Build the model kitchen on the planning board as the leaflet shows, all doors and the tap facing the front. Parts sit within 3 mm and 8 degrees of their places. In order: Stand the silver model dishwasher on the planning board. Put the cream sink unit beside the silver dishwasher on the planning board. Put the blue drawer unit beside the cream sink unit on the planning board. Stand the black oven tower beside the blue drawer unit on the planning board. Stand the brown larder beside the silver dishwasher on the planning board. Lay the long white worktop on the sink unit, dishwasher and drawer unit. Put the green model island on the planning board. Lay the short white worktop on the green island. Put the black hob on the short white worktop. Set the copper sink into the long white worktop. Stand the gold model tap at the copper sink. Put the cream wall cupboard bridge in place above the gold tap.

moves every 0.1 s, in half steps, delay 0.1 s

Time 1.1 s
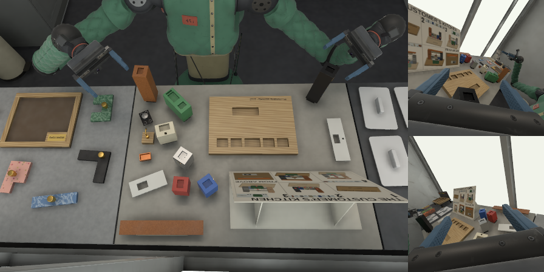C566 R426657364571507430429509430110e308737452 L597674388416507447447472580110e649778480

R499498502 L499498502
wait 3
R499498504e502500504 Le495498503
Re502498510 Le491496505
Re502498510 L499498504e489496507
R499500502e504498508 Le489496507
Re502496510 Le489494507
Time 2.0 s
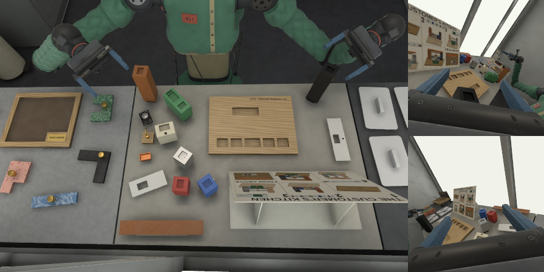C566 R426657365571507430429509430110e308736454 L597674388416507447447472580110e648778481

Re503494513 Le488492508
Re504494514 Le484494510
Re504494514 Le483492512
Re505494517 Le483490512
Re505492517 Le482490513
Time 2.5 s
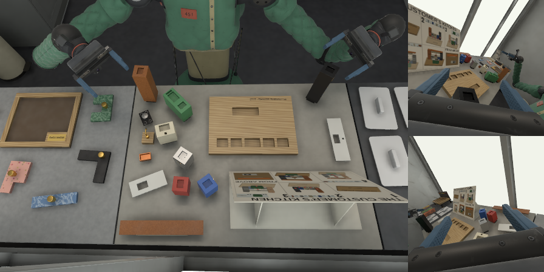C566 R426657364571507430429509430110e309734458 L597674388416507447447472580110e643776484

Re505490519 Le480488515
Re507490521 Le477486515
Re507488521 Le476486517
Re507488523 Le475484518
Re508486525 Le475482518
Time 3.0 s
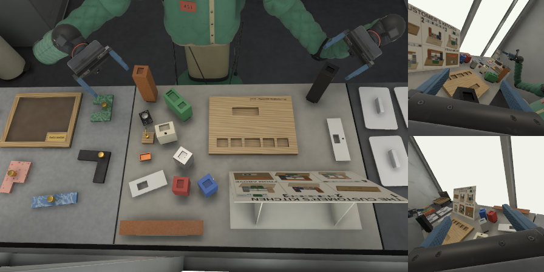C566 R426657364571507430429509430110e310731464 L597674388416507447447472580110e637773488

Re508486525 Le474482520
Re508484525 Le474480520
R500500503e507484526 Le474478520
Re508484525 L502500501e474478520
Re508482525 Le474478520
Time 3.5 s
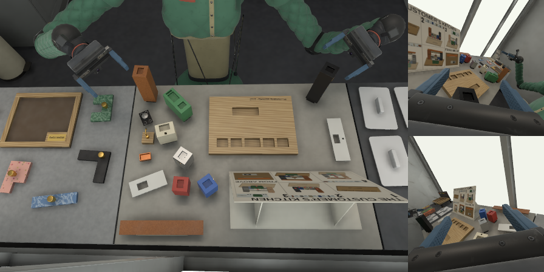C566 R426657364571507430429509430110e312727471 L597674388416507447447472580110e629768494

Re508482525 Le473476517
Re510480526 Le472476519
Re508478525 Le474474520
Re508478525 Le475474518
Re510478523 Le476474517
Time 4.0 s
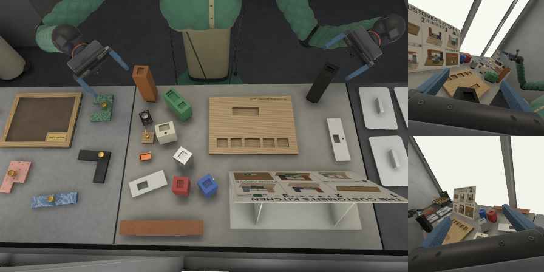C566 R426657364571507430429509430110e314721479 L597674388416507447447472580110e621762500

Re510476523 L499498502e475472518
Re510474523 Le476470517
Re507472523 Le476470517
Re508472522 Le477470515
Re508472522 Le477470515
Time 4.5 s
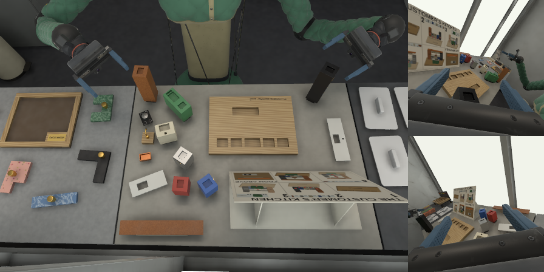C566 R426657365571507430429509430110e316714487 L596674388416507447447472580110e614754505

Re507470521 Le477470515
Re507470521 Le479470514
Re508470519 Le479468514
Re506468518 Le479468514
Re506466518 Le480466512
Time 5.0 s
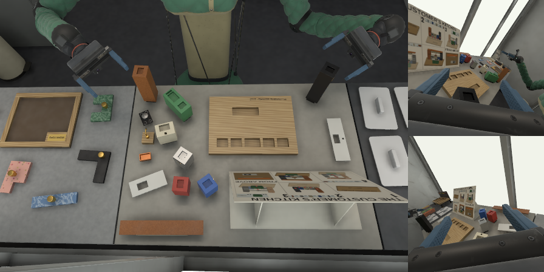C566 R426657364571507430429509430110e318706494 L596674388416507447447472580110e607746510

Re505464517 Le479466514
Re505464517 Le480466512
Re503464515 Le481466511
R502496501e502462514 Le481466511
Re503462513 Le481466511
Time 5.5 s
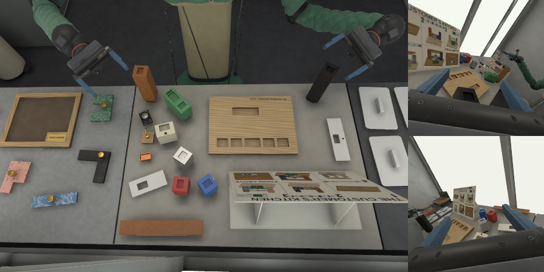C566 R426657364571507430429509430110e319696500 L596674388416507447447472580110e601737515

Re503462513 L502496501e484466510
R500498503e500468510 Le487472507
Re499474507 Le489476504
Re502478504 Le492480504
Re500478503 Le492480504
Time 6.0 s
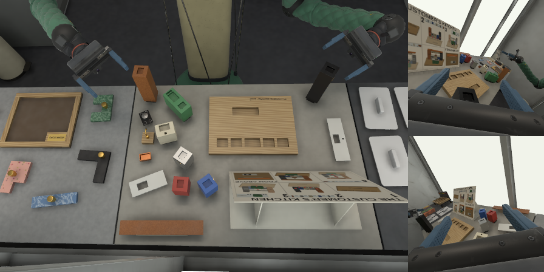C566 R426657364571507430429509430110e319687504 L596674388416507447447472580110e596729518

Re500480503 Le493482502
Re499482502 Le495484503
hold
Re500488500 Le497490500
hold
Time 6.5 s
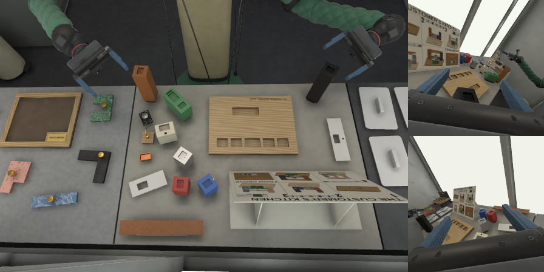C566 R425657364571507430429509430110e319681505 L596674388416507447447472580110e594724519

hold
Re501496498 Le498496499
hold
hold
hold
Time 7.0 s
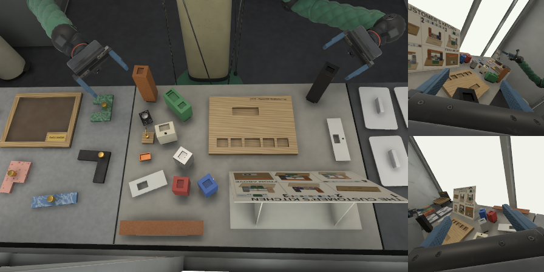C566 R425657364571507430429509430110e319679506 L596674388416507447447472580110e593723520

hold
hold
R513496497502486504465
R525498492505472507500
R534506484505460509500e488486419 L502498501
R543514481506450512500e531546410
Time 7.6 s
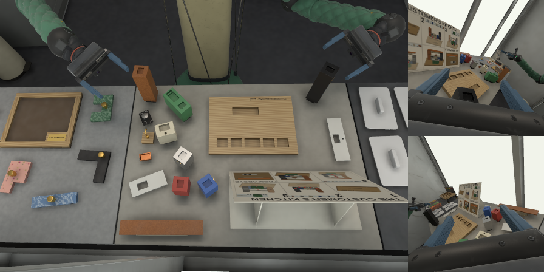C566 R429658363579511440439509421089e313671498 L596674388416507447447472580110e593723520

R549514483506444512500e550564396
R548514485504442514500e550550384
R545516485502442517500e546528375
R543518485501440518500
R541522484499440517500
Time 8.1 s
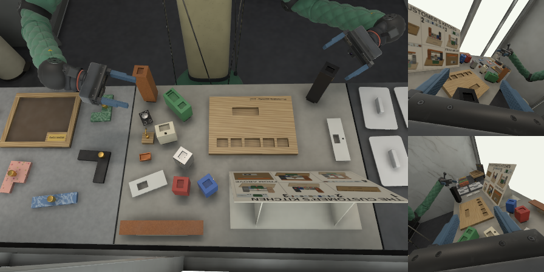C566 R441663357596524489487507401075e324683471 L596674388416507447447472580110e593723520

R538522484497440516500
R535522485496438517500
R534524484493438518500
R531524484492440517500
R531524484490438515500
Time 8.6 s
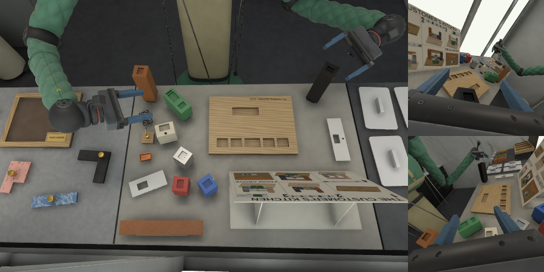C566 R451670352582539542543505410075e339683435 L597674388416507447447472580110e593722520

R527524483489438514500
R526524480486438512500e576470392
R526524480485438509500e558438393
R526524477485440509500e544410391
R520524478484444507500e536398401
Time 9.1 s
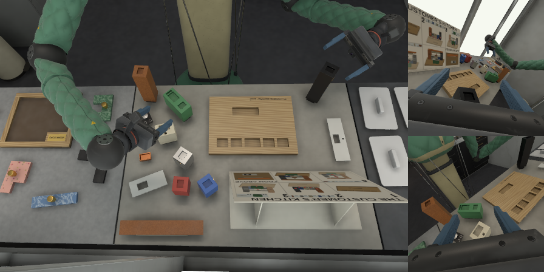C566 R459678346542552574586503449075e358674405 L597674388416507447447472580110e593723520

R516522480485450503500e531392410
R515520478486452502500e534384417
R517524475483448502500e553384415
R520526472482444501500e568392421
R522528469483442499500e578408432
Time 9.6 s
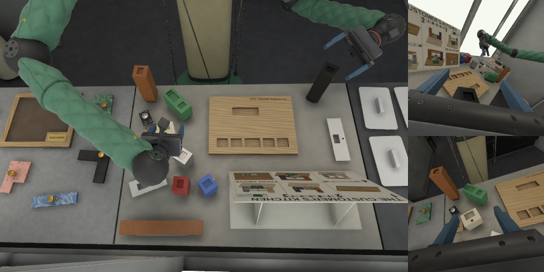C566 R465685339501564577600502497075e367644381 L597674388416507447447472580110e593723520

R525528466483438496500e583416441
R525532466483436492500e587414446
R525532466483440492500e586410454
R524534468485440490500e589412459
R521534471486442489500e578436470
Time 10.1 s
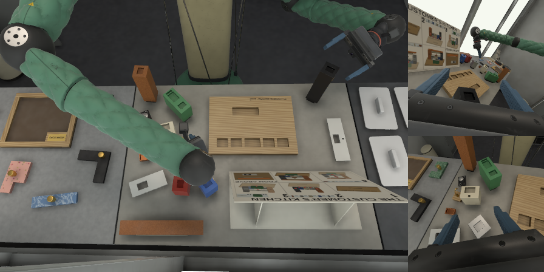C566 R472695329465575556585501552075e388618366 L597674388416507447447472580110e593723520

R514532476489450488500e555472483
R508526483492460491500e531500494
R501522493495472493500
R497520500497482495500
R496512505497492497500
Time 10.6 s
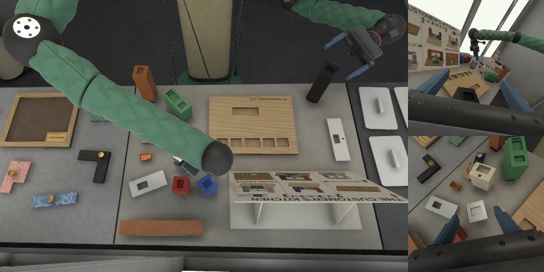C566 R475703324453581535559500581075e398609362 L597674388416507447447472580110e593722520

hold
hold
hold
hold
hold
R496496502
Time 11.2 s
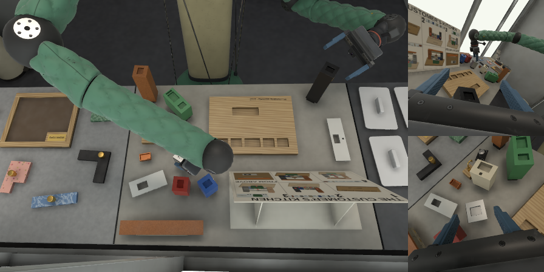C566 R475704324453582533557500582075e398610362 L597674388416507447447472580110e593722521

R495496503
R496496505
hold
hold
R493514505500498500500
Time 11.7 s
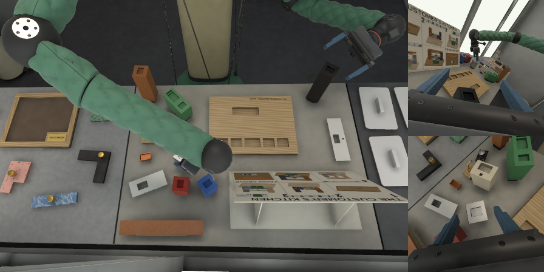C566 R474704324453582533557500582075e397610362 L597674388416507447447472580110e593722521

R485532509
R483542512
R483542512
R487534510
R491524508
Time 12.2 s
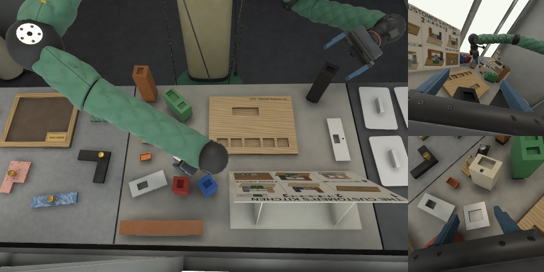C566 R471713326452582533556500583075e396614363 L597674388416507447447472580110e593722521

R493510505
hold
hold
R499498502
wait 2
R497496503500500500462
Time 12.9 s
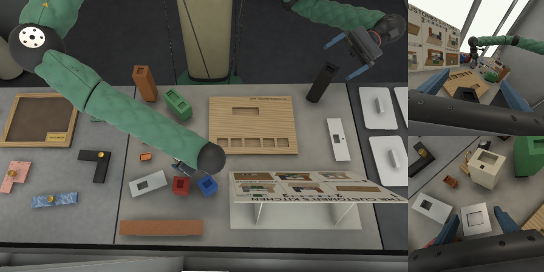C566 R470717327452582532556500583075e396616364 L597674388416507447447472580110e593722521

hold
hold
hold
hold
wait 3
R500484503498504499500
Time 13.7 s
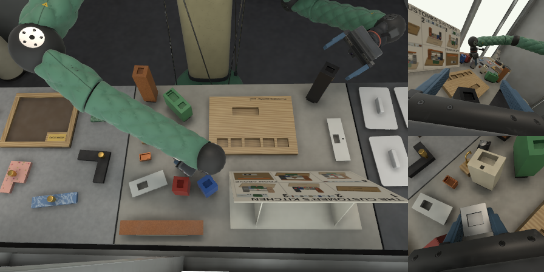C566 R470717327452582533556500583047e396616364 L597674388416507447447472580110e593722521

R505472504498510499500
R517466508500524500500
R532468515500538500500
R549470519501550498500
R565472521501558498500e520518498
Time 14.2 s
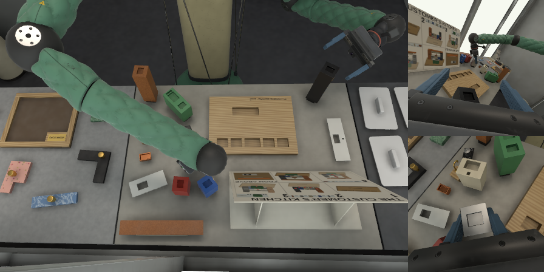C566 R476710329461582542573500568047e395616364 L597674388416507447447472580110e593722521

R572476525500564500500e521516496
R574478523500566500500
R575480522501564498500
R575482522501564498500
R573486520498566499500
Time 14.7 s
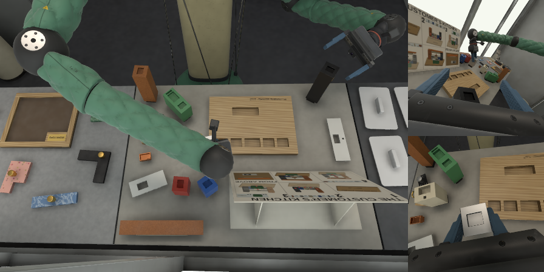C566 R494705334488582556598500520047e396620364 L597674388416507447447472580110e593723520

R573488518498566499500
R574488516501566498500e496516505
R574488516501566498500
R574490516498564499500
R576492515498566499500
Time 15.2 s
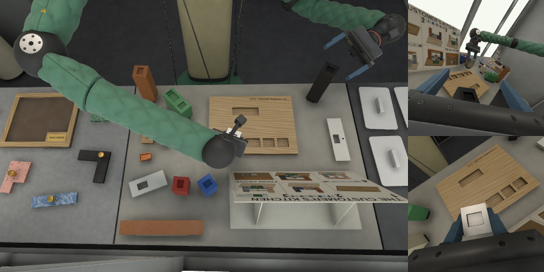C566 R517702338526582551589501454047e394623365 L597674388416507447447472580110e593722520

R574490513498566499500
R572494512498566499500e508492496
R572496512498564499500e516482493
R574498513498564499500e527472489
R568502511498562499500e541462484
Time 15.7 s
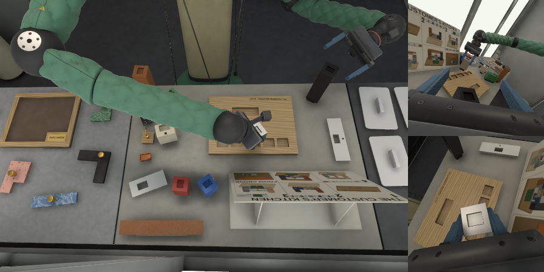C566 R538701341551582526545501411047e394621365 L597674388416507447447472580110e593723520

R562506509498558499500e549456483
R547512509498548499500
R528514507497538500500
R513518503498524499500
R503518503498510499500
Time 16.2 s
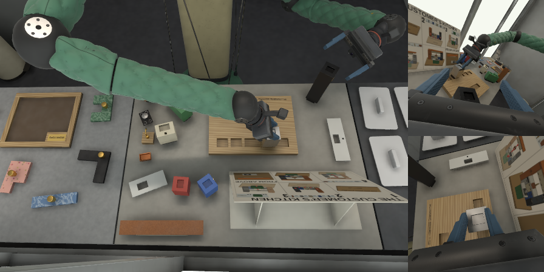C566 R551704343557582501501500400037e404609361 L597674388416507447447472580110e593722520

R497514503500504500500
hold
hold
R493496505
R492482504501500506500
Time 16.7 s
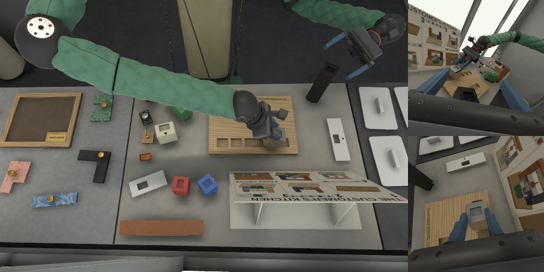C566 R552705343559581499498500400037e405609361 L597674388416507447447472580110e593722520

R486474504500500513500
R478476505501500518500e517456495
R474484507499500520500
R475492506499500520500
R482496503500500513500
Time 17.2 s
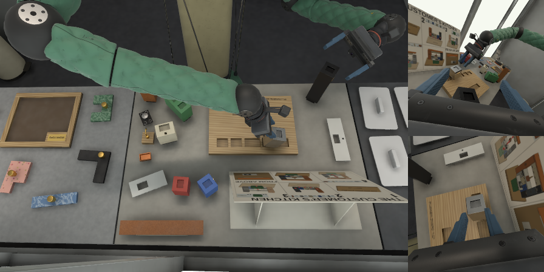C566 R548701343549587499498500400037e407600360 L597674388416507447447472580110e593722521

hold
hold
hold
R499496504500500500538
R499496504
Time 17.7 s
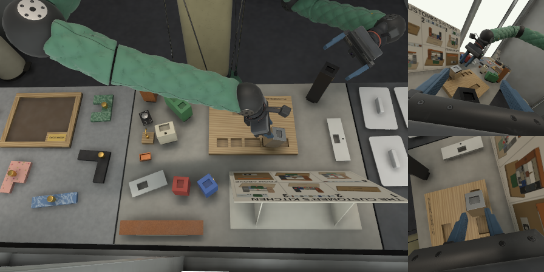C566 R545701343544590499498500400037e408597360 L597674388416507447447472580110e593722520

hold
hold
hold
hold
R499500502
R506514502
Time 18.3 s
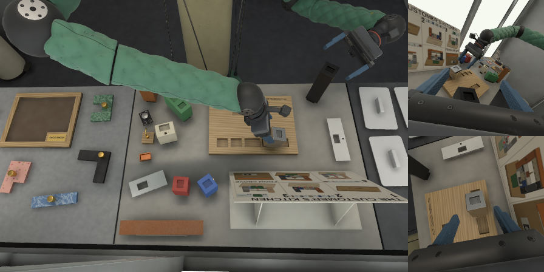C566 R546701343544590499498500400075e408597360 L597674388416507447447472580110e593722520

R514530501499500502500
R519540502
R520542501500500503500
R520542501
R519538502
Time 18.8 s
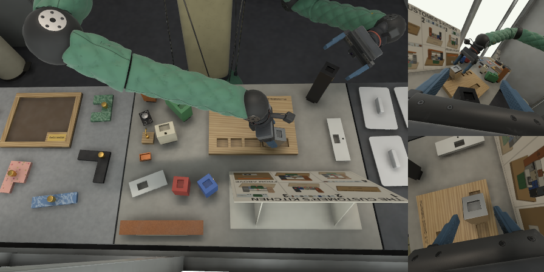C566 R550711343542591500498501400075e414603359 L597674388416507447447472580110e593722520

R513530503e526528500
R509520505e524518499
R504508501e518514499
Re510514500
hold
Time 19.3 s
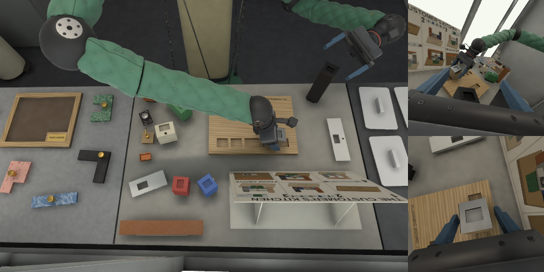C566 R554718343542591499498500400075e420608359 L597674388416507447447472580110e593723520

hold
R497498503500500500462
hold
hold
hold
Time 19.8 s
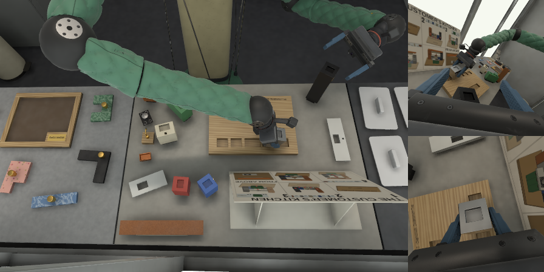C566 R554718343542591500498500400047e420608359 L597674388416507447447472580110e593723520

R497496503
hold
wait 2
R497488503499500494500
R497480503498500486500
R495478503499500476500
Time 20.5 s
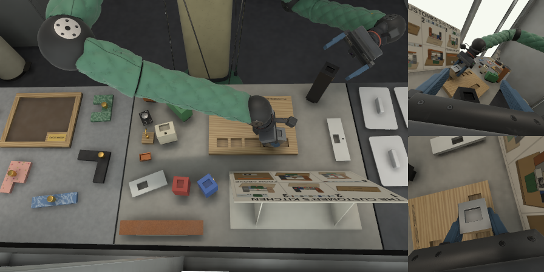C566 R554717343544590499498500400047e419608359 L597674388416507447447472580110e593723520

R490482502499498469500
R487486503499500466500
R489490501499500469500
R492490504499500476500
R495490503500500484500
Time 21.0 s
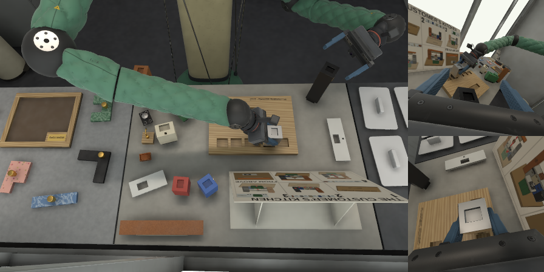C566 R551713343567575499498500400047e403618362 L597674388416507447447472580110e593723520

R497494503499500492500
hold
hold
hold
R497498503501500498500
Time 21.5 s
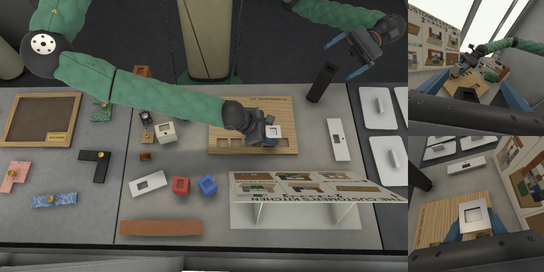C566 R551713343570571498498500400047e399622364 L597674388416507447447472580110e593723520

R497500503
R497500503
R497500503
R497502503
R497502503
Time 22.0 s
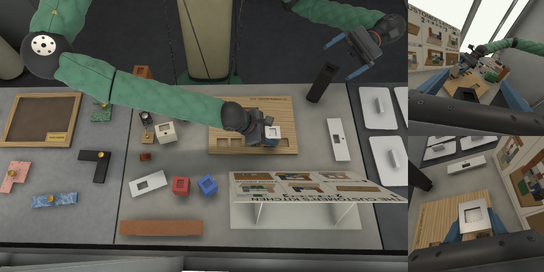C566 R551714342571570499498500400047e398623364 L597674388416507447447472580110e593723520

R500502503
R500504503
R497506503
R497508503
R497510503
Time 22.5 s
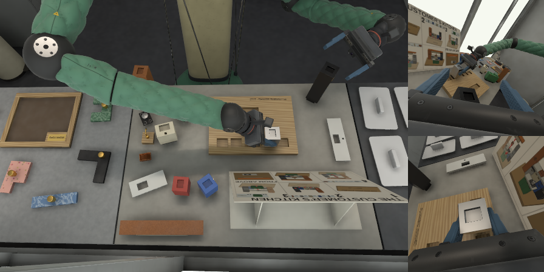C566 R551716342571570499498500400047e399624364 L597674388416507447447472580110e593723520

R497506503e511506499
R497502503e508504499
R499500504
hold
hold
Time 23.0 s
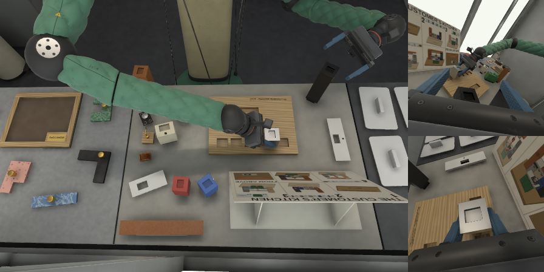C566 R551718342571571499498500400047e400625364 L597674388416507447447472580110e593723520

R497498503500502500528
hold
hold
hold
hold
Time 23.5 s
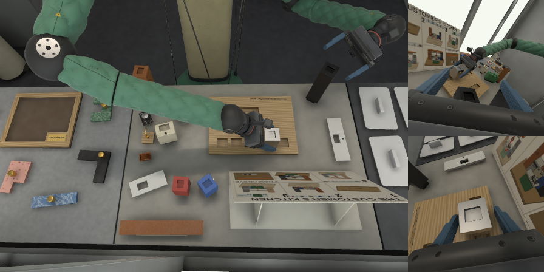C566 R551718342571571498497500400075e400625364 L597674388416507447447472580110e593723520

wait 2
R487476503
R476454504
R469444503
R467448506500498500500
R448454504500496500500
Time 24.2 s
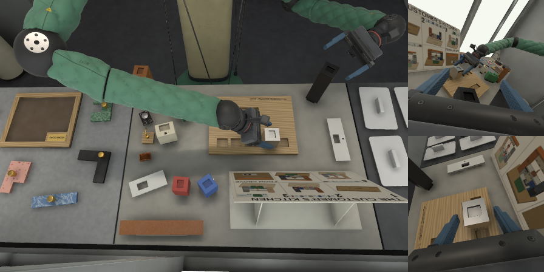C566 R547711343571571498497500400075e394620364 L597674388416507447447472580110e593723520

R430466508501494498500e437490518
R408474509501492498500e414504531
R390476509498490499500e397512543
R380480512500490500500
R383480511500490500500
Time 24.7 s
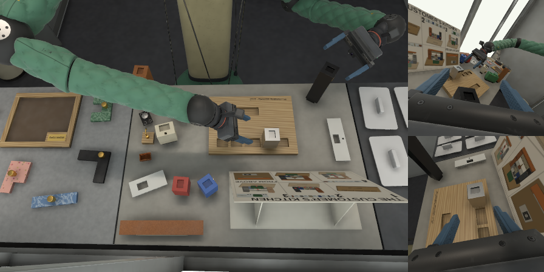C566 R529703344571570502502500400075e372616371 L597674388416507447447472580110e593723520

R382486510500490500500
R384488510501490498500e407522564
R384490510501490498500
R379494510500490500500
R379496510500490500500
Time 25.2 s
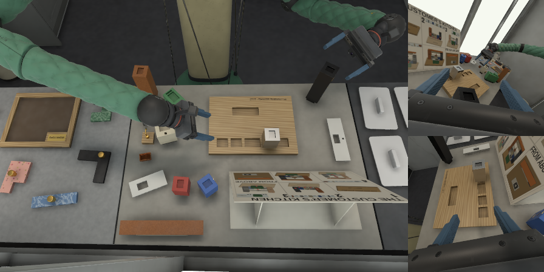C566 R493698346571570509512500401075e345619389 L597674388416507447447472580110e593722520

R383496511500490500500e429508569
R389500511500490500500e439504564
R400504509501492498500e453508555
R417510508501494498500
R437512508500494500500
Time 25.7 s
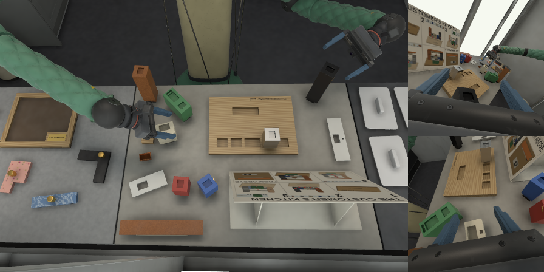C566 R462699348571569515521500402075e325621409 L597674388416507447447472580110e593723520

R465518508
R489522507502496501500
R499514504
R502502501
hold
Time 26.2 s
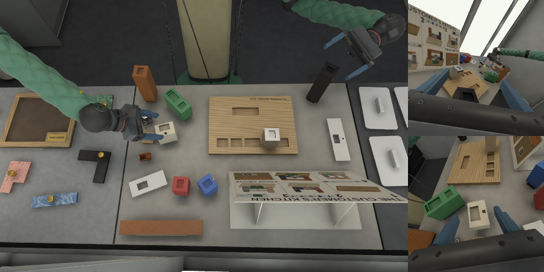C566 R453704350570569518525500403075e321623414 L597674388416507447447472580110e593723520

hold
hold
hold
R502498501
R504498501
hold
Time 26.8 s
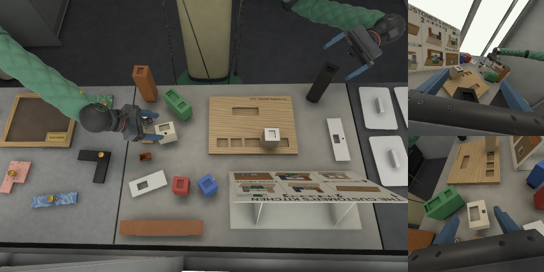C566 R453704350570569518525500403075e321623414 L597674388416507447447472580110e593723520

hold
hold
R506514505497502500500
R515532507
R522542508e522522479
R523544506
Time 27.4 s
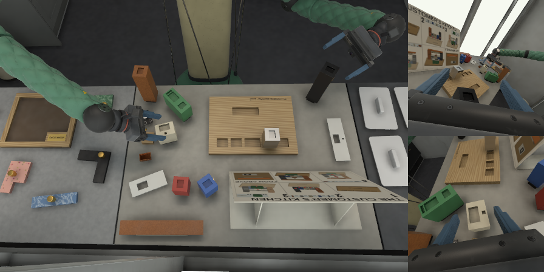C566 R455707350570570517524499403075e322625413 L597674388416507447447472580110e593723520

R519536508
R512522504
R506510505
hold
hold
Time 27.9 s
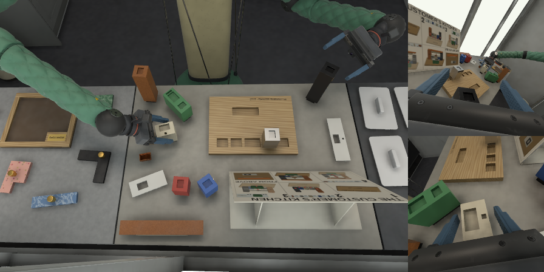C566 R459716351570570517524499403075e326629410 L597674388416507447447472580110e593723520

hold
R500498500500500500462
hold
hold
R500496503
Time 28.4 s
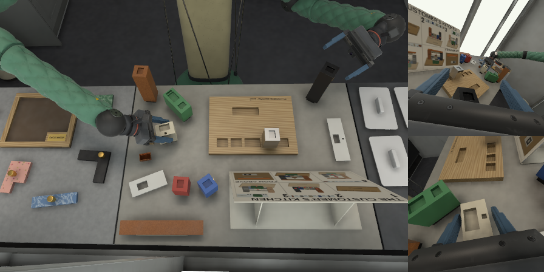C566 R459716351570569517524499403054e326629410 L597674388416507447447472580110e593723520

hold
hold
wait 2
R506480502500502500500
R516462500
R542456495500504500500
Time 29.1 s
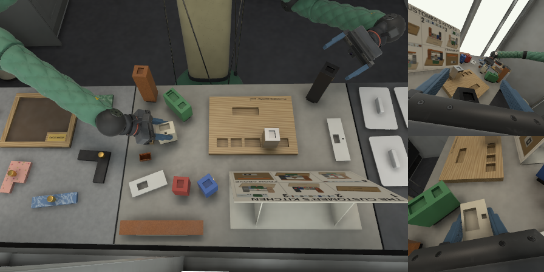C566 R460715351570569516523500403047e326629410 L597674388416507447447472580110e593723520

R575458493500508500500e539484452
R600464491500510500500e560482432
R618470487500512500500
R627478489500514500500
R624482489500514500500
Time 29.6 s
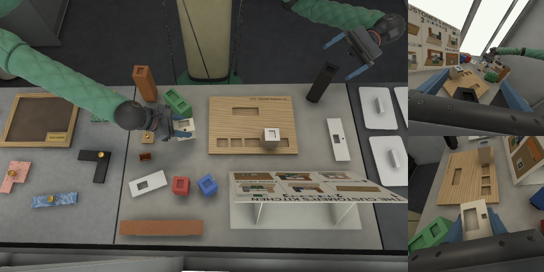C566 R481705348571569512516500401047e337624396 L597674388416507447447472580110e593723520

R625486488498512499500e600480421
R625488488498512499500e608478423
R620494491500512500500
R613498491500512500500
R596502492498510499500
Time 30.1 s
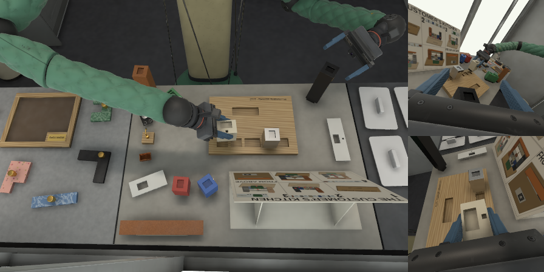C566 R516703345572569504504500400047e364618376 L597674388416507447447472580110e593723520

R578508496497508500500
R552512499e563504476
R533512501500502500500e545510485
R513506503e522516495
R500500503
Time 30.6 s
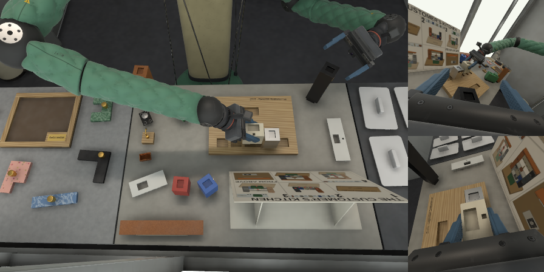C566 R535706343572570499499500400047e383616367 L597674388416507447447472580110e593723520

hold
hold
hold
hold
hold
R496496505
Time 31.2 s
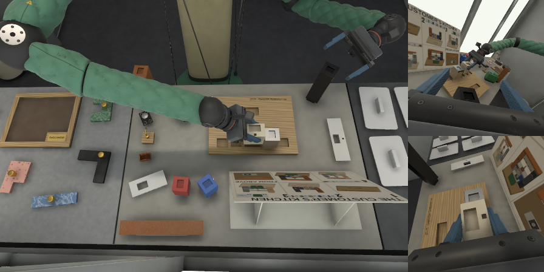C566 R536707343572569499499500400047e384617367 L597674388416507447447472580110e593723520

hold
hold
hold
R500502503
R503508503500502500500
R504510501
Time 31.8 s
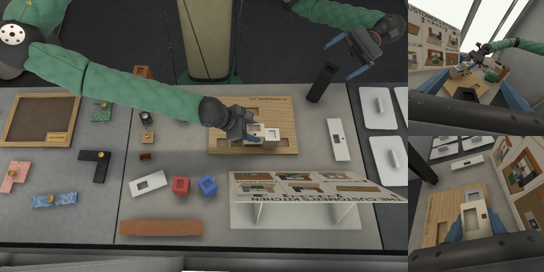C566 R536707343572569499499500400047e384617367 L597674388416507447447472580110e593723520

R503510503
R500510503
R497510503
R497508503
R499506504
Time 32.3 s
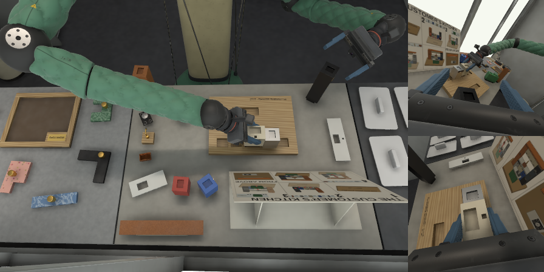C566 R537711343572570499498500400047e385620367 L597674388416507447447472580110e593723520

R499506504
R499506504
R497508503
R497506503
R497504503
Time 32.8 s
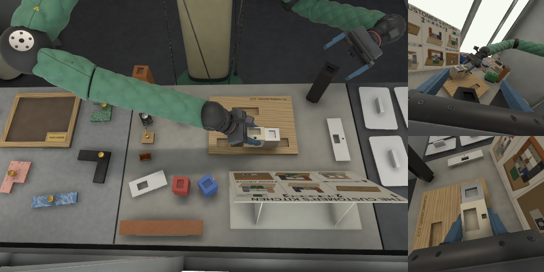C566 R537714343572570498498500400047e386622367 L597674388416507447447472580110e593723520

hold
R499498504
hold
hold
R497498503500500500524
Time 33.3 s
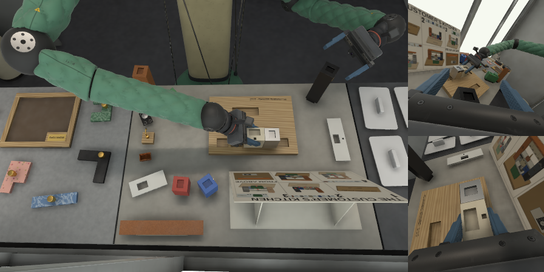C566 R537715343572570498498500400047e386622367 L597674388416507447447472580110e593723520

hold
hold
hold
hold
hold
R487472503e489486501
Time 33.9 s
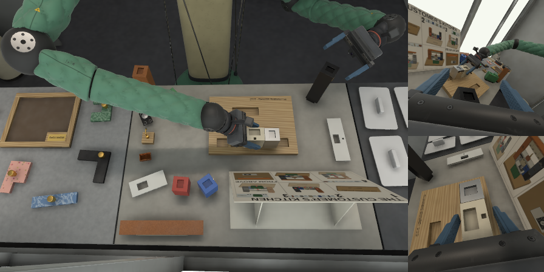C566 R537715343572570498498500400071e386622367 L597674388416507447447472580110e593723520

R473448501500502500500e475468503
R459440493500512500500
R448450481500524500500
R429454458500538500500
R413466443500548500500
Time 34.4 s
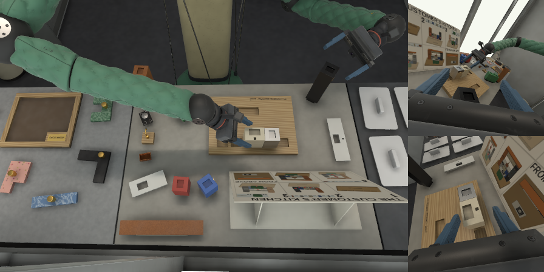C566 R527703339571570489485500401071e377613369 L597674388416507447447472580110e593723520

R402474427498554499500
R400480420498558499500
R405490421500558500500e451564545
R412496421500554500500e468548533
R428504430498546499500e484542523
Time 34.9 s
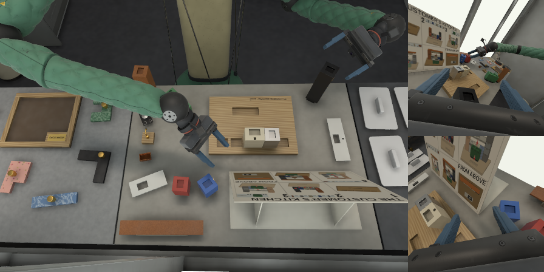C566 R501698318556570455438500422071e356629383 L597674388416507447447472580110e593723520

R444514442498538499500e499540514
R467522458499528502500
R487526474499518502500
R497516487
R500504497500502500500
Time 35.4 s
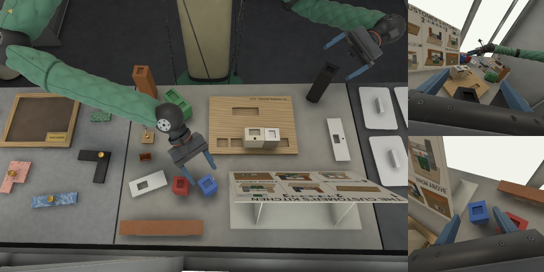C566 R491703305542570441419500442071e354638387 L597674388416507447447472580110e593722520

hold
hold
R504514495500500500494
R509534489
R511544483e528524491
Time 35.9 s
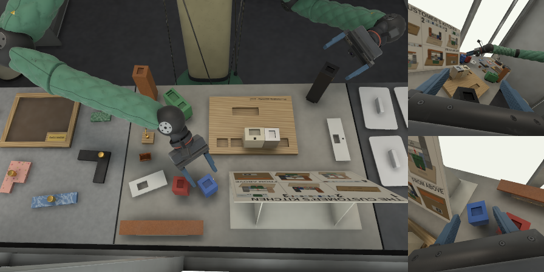C566 R492706304542570442418500442065e356640387 L597674388416507447447472580110e593722520

R509542482e528522491
R508536486e526522493
R506524492e521516493
R501508498e514508496
R499500502e508502496
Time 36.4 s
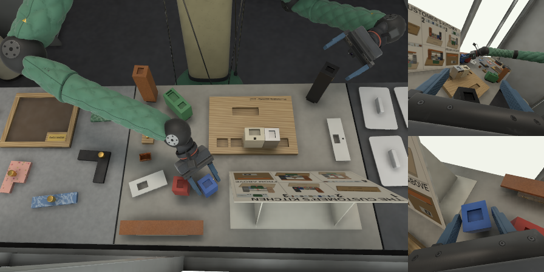C566 R494716300541570442418500442065e361646385 L597674388416507447447472580110e593723520

Re508502496
hold
R499496502498500499472
hold
hold
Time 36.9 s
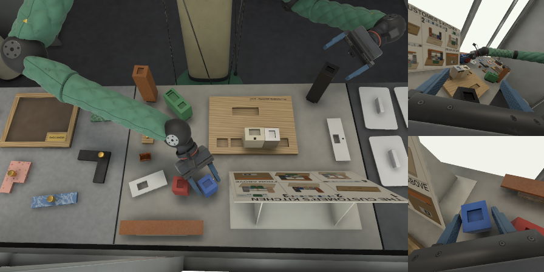C566 R494716299542569441418500442065e362646386 L597674388416507447447472580110e593723520

hold
hold
hold
hold
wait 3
R501482506500496500500
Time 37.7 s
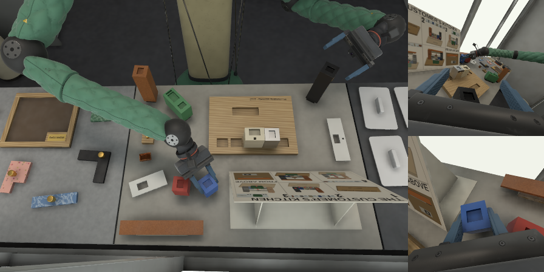C566 R494716299542569441418500442047e361647386 L597674388416507447447472580110e593723520

R503464513500490500500e497466487
R511454532500480500500
R519454553500466500500
R529460579500454500500e485424483
R539466598500444500500
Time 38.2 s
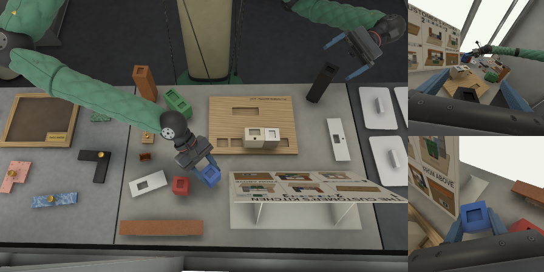C566 R498707308552569450431500427047e358638384 L597674388416507447447472580110e593722520

R546474609502438501500
R547482607503440500500e536380455
R546488599501444498500e556376450
R543496584500452500500
R541502567500460500500
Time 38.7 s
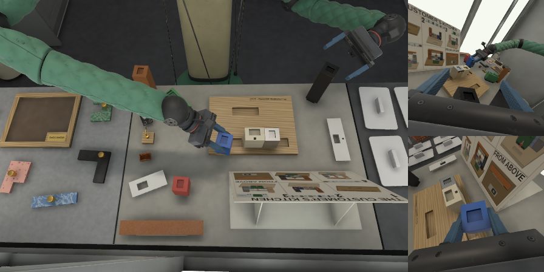C566 R510703335570569484478500403047e362611376 L597674388416507447447472580110e593723520

R541508551500468500500e547492476
R535512530500480500500e531528487
R527514517500490500500
R515508507
hold
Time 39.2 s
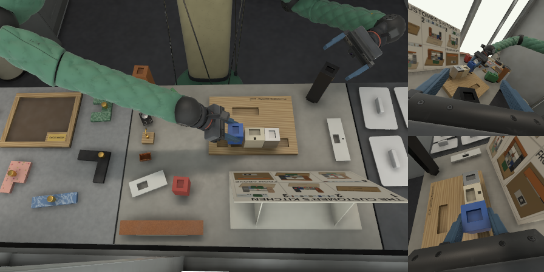C566 R520707344572569499498500400047e373605370 L597674388416507447447472580110e593723520

R500496503
hold
hold
hold
R499502502
R502508501
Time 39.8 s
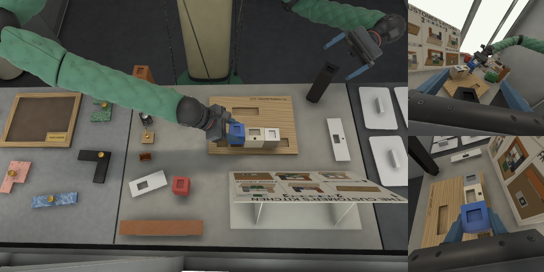C566 R520707343572569499498500400047e374606370 L597674388416507447447472580110e593723520

R503510503
R503510503
R500510503
R500508503
R500506503
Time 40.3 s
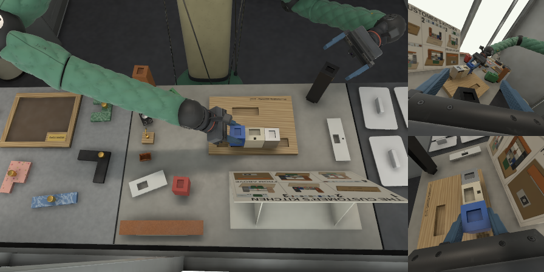C566 R521710343572569499498500400047e375608369 L597674388416507447447472580110e593723520

R499506504
R497508503
R497508503
R497508503
R497506503500500500500
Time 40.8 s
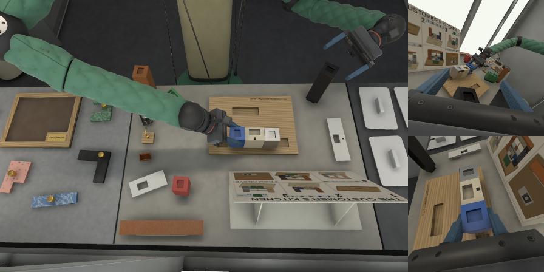C566 R521713343572569499498500400047e375611370 L597674388416507447447472580110e593723520

R499502502
R499500502
hold
hold
R499498504500500500524
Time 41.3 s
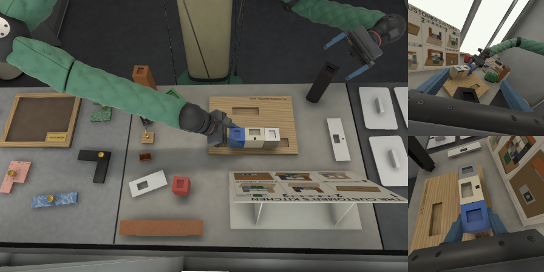C566 R521715343572569499498500400047e375613370 L597674388416507447447472580110e593723520

hold
hold
hold
hold
hold
R487476503 L495496503504498488465
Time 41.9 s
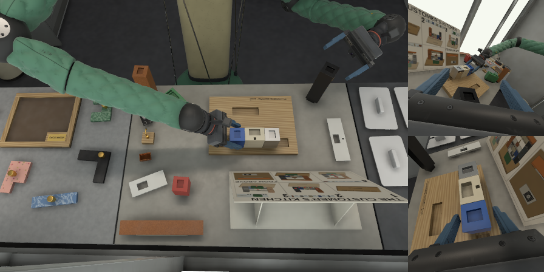C566 R521715343572569499498501400071e375613370 L597674388416507447447472580110e593723520

R476454504 L492496507510496475500
R474446513 L494496508514492463500
R480448528e482466506 L495498509521490455500
R490446551e494448501 L498500509526490449500
R503448577498502499500e481474508 L501500508528490446500
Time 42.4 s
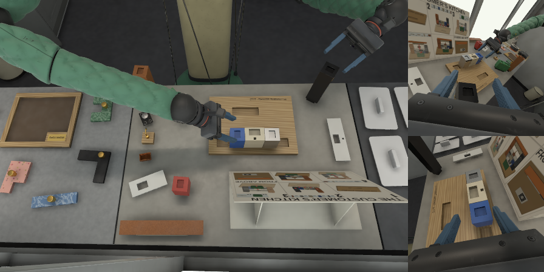C566 R516703347572569499498500400071e370605372 L596674389426539445435479573075e606716525

R512452597e469524516 L502502510531490448500e609436482
R513454608501504498500e462554521 L502504510533490449500e614434466
R514458614e471566520 L504510508533490452500e612432457
R518456612500502497500e485564516 L505510507531490455500e603426449
R522460613500502497500e497564510 L505512507527492463500
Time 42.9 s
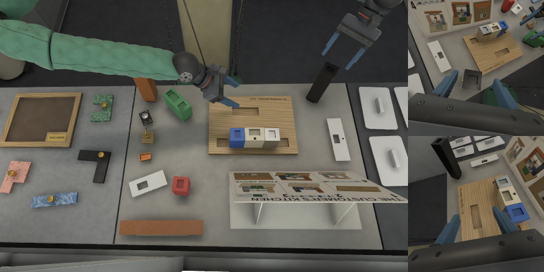C566 R520691374573569497495500400071e361611376 L597677391460582459422494562075e635698521

R522464610500502497500e505560507 L507512508523494472500
R518466599500502497500e512550504 L503512505518496481500e556448463
R515470584e516540500 L499512504512498489500e546454475
R511476566e517528498 Le527474486
R505482548e514516496
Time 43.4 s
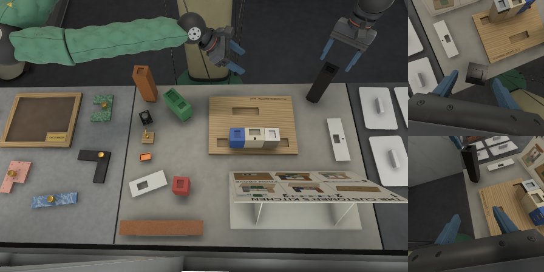C566 R525682400574567495493500400071e362627379 L598681391480594472419500558075e652683513

R501488527e507510498
Re504502498
hold
L499498502
hold
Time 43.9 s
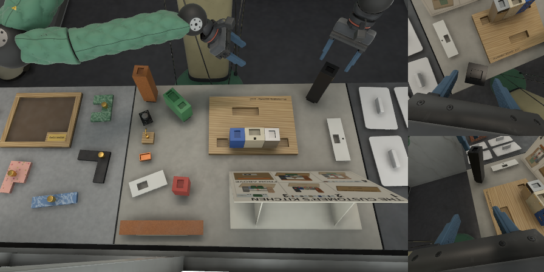C566 R526680404574567495493500400071e364630379 L598681391480594472419499558075e653682512

hold
L496494505
hold
hold
L497496503
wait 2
L494518498498498499500
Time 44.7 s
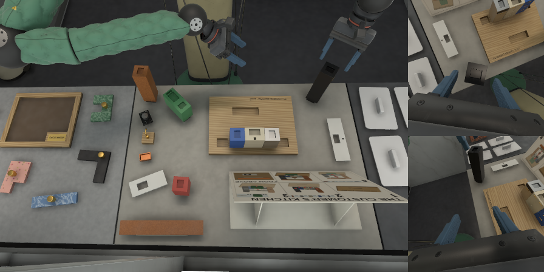C566 R526680404574567495493500400071e364630378 L598680392480594472419499558075e653682512

L491542492
L489552491
L489552491500498500500
L492542494
L494530498
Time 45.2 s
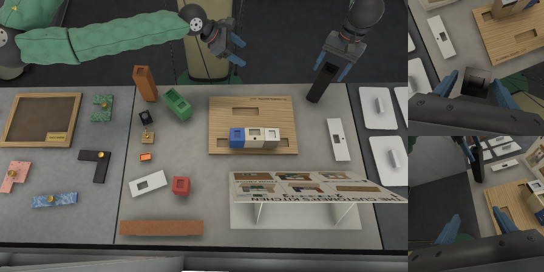C566 R526680404574567495493500400071e364630378 L596693389481594472418500557075e650684514

L496516499
hold
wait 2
L497496503500500500462
hold
hold
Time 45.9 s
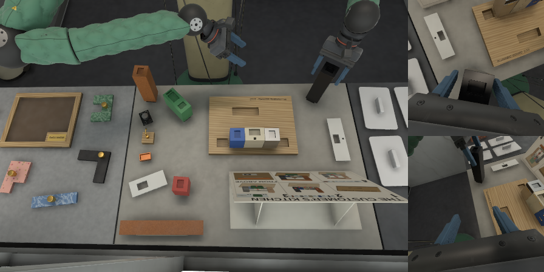C566 R526680404574567495493500400071e364630378 L596696389480594472418500557067e649686515

hold
hold
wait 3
L499478502500496500500
L497456500500490500500
L486438492498476499500
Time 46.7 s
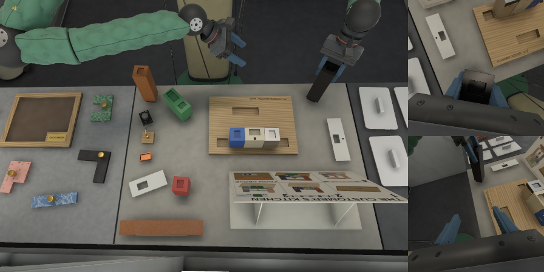C566 R526680404574567495493500400071e364630378 L596693388481594472416500555047e649685515

L474430482498464499500
L462438467500462500500e535474400
Re501496498 L454450455500464500500e563430386
L450456450500464500500e569410379
L450464460500468500500e545430387
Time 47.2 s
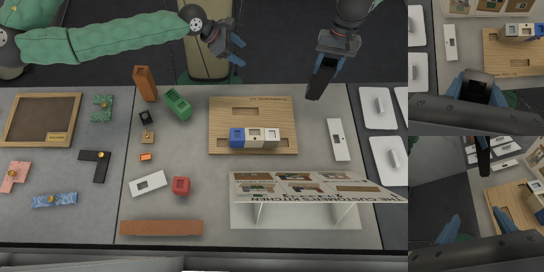C566 R526680404574567495493500400071e364630379 L587678380492594467403501525047e657679494

L450470470500472500500e506482397
L446472475499474502500
L445476476499476502500
L445476479500476500500
L443478485500474500500
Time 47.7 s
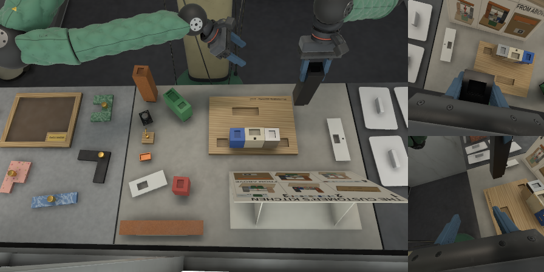C566 R526680404574567495493500400071e364630378 L573672371501594466400500499047e658675467

L440478488499472502500
L439478490499474502500e463502409
L443480490500476500500e498454406
Re498494499 L449482493500476500500e513428410
L453484495502476501500e512426418
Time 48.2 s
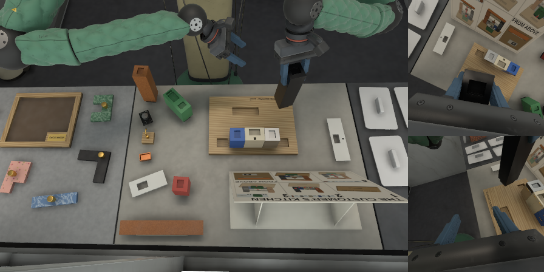C566 R526680404574567495493500400071e364630378 L558667367509594467403501474047e648677442

L453484495502478501500e505424417
L452484492500478500500e500426418
L452484490499476502500e490430420
L452486487500476503500e481430421
L451486484502476501500e477430420
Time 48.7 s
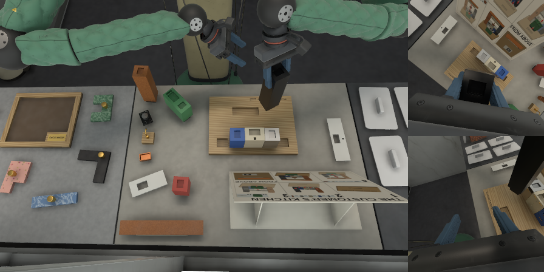C566 R526680404574567495493500400071e364630378 L546664364516594469411500455047e648657419

L451486484500476500500e467436422
L444486480500472500500e458436418
L435486476500468500500e448432412
L426486471499464502500e436434410
L417490466499460502500e422440412
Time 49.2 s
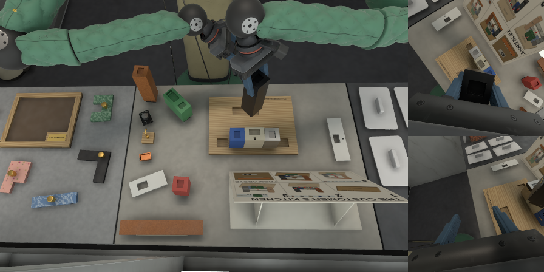C566 R526680404574567495493500400071e364630378 L530662357524594475428500430047e638639396

L402496459500450500500e400440404
L399510457500444500500e392442411
L407528459499444502500e406448429
L435550469499448502500e429450451
L470570483499454502500e460450470
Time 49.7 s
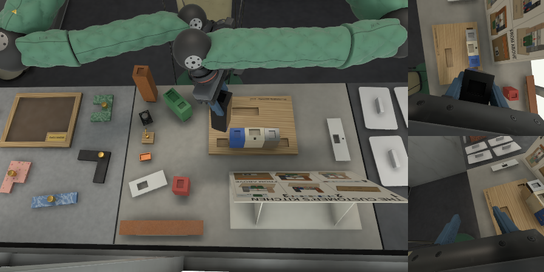C566 R526680404574567495493500400071e365630378 L505666345533594489469500405047e613622373

L495576493499462502500e478472485
L511568499500472503500e497510500
L519552502500482503500
L523536503500490500500
L517518504
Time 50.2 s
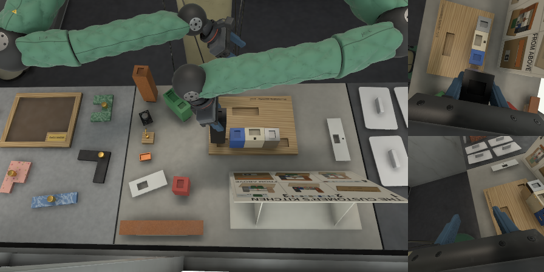C566 R526680404574567495493500400071e365630378 L505685343534594499497500400047e609618370

hold
L500498503
hold
hold
hold
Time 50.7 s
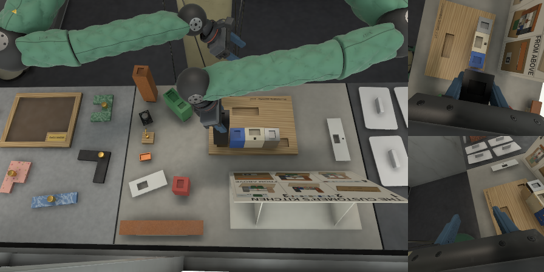C566 R526680404574567495493500400071e365630378 L507687343534594499498500400047e610620371

hold
L500496503
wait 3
L502500501
L506506499500498500500
L506510499
L503510503
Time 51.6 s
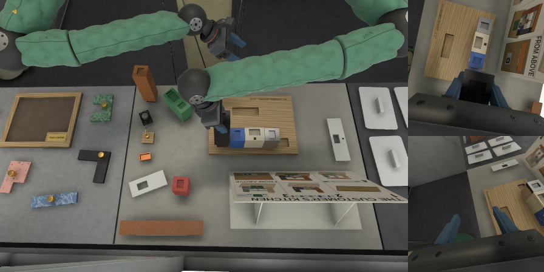C566 R526680404574567495493500400071e365630378 L508688343534594499498500400047e611620371

L500508503
L500508503
L499506502
L499504502
L497504503
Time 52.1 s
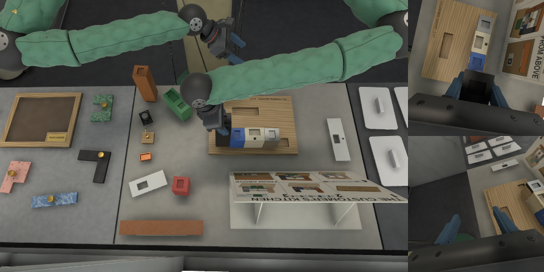C566 R526680404574567495493500400071e365630378 L509691343534594500498500400047e611622372

L497502503
L499500502
hold
hold
hold
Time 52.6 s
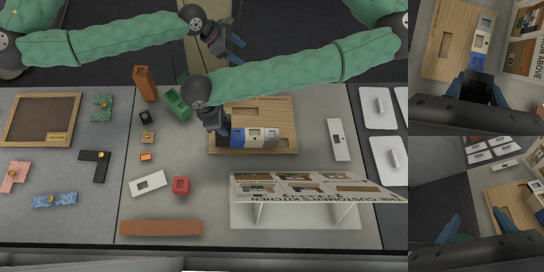C566 R526680404574567495493500400071e365630378 L509693343534594500498500400047e611623372

L499500502
L499506502
L499506504
L499504504
hold
L499498502
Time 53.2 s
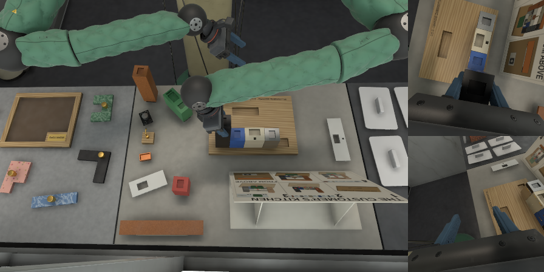C566 R526680404574567495493500400071e365630378 L509694343534594500498500400047e611624372

hold
hold
L500498503500500500531
hold
hold
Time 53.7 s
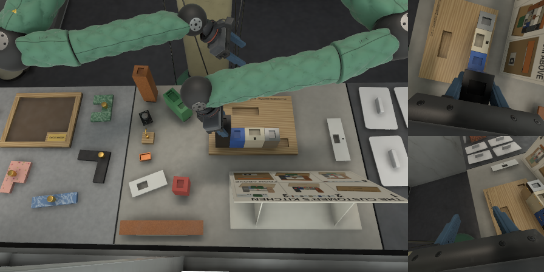C566 R526680404574567495493500400071e365630378 L509694343534594500498500400047e611624372

hold
hold
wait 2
L499498502
hold
hold
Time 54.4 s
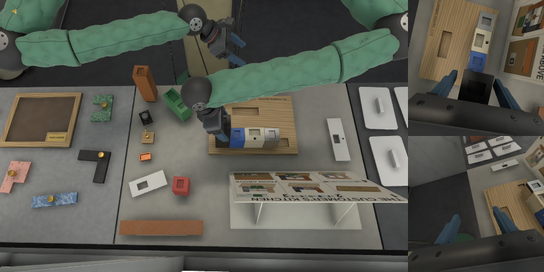C566 R526680404574567495493500400071e365630378 L509695343534594500498500400078e611624372

hold
R478494492500508500500e472492513
R451488481500514500500e442488530
R426486471498516499500e416480548
R406488460498520499500e397474564
R394492453500524500500e386474578
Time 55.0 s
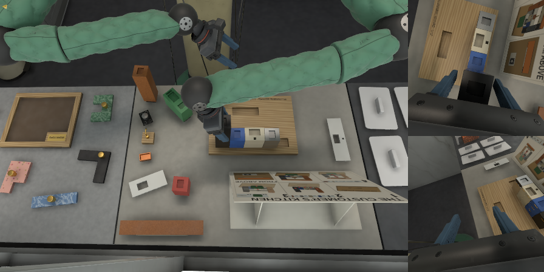C566 R519679401573567490487500401071e354629384 L509695343534594500498500400078e611624372

R390494452500524500500e391472587
R387498445500526500500e395470593
R390500445500526500500e408470593 L500494503
R388500448500526500500e414470598 L496474502
R384498450500526500500e420470603 L492450501
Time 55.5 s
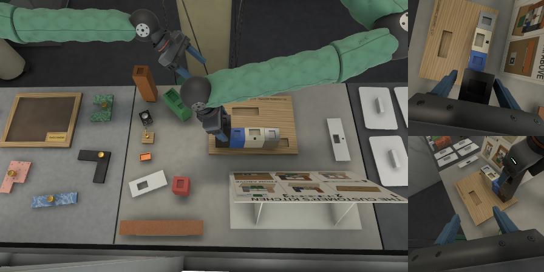C566 R486678385569567472462500407071e325622409 L508694343535594500499500400078e611624372

R387500455500526500500e434478598 L487442507500506500500
R385500454499528502500e442476595 L482446513500514497500e478466482
R385500451499528502500e451474589 L469456526499526494500e457440471
R388502451500528500500e460476581 L452466541499536492500e441438465
R384502450500528500500 L435472558498546490500e422430460
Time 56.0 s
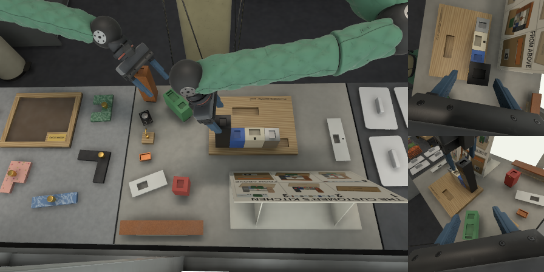C566 R456678373561567457442500419071e305615438 L504682345536593497491500400078e606614368

R388502451499526502500 L426476569496552489500e406434460
R386502450500526503500 L422478571494556488500e401452464
R385502451502526501500 L421482573495556491500e397472469
R390502452500526500500 L421486573493556492500e395466474
R391500454499524502500 L420488574492558491500e377434478
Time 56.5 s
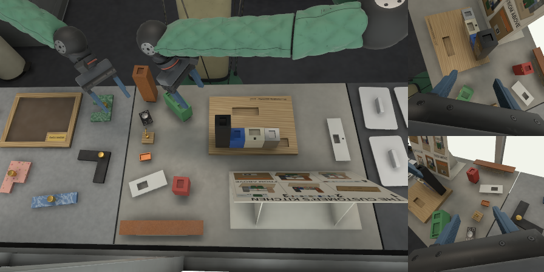C566 R421680357547567442422501438071e297609460 L482676363538588473442500419078e582598358

R402500459499522502500 L417490574489560491500e369434484
R418500468500518500500 L417492572491558492500e384464491
R437498473500516500500 L414494575491558495500e384478497
R457498481499512502500 L417498572490556497500
R482496491499506502500 L421502567488552498500
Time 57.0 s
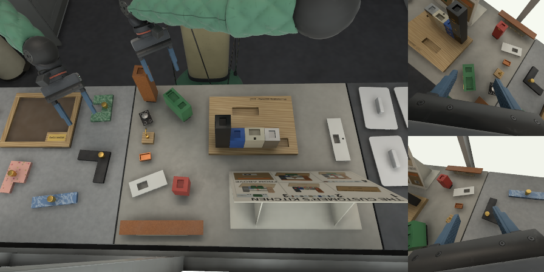C566 R395680346535567434411501454071e294606470 L458674383522582447407500462078e549585355

L427506562490546500500
R503496503 L440508549492538501500e422490511
L449512538493534499500e438496510
L467516519494524501500e465502505
L485520506496516502500
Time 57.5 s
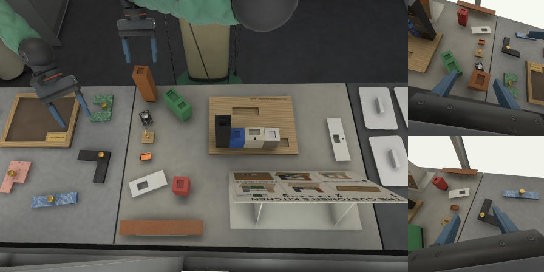C566 R392680345533567433410500456071e294606471 L439676398499576436400501503078e525582357

L496512499499508502500
hold
hold
hold
L502498504
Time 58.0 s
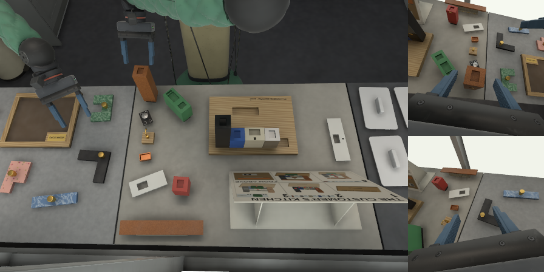C566 R392680345533567433410500456071e294606471 L436679398493575435401500510078e522582357

hold
R504498501 L503498503
R507498501 L506498502
hold
L503498503
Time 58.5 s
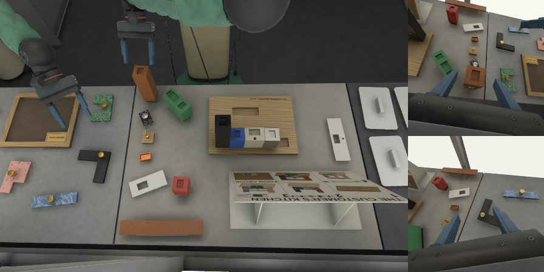C566 R393681345533567433410500456071e294606470 L437680398493575435401500510078e523583357

hold
hold
L501518493
R503496503 L499540482
L499552476
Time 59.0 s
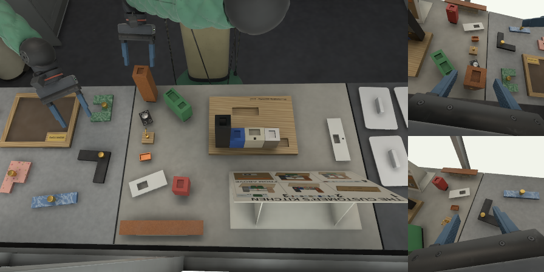C566 R393680345533567433410500456071e294606470 L437683397493575435401500510078e523584357

L499552476e498532499
L499542482e494522501
L499532489
L501514496
hold
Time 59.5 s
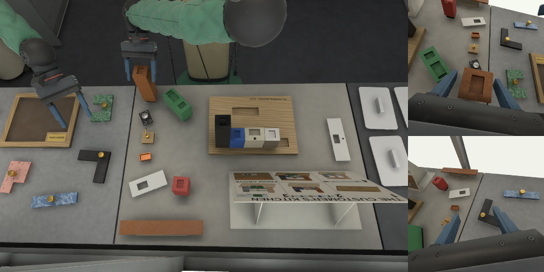C566 R393680344533567433410500456071e294606471 L436695391493575435401500510078e523591357

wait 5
L502496501
hold
hold
hold
L502498501500500500462
hold
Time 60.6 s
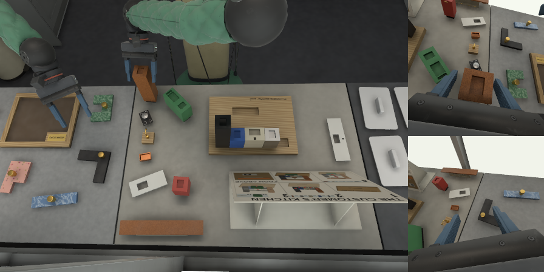C566 R393680345533567433410500456071e294606471 L436695391493575435401500510078e523591357

hold
hold
hold
hold
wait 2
L502476504
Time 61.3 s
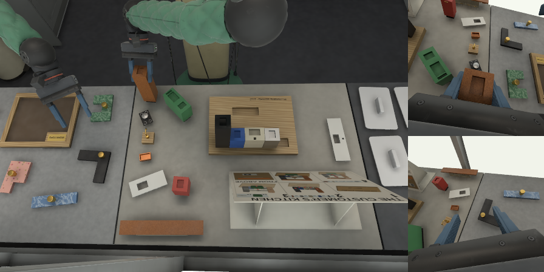C566 R393680345533567433410500456071e294606471 L436695391493576435401500510050e523591357

L502452504
L503426503500498500500e514454501
L507406501e524438502
L515388497e537426504
L525380494e551422507
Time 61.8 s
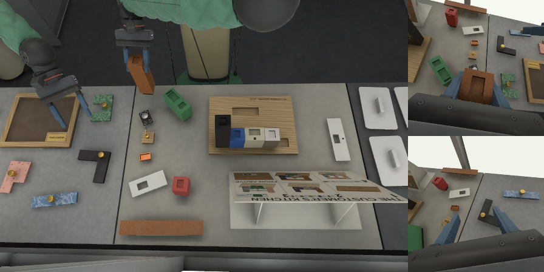C566 R393680345533567433410500456071e294606471 L436677390494576435400500509050e527581357

L541382487500498500500e571422508
L558392480e589430510
L575404473e610436514
L590420467e626448519
L600434462499498502500e636458525
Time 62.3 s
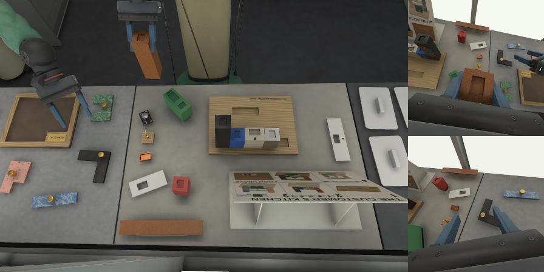C566 R393680345533567433410500456071e294606470 L451649385494576435400500509050e549560360

L604446460e640470530
L606454452498498499500e648480537
L606462444e649492545
L602472441500498500500e642502550
L601476438e636508558
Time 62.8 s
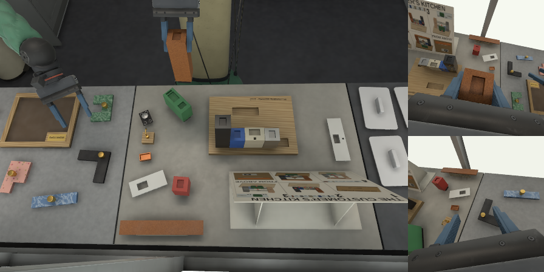C566 R393680345533567433410500456071e294606471 L479637371495576435400500508050e590551370

L606484439500498500500e634518564
L608488446e627524569
L611490451498498499500e620528574
L615494456e615534580
L620502463500498500500e616542588
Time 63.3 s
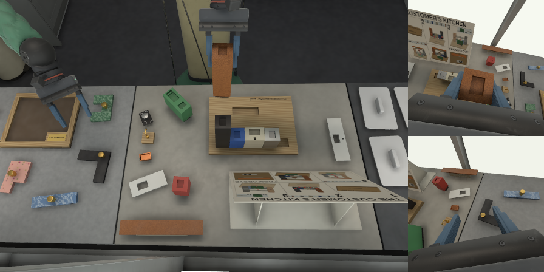C566 R393680345533567433410500456071e294606471 L506634356496576435400500506050e628555389

L622506472e608544595
L623512478500498500500e599550597
L619518483e589554597
L617528482500498500500e577558595
L611538477e565558588
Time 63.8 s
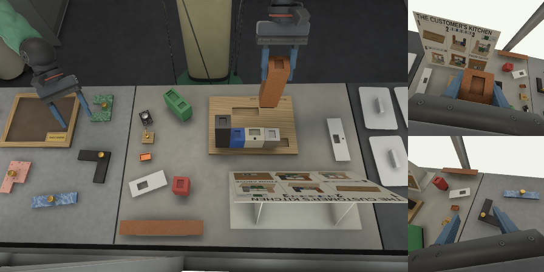C566 R393680345533567433410500456071e294606471 L542638347497576435400500505050e659568418

L605556472500498500500e552562575
L592570469e536556554
L568588473498498499500e517544524
L545600479e501536496
L520608488500498500500e490534471
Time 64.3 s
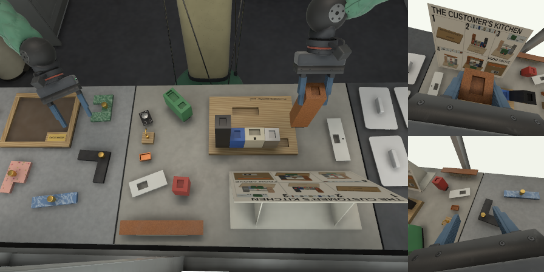C566 R393680345533567433410500456071e294606471 L566658339498575434400501504050e672583437

L501606496e482528455
L489592501500498500500e484538453
L486570504e485556465
L482548506e488546470
L481526505e487530472
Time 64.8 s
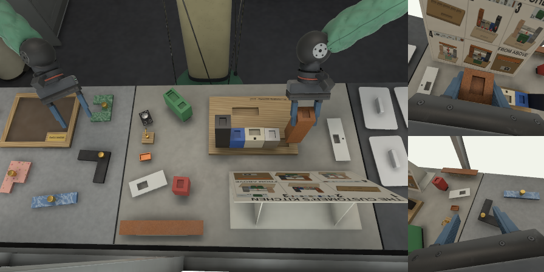C566 R393680344533567433410500456071e294606471 L566682338499576434400501502050e670595430

L485506503
hold
hold
hold
L496502502499500502500
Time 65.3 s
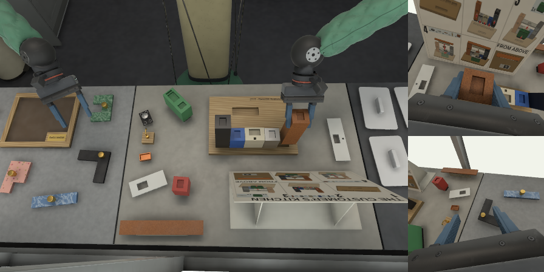C566 R393680345533567433410500456071e294606471 L563686338499576434400501502050e669598428

L493508499
L493510499
L494508501
L497508503
L500508503
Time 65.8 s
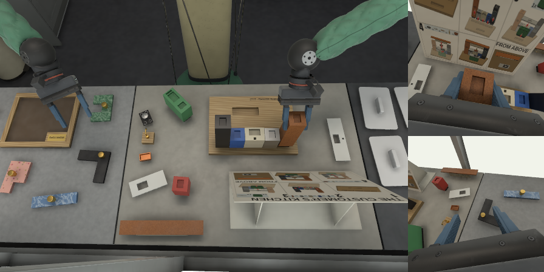C566 R393680344533567433410500456071e294606471 L561689337499575434400500502050e668600425

L502506504
L502504504
L500504503
L502504501
L502502501
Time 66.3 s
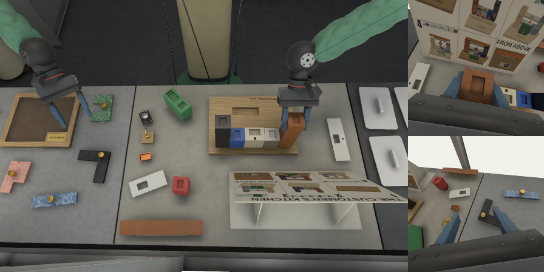C566 R393680345533567433410500456071e294606471 L561691338499575434400500502050e667601425

hold
hold
hold
L502502501
L502506501
L500506503
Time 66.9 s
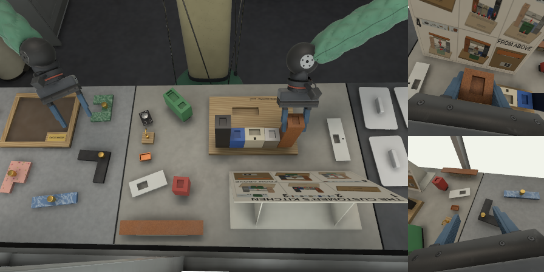C566 R393680345533567433410500456071e294606471 L561692338499575434400500502050e667601424

L500504503
hold
L503498503
hold
hold
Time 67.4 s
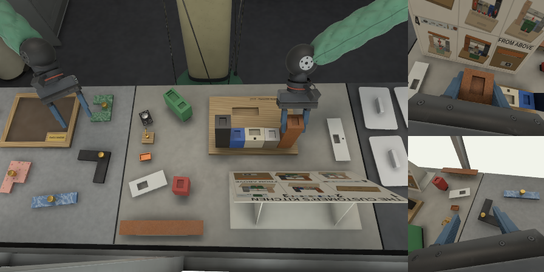C566 R393680344533567433410500456071e294606471 L561693338498575434400500502050e667602424

L500498503500500500529
hold
hold
hold
hold
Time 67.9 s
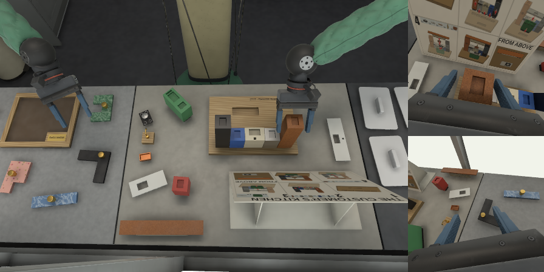C566 R393680345533567433410500456071e294606471 L561693338498575434400500502079e667602424

hold
L503474513e502486501
L503450525e507480513
L505438532e515478523
L511444540503500500500
L527466555508500499500
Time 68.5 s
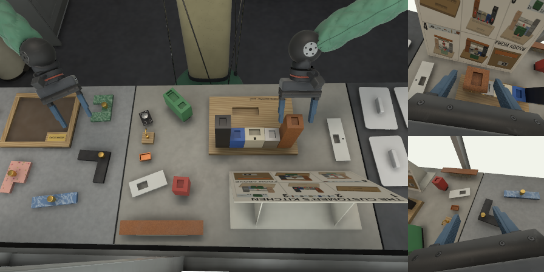C566 R393680345533567433410500456071e294606471 L562683343498575434400500502079e670599429

L545492572513498500500
L565520578514498501500
L582542576516498500500
L590558554516498500500
L596570528518500499500
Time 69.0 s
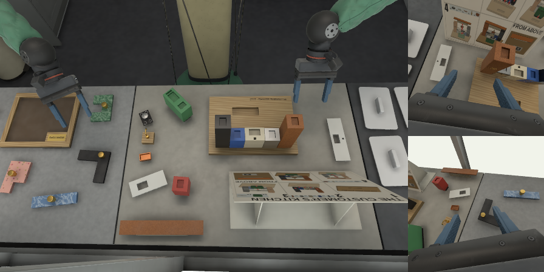C566 R393680345533567433410500456071e294606471 L578687362499583444400500501079e679600453

L592574497518500499500
L591576473518498499500e501498496
L583572454516498500500
L574566444514498498500
L563562448513498500500
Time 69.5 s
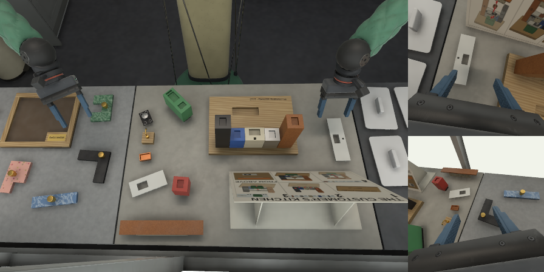C566 R393680344533567433410500456071e294606471 L603708356500591458400500500079e681602462

L548552454510498500500e486510447
L532544469507500498500
L515536484504500498500
L506518492
hold
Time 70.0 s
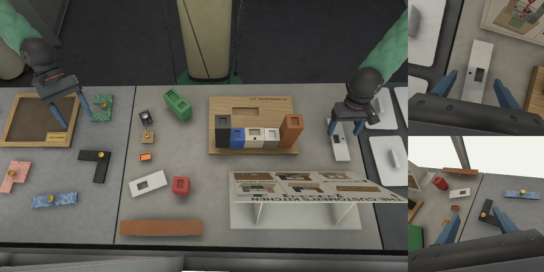C566 R393680345533567433410500456071e294606471 L612722346500594466400500499079e678604451

L499498502500500500500
hold
hold
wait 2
L498514499
L497530495
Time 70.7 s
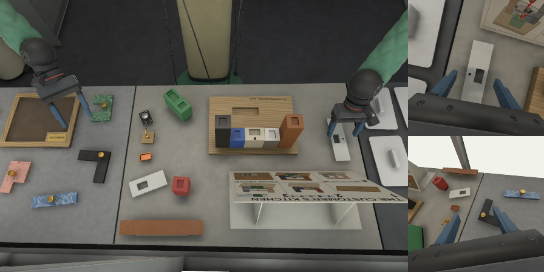C566 R393680345533567433410500456071e294606471 L612722346500594466400500499079e678604450

L497532495
L498522496
L500512500
hold
L499496502
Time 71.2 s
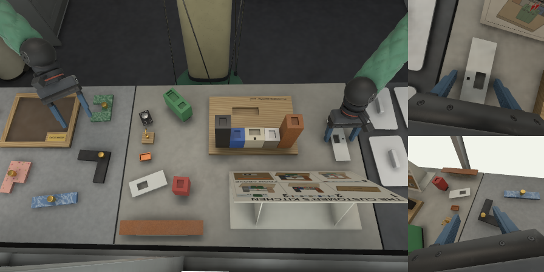C566 R393680344533567433410500456071e294606471 L612729344500594466400500499079e676606446

hold
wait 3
L499496502
hold
hold
L499498502
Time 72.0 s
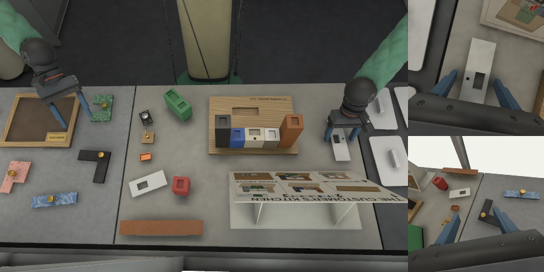C566 R393680345533567433410500456071e294606471 L612729344500594466400500499079e676606446

hold
L499498502500500500462
hold
hold
L500496503
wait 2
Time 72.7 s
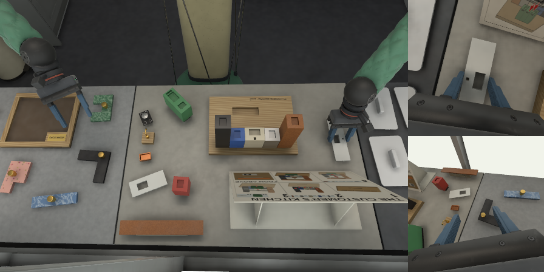C566 R393680345533567433410500456071e294606471 L612729344500594466400500499050e676606445

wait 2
L497482503500502500500
L494468508501508498500
L481462523503518500500
L466462542506526499500
L448458558506536499500
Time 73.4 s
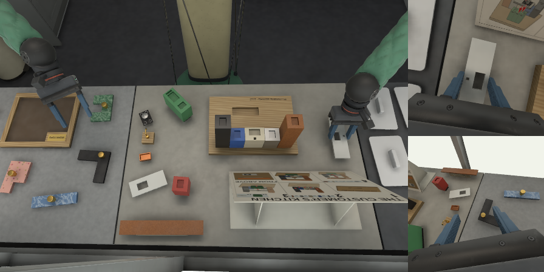C566 R393680344533567433410500456071e294606471 L610724346498594467400500506050e677605449

L435456568508542499500
L424458572510548498500
L415458573510552498500
L409458565508554496500
L404460556509554495500
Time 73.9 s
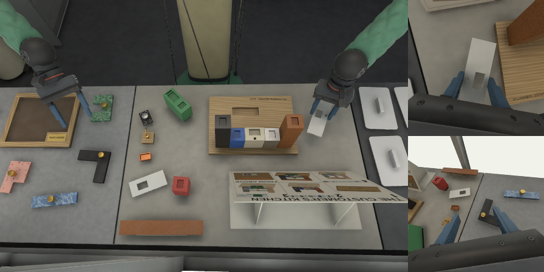C566 R393680345533567433410500456071e294606471 L591713364489597477411500546050e679603455

L399462542511556493500
L395462528509558492500e467490401
L395464513506556492500e453484383
L393466499506556492500e443478370
L394470484506554492500e429480361
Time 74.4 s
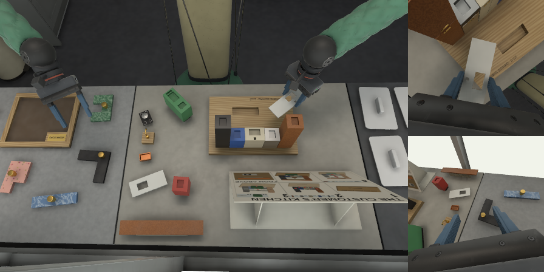C566 R393680344533567433410500456071e294606471 L564703373487599491446501584050e673601436

L400472471503552493500e420478366
L412478465501546493500e419480381
L432484463501538493500e427482403
L449492464501530496500
L467500468500524497500
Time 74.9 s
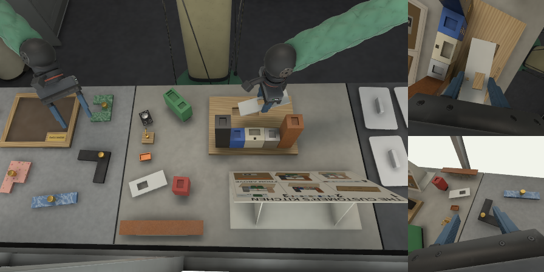C566 R393681344533567433410500456071e294606471 L541698366492600499486500599050e654595404

L486508473500514497500
L498510478498506499500
L502506488
hold
hold
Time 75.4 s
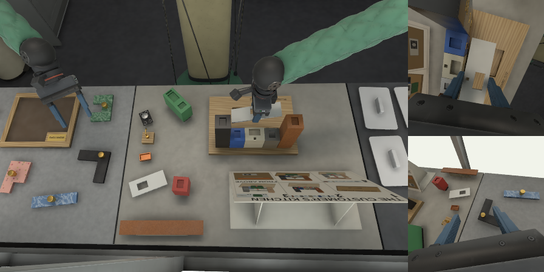C566 R393680345533567433410500456071e294606471 L534699358495600500502500600050e647595397

hold
hold
L503498503
L506498502
hold
hold
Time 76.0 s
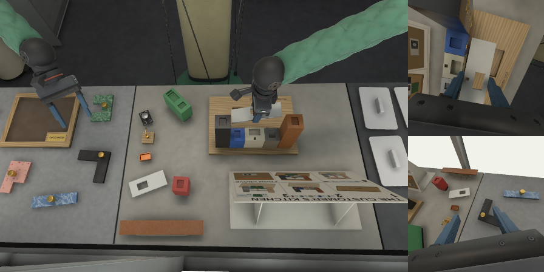C566 R393680345533567433410500456071e294606471 L534699358495600500502500600050e647595397

hold
L499502494500502500500
L500506484
L499504473502502501500
L500500464
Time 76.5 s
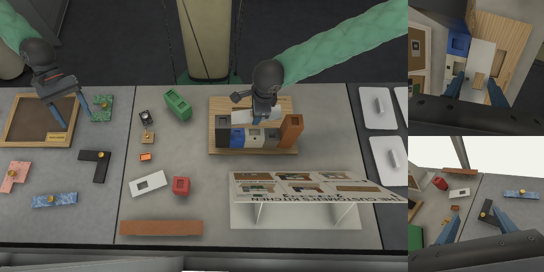C566 R393680345533567433410500456071e294606471 L534701355495600500503500600050e646595396

L502500463500500500500e476498478
Re503504487 L501500460
L501498467499500504500
L500500474500500510500
L504510485500500516500
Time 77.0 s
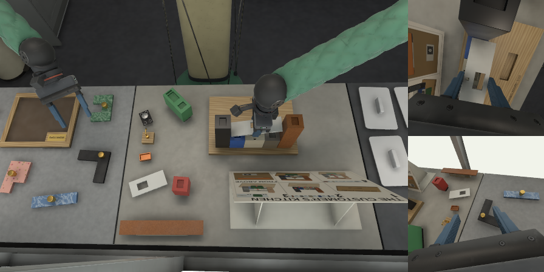C566 R393680344533567433410500456071e294606471 L533701345493600501503499600050e643594392

L502508494499500520500
L503510500500500523500
L503510500500500523500
L500508500499500520500
L500508500500500516500
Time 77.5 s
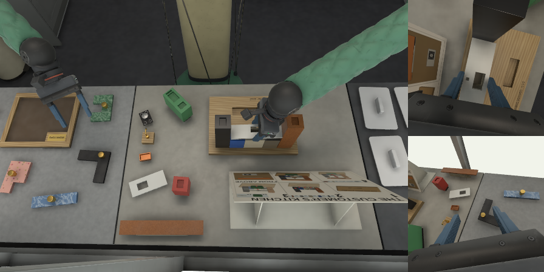C566 R393680345533567433410500456071e294606471 L533704343474597501503500600050e649600399

L502506501500500513500
L502504501500498510500
L502504501
L503506503502500501500
L503506503
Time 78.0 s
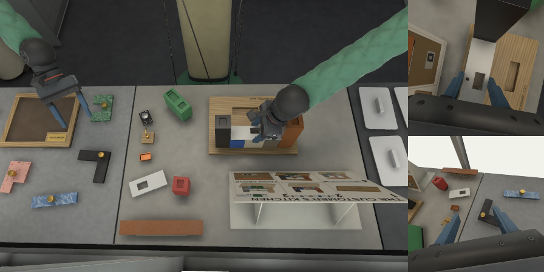C566 R393680345533567433410500456071e294606471 L533707343466594501503500600050e652604402

L502506501
L502506501
hold
hold
L503502503500500500525
hold
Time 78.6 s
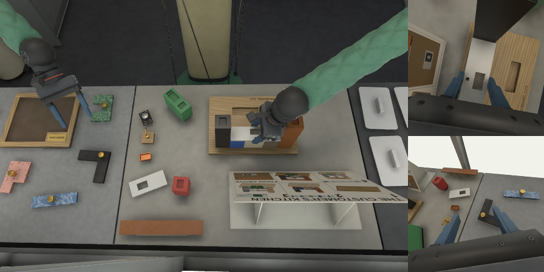C566 R393680345533567433410500456071e294606471 L533708343466594502503499600050e651605402

hold
hold
hold
hold
L502496504
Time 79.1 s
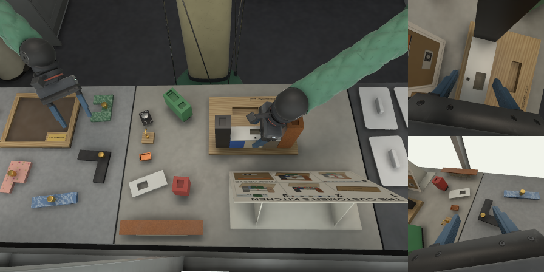C566 R393680344533567433410500456071e294606471 L533709343466594502503499600075e651605402

hold
hold
L500496503
hold
hold
L503498503
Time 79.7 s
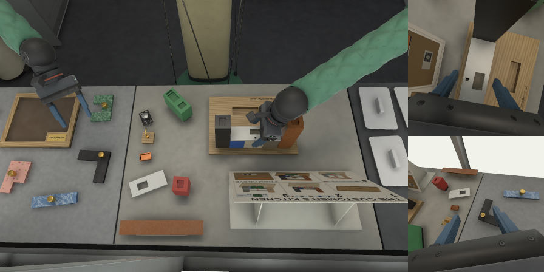C566 R393680345533567433410500456071e294606471 L533708343466594502503499600075e651605402

hold
R514496508500500500504 L506486502
R536494522500498500500 L509464502
R561496536502494501500 L510446510499492504500
R581502550502492501500 L507440529500480510500
R597510558500490500500 L508440550499466514500e545486556
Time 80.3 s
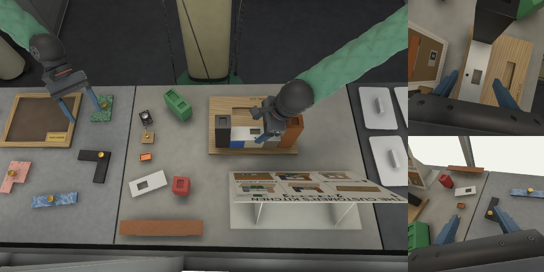C566 R400680348534567434411500454075e294607469 L534702344465594501500500600075e654603405

R604518563500488500500e514522442 L505446571497456520500e548494574
R608522564502488501500 L511456578494450523500e557508592
R606524562502488501500 L525464574492448522500e557512602
R606532560502488501500 L544472554490448522500e555520614
R608532554502488501500 L565472524487448523500e550516620
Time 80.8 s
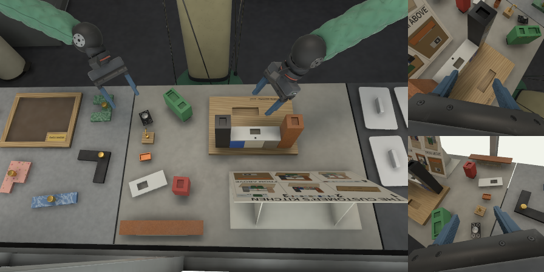C566 R431687367541568439417500444075e298614456 L539688362452584475455501589075e670602429

R605536546502488501500 L578480499487450520500e537506604
R601540540502488501500 L580482480486452517500
R584536536502490501500 L570484474487462513500
R555528531500494500500e533562468 L552488480491474508500
R534520528500496500500e522576505 L538488487493480505500
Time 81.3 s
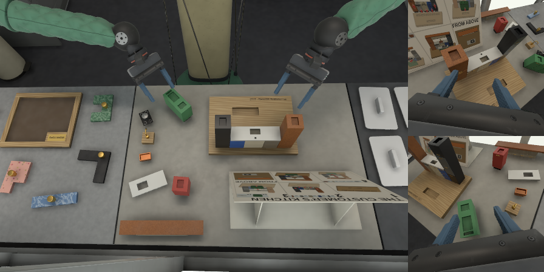C566 R457697378546569444423499436075e310631434 L559683360456572446422500563075e680604458

R530522527501496498500e519586521 L533488491493482505500
R523524519500496500500e518582525 L532486495492484504500
R517522508e518568522 L527486499493486502500
R507514503 L514492501
hold
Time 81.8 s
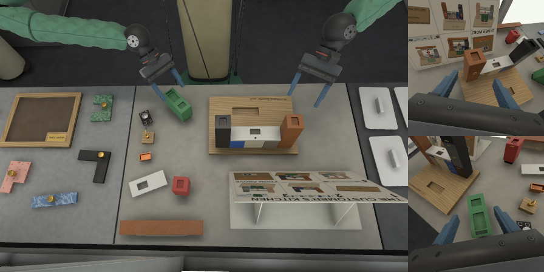C566 R464703382547570446425500434075e316652438 L568681358462567436414500551075e682604467

L497498500
hold
hold
hold
R496498505 L495496503
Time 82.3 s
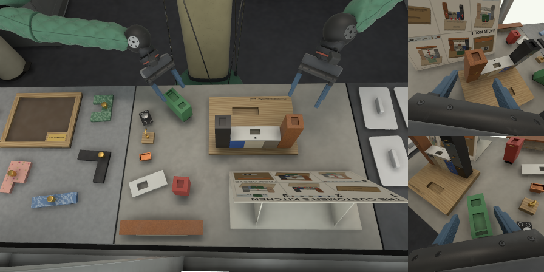C566 R464703382547570446425499434075e316652439 L568681357462567436414500551075e682604468

R495498503
hold
hold
hold
R504516495500500497500e508526509
R508534486e518554522
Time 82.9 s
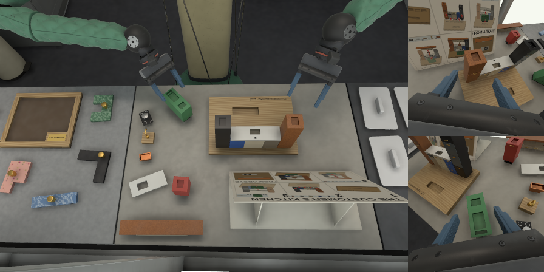C566 R464703382547570446425499434075e316652439 L568681357462567436414500551075e682604467

R511542483e526568526
R513544484e527566524
R510538488e524556522
R506524492e519538515
R503512497e511520506
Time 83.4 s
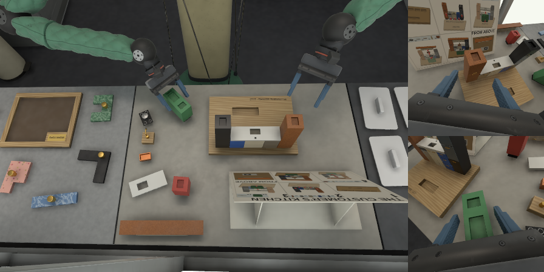C566 R467714378548569446425501434075e321668446 L568681357462567436414500551075e682604467

Re506508499
hold
hold
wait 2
R500498500500498500500
hold
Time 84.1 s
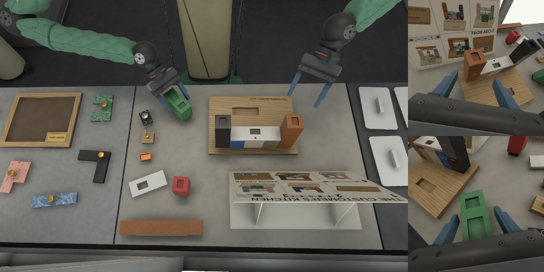C566 R467716377548569446425500434075e322671448 L568681357462567436414500551075e682604467

hold
hold
R496496502500500500462
hold
R499498502
hold
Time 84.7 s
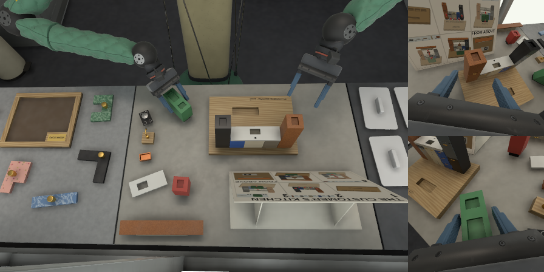C566 R467716377548569447426500433056e322670447 L568681357462567436414500551075e682604467

hold
hold
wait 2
R503482503500498500500
R512466502500492500500
R536456500500484500500
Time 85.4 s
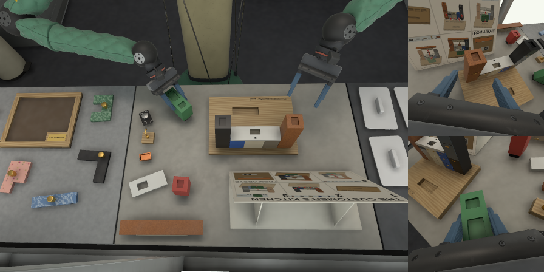C566 R468714377549569447426500432047e322670447 L568681357462567436414500551075e682604467

R563456502498476499500
R588458502498468499500e547498412
R605462500500464500500e562494394
R615468497500460500500e575494388
R617474499500458500500e582488389
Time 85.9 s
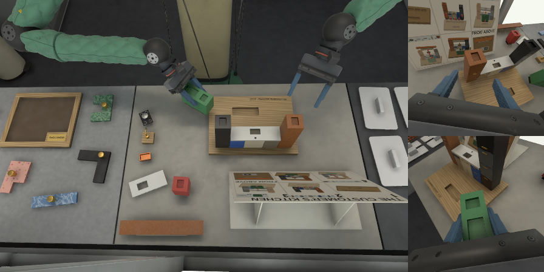C566 R491704376561569462448500415047e332669428 L568681357463567436414500551075e682604467

R618478503501458498500e589482389
R616482503500460500500e592478395
R607490501500462500500e594478406
R597498501500464500500e589480418
R578508501500472500500e576484438
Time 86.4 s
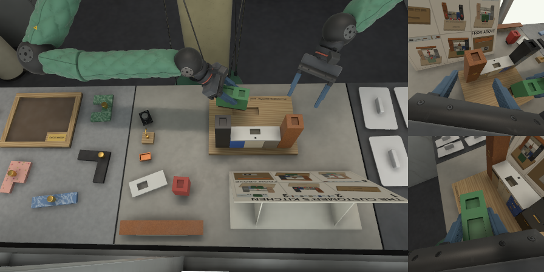C566 R522701376571570488483500401047e356665400 L568681357462567436414500551075e682604467

R556516501500478500500e558490457
R529520503498486499500e534496476
R507524503498492499500
R497512503
hold
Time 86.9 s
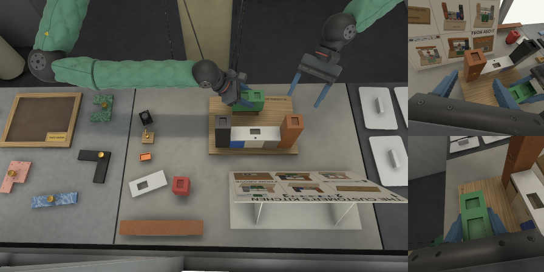C566 R533706376572569498498500400047e368663391 L568681357462567436414500551075e682604467

R499498502
L499498502
hold
hold
R496502502
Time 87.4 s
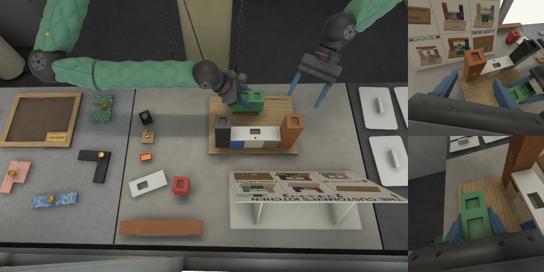C566 R534707376572570499498500400047e369664391 L568681357462567436414500551075e682604467

R496506502
R497508500501500498500
R497510500
R497510503
R497510503
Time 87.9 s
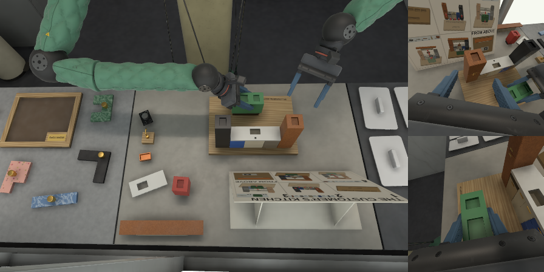C566 R533710375572569499498500400047e368665392 L568681357462567436414500551075e682604467

R497508503
R497506503
R499506502
R499508502
R497508503
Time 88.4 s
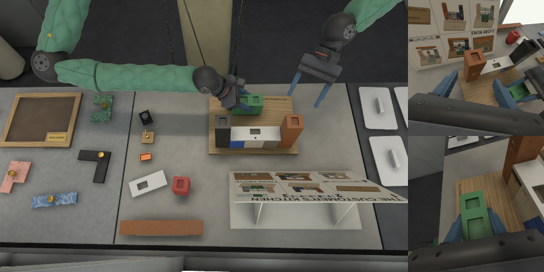C566 R533712375572569499498500400047e369666393 L568681357462567436414500551075e682604467

R497506503
R499504502
hold
R497498503
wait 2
R497498503500502500537
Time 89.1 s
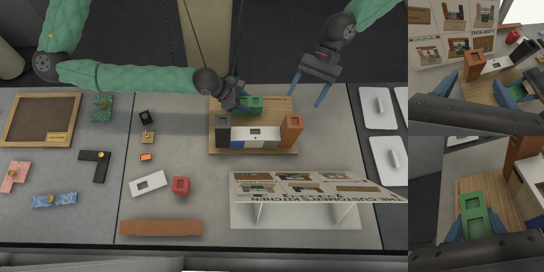C566 R533715375572569499499500400047e369667393 L568681357462567436414500551075e682604467

hold
hold
R499498502
hold
hold
hold
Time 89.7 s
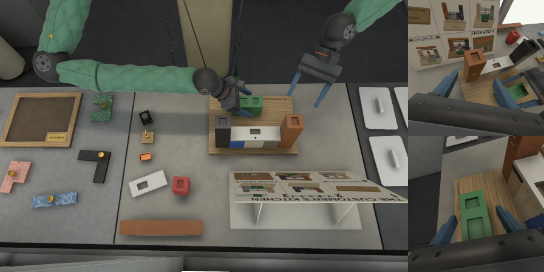C566 R533715375572569498498500400084e369668393 L568681357462567436414500551075e682604467

hold
R485474503
R472450503500498500500e478464490
R459446500500496500500e468452489
R446450497500496500500e456450498
R418462490500494500500
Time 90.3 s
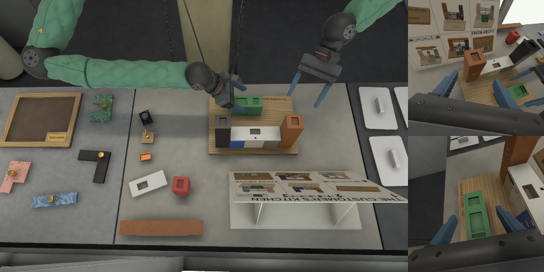C566 R526706375572569500499500400084e363662393 L568681357462567436414500551075e682604467

R396474483500490500500
R379484475500490500500
R379492472500490500500
R376500462500488500500
R383504454500488500500e438466545
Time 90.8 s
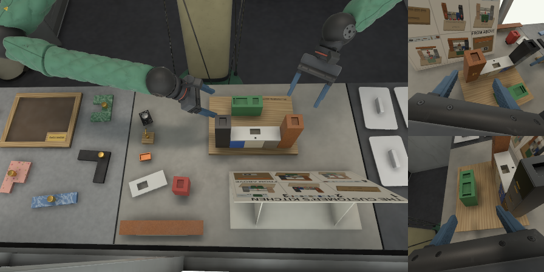C566 R497701368572570505508500400084e340648403 L567681357463567436414500551075e682604467

R386508447500488500500e452476541
R391512441500488500500e464488535
R396514432500488500500
R404514425500488500500
R408518416500490500500
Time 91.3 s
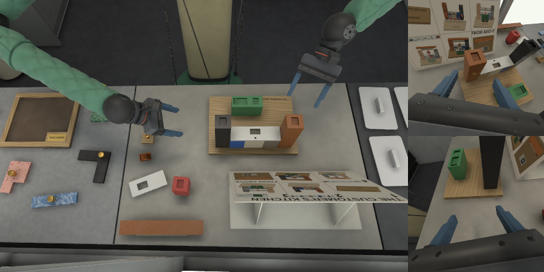C566 R467704351571569513519500402084e326641414 L568681357463567436414500551075e682604467

R415520411500490500500
R426522407500490500500
R431524401499488502500e539510457
R441524401499490502500e549510449
R450526403499492502500e558514444
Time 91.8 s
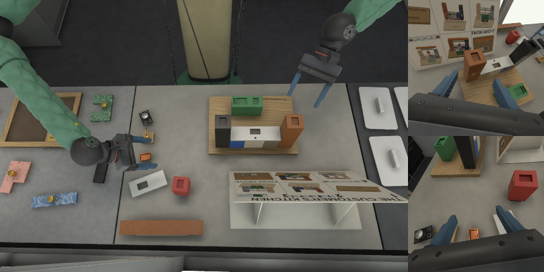C566 R445711325569569521529500404084e330643412 L568681357463567436414500551075e682604468

R463528419499492502500
R473526432499494502500
R488528457499496502500
R498526480499496502500
R501516496
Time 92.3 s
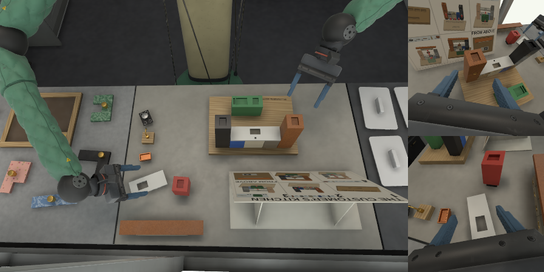C566 R438719306568569526535500406084e342647401 L568681357462567436414500551075e682604468

R500502500
hold
hold
R506516505
R512534507
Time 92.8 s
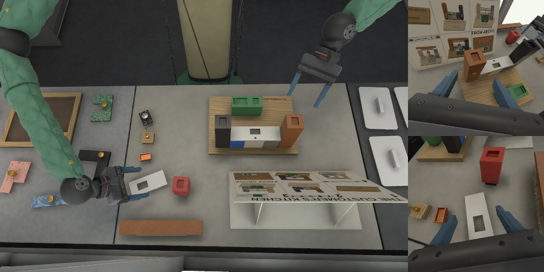C566 R439721306567569526536500407084e344648400 L568681357462567436414500551075e682604468

R514534508500502500500
R512524507
R505512507
hold
hold
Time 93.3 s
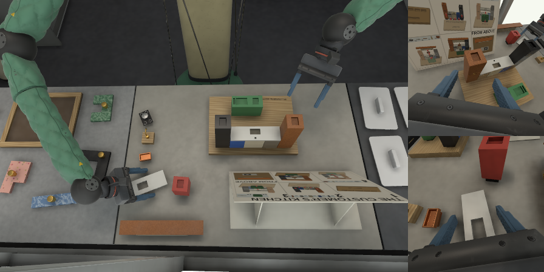C566 R442728307567569525535500406084e346652400 L568681357462567436414500551075e682604468

hold
R499496502500500500462
hold
hold
hold
hold
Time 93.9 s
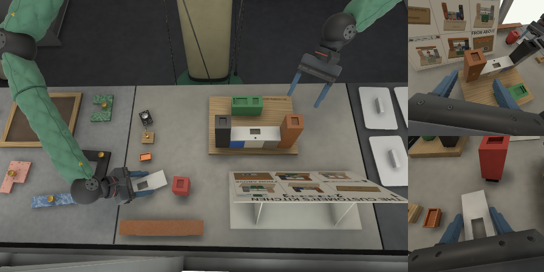C566 R442728307567569525535500406056e346652400 L568681357462567436414500551075e682604468

hold
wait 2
R501482506
R503466513500502500500
R514458534500504500500
R526458560500506500500
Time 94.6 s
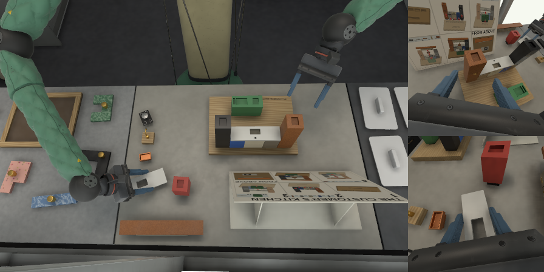C566 R442724309567570524534500406055e344650401 L568681357462567436414500551075e682604468

R538458584498508499500e460482527
R548458597500508497500e461484530
R555460601501510498500
R562462601501510498500
R569464596501510498500
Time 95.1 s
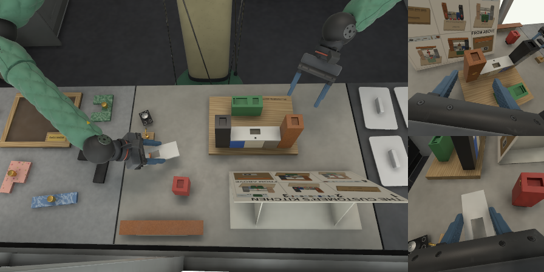C566 R455713332569570518526500403055e332645410 L568681358462567436414500551075e682604468

R574466593501510498500
R579466587500510500500
R586468582500510500500e515492478
R595468574501510498500
R600470567501510498500
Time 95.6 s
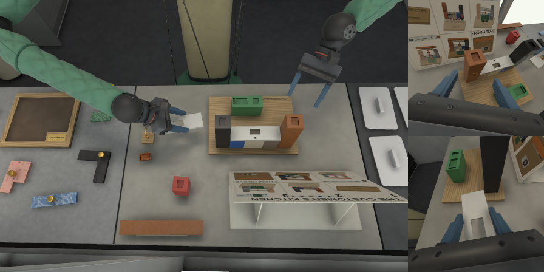C566 R478704356571570511516500401055e330642411 L568681357462567436414500551075e682604468

R605474561500510500500
R608474554498510499500
R612476546500510500500
R610480539500510500500
R607484532498510499500e589532446
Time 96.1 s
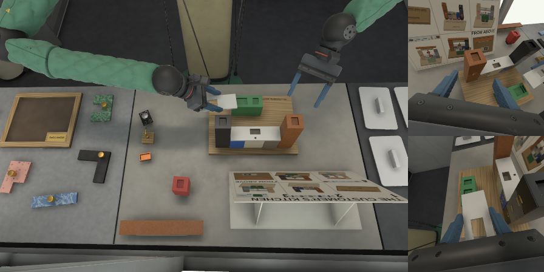C566 R508698370571570505507500400055e344646398 L568681357462567436414500551075e682604467

R600490526498510499500e589534453
R580498518500508500500e579534466
R558504514500506500500e559532481
R532514511e538526492
R511520506498502499500e518518499
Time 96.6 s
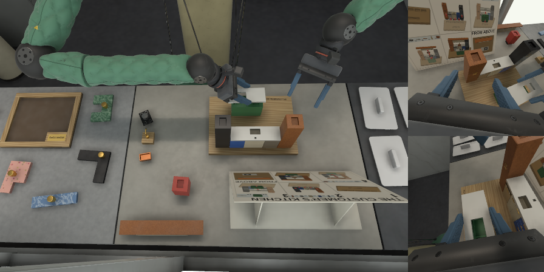C566 R530698375572570500499500400055e365655388 L568681357462567436414500551075e682604467

R500512503
R497502503
hold
hold
R500502500500502500500
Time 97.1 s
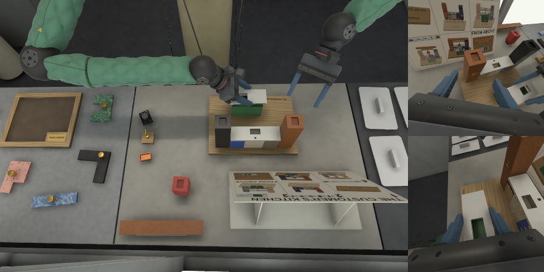C566 R531701376572569499499499400055e366658388 L568681357462567436414500551075e682604467

R498506499
R497508500
R497508503
R497508503
R499508502502502501500
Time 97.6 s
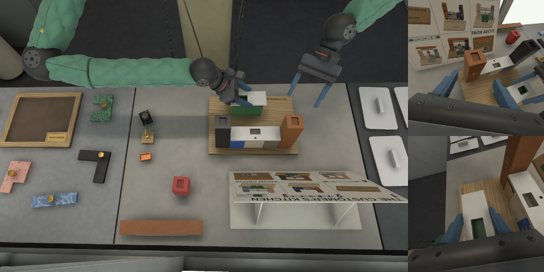C566 R532704375572570498498500400055e367659389 L568681357462567436414500551075e682604467

R499506502
R497504503
R497506503
R497506503
R499504502
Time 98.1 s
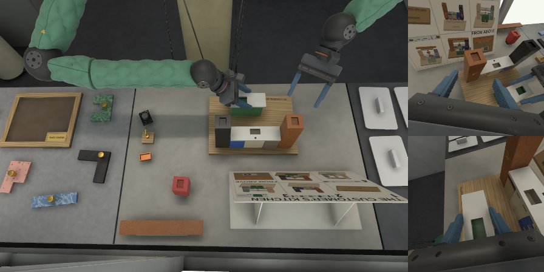C566 R532706375571570498497500400055e367660390 L568681357462567436414500551075e682604467

R499502502
hold
hold
R497498503500500500525
hold
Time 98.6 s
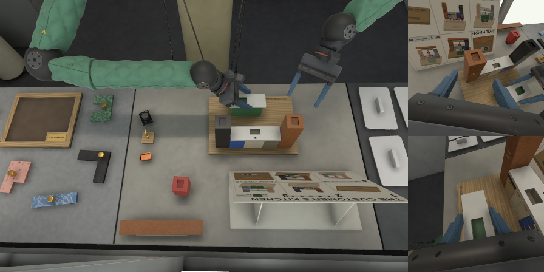C566 R532707375572570498497500400055e367661390 L568681357462567436414500551075e682604467

hold
hold
hold
hold
R487476503
R475458503
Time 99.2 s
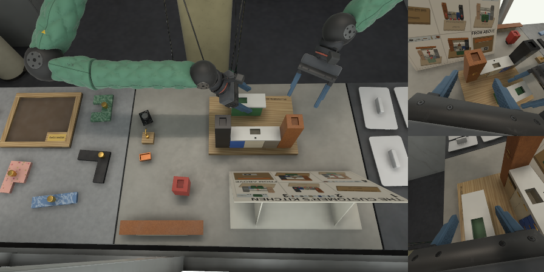C566 R531707375572570498497500400080e367661390 L568681357462567436414500551075e682604467

R458458502500508500500e467476506
R442470502500518500500e453490524
R418482503499526502500e435500545
R397492504500532503500e419506566
R385500505502534501500e412508581
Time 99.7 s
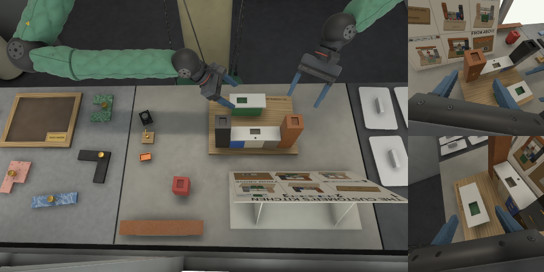C566 R515699375570570487481500402080e354658397 L568681357462567436414500551075e682604467

R377504503500538503500e410504589
R375508502500540503500e415500593
R373512501500540503500e418496599
R375516502502540504500e425490596
R372518503502542504500e428482596
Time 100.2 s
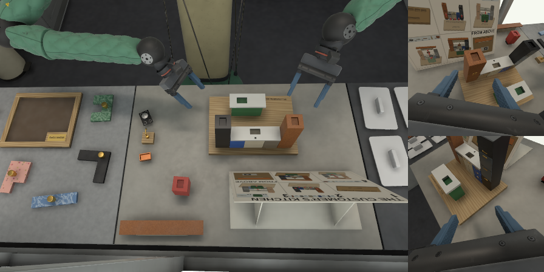C566 R485701376560572466451500413080e329658423 L568681357463567436414500551075e682604467

R372520503500542503500e434478595
R373522501502540501500e440472593
R376524501503538503500e447468585
R383528501503536503500e457468576
R403530499502530501500e469474557
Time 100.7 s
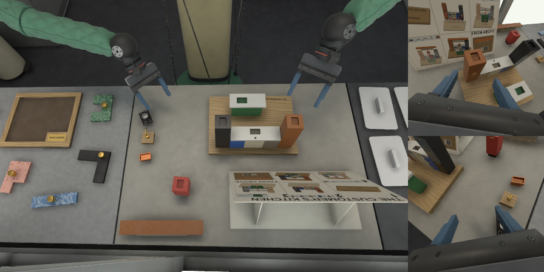C566 R447708376540575447420500440080e310651450 L568681357462567436414500551075e682604467

R421530496500526503500
R449530493500520503500
R473528492500514500500
R491516495500508500500
hold
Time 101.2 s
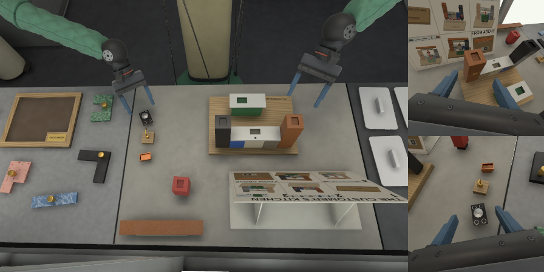C566 R432716374528575441410500457080e305648461 L568681357463567436414500551075e682604467

R500498503
hold
hold
R499498502
R501510496500500500471e507516498
R503528487e518548512
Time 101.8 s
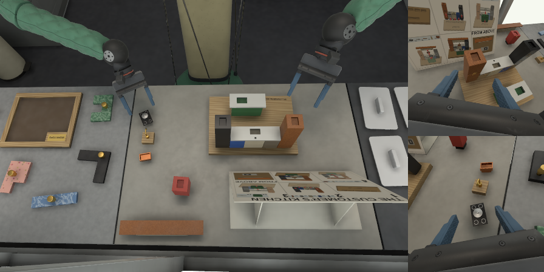C566 R432716374528576441409500458080e306648461 L568681357462567436414500551075e682604467

R504538485500502500500e527570524
R504536488e527568524
R502526491e520550516
R500512497
R500502500
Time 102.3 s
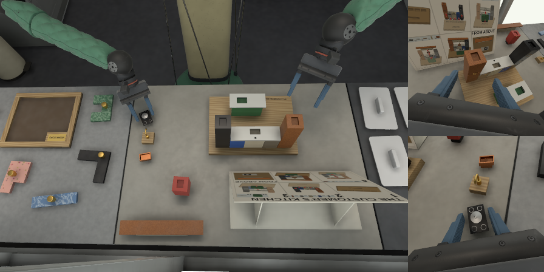C566 R433725370527576441409500458051e311662466 L568681357462567436414500551075e682604467

hold
R499498502
R497498503500500500462
hold
hold
hold
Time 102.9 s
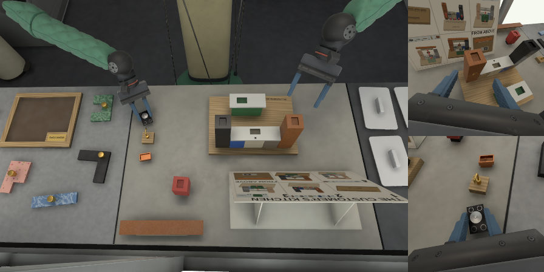C566 R433725370527576441409500458024e311663466 L568681357462567436414500551075e682604467

hold
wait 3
R504480501498496499500
R513464503498492499500
R536454503500484500500
R563452505500476500500
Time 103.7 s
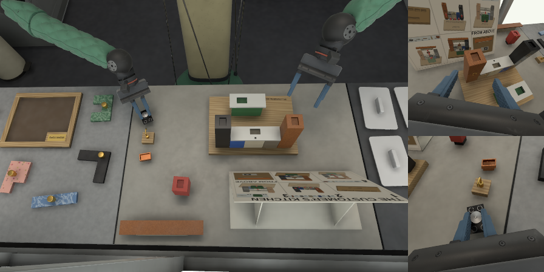C566 R435722370529575441410500456022e311662465 L568681357463567436414500551075e682604467

R589450505500470500500e530516434
R605450507500464500500e540520419
R615450507500462500500e549524411
R618454510501460498500e558524405
R621454510501458498500e565520401
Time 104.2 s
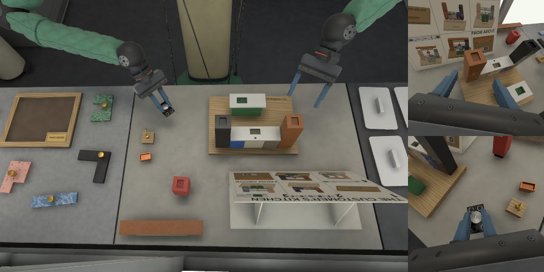C566 R459709371544576452427499432022e320667448 L568681357463567436414500551075e682604467

R621458510500458500500e571516396
R619460511500458500500e578510393
R621462512500458500500e585506394
R619466511501460498500e590502398
R618470510501460498500e595500402
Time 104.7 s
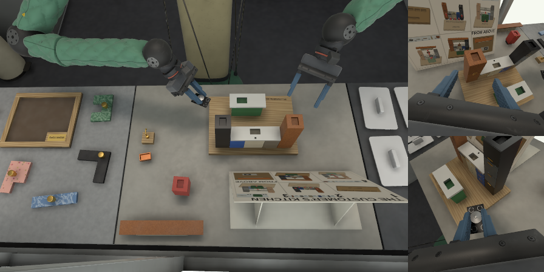C566 R493698373559576473459499409022e340671420 L568681357462567436414500551075e682604467

R608476510498464499500e593498413
R598480509498468499500e589496425
R579492510500472500500e575496442
R558502508501478498500e558498460
R533514506501486498500
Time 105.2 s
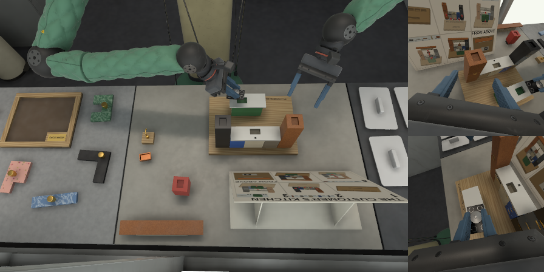C566 R522694375565576494491500400022e363670399 L568681357462567436414500551075e682604467

R510520503498492499500
R500512503
R496502502500500500500
hold
hold
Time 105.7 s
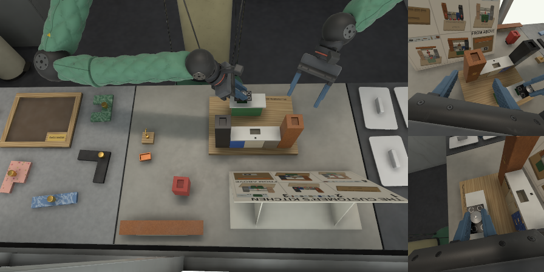C566 R527697376566575499498500400022e367671397 L567681357462567436414500551075e682604467

R499500502
R499504502
R497506500
R496506502
R497506503499500502500
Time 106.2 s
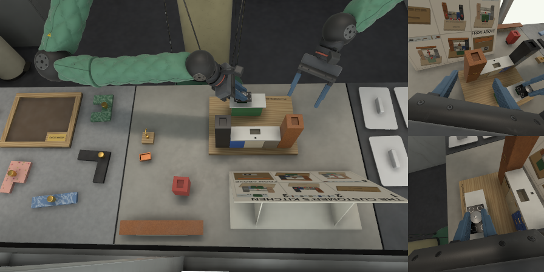C566 R527699375566575499498500400022e367671397 L568681357462567436414500551075e682604467

R497506503
R499506502
R499506502
R497506503
R497506503
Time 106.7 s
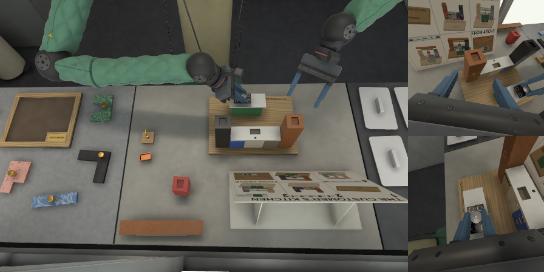C566 R526701375565576498498500400022e367672398 L568681357462567436414500551075e682604467

R497508503
R499508502
R499504502
R499500502
hold
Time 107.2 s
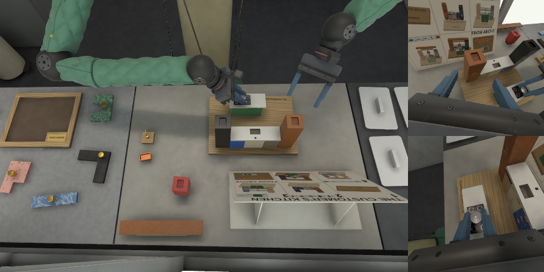C566 R526704375565576498498500400022e367673399 L568681357462567436414500551075e682604467

R497498503
hold
hold
R499496502500500500525
hold
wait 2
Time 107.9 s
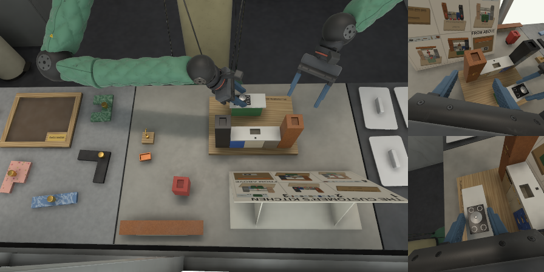C566 R526704375565576498498500400047e367673399 L568681357462567436414500551075e682604467

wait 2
R487476503 L497496503500500500495
R476456501500502500500
R461456494501508498500
R446466487501514498500 L493498502
R422470479500518497500 L473496504500496500500
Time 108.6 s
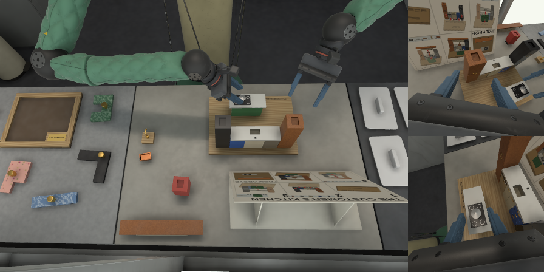C566 R522697375565576497495500400047e363670399 L568681357462567436414500551070e682604467

R401474467500522497500e419472543 L450496508501492498500
R386476460498526496500e411466554 L422502511504490498500
R385480458498526496500e414466559 L405508513504488498500
R382482459500526497500e419466563 L393514509504486498500
R385482458500526497500e424466562 L387518504504484498500
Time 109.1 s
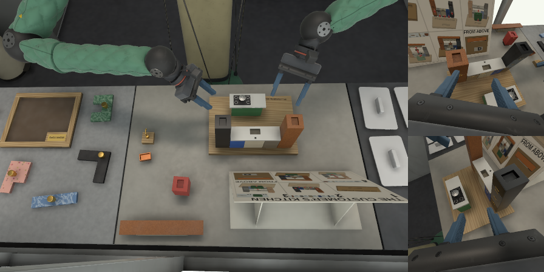C566 R495691365565574482474500403047e340663413 L552682359468569435410500544070e677608449

R386484460500528497500e429464563 L385520505504484498500
R380484458497528497500e432458566 L383520514505486497500
R382484459497528497500 L386520521505486497500
R382486459497528497500 L386522524504484498500e383562368
R382486459497528497500 L387524517504482498500e371562376
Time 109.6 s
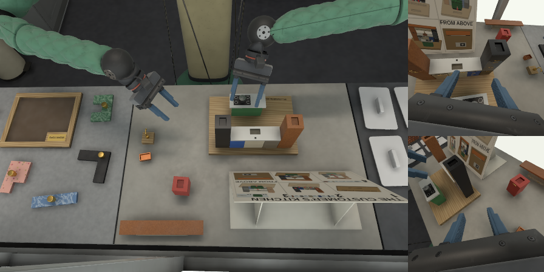C566 R466687354561572467452500412047e319651432 L524687361478572434405500532070e655622409

R380486458497528497500 L387524504504484498500e363560390
R381488456498528499500 L387528494504484498500e362558404
R383488457498528499500 L389528485506484499500e365552419
R383486457497526497500 L392528478506484499500e366548433
R383486457497526497500 L394530472506484499500e369546446
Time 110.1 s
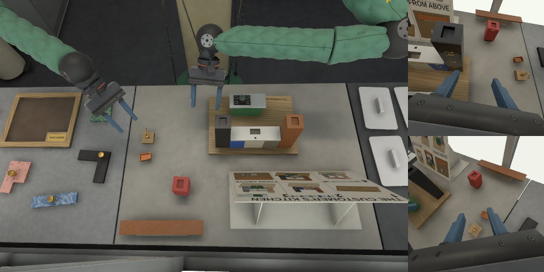C566 R429684340550570449429500430047e306639450 L489696361490576435401500515070e618638380

R386486460497526497500 L398528464504484501500e375540458
R392488462497524500500 L400528458504484501500e380536468
R401488467497522500500 L401530454504484501500e382534474
R417490472497520500500 L405532449504486501500e385530480
R438490478497516500500 L410534446504486501500e387496471
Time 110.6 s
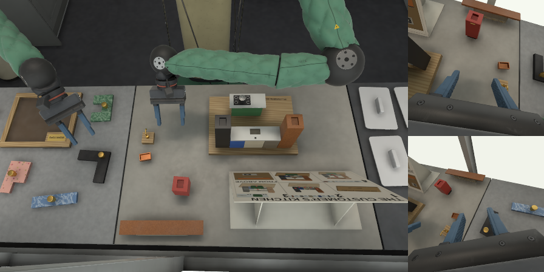C566 R401682330539568438416500446047e299629462 L462704351500579438400500501070e584649369

R457490483498512499500 L415534442504486501500e392482472
R478494492 L430530446504488501500e408498487
R496496502499502502500 L445530456503490503500
L467530468502492501500
L486526479
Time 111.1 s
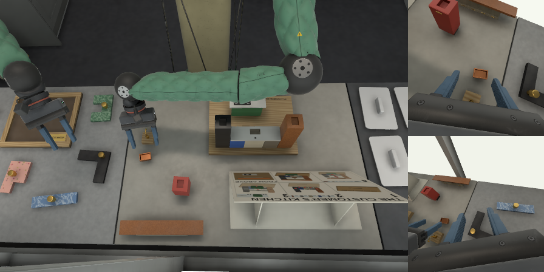C566 R387681325533567433410500456047e298627465 L438715335508582443401500487070e558650365

L497514487499498502500
hold
hold
R502498501
hold
hold
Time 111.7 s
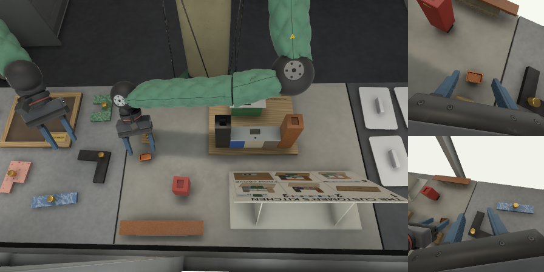C566 R387680325532567433410500456047e298627465 L435719332509582443401500484070e555652365

R506496502 L503498503
L507498501
R506496502
hold
hold
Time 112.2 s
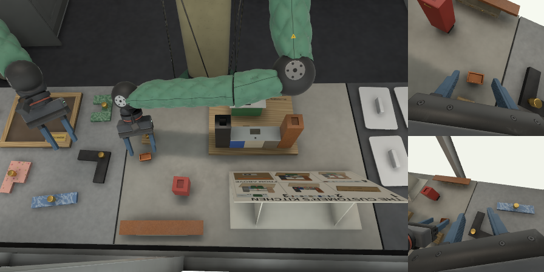C566 R388680325532567433410500456047e298627465 L436719332509582443401500484070e556652365

L502500501
L501516496502500501500
L500530490503498500500
R503496503 L502532488
L502524491
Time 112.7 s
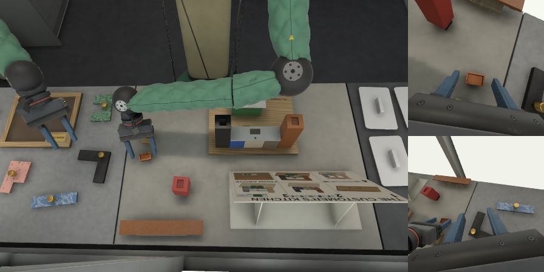C566 R388681325532567433410500456047e298627464 L436724330510582444401501483070e555654366

L504512495
hold
hold
hold
L502496501499500502462
hold
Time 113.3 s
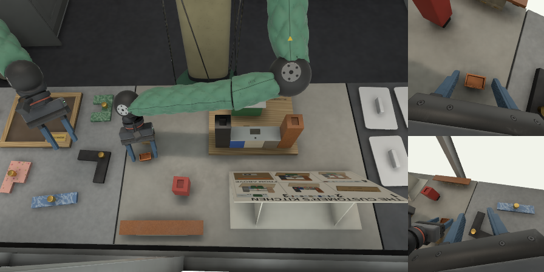C566 R388680325532567433410500456047e298627465 L436726329510582444401500483070e555655367

hold
hold
hold
hold
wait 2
L503478503
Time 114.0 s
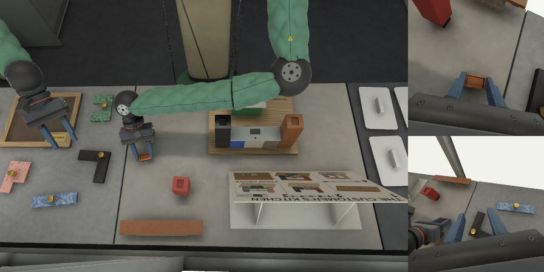C566 R388680325532567433410500456047e298627465 L436726329509582444401500483041e555655367

L503454500500502500500
L510432488e504462483
L523418478500502500500
L546416465500504500500
L569416453500504500500
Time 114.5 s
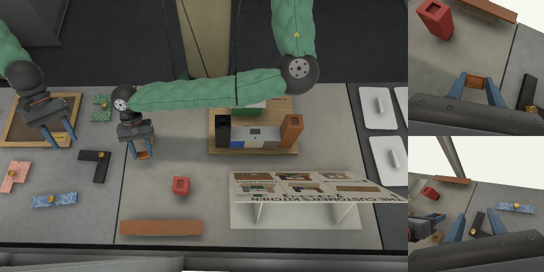C566 R388680325532567433410500456047e298627464 L437716327509582443401500485041e558648364

L585428455500504500500
L597436462500504500500
L601444473500504500500e591460509
L610448478500504500500e594458514
L612452488500504500500e598464522
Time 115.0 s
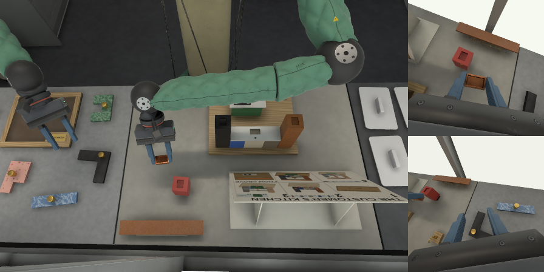C566 R388680325532567433410500456047e298627465 L458697316506582443401500489041e583635364

L615458497500504500500e601470530
L613460506500506500500e599472536
L614466515e597474542
L615470526500504500500
L615472533500506500500
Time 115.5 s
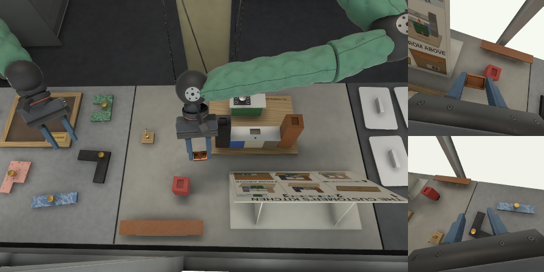C566 R388680325532567433410500456047e298627465 L492684315503582443400500494041e613626374

L610480545e595482564
L607488555501504498500e591480568
L604496566500504497500e591486575
L594510571500504500500e583494579
L576532574500504500500e569506574
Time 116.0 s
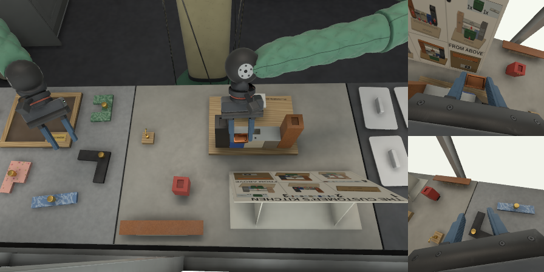C566 R388680325533567433410500456047e298627465 L519680326501582443400500498041e642620394

L556548571500504500500
L533562552500504500500
L515562530
L504552514
L501538506e494514495
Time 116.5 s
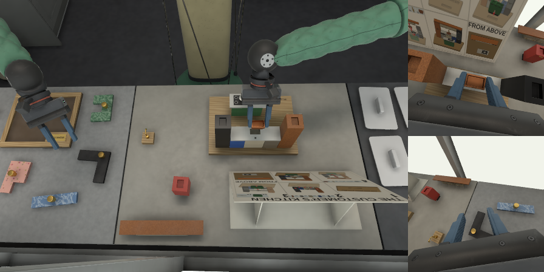C566 R388680325532567433410500456047e298627465 L534692342499582442400500502041e654625409

L502518501500502500500
hold
hold
L502496504
hold
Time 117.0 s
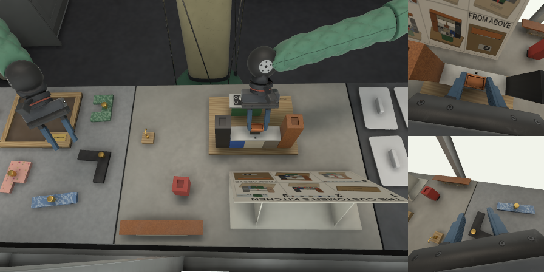C566 R388680325532567433410500456047e298627465 L535699343499582443400500503041e654626409

hold
hold
L502498501
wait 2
L500502503
L499506502500498500500
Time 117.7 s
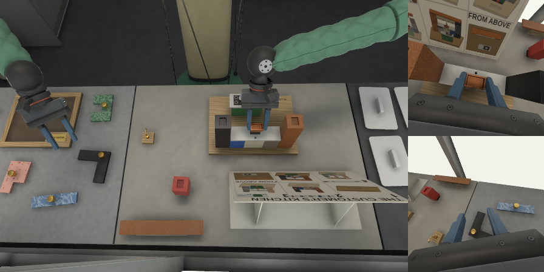C566 R388680325532567433410500456047e298627465 L534699343499582443400500503041e654626409

L500506500
L500506500
L500504503
L502504504
L503506503
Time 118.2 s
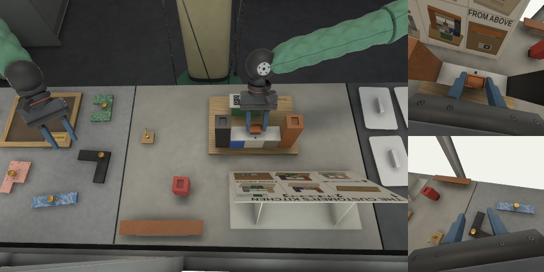C566 R388680325532567433410500456047e298627465 L534701343499582443400500502041e653628408

L502506501
L502508501
L502510501
L502510501
L503506503
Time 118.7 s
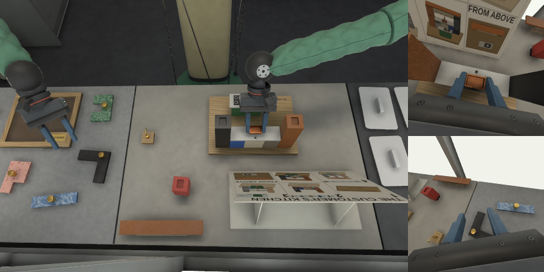C566 R388680325532567433410500456047e298627465 L534704343499582443400500502041e652629408

L502504504
L502502504
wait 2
L502498501
hold
L502498501500500500525
hold
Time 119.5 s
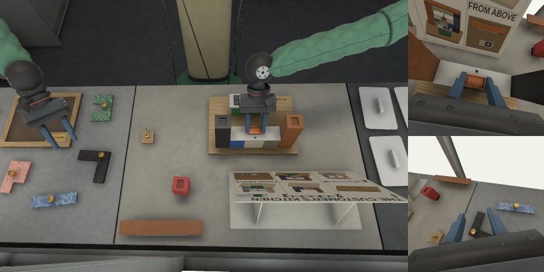C566 R388680325532567433410500456047e298627465 L534705343499582443400500502041e652630408

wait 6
L503498503
hold
hold
hold
L502478510
L502458520e504482498
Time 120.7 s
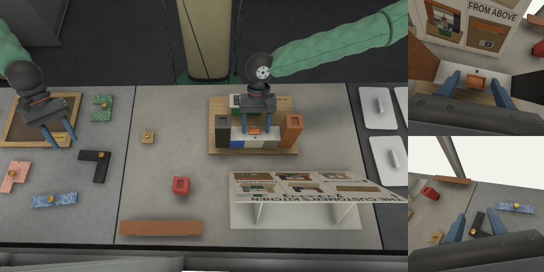C566 R388680325532567433410500456047e298627465 L534705343499582443400500502066e652630409

L490458528e498486490
L474470536499500502500e487498482
L450478550497500500500
L430486562497502500500
L413494566497502500500e429540438
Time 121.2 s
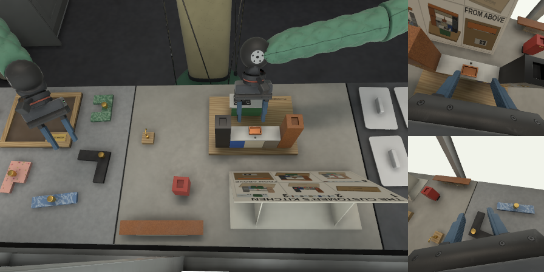C566 R388680325532567433410500456047e298627465 L528696351499581442400500502066e650629405

L402498565e412546427
L395502557497500500500e396552424
L390504550496502499500e384556427
L389506536496502499500e376552431
L383510527e369548436
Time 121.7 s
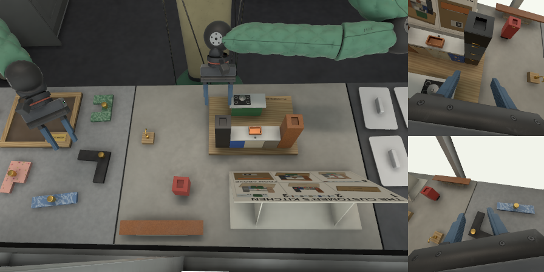C566 R388681325532567433410500456047e298627465 L503696366498580440400500503066e625642387

L380512512497502500500e361510427
L383512498496502502500e357454416
L383514486496502502500e353428418
L388516474497502500500e366452443
L391518466497502500500e384490468
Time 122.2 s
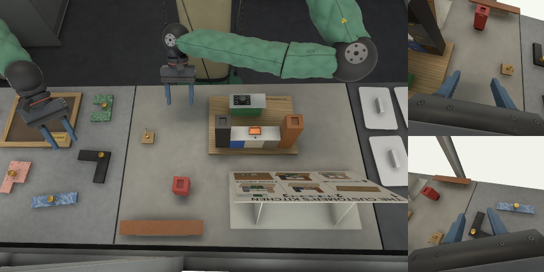C566 R388680325532567433410500456047e298627465 L470700369497578437400500504066e587639366

L400520461e402512485
L415522460499500502500e419516492
L432522463497502500500
L457524471
L479524478
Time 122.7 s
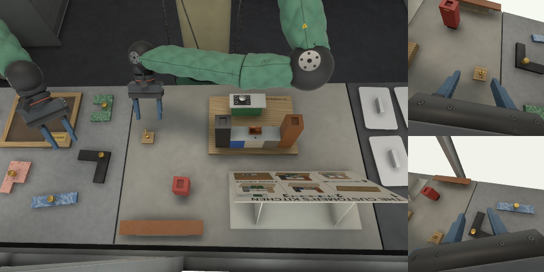C566 R388680325532567433410500456047e298627464 L440707358497576435400501505066e561639361

L493514489499500502500
hold
hold
hold
L501516493499498502474
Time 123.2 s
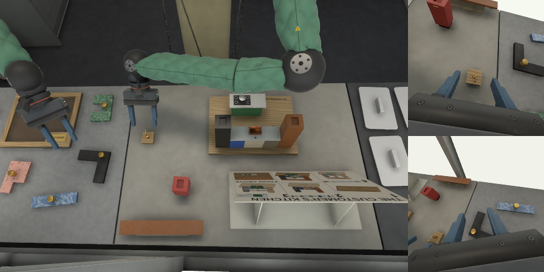C566 R388680325532567433410500456047e298627464 L437711354497575434400501505066e558642361

L500534484499496502500
L501544480500496500500
L501544480e489520507
L501538483e491514505
L502524488e492512504
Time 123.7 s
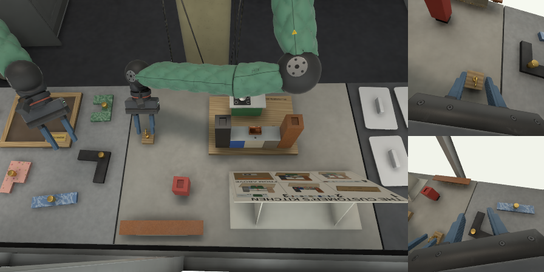C566 R388680325532567433410500456047e298627464 L437721350498575434400500503040e557646363

L501510496e493508502
L502502501e493506502
Le494502501
hold
L502496501500498500460
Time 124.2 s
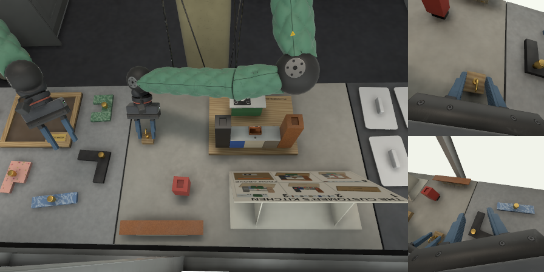C566 R388680325532567433410500456047e298627464 L437724348498575434400500503040e557648364

hold
hold
hold
hold
hold
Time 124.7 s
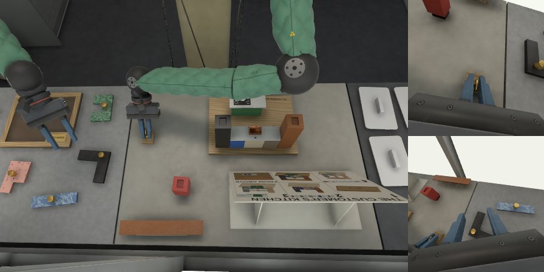C566 R388680325532567433410500456047e298627464 L436724348499575434400500502010e557648364

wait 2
L503480503
L505464504
L516460515
L532464531
L552466547e537486499
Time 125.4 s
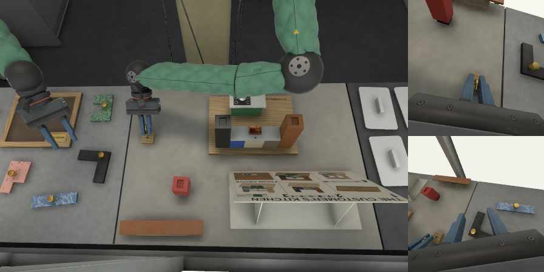C566 R388680325533567433410500456047e298627464 L439718350498575434400500502010e559645363

L568466562e548486500
L580466570500500500500e547458492
L589468571e549446490
L597468568e564460500
L604470563e578478511
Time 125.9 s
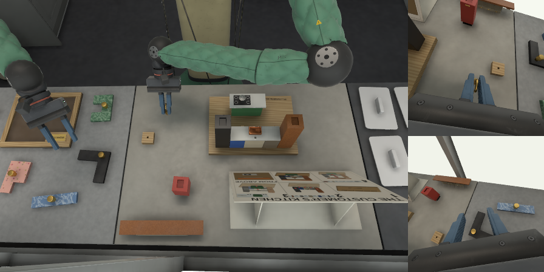C566 R388680325532567433410500456047e298627465 L459709367498575434400499503010e573636362

L611470551e593478518
L612470536e601472525
L617472517e613460532
L621472497e624452543
L615474475e628444552
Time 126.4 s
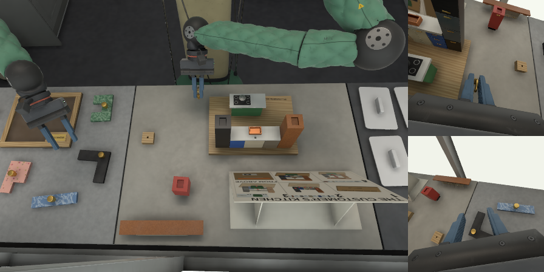C566 R388680325533567433410500456047e298627465 L489701377498575434400500503010e599628368

L608476456e624440559
L599480438e615442564
L593482426e606458572
L586484415
L579488412
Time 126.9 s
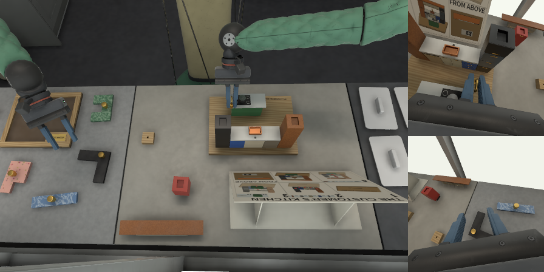C566 R388680325532567433410500456047e298627465 L517696361498576435400500502010e633614385

L569492414e549470544
L557498423e535474530
L545504438e519484518
L535510454
L520514475
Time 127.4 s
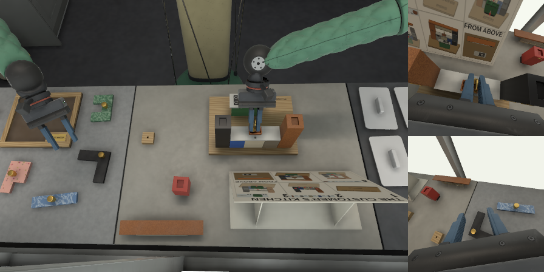C566 R388681325532567433410500456047e298627465 L532696340498576435400500503010e648607398

L510518490
L504512501
hold
hold
hold
L502500501500498500500
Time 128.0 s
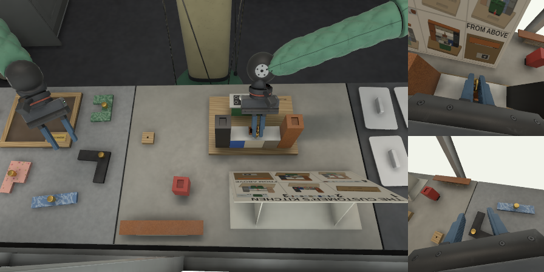C566 R388680325532567433410500456047e298627465 L534700337498575434400500503010e649608399

L499502502
L499502502
L500502503
L502502501
L502502501
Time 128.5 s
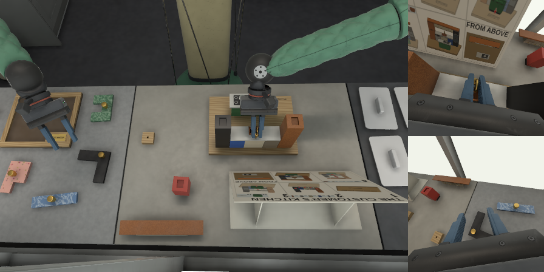C566 R388680325532567433410500456047e298627465 L534701337499576434400500502010e648609398

hold
L502498504
hold
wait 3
L502500501
L502502501
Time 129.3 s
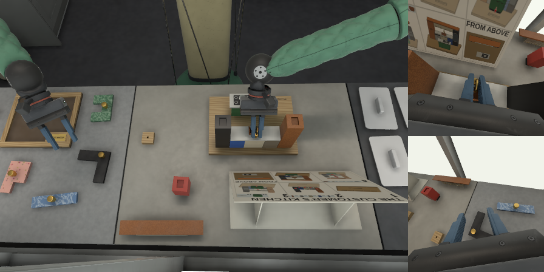C566 R388680325532567433410500456047e298627465 L534701337499576434400500502010e648609398

L502504501
L502504504
L502502504
hold
hold
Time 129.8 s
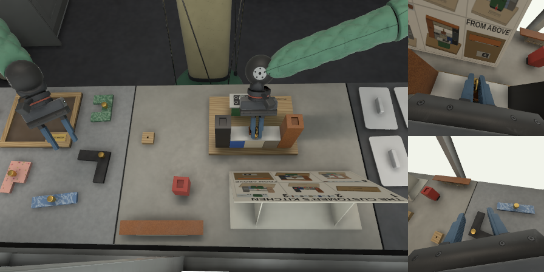C566 R388680325532567433410500456047e298627465 L534702337499575434400500502010e648610398

L502502501
L502504501
L503504503
L503504503
L502504501
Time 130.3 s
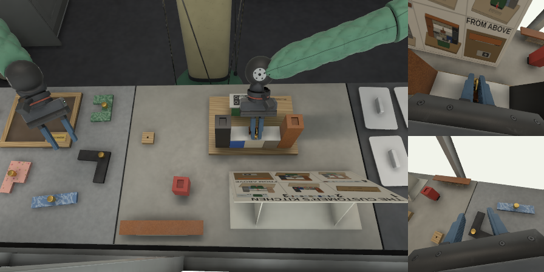C566 R388680325532567433410500456047e298627465 L534704337499576434400500502010e647611398

L502502501e490498490
hold
hold
hold
L502498504500500500526
hold
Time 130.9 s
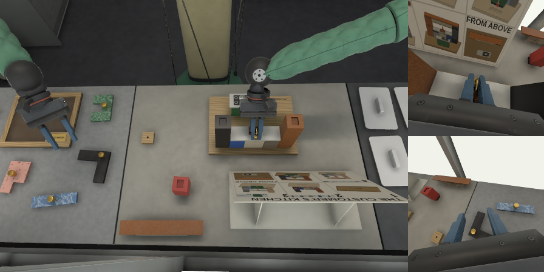C566 R388680325532567433410500456047e298627465 L534704337499576434400500502010e647611397

hold
L502498501
hold
hold
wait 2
R521496486500492500525 L503478513
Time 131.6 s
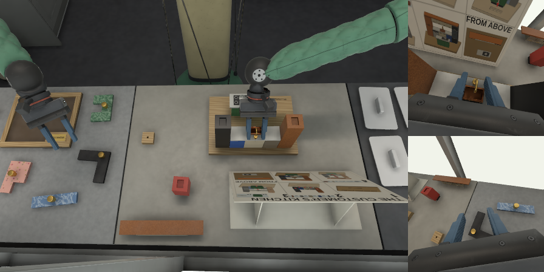C566 R388680325532567433410500456047e298627465 L534705337499576435400500502036e647611397

R542498470500484500500 L504454521
R562504452500476500500 L502438522500502500500e511472509
R576514441498470499500 L506430518497506500500e514462514
R588522429498466499500 L517420508497512500500e531454532
R593528426498462499500 L530416498497518500500e544452551
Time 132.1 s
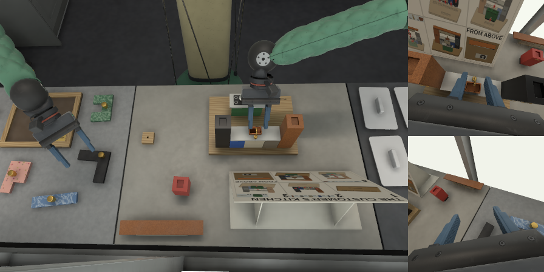C566 R403683312546566441421500438072e304635451 L534690341497575434400500505036e651605401

R593530429498460499500 L551432482494522501500e556462571
R596534428498458499500 L570452467493526502500e562474589
R593532429497458500500 L583478454493530502500e557486589
R593540429497458500500 L591498447493530502500e546492580
R590538429498460499500 L588508445492528504500
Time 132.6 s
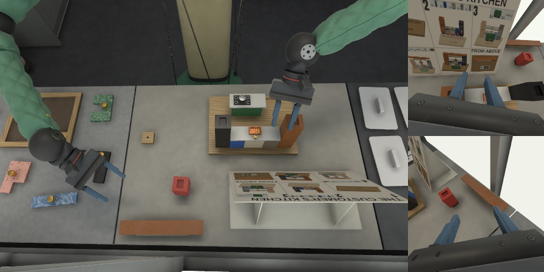C566 R428693292566565463451500413072e323649423 L551678333480571433404500529036e666596423

R588544432500460500500 L583514448493526502500e527514553
R583544436498462499500 L571512457495522503500
R579544440498464499500 L559506465496518502500
R570542451497468500500 L547498474496512502500
R554538464499474502500 L532494482497508500500
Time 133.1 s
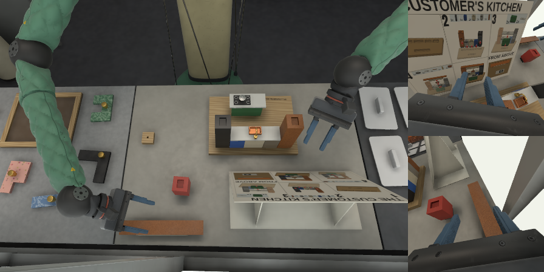C566 R452706273576564490486500401072e355659397 L572681319464567435412500548036e674597439

R538532482500482500500 L513492493
R526528493500488500500
R511516499 L496496505500500500500
R503502500
hold
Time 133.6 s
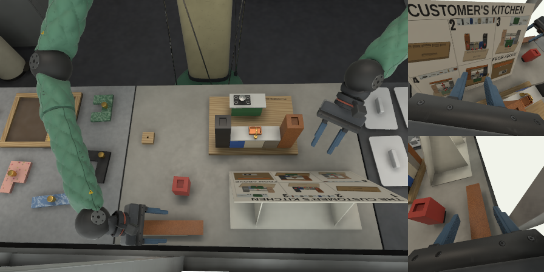C566 R461714269577564500499500400072e373661387 L575681318462567436414500550036e675596441

hold
hold
hold
R493496502 L495498503
L492498504
hold
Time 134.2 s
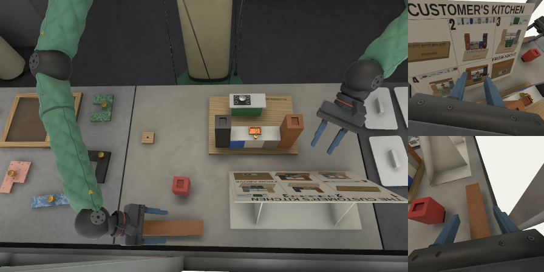C566 R460714269577564499499500400072e373661387 L575681318463567436414500550036e675596441

hold
hold
R507518503498498499500
R517538504
R520538503 L499498502
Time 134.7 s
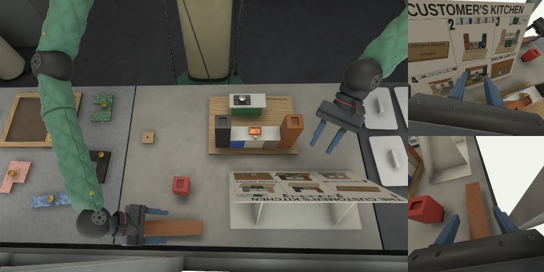C566 R461716269577564500500500400072e373662387 L574681318463567436414500550036e675596440

R513526503
R506512502
R500500503
hold
hold
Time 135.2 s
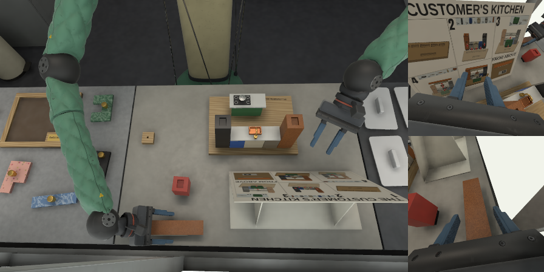C566 R464722269577564500500500400072e378665387 L575681318463567436414500550036e675596440

R499496502500500500462
hold
hold
hold
hold
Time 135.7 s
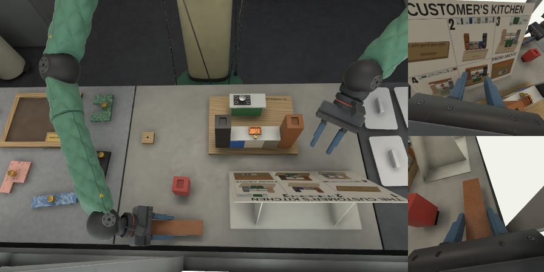C566 R464722269577564500500500400047e378664387 L575681318463567436414500550036e675596440

hold
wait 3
R498476506
R501452511
R508432532
R515422555
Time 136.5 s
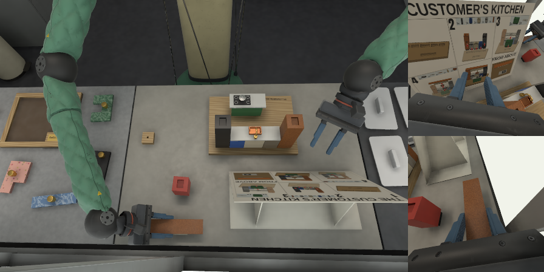C566 R465718269577564500500500400044e375663387 L575681317462567436414500550036e675596440

R521420576
R530420591
R538424597
R545428600
R552434598500500500500
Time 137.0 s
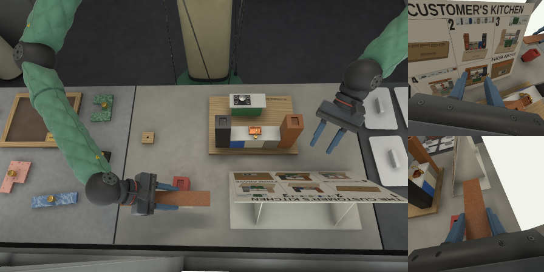C566 R472697290577564499499499400044e357659395 L575681318463567436414500550036e675596440

R556436594
R563436591
R571438590
R580442585501500498500
R585446579
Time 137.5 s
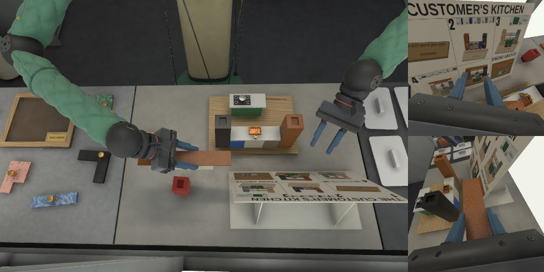C566 R489680315576565499499499400044e350655398 L575681318462567436414500550036e675596440

R593450572
R599454565
R603460554
R608464551
R610474545
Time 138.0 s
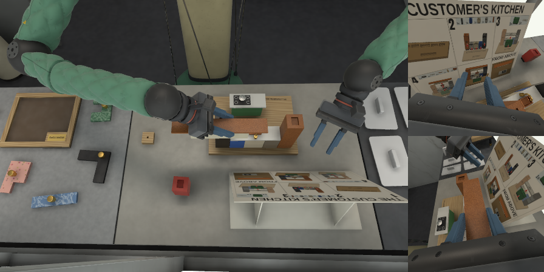C566 R515668333577564499499500400044e361654389 L575681318463567436414500550036e674596440

R604488537
R584506529e576508469
R562520522500502500500
R533528514
R509530505
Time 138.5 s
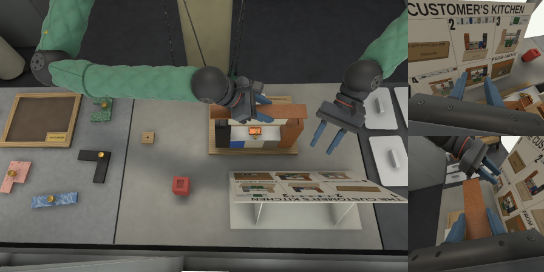C566 R541668342576564499499500400044e380655380 L575681318462567436414500550036e674596440

R499514502
R497504503
R497498503
hold
hold
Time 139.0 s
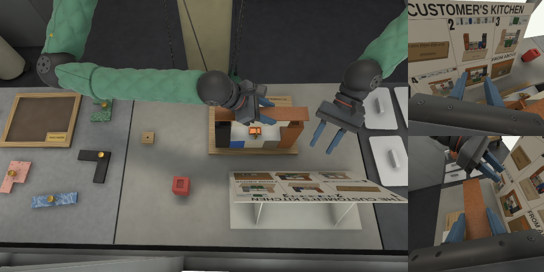C566 R543673342577564499498500400044e382658381 L574681318463567436414500550036e674596440

R497504503
R496512502498500499500
R496520502
R496524502
R497524503
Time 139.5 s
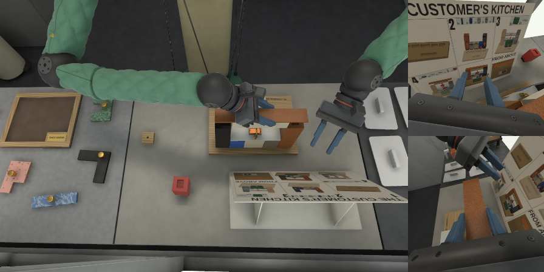C566 R543676342577564498498499400044e381659382 L575681318463567436414500550036e674596440

R497520503
R499514502
R499510502
R497508503
R497506503
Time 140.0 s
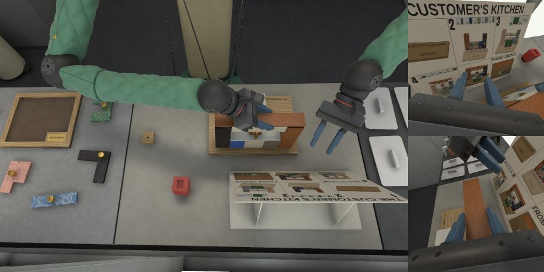C566 R543682342577564498498499400044e382662384 L575681318463567436414500550036e674596440

R497504503
R497504503
R497502500
R499500502
R497498503
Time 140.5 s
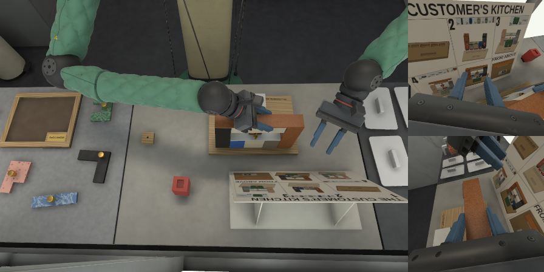C566 R543684342577564498498499400044e382663384 L575681318463567436414500550036e674596440

hold
hold
hold
R499496502500500500525
hold
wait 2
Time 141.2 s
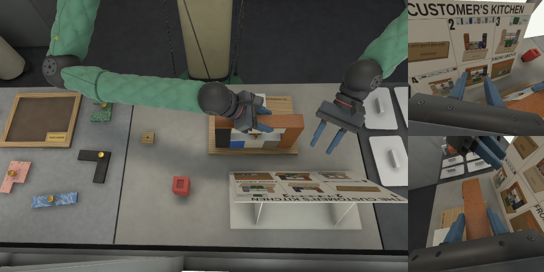C566 R543684342577564498498500400047e382663384 L575681318463567436414500550036e674596440

R497498503
hold
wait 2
R485472503
R468448505500502500500
R445442515500508500500
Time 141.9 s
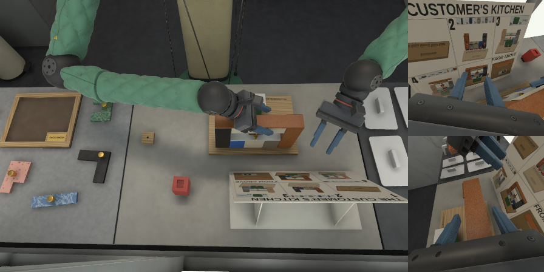C566 R542683342577564498498500400069e381663384 L575681318462567436414500550036e674596440

R426450528500516500500
R405468542500520503500
R392488554500524503500
R388504559502526501500e401504569
R388514559502526501500e405506577
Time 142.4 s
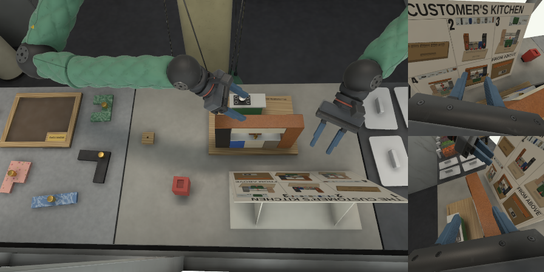C566 R520672350575565486482499402069e359659394 L574681318462567436414500550036e674596440

R387522561500526503500e407508587
R393524560500524503500e412506591
R406522553502520501500e425502584
R420520546502518501500e435498574
R437512537502514501500
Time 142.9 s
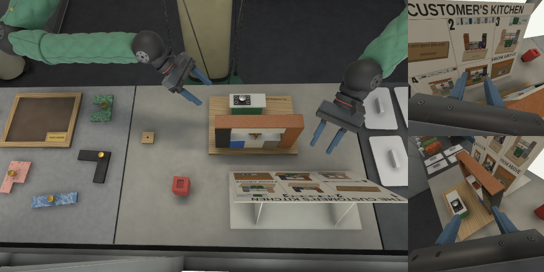C566 R491678366568566470460500408069e333660418 L575681318462567436414500550036e674596440

R453506526500510500500
R473504514
hold
R499498502
hold
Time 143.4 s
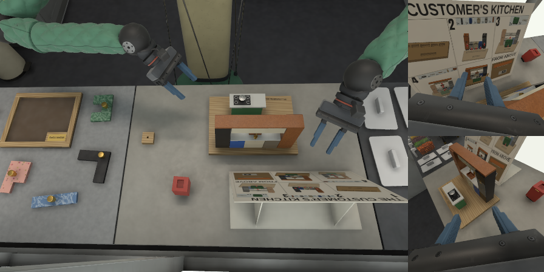C566 R480680371566566465453500412069e325659429 L575681318463567436414500550036e674596440

L500494503
L515488510500498500500
L534482515500494500500
L559484519500490500500
L575490522500486500500
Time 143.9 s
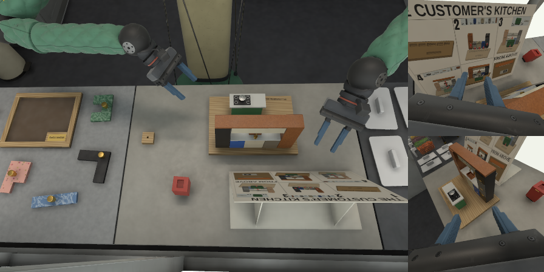C566 R480680371566567465453500412069e325659429 L579680319464567435412500548036e676596444

L584498524500484500500
L584504524498484499500
L579508523500486500500
L565508519500488500500
L550502514500490500500
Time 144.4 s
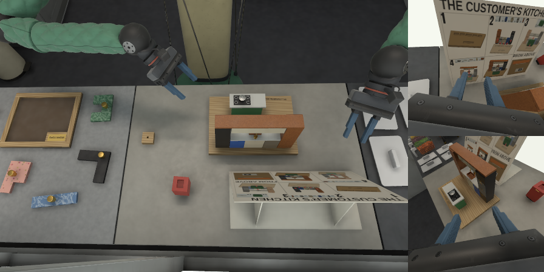C566 R480680371566567465453500412069e325659429 L601680325473567431407500536036e681600462

L536498513500494500500
L519498508
hold
L499496502
hold
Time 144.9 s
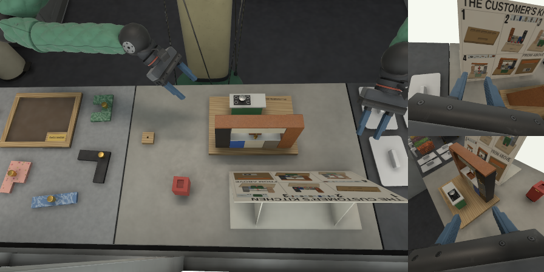C566 R480680371566567465453500412069e325659429 L610681327476567429405500532036e682601469

hold
hold
hold
L497494503
hold
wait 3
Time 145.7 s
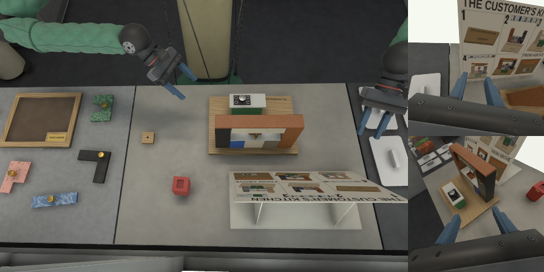C566 R480680371566567465453500412069e325659429 L610681327476567429405500532036e682601469

hold
hold
hold
hold
hold
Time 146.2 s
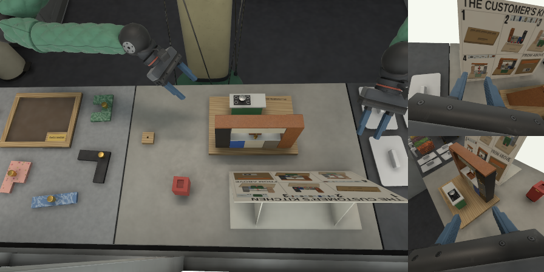C566 R480680371566567465453500412069e325659429 L610681327476567429405500532036e682601469

done
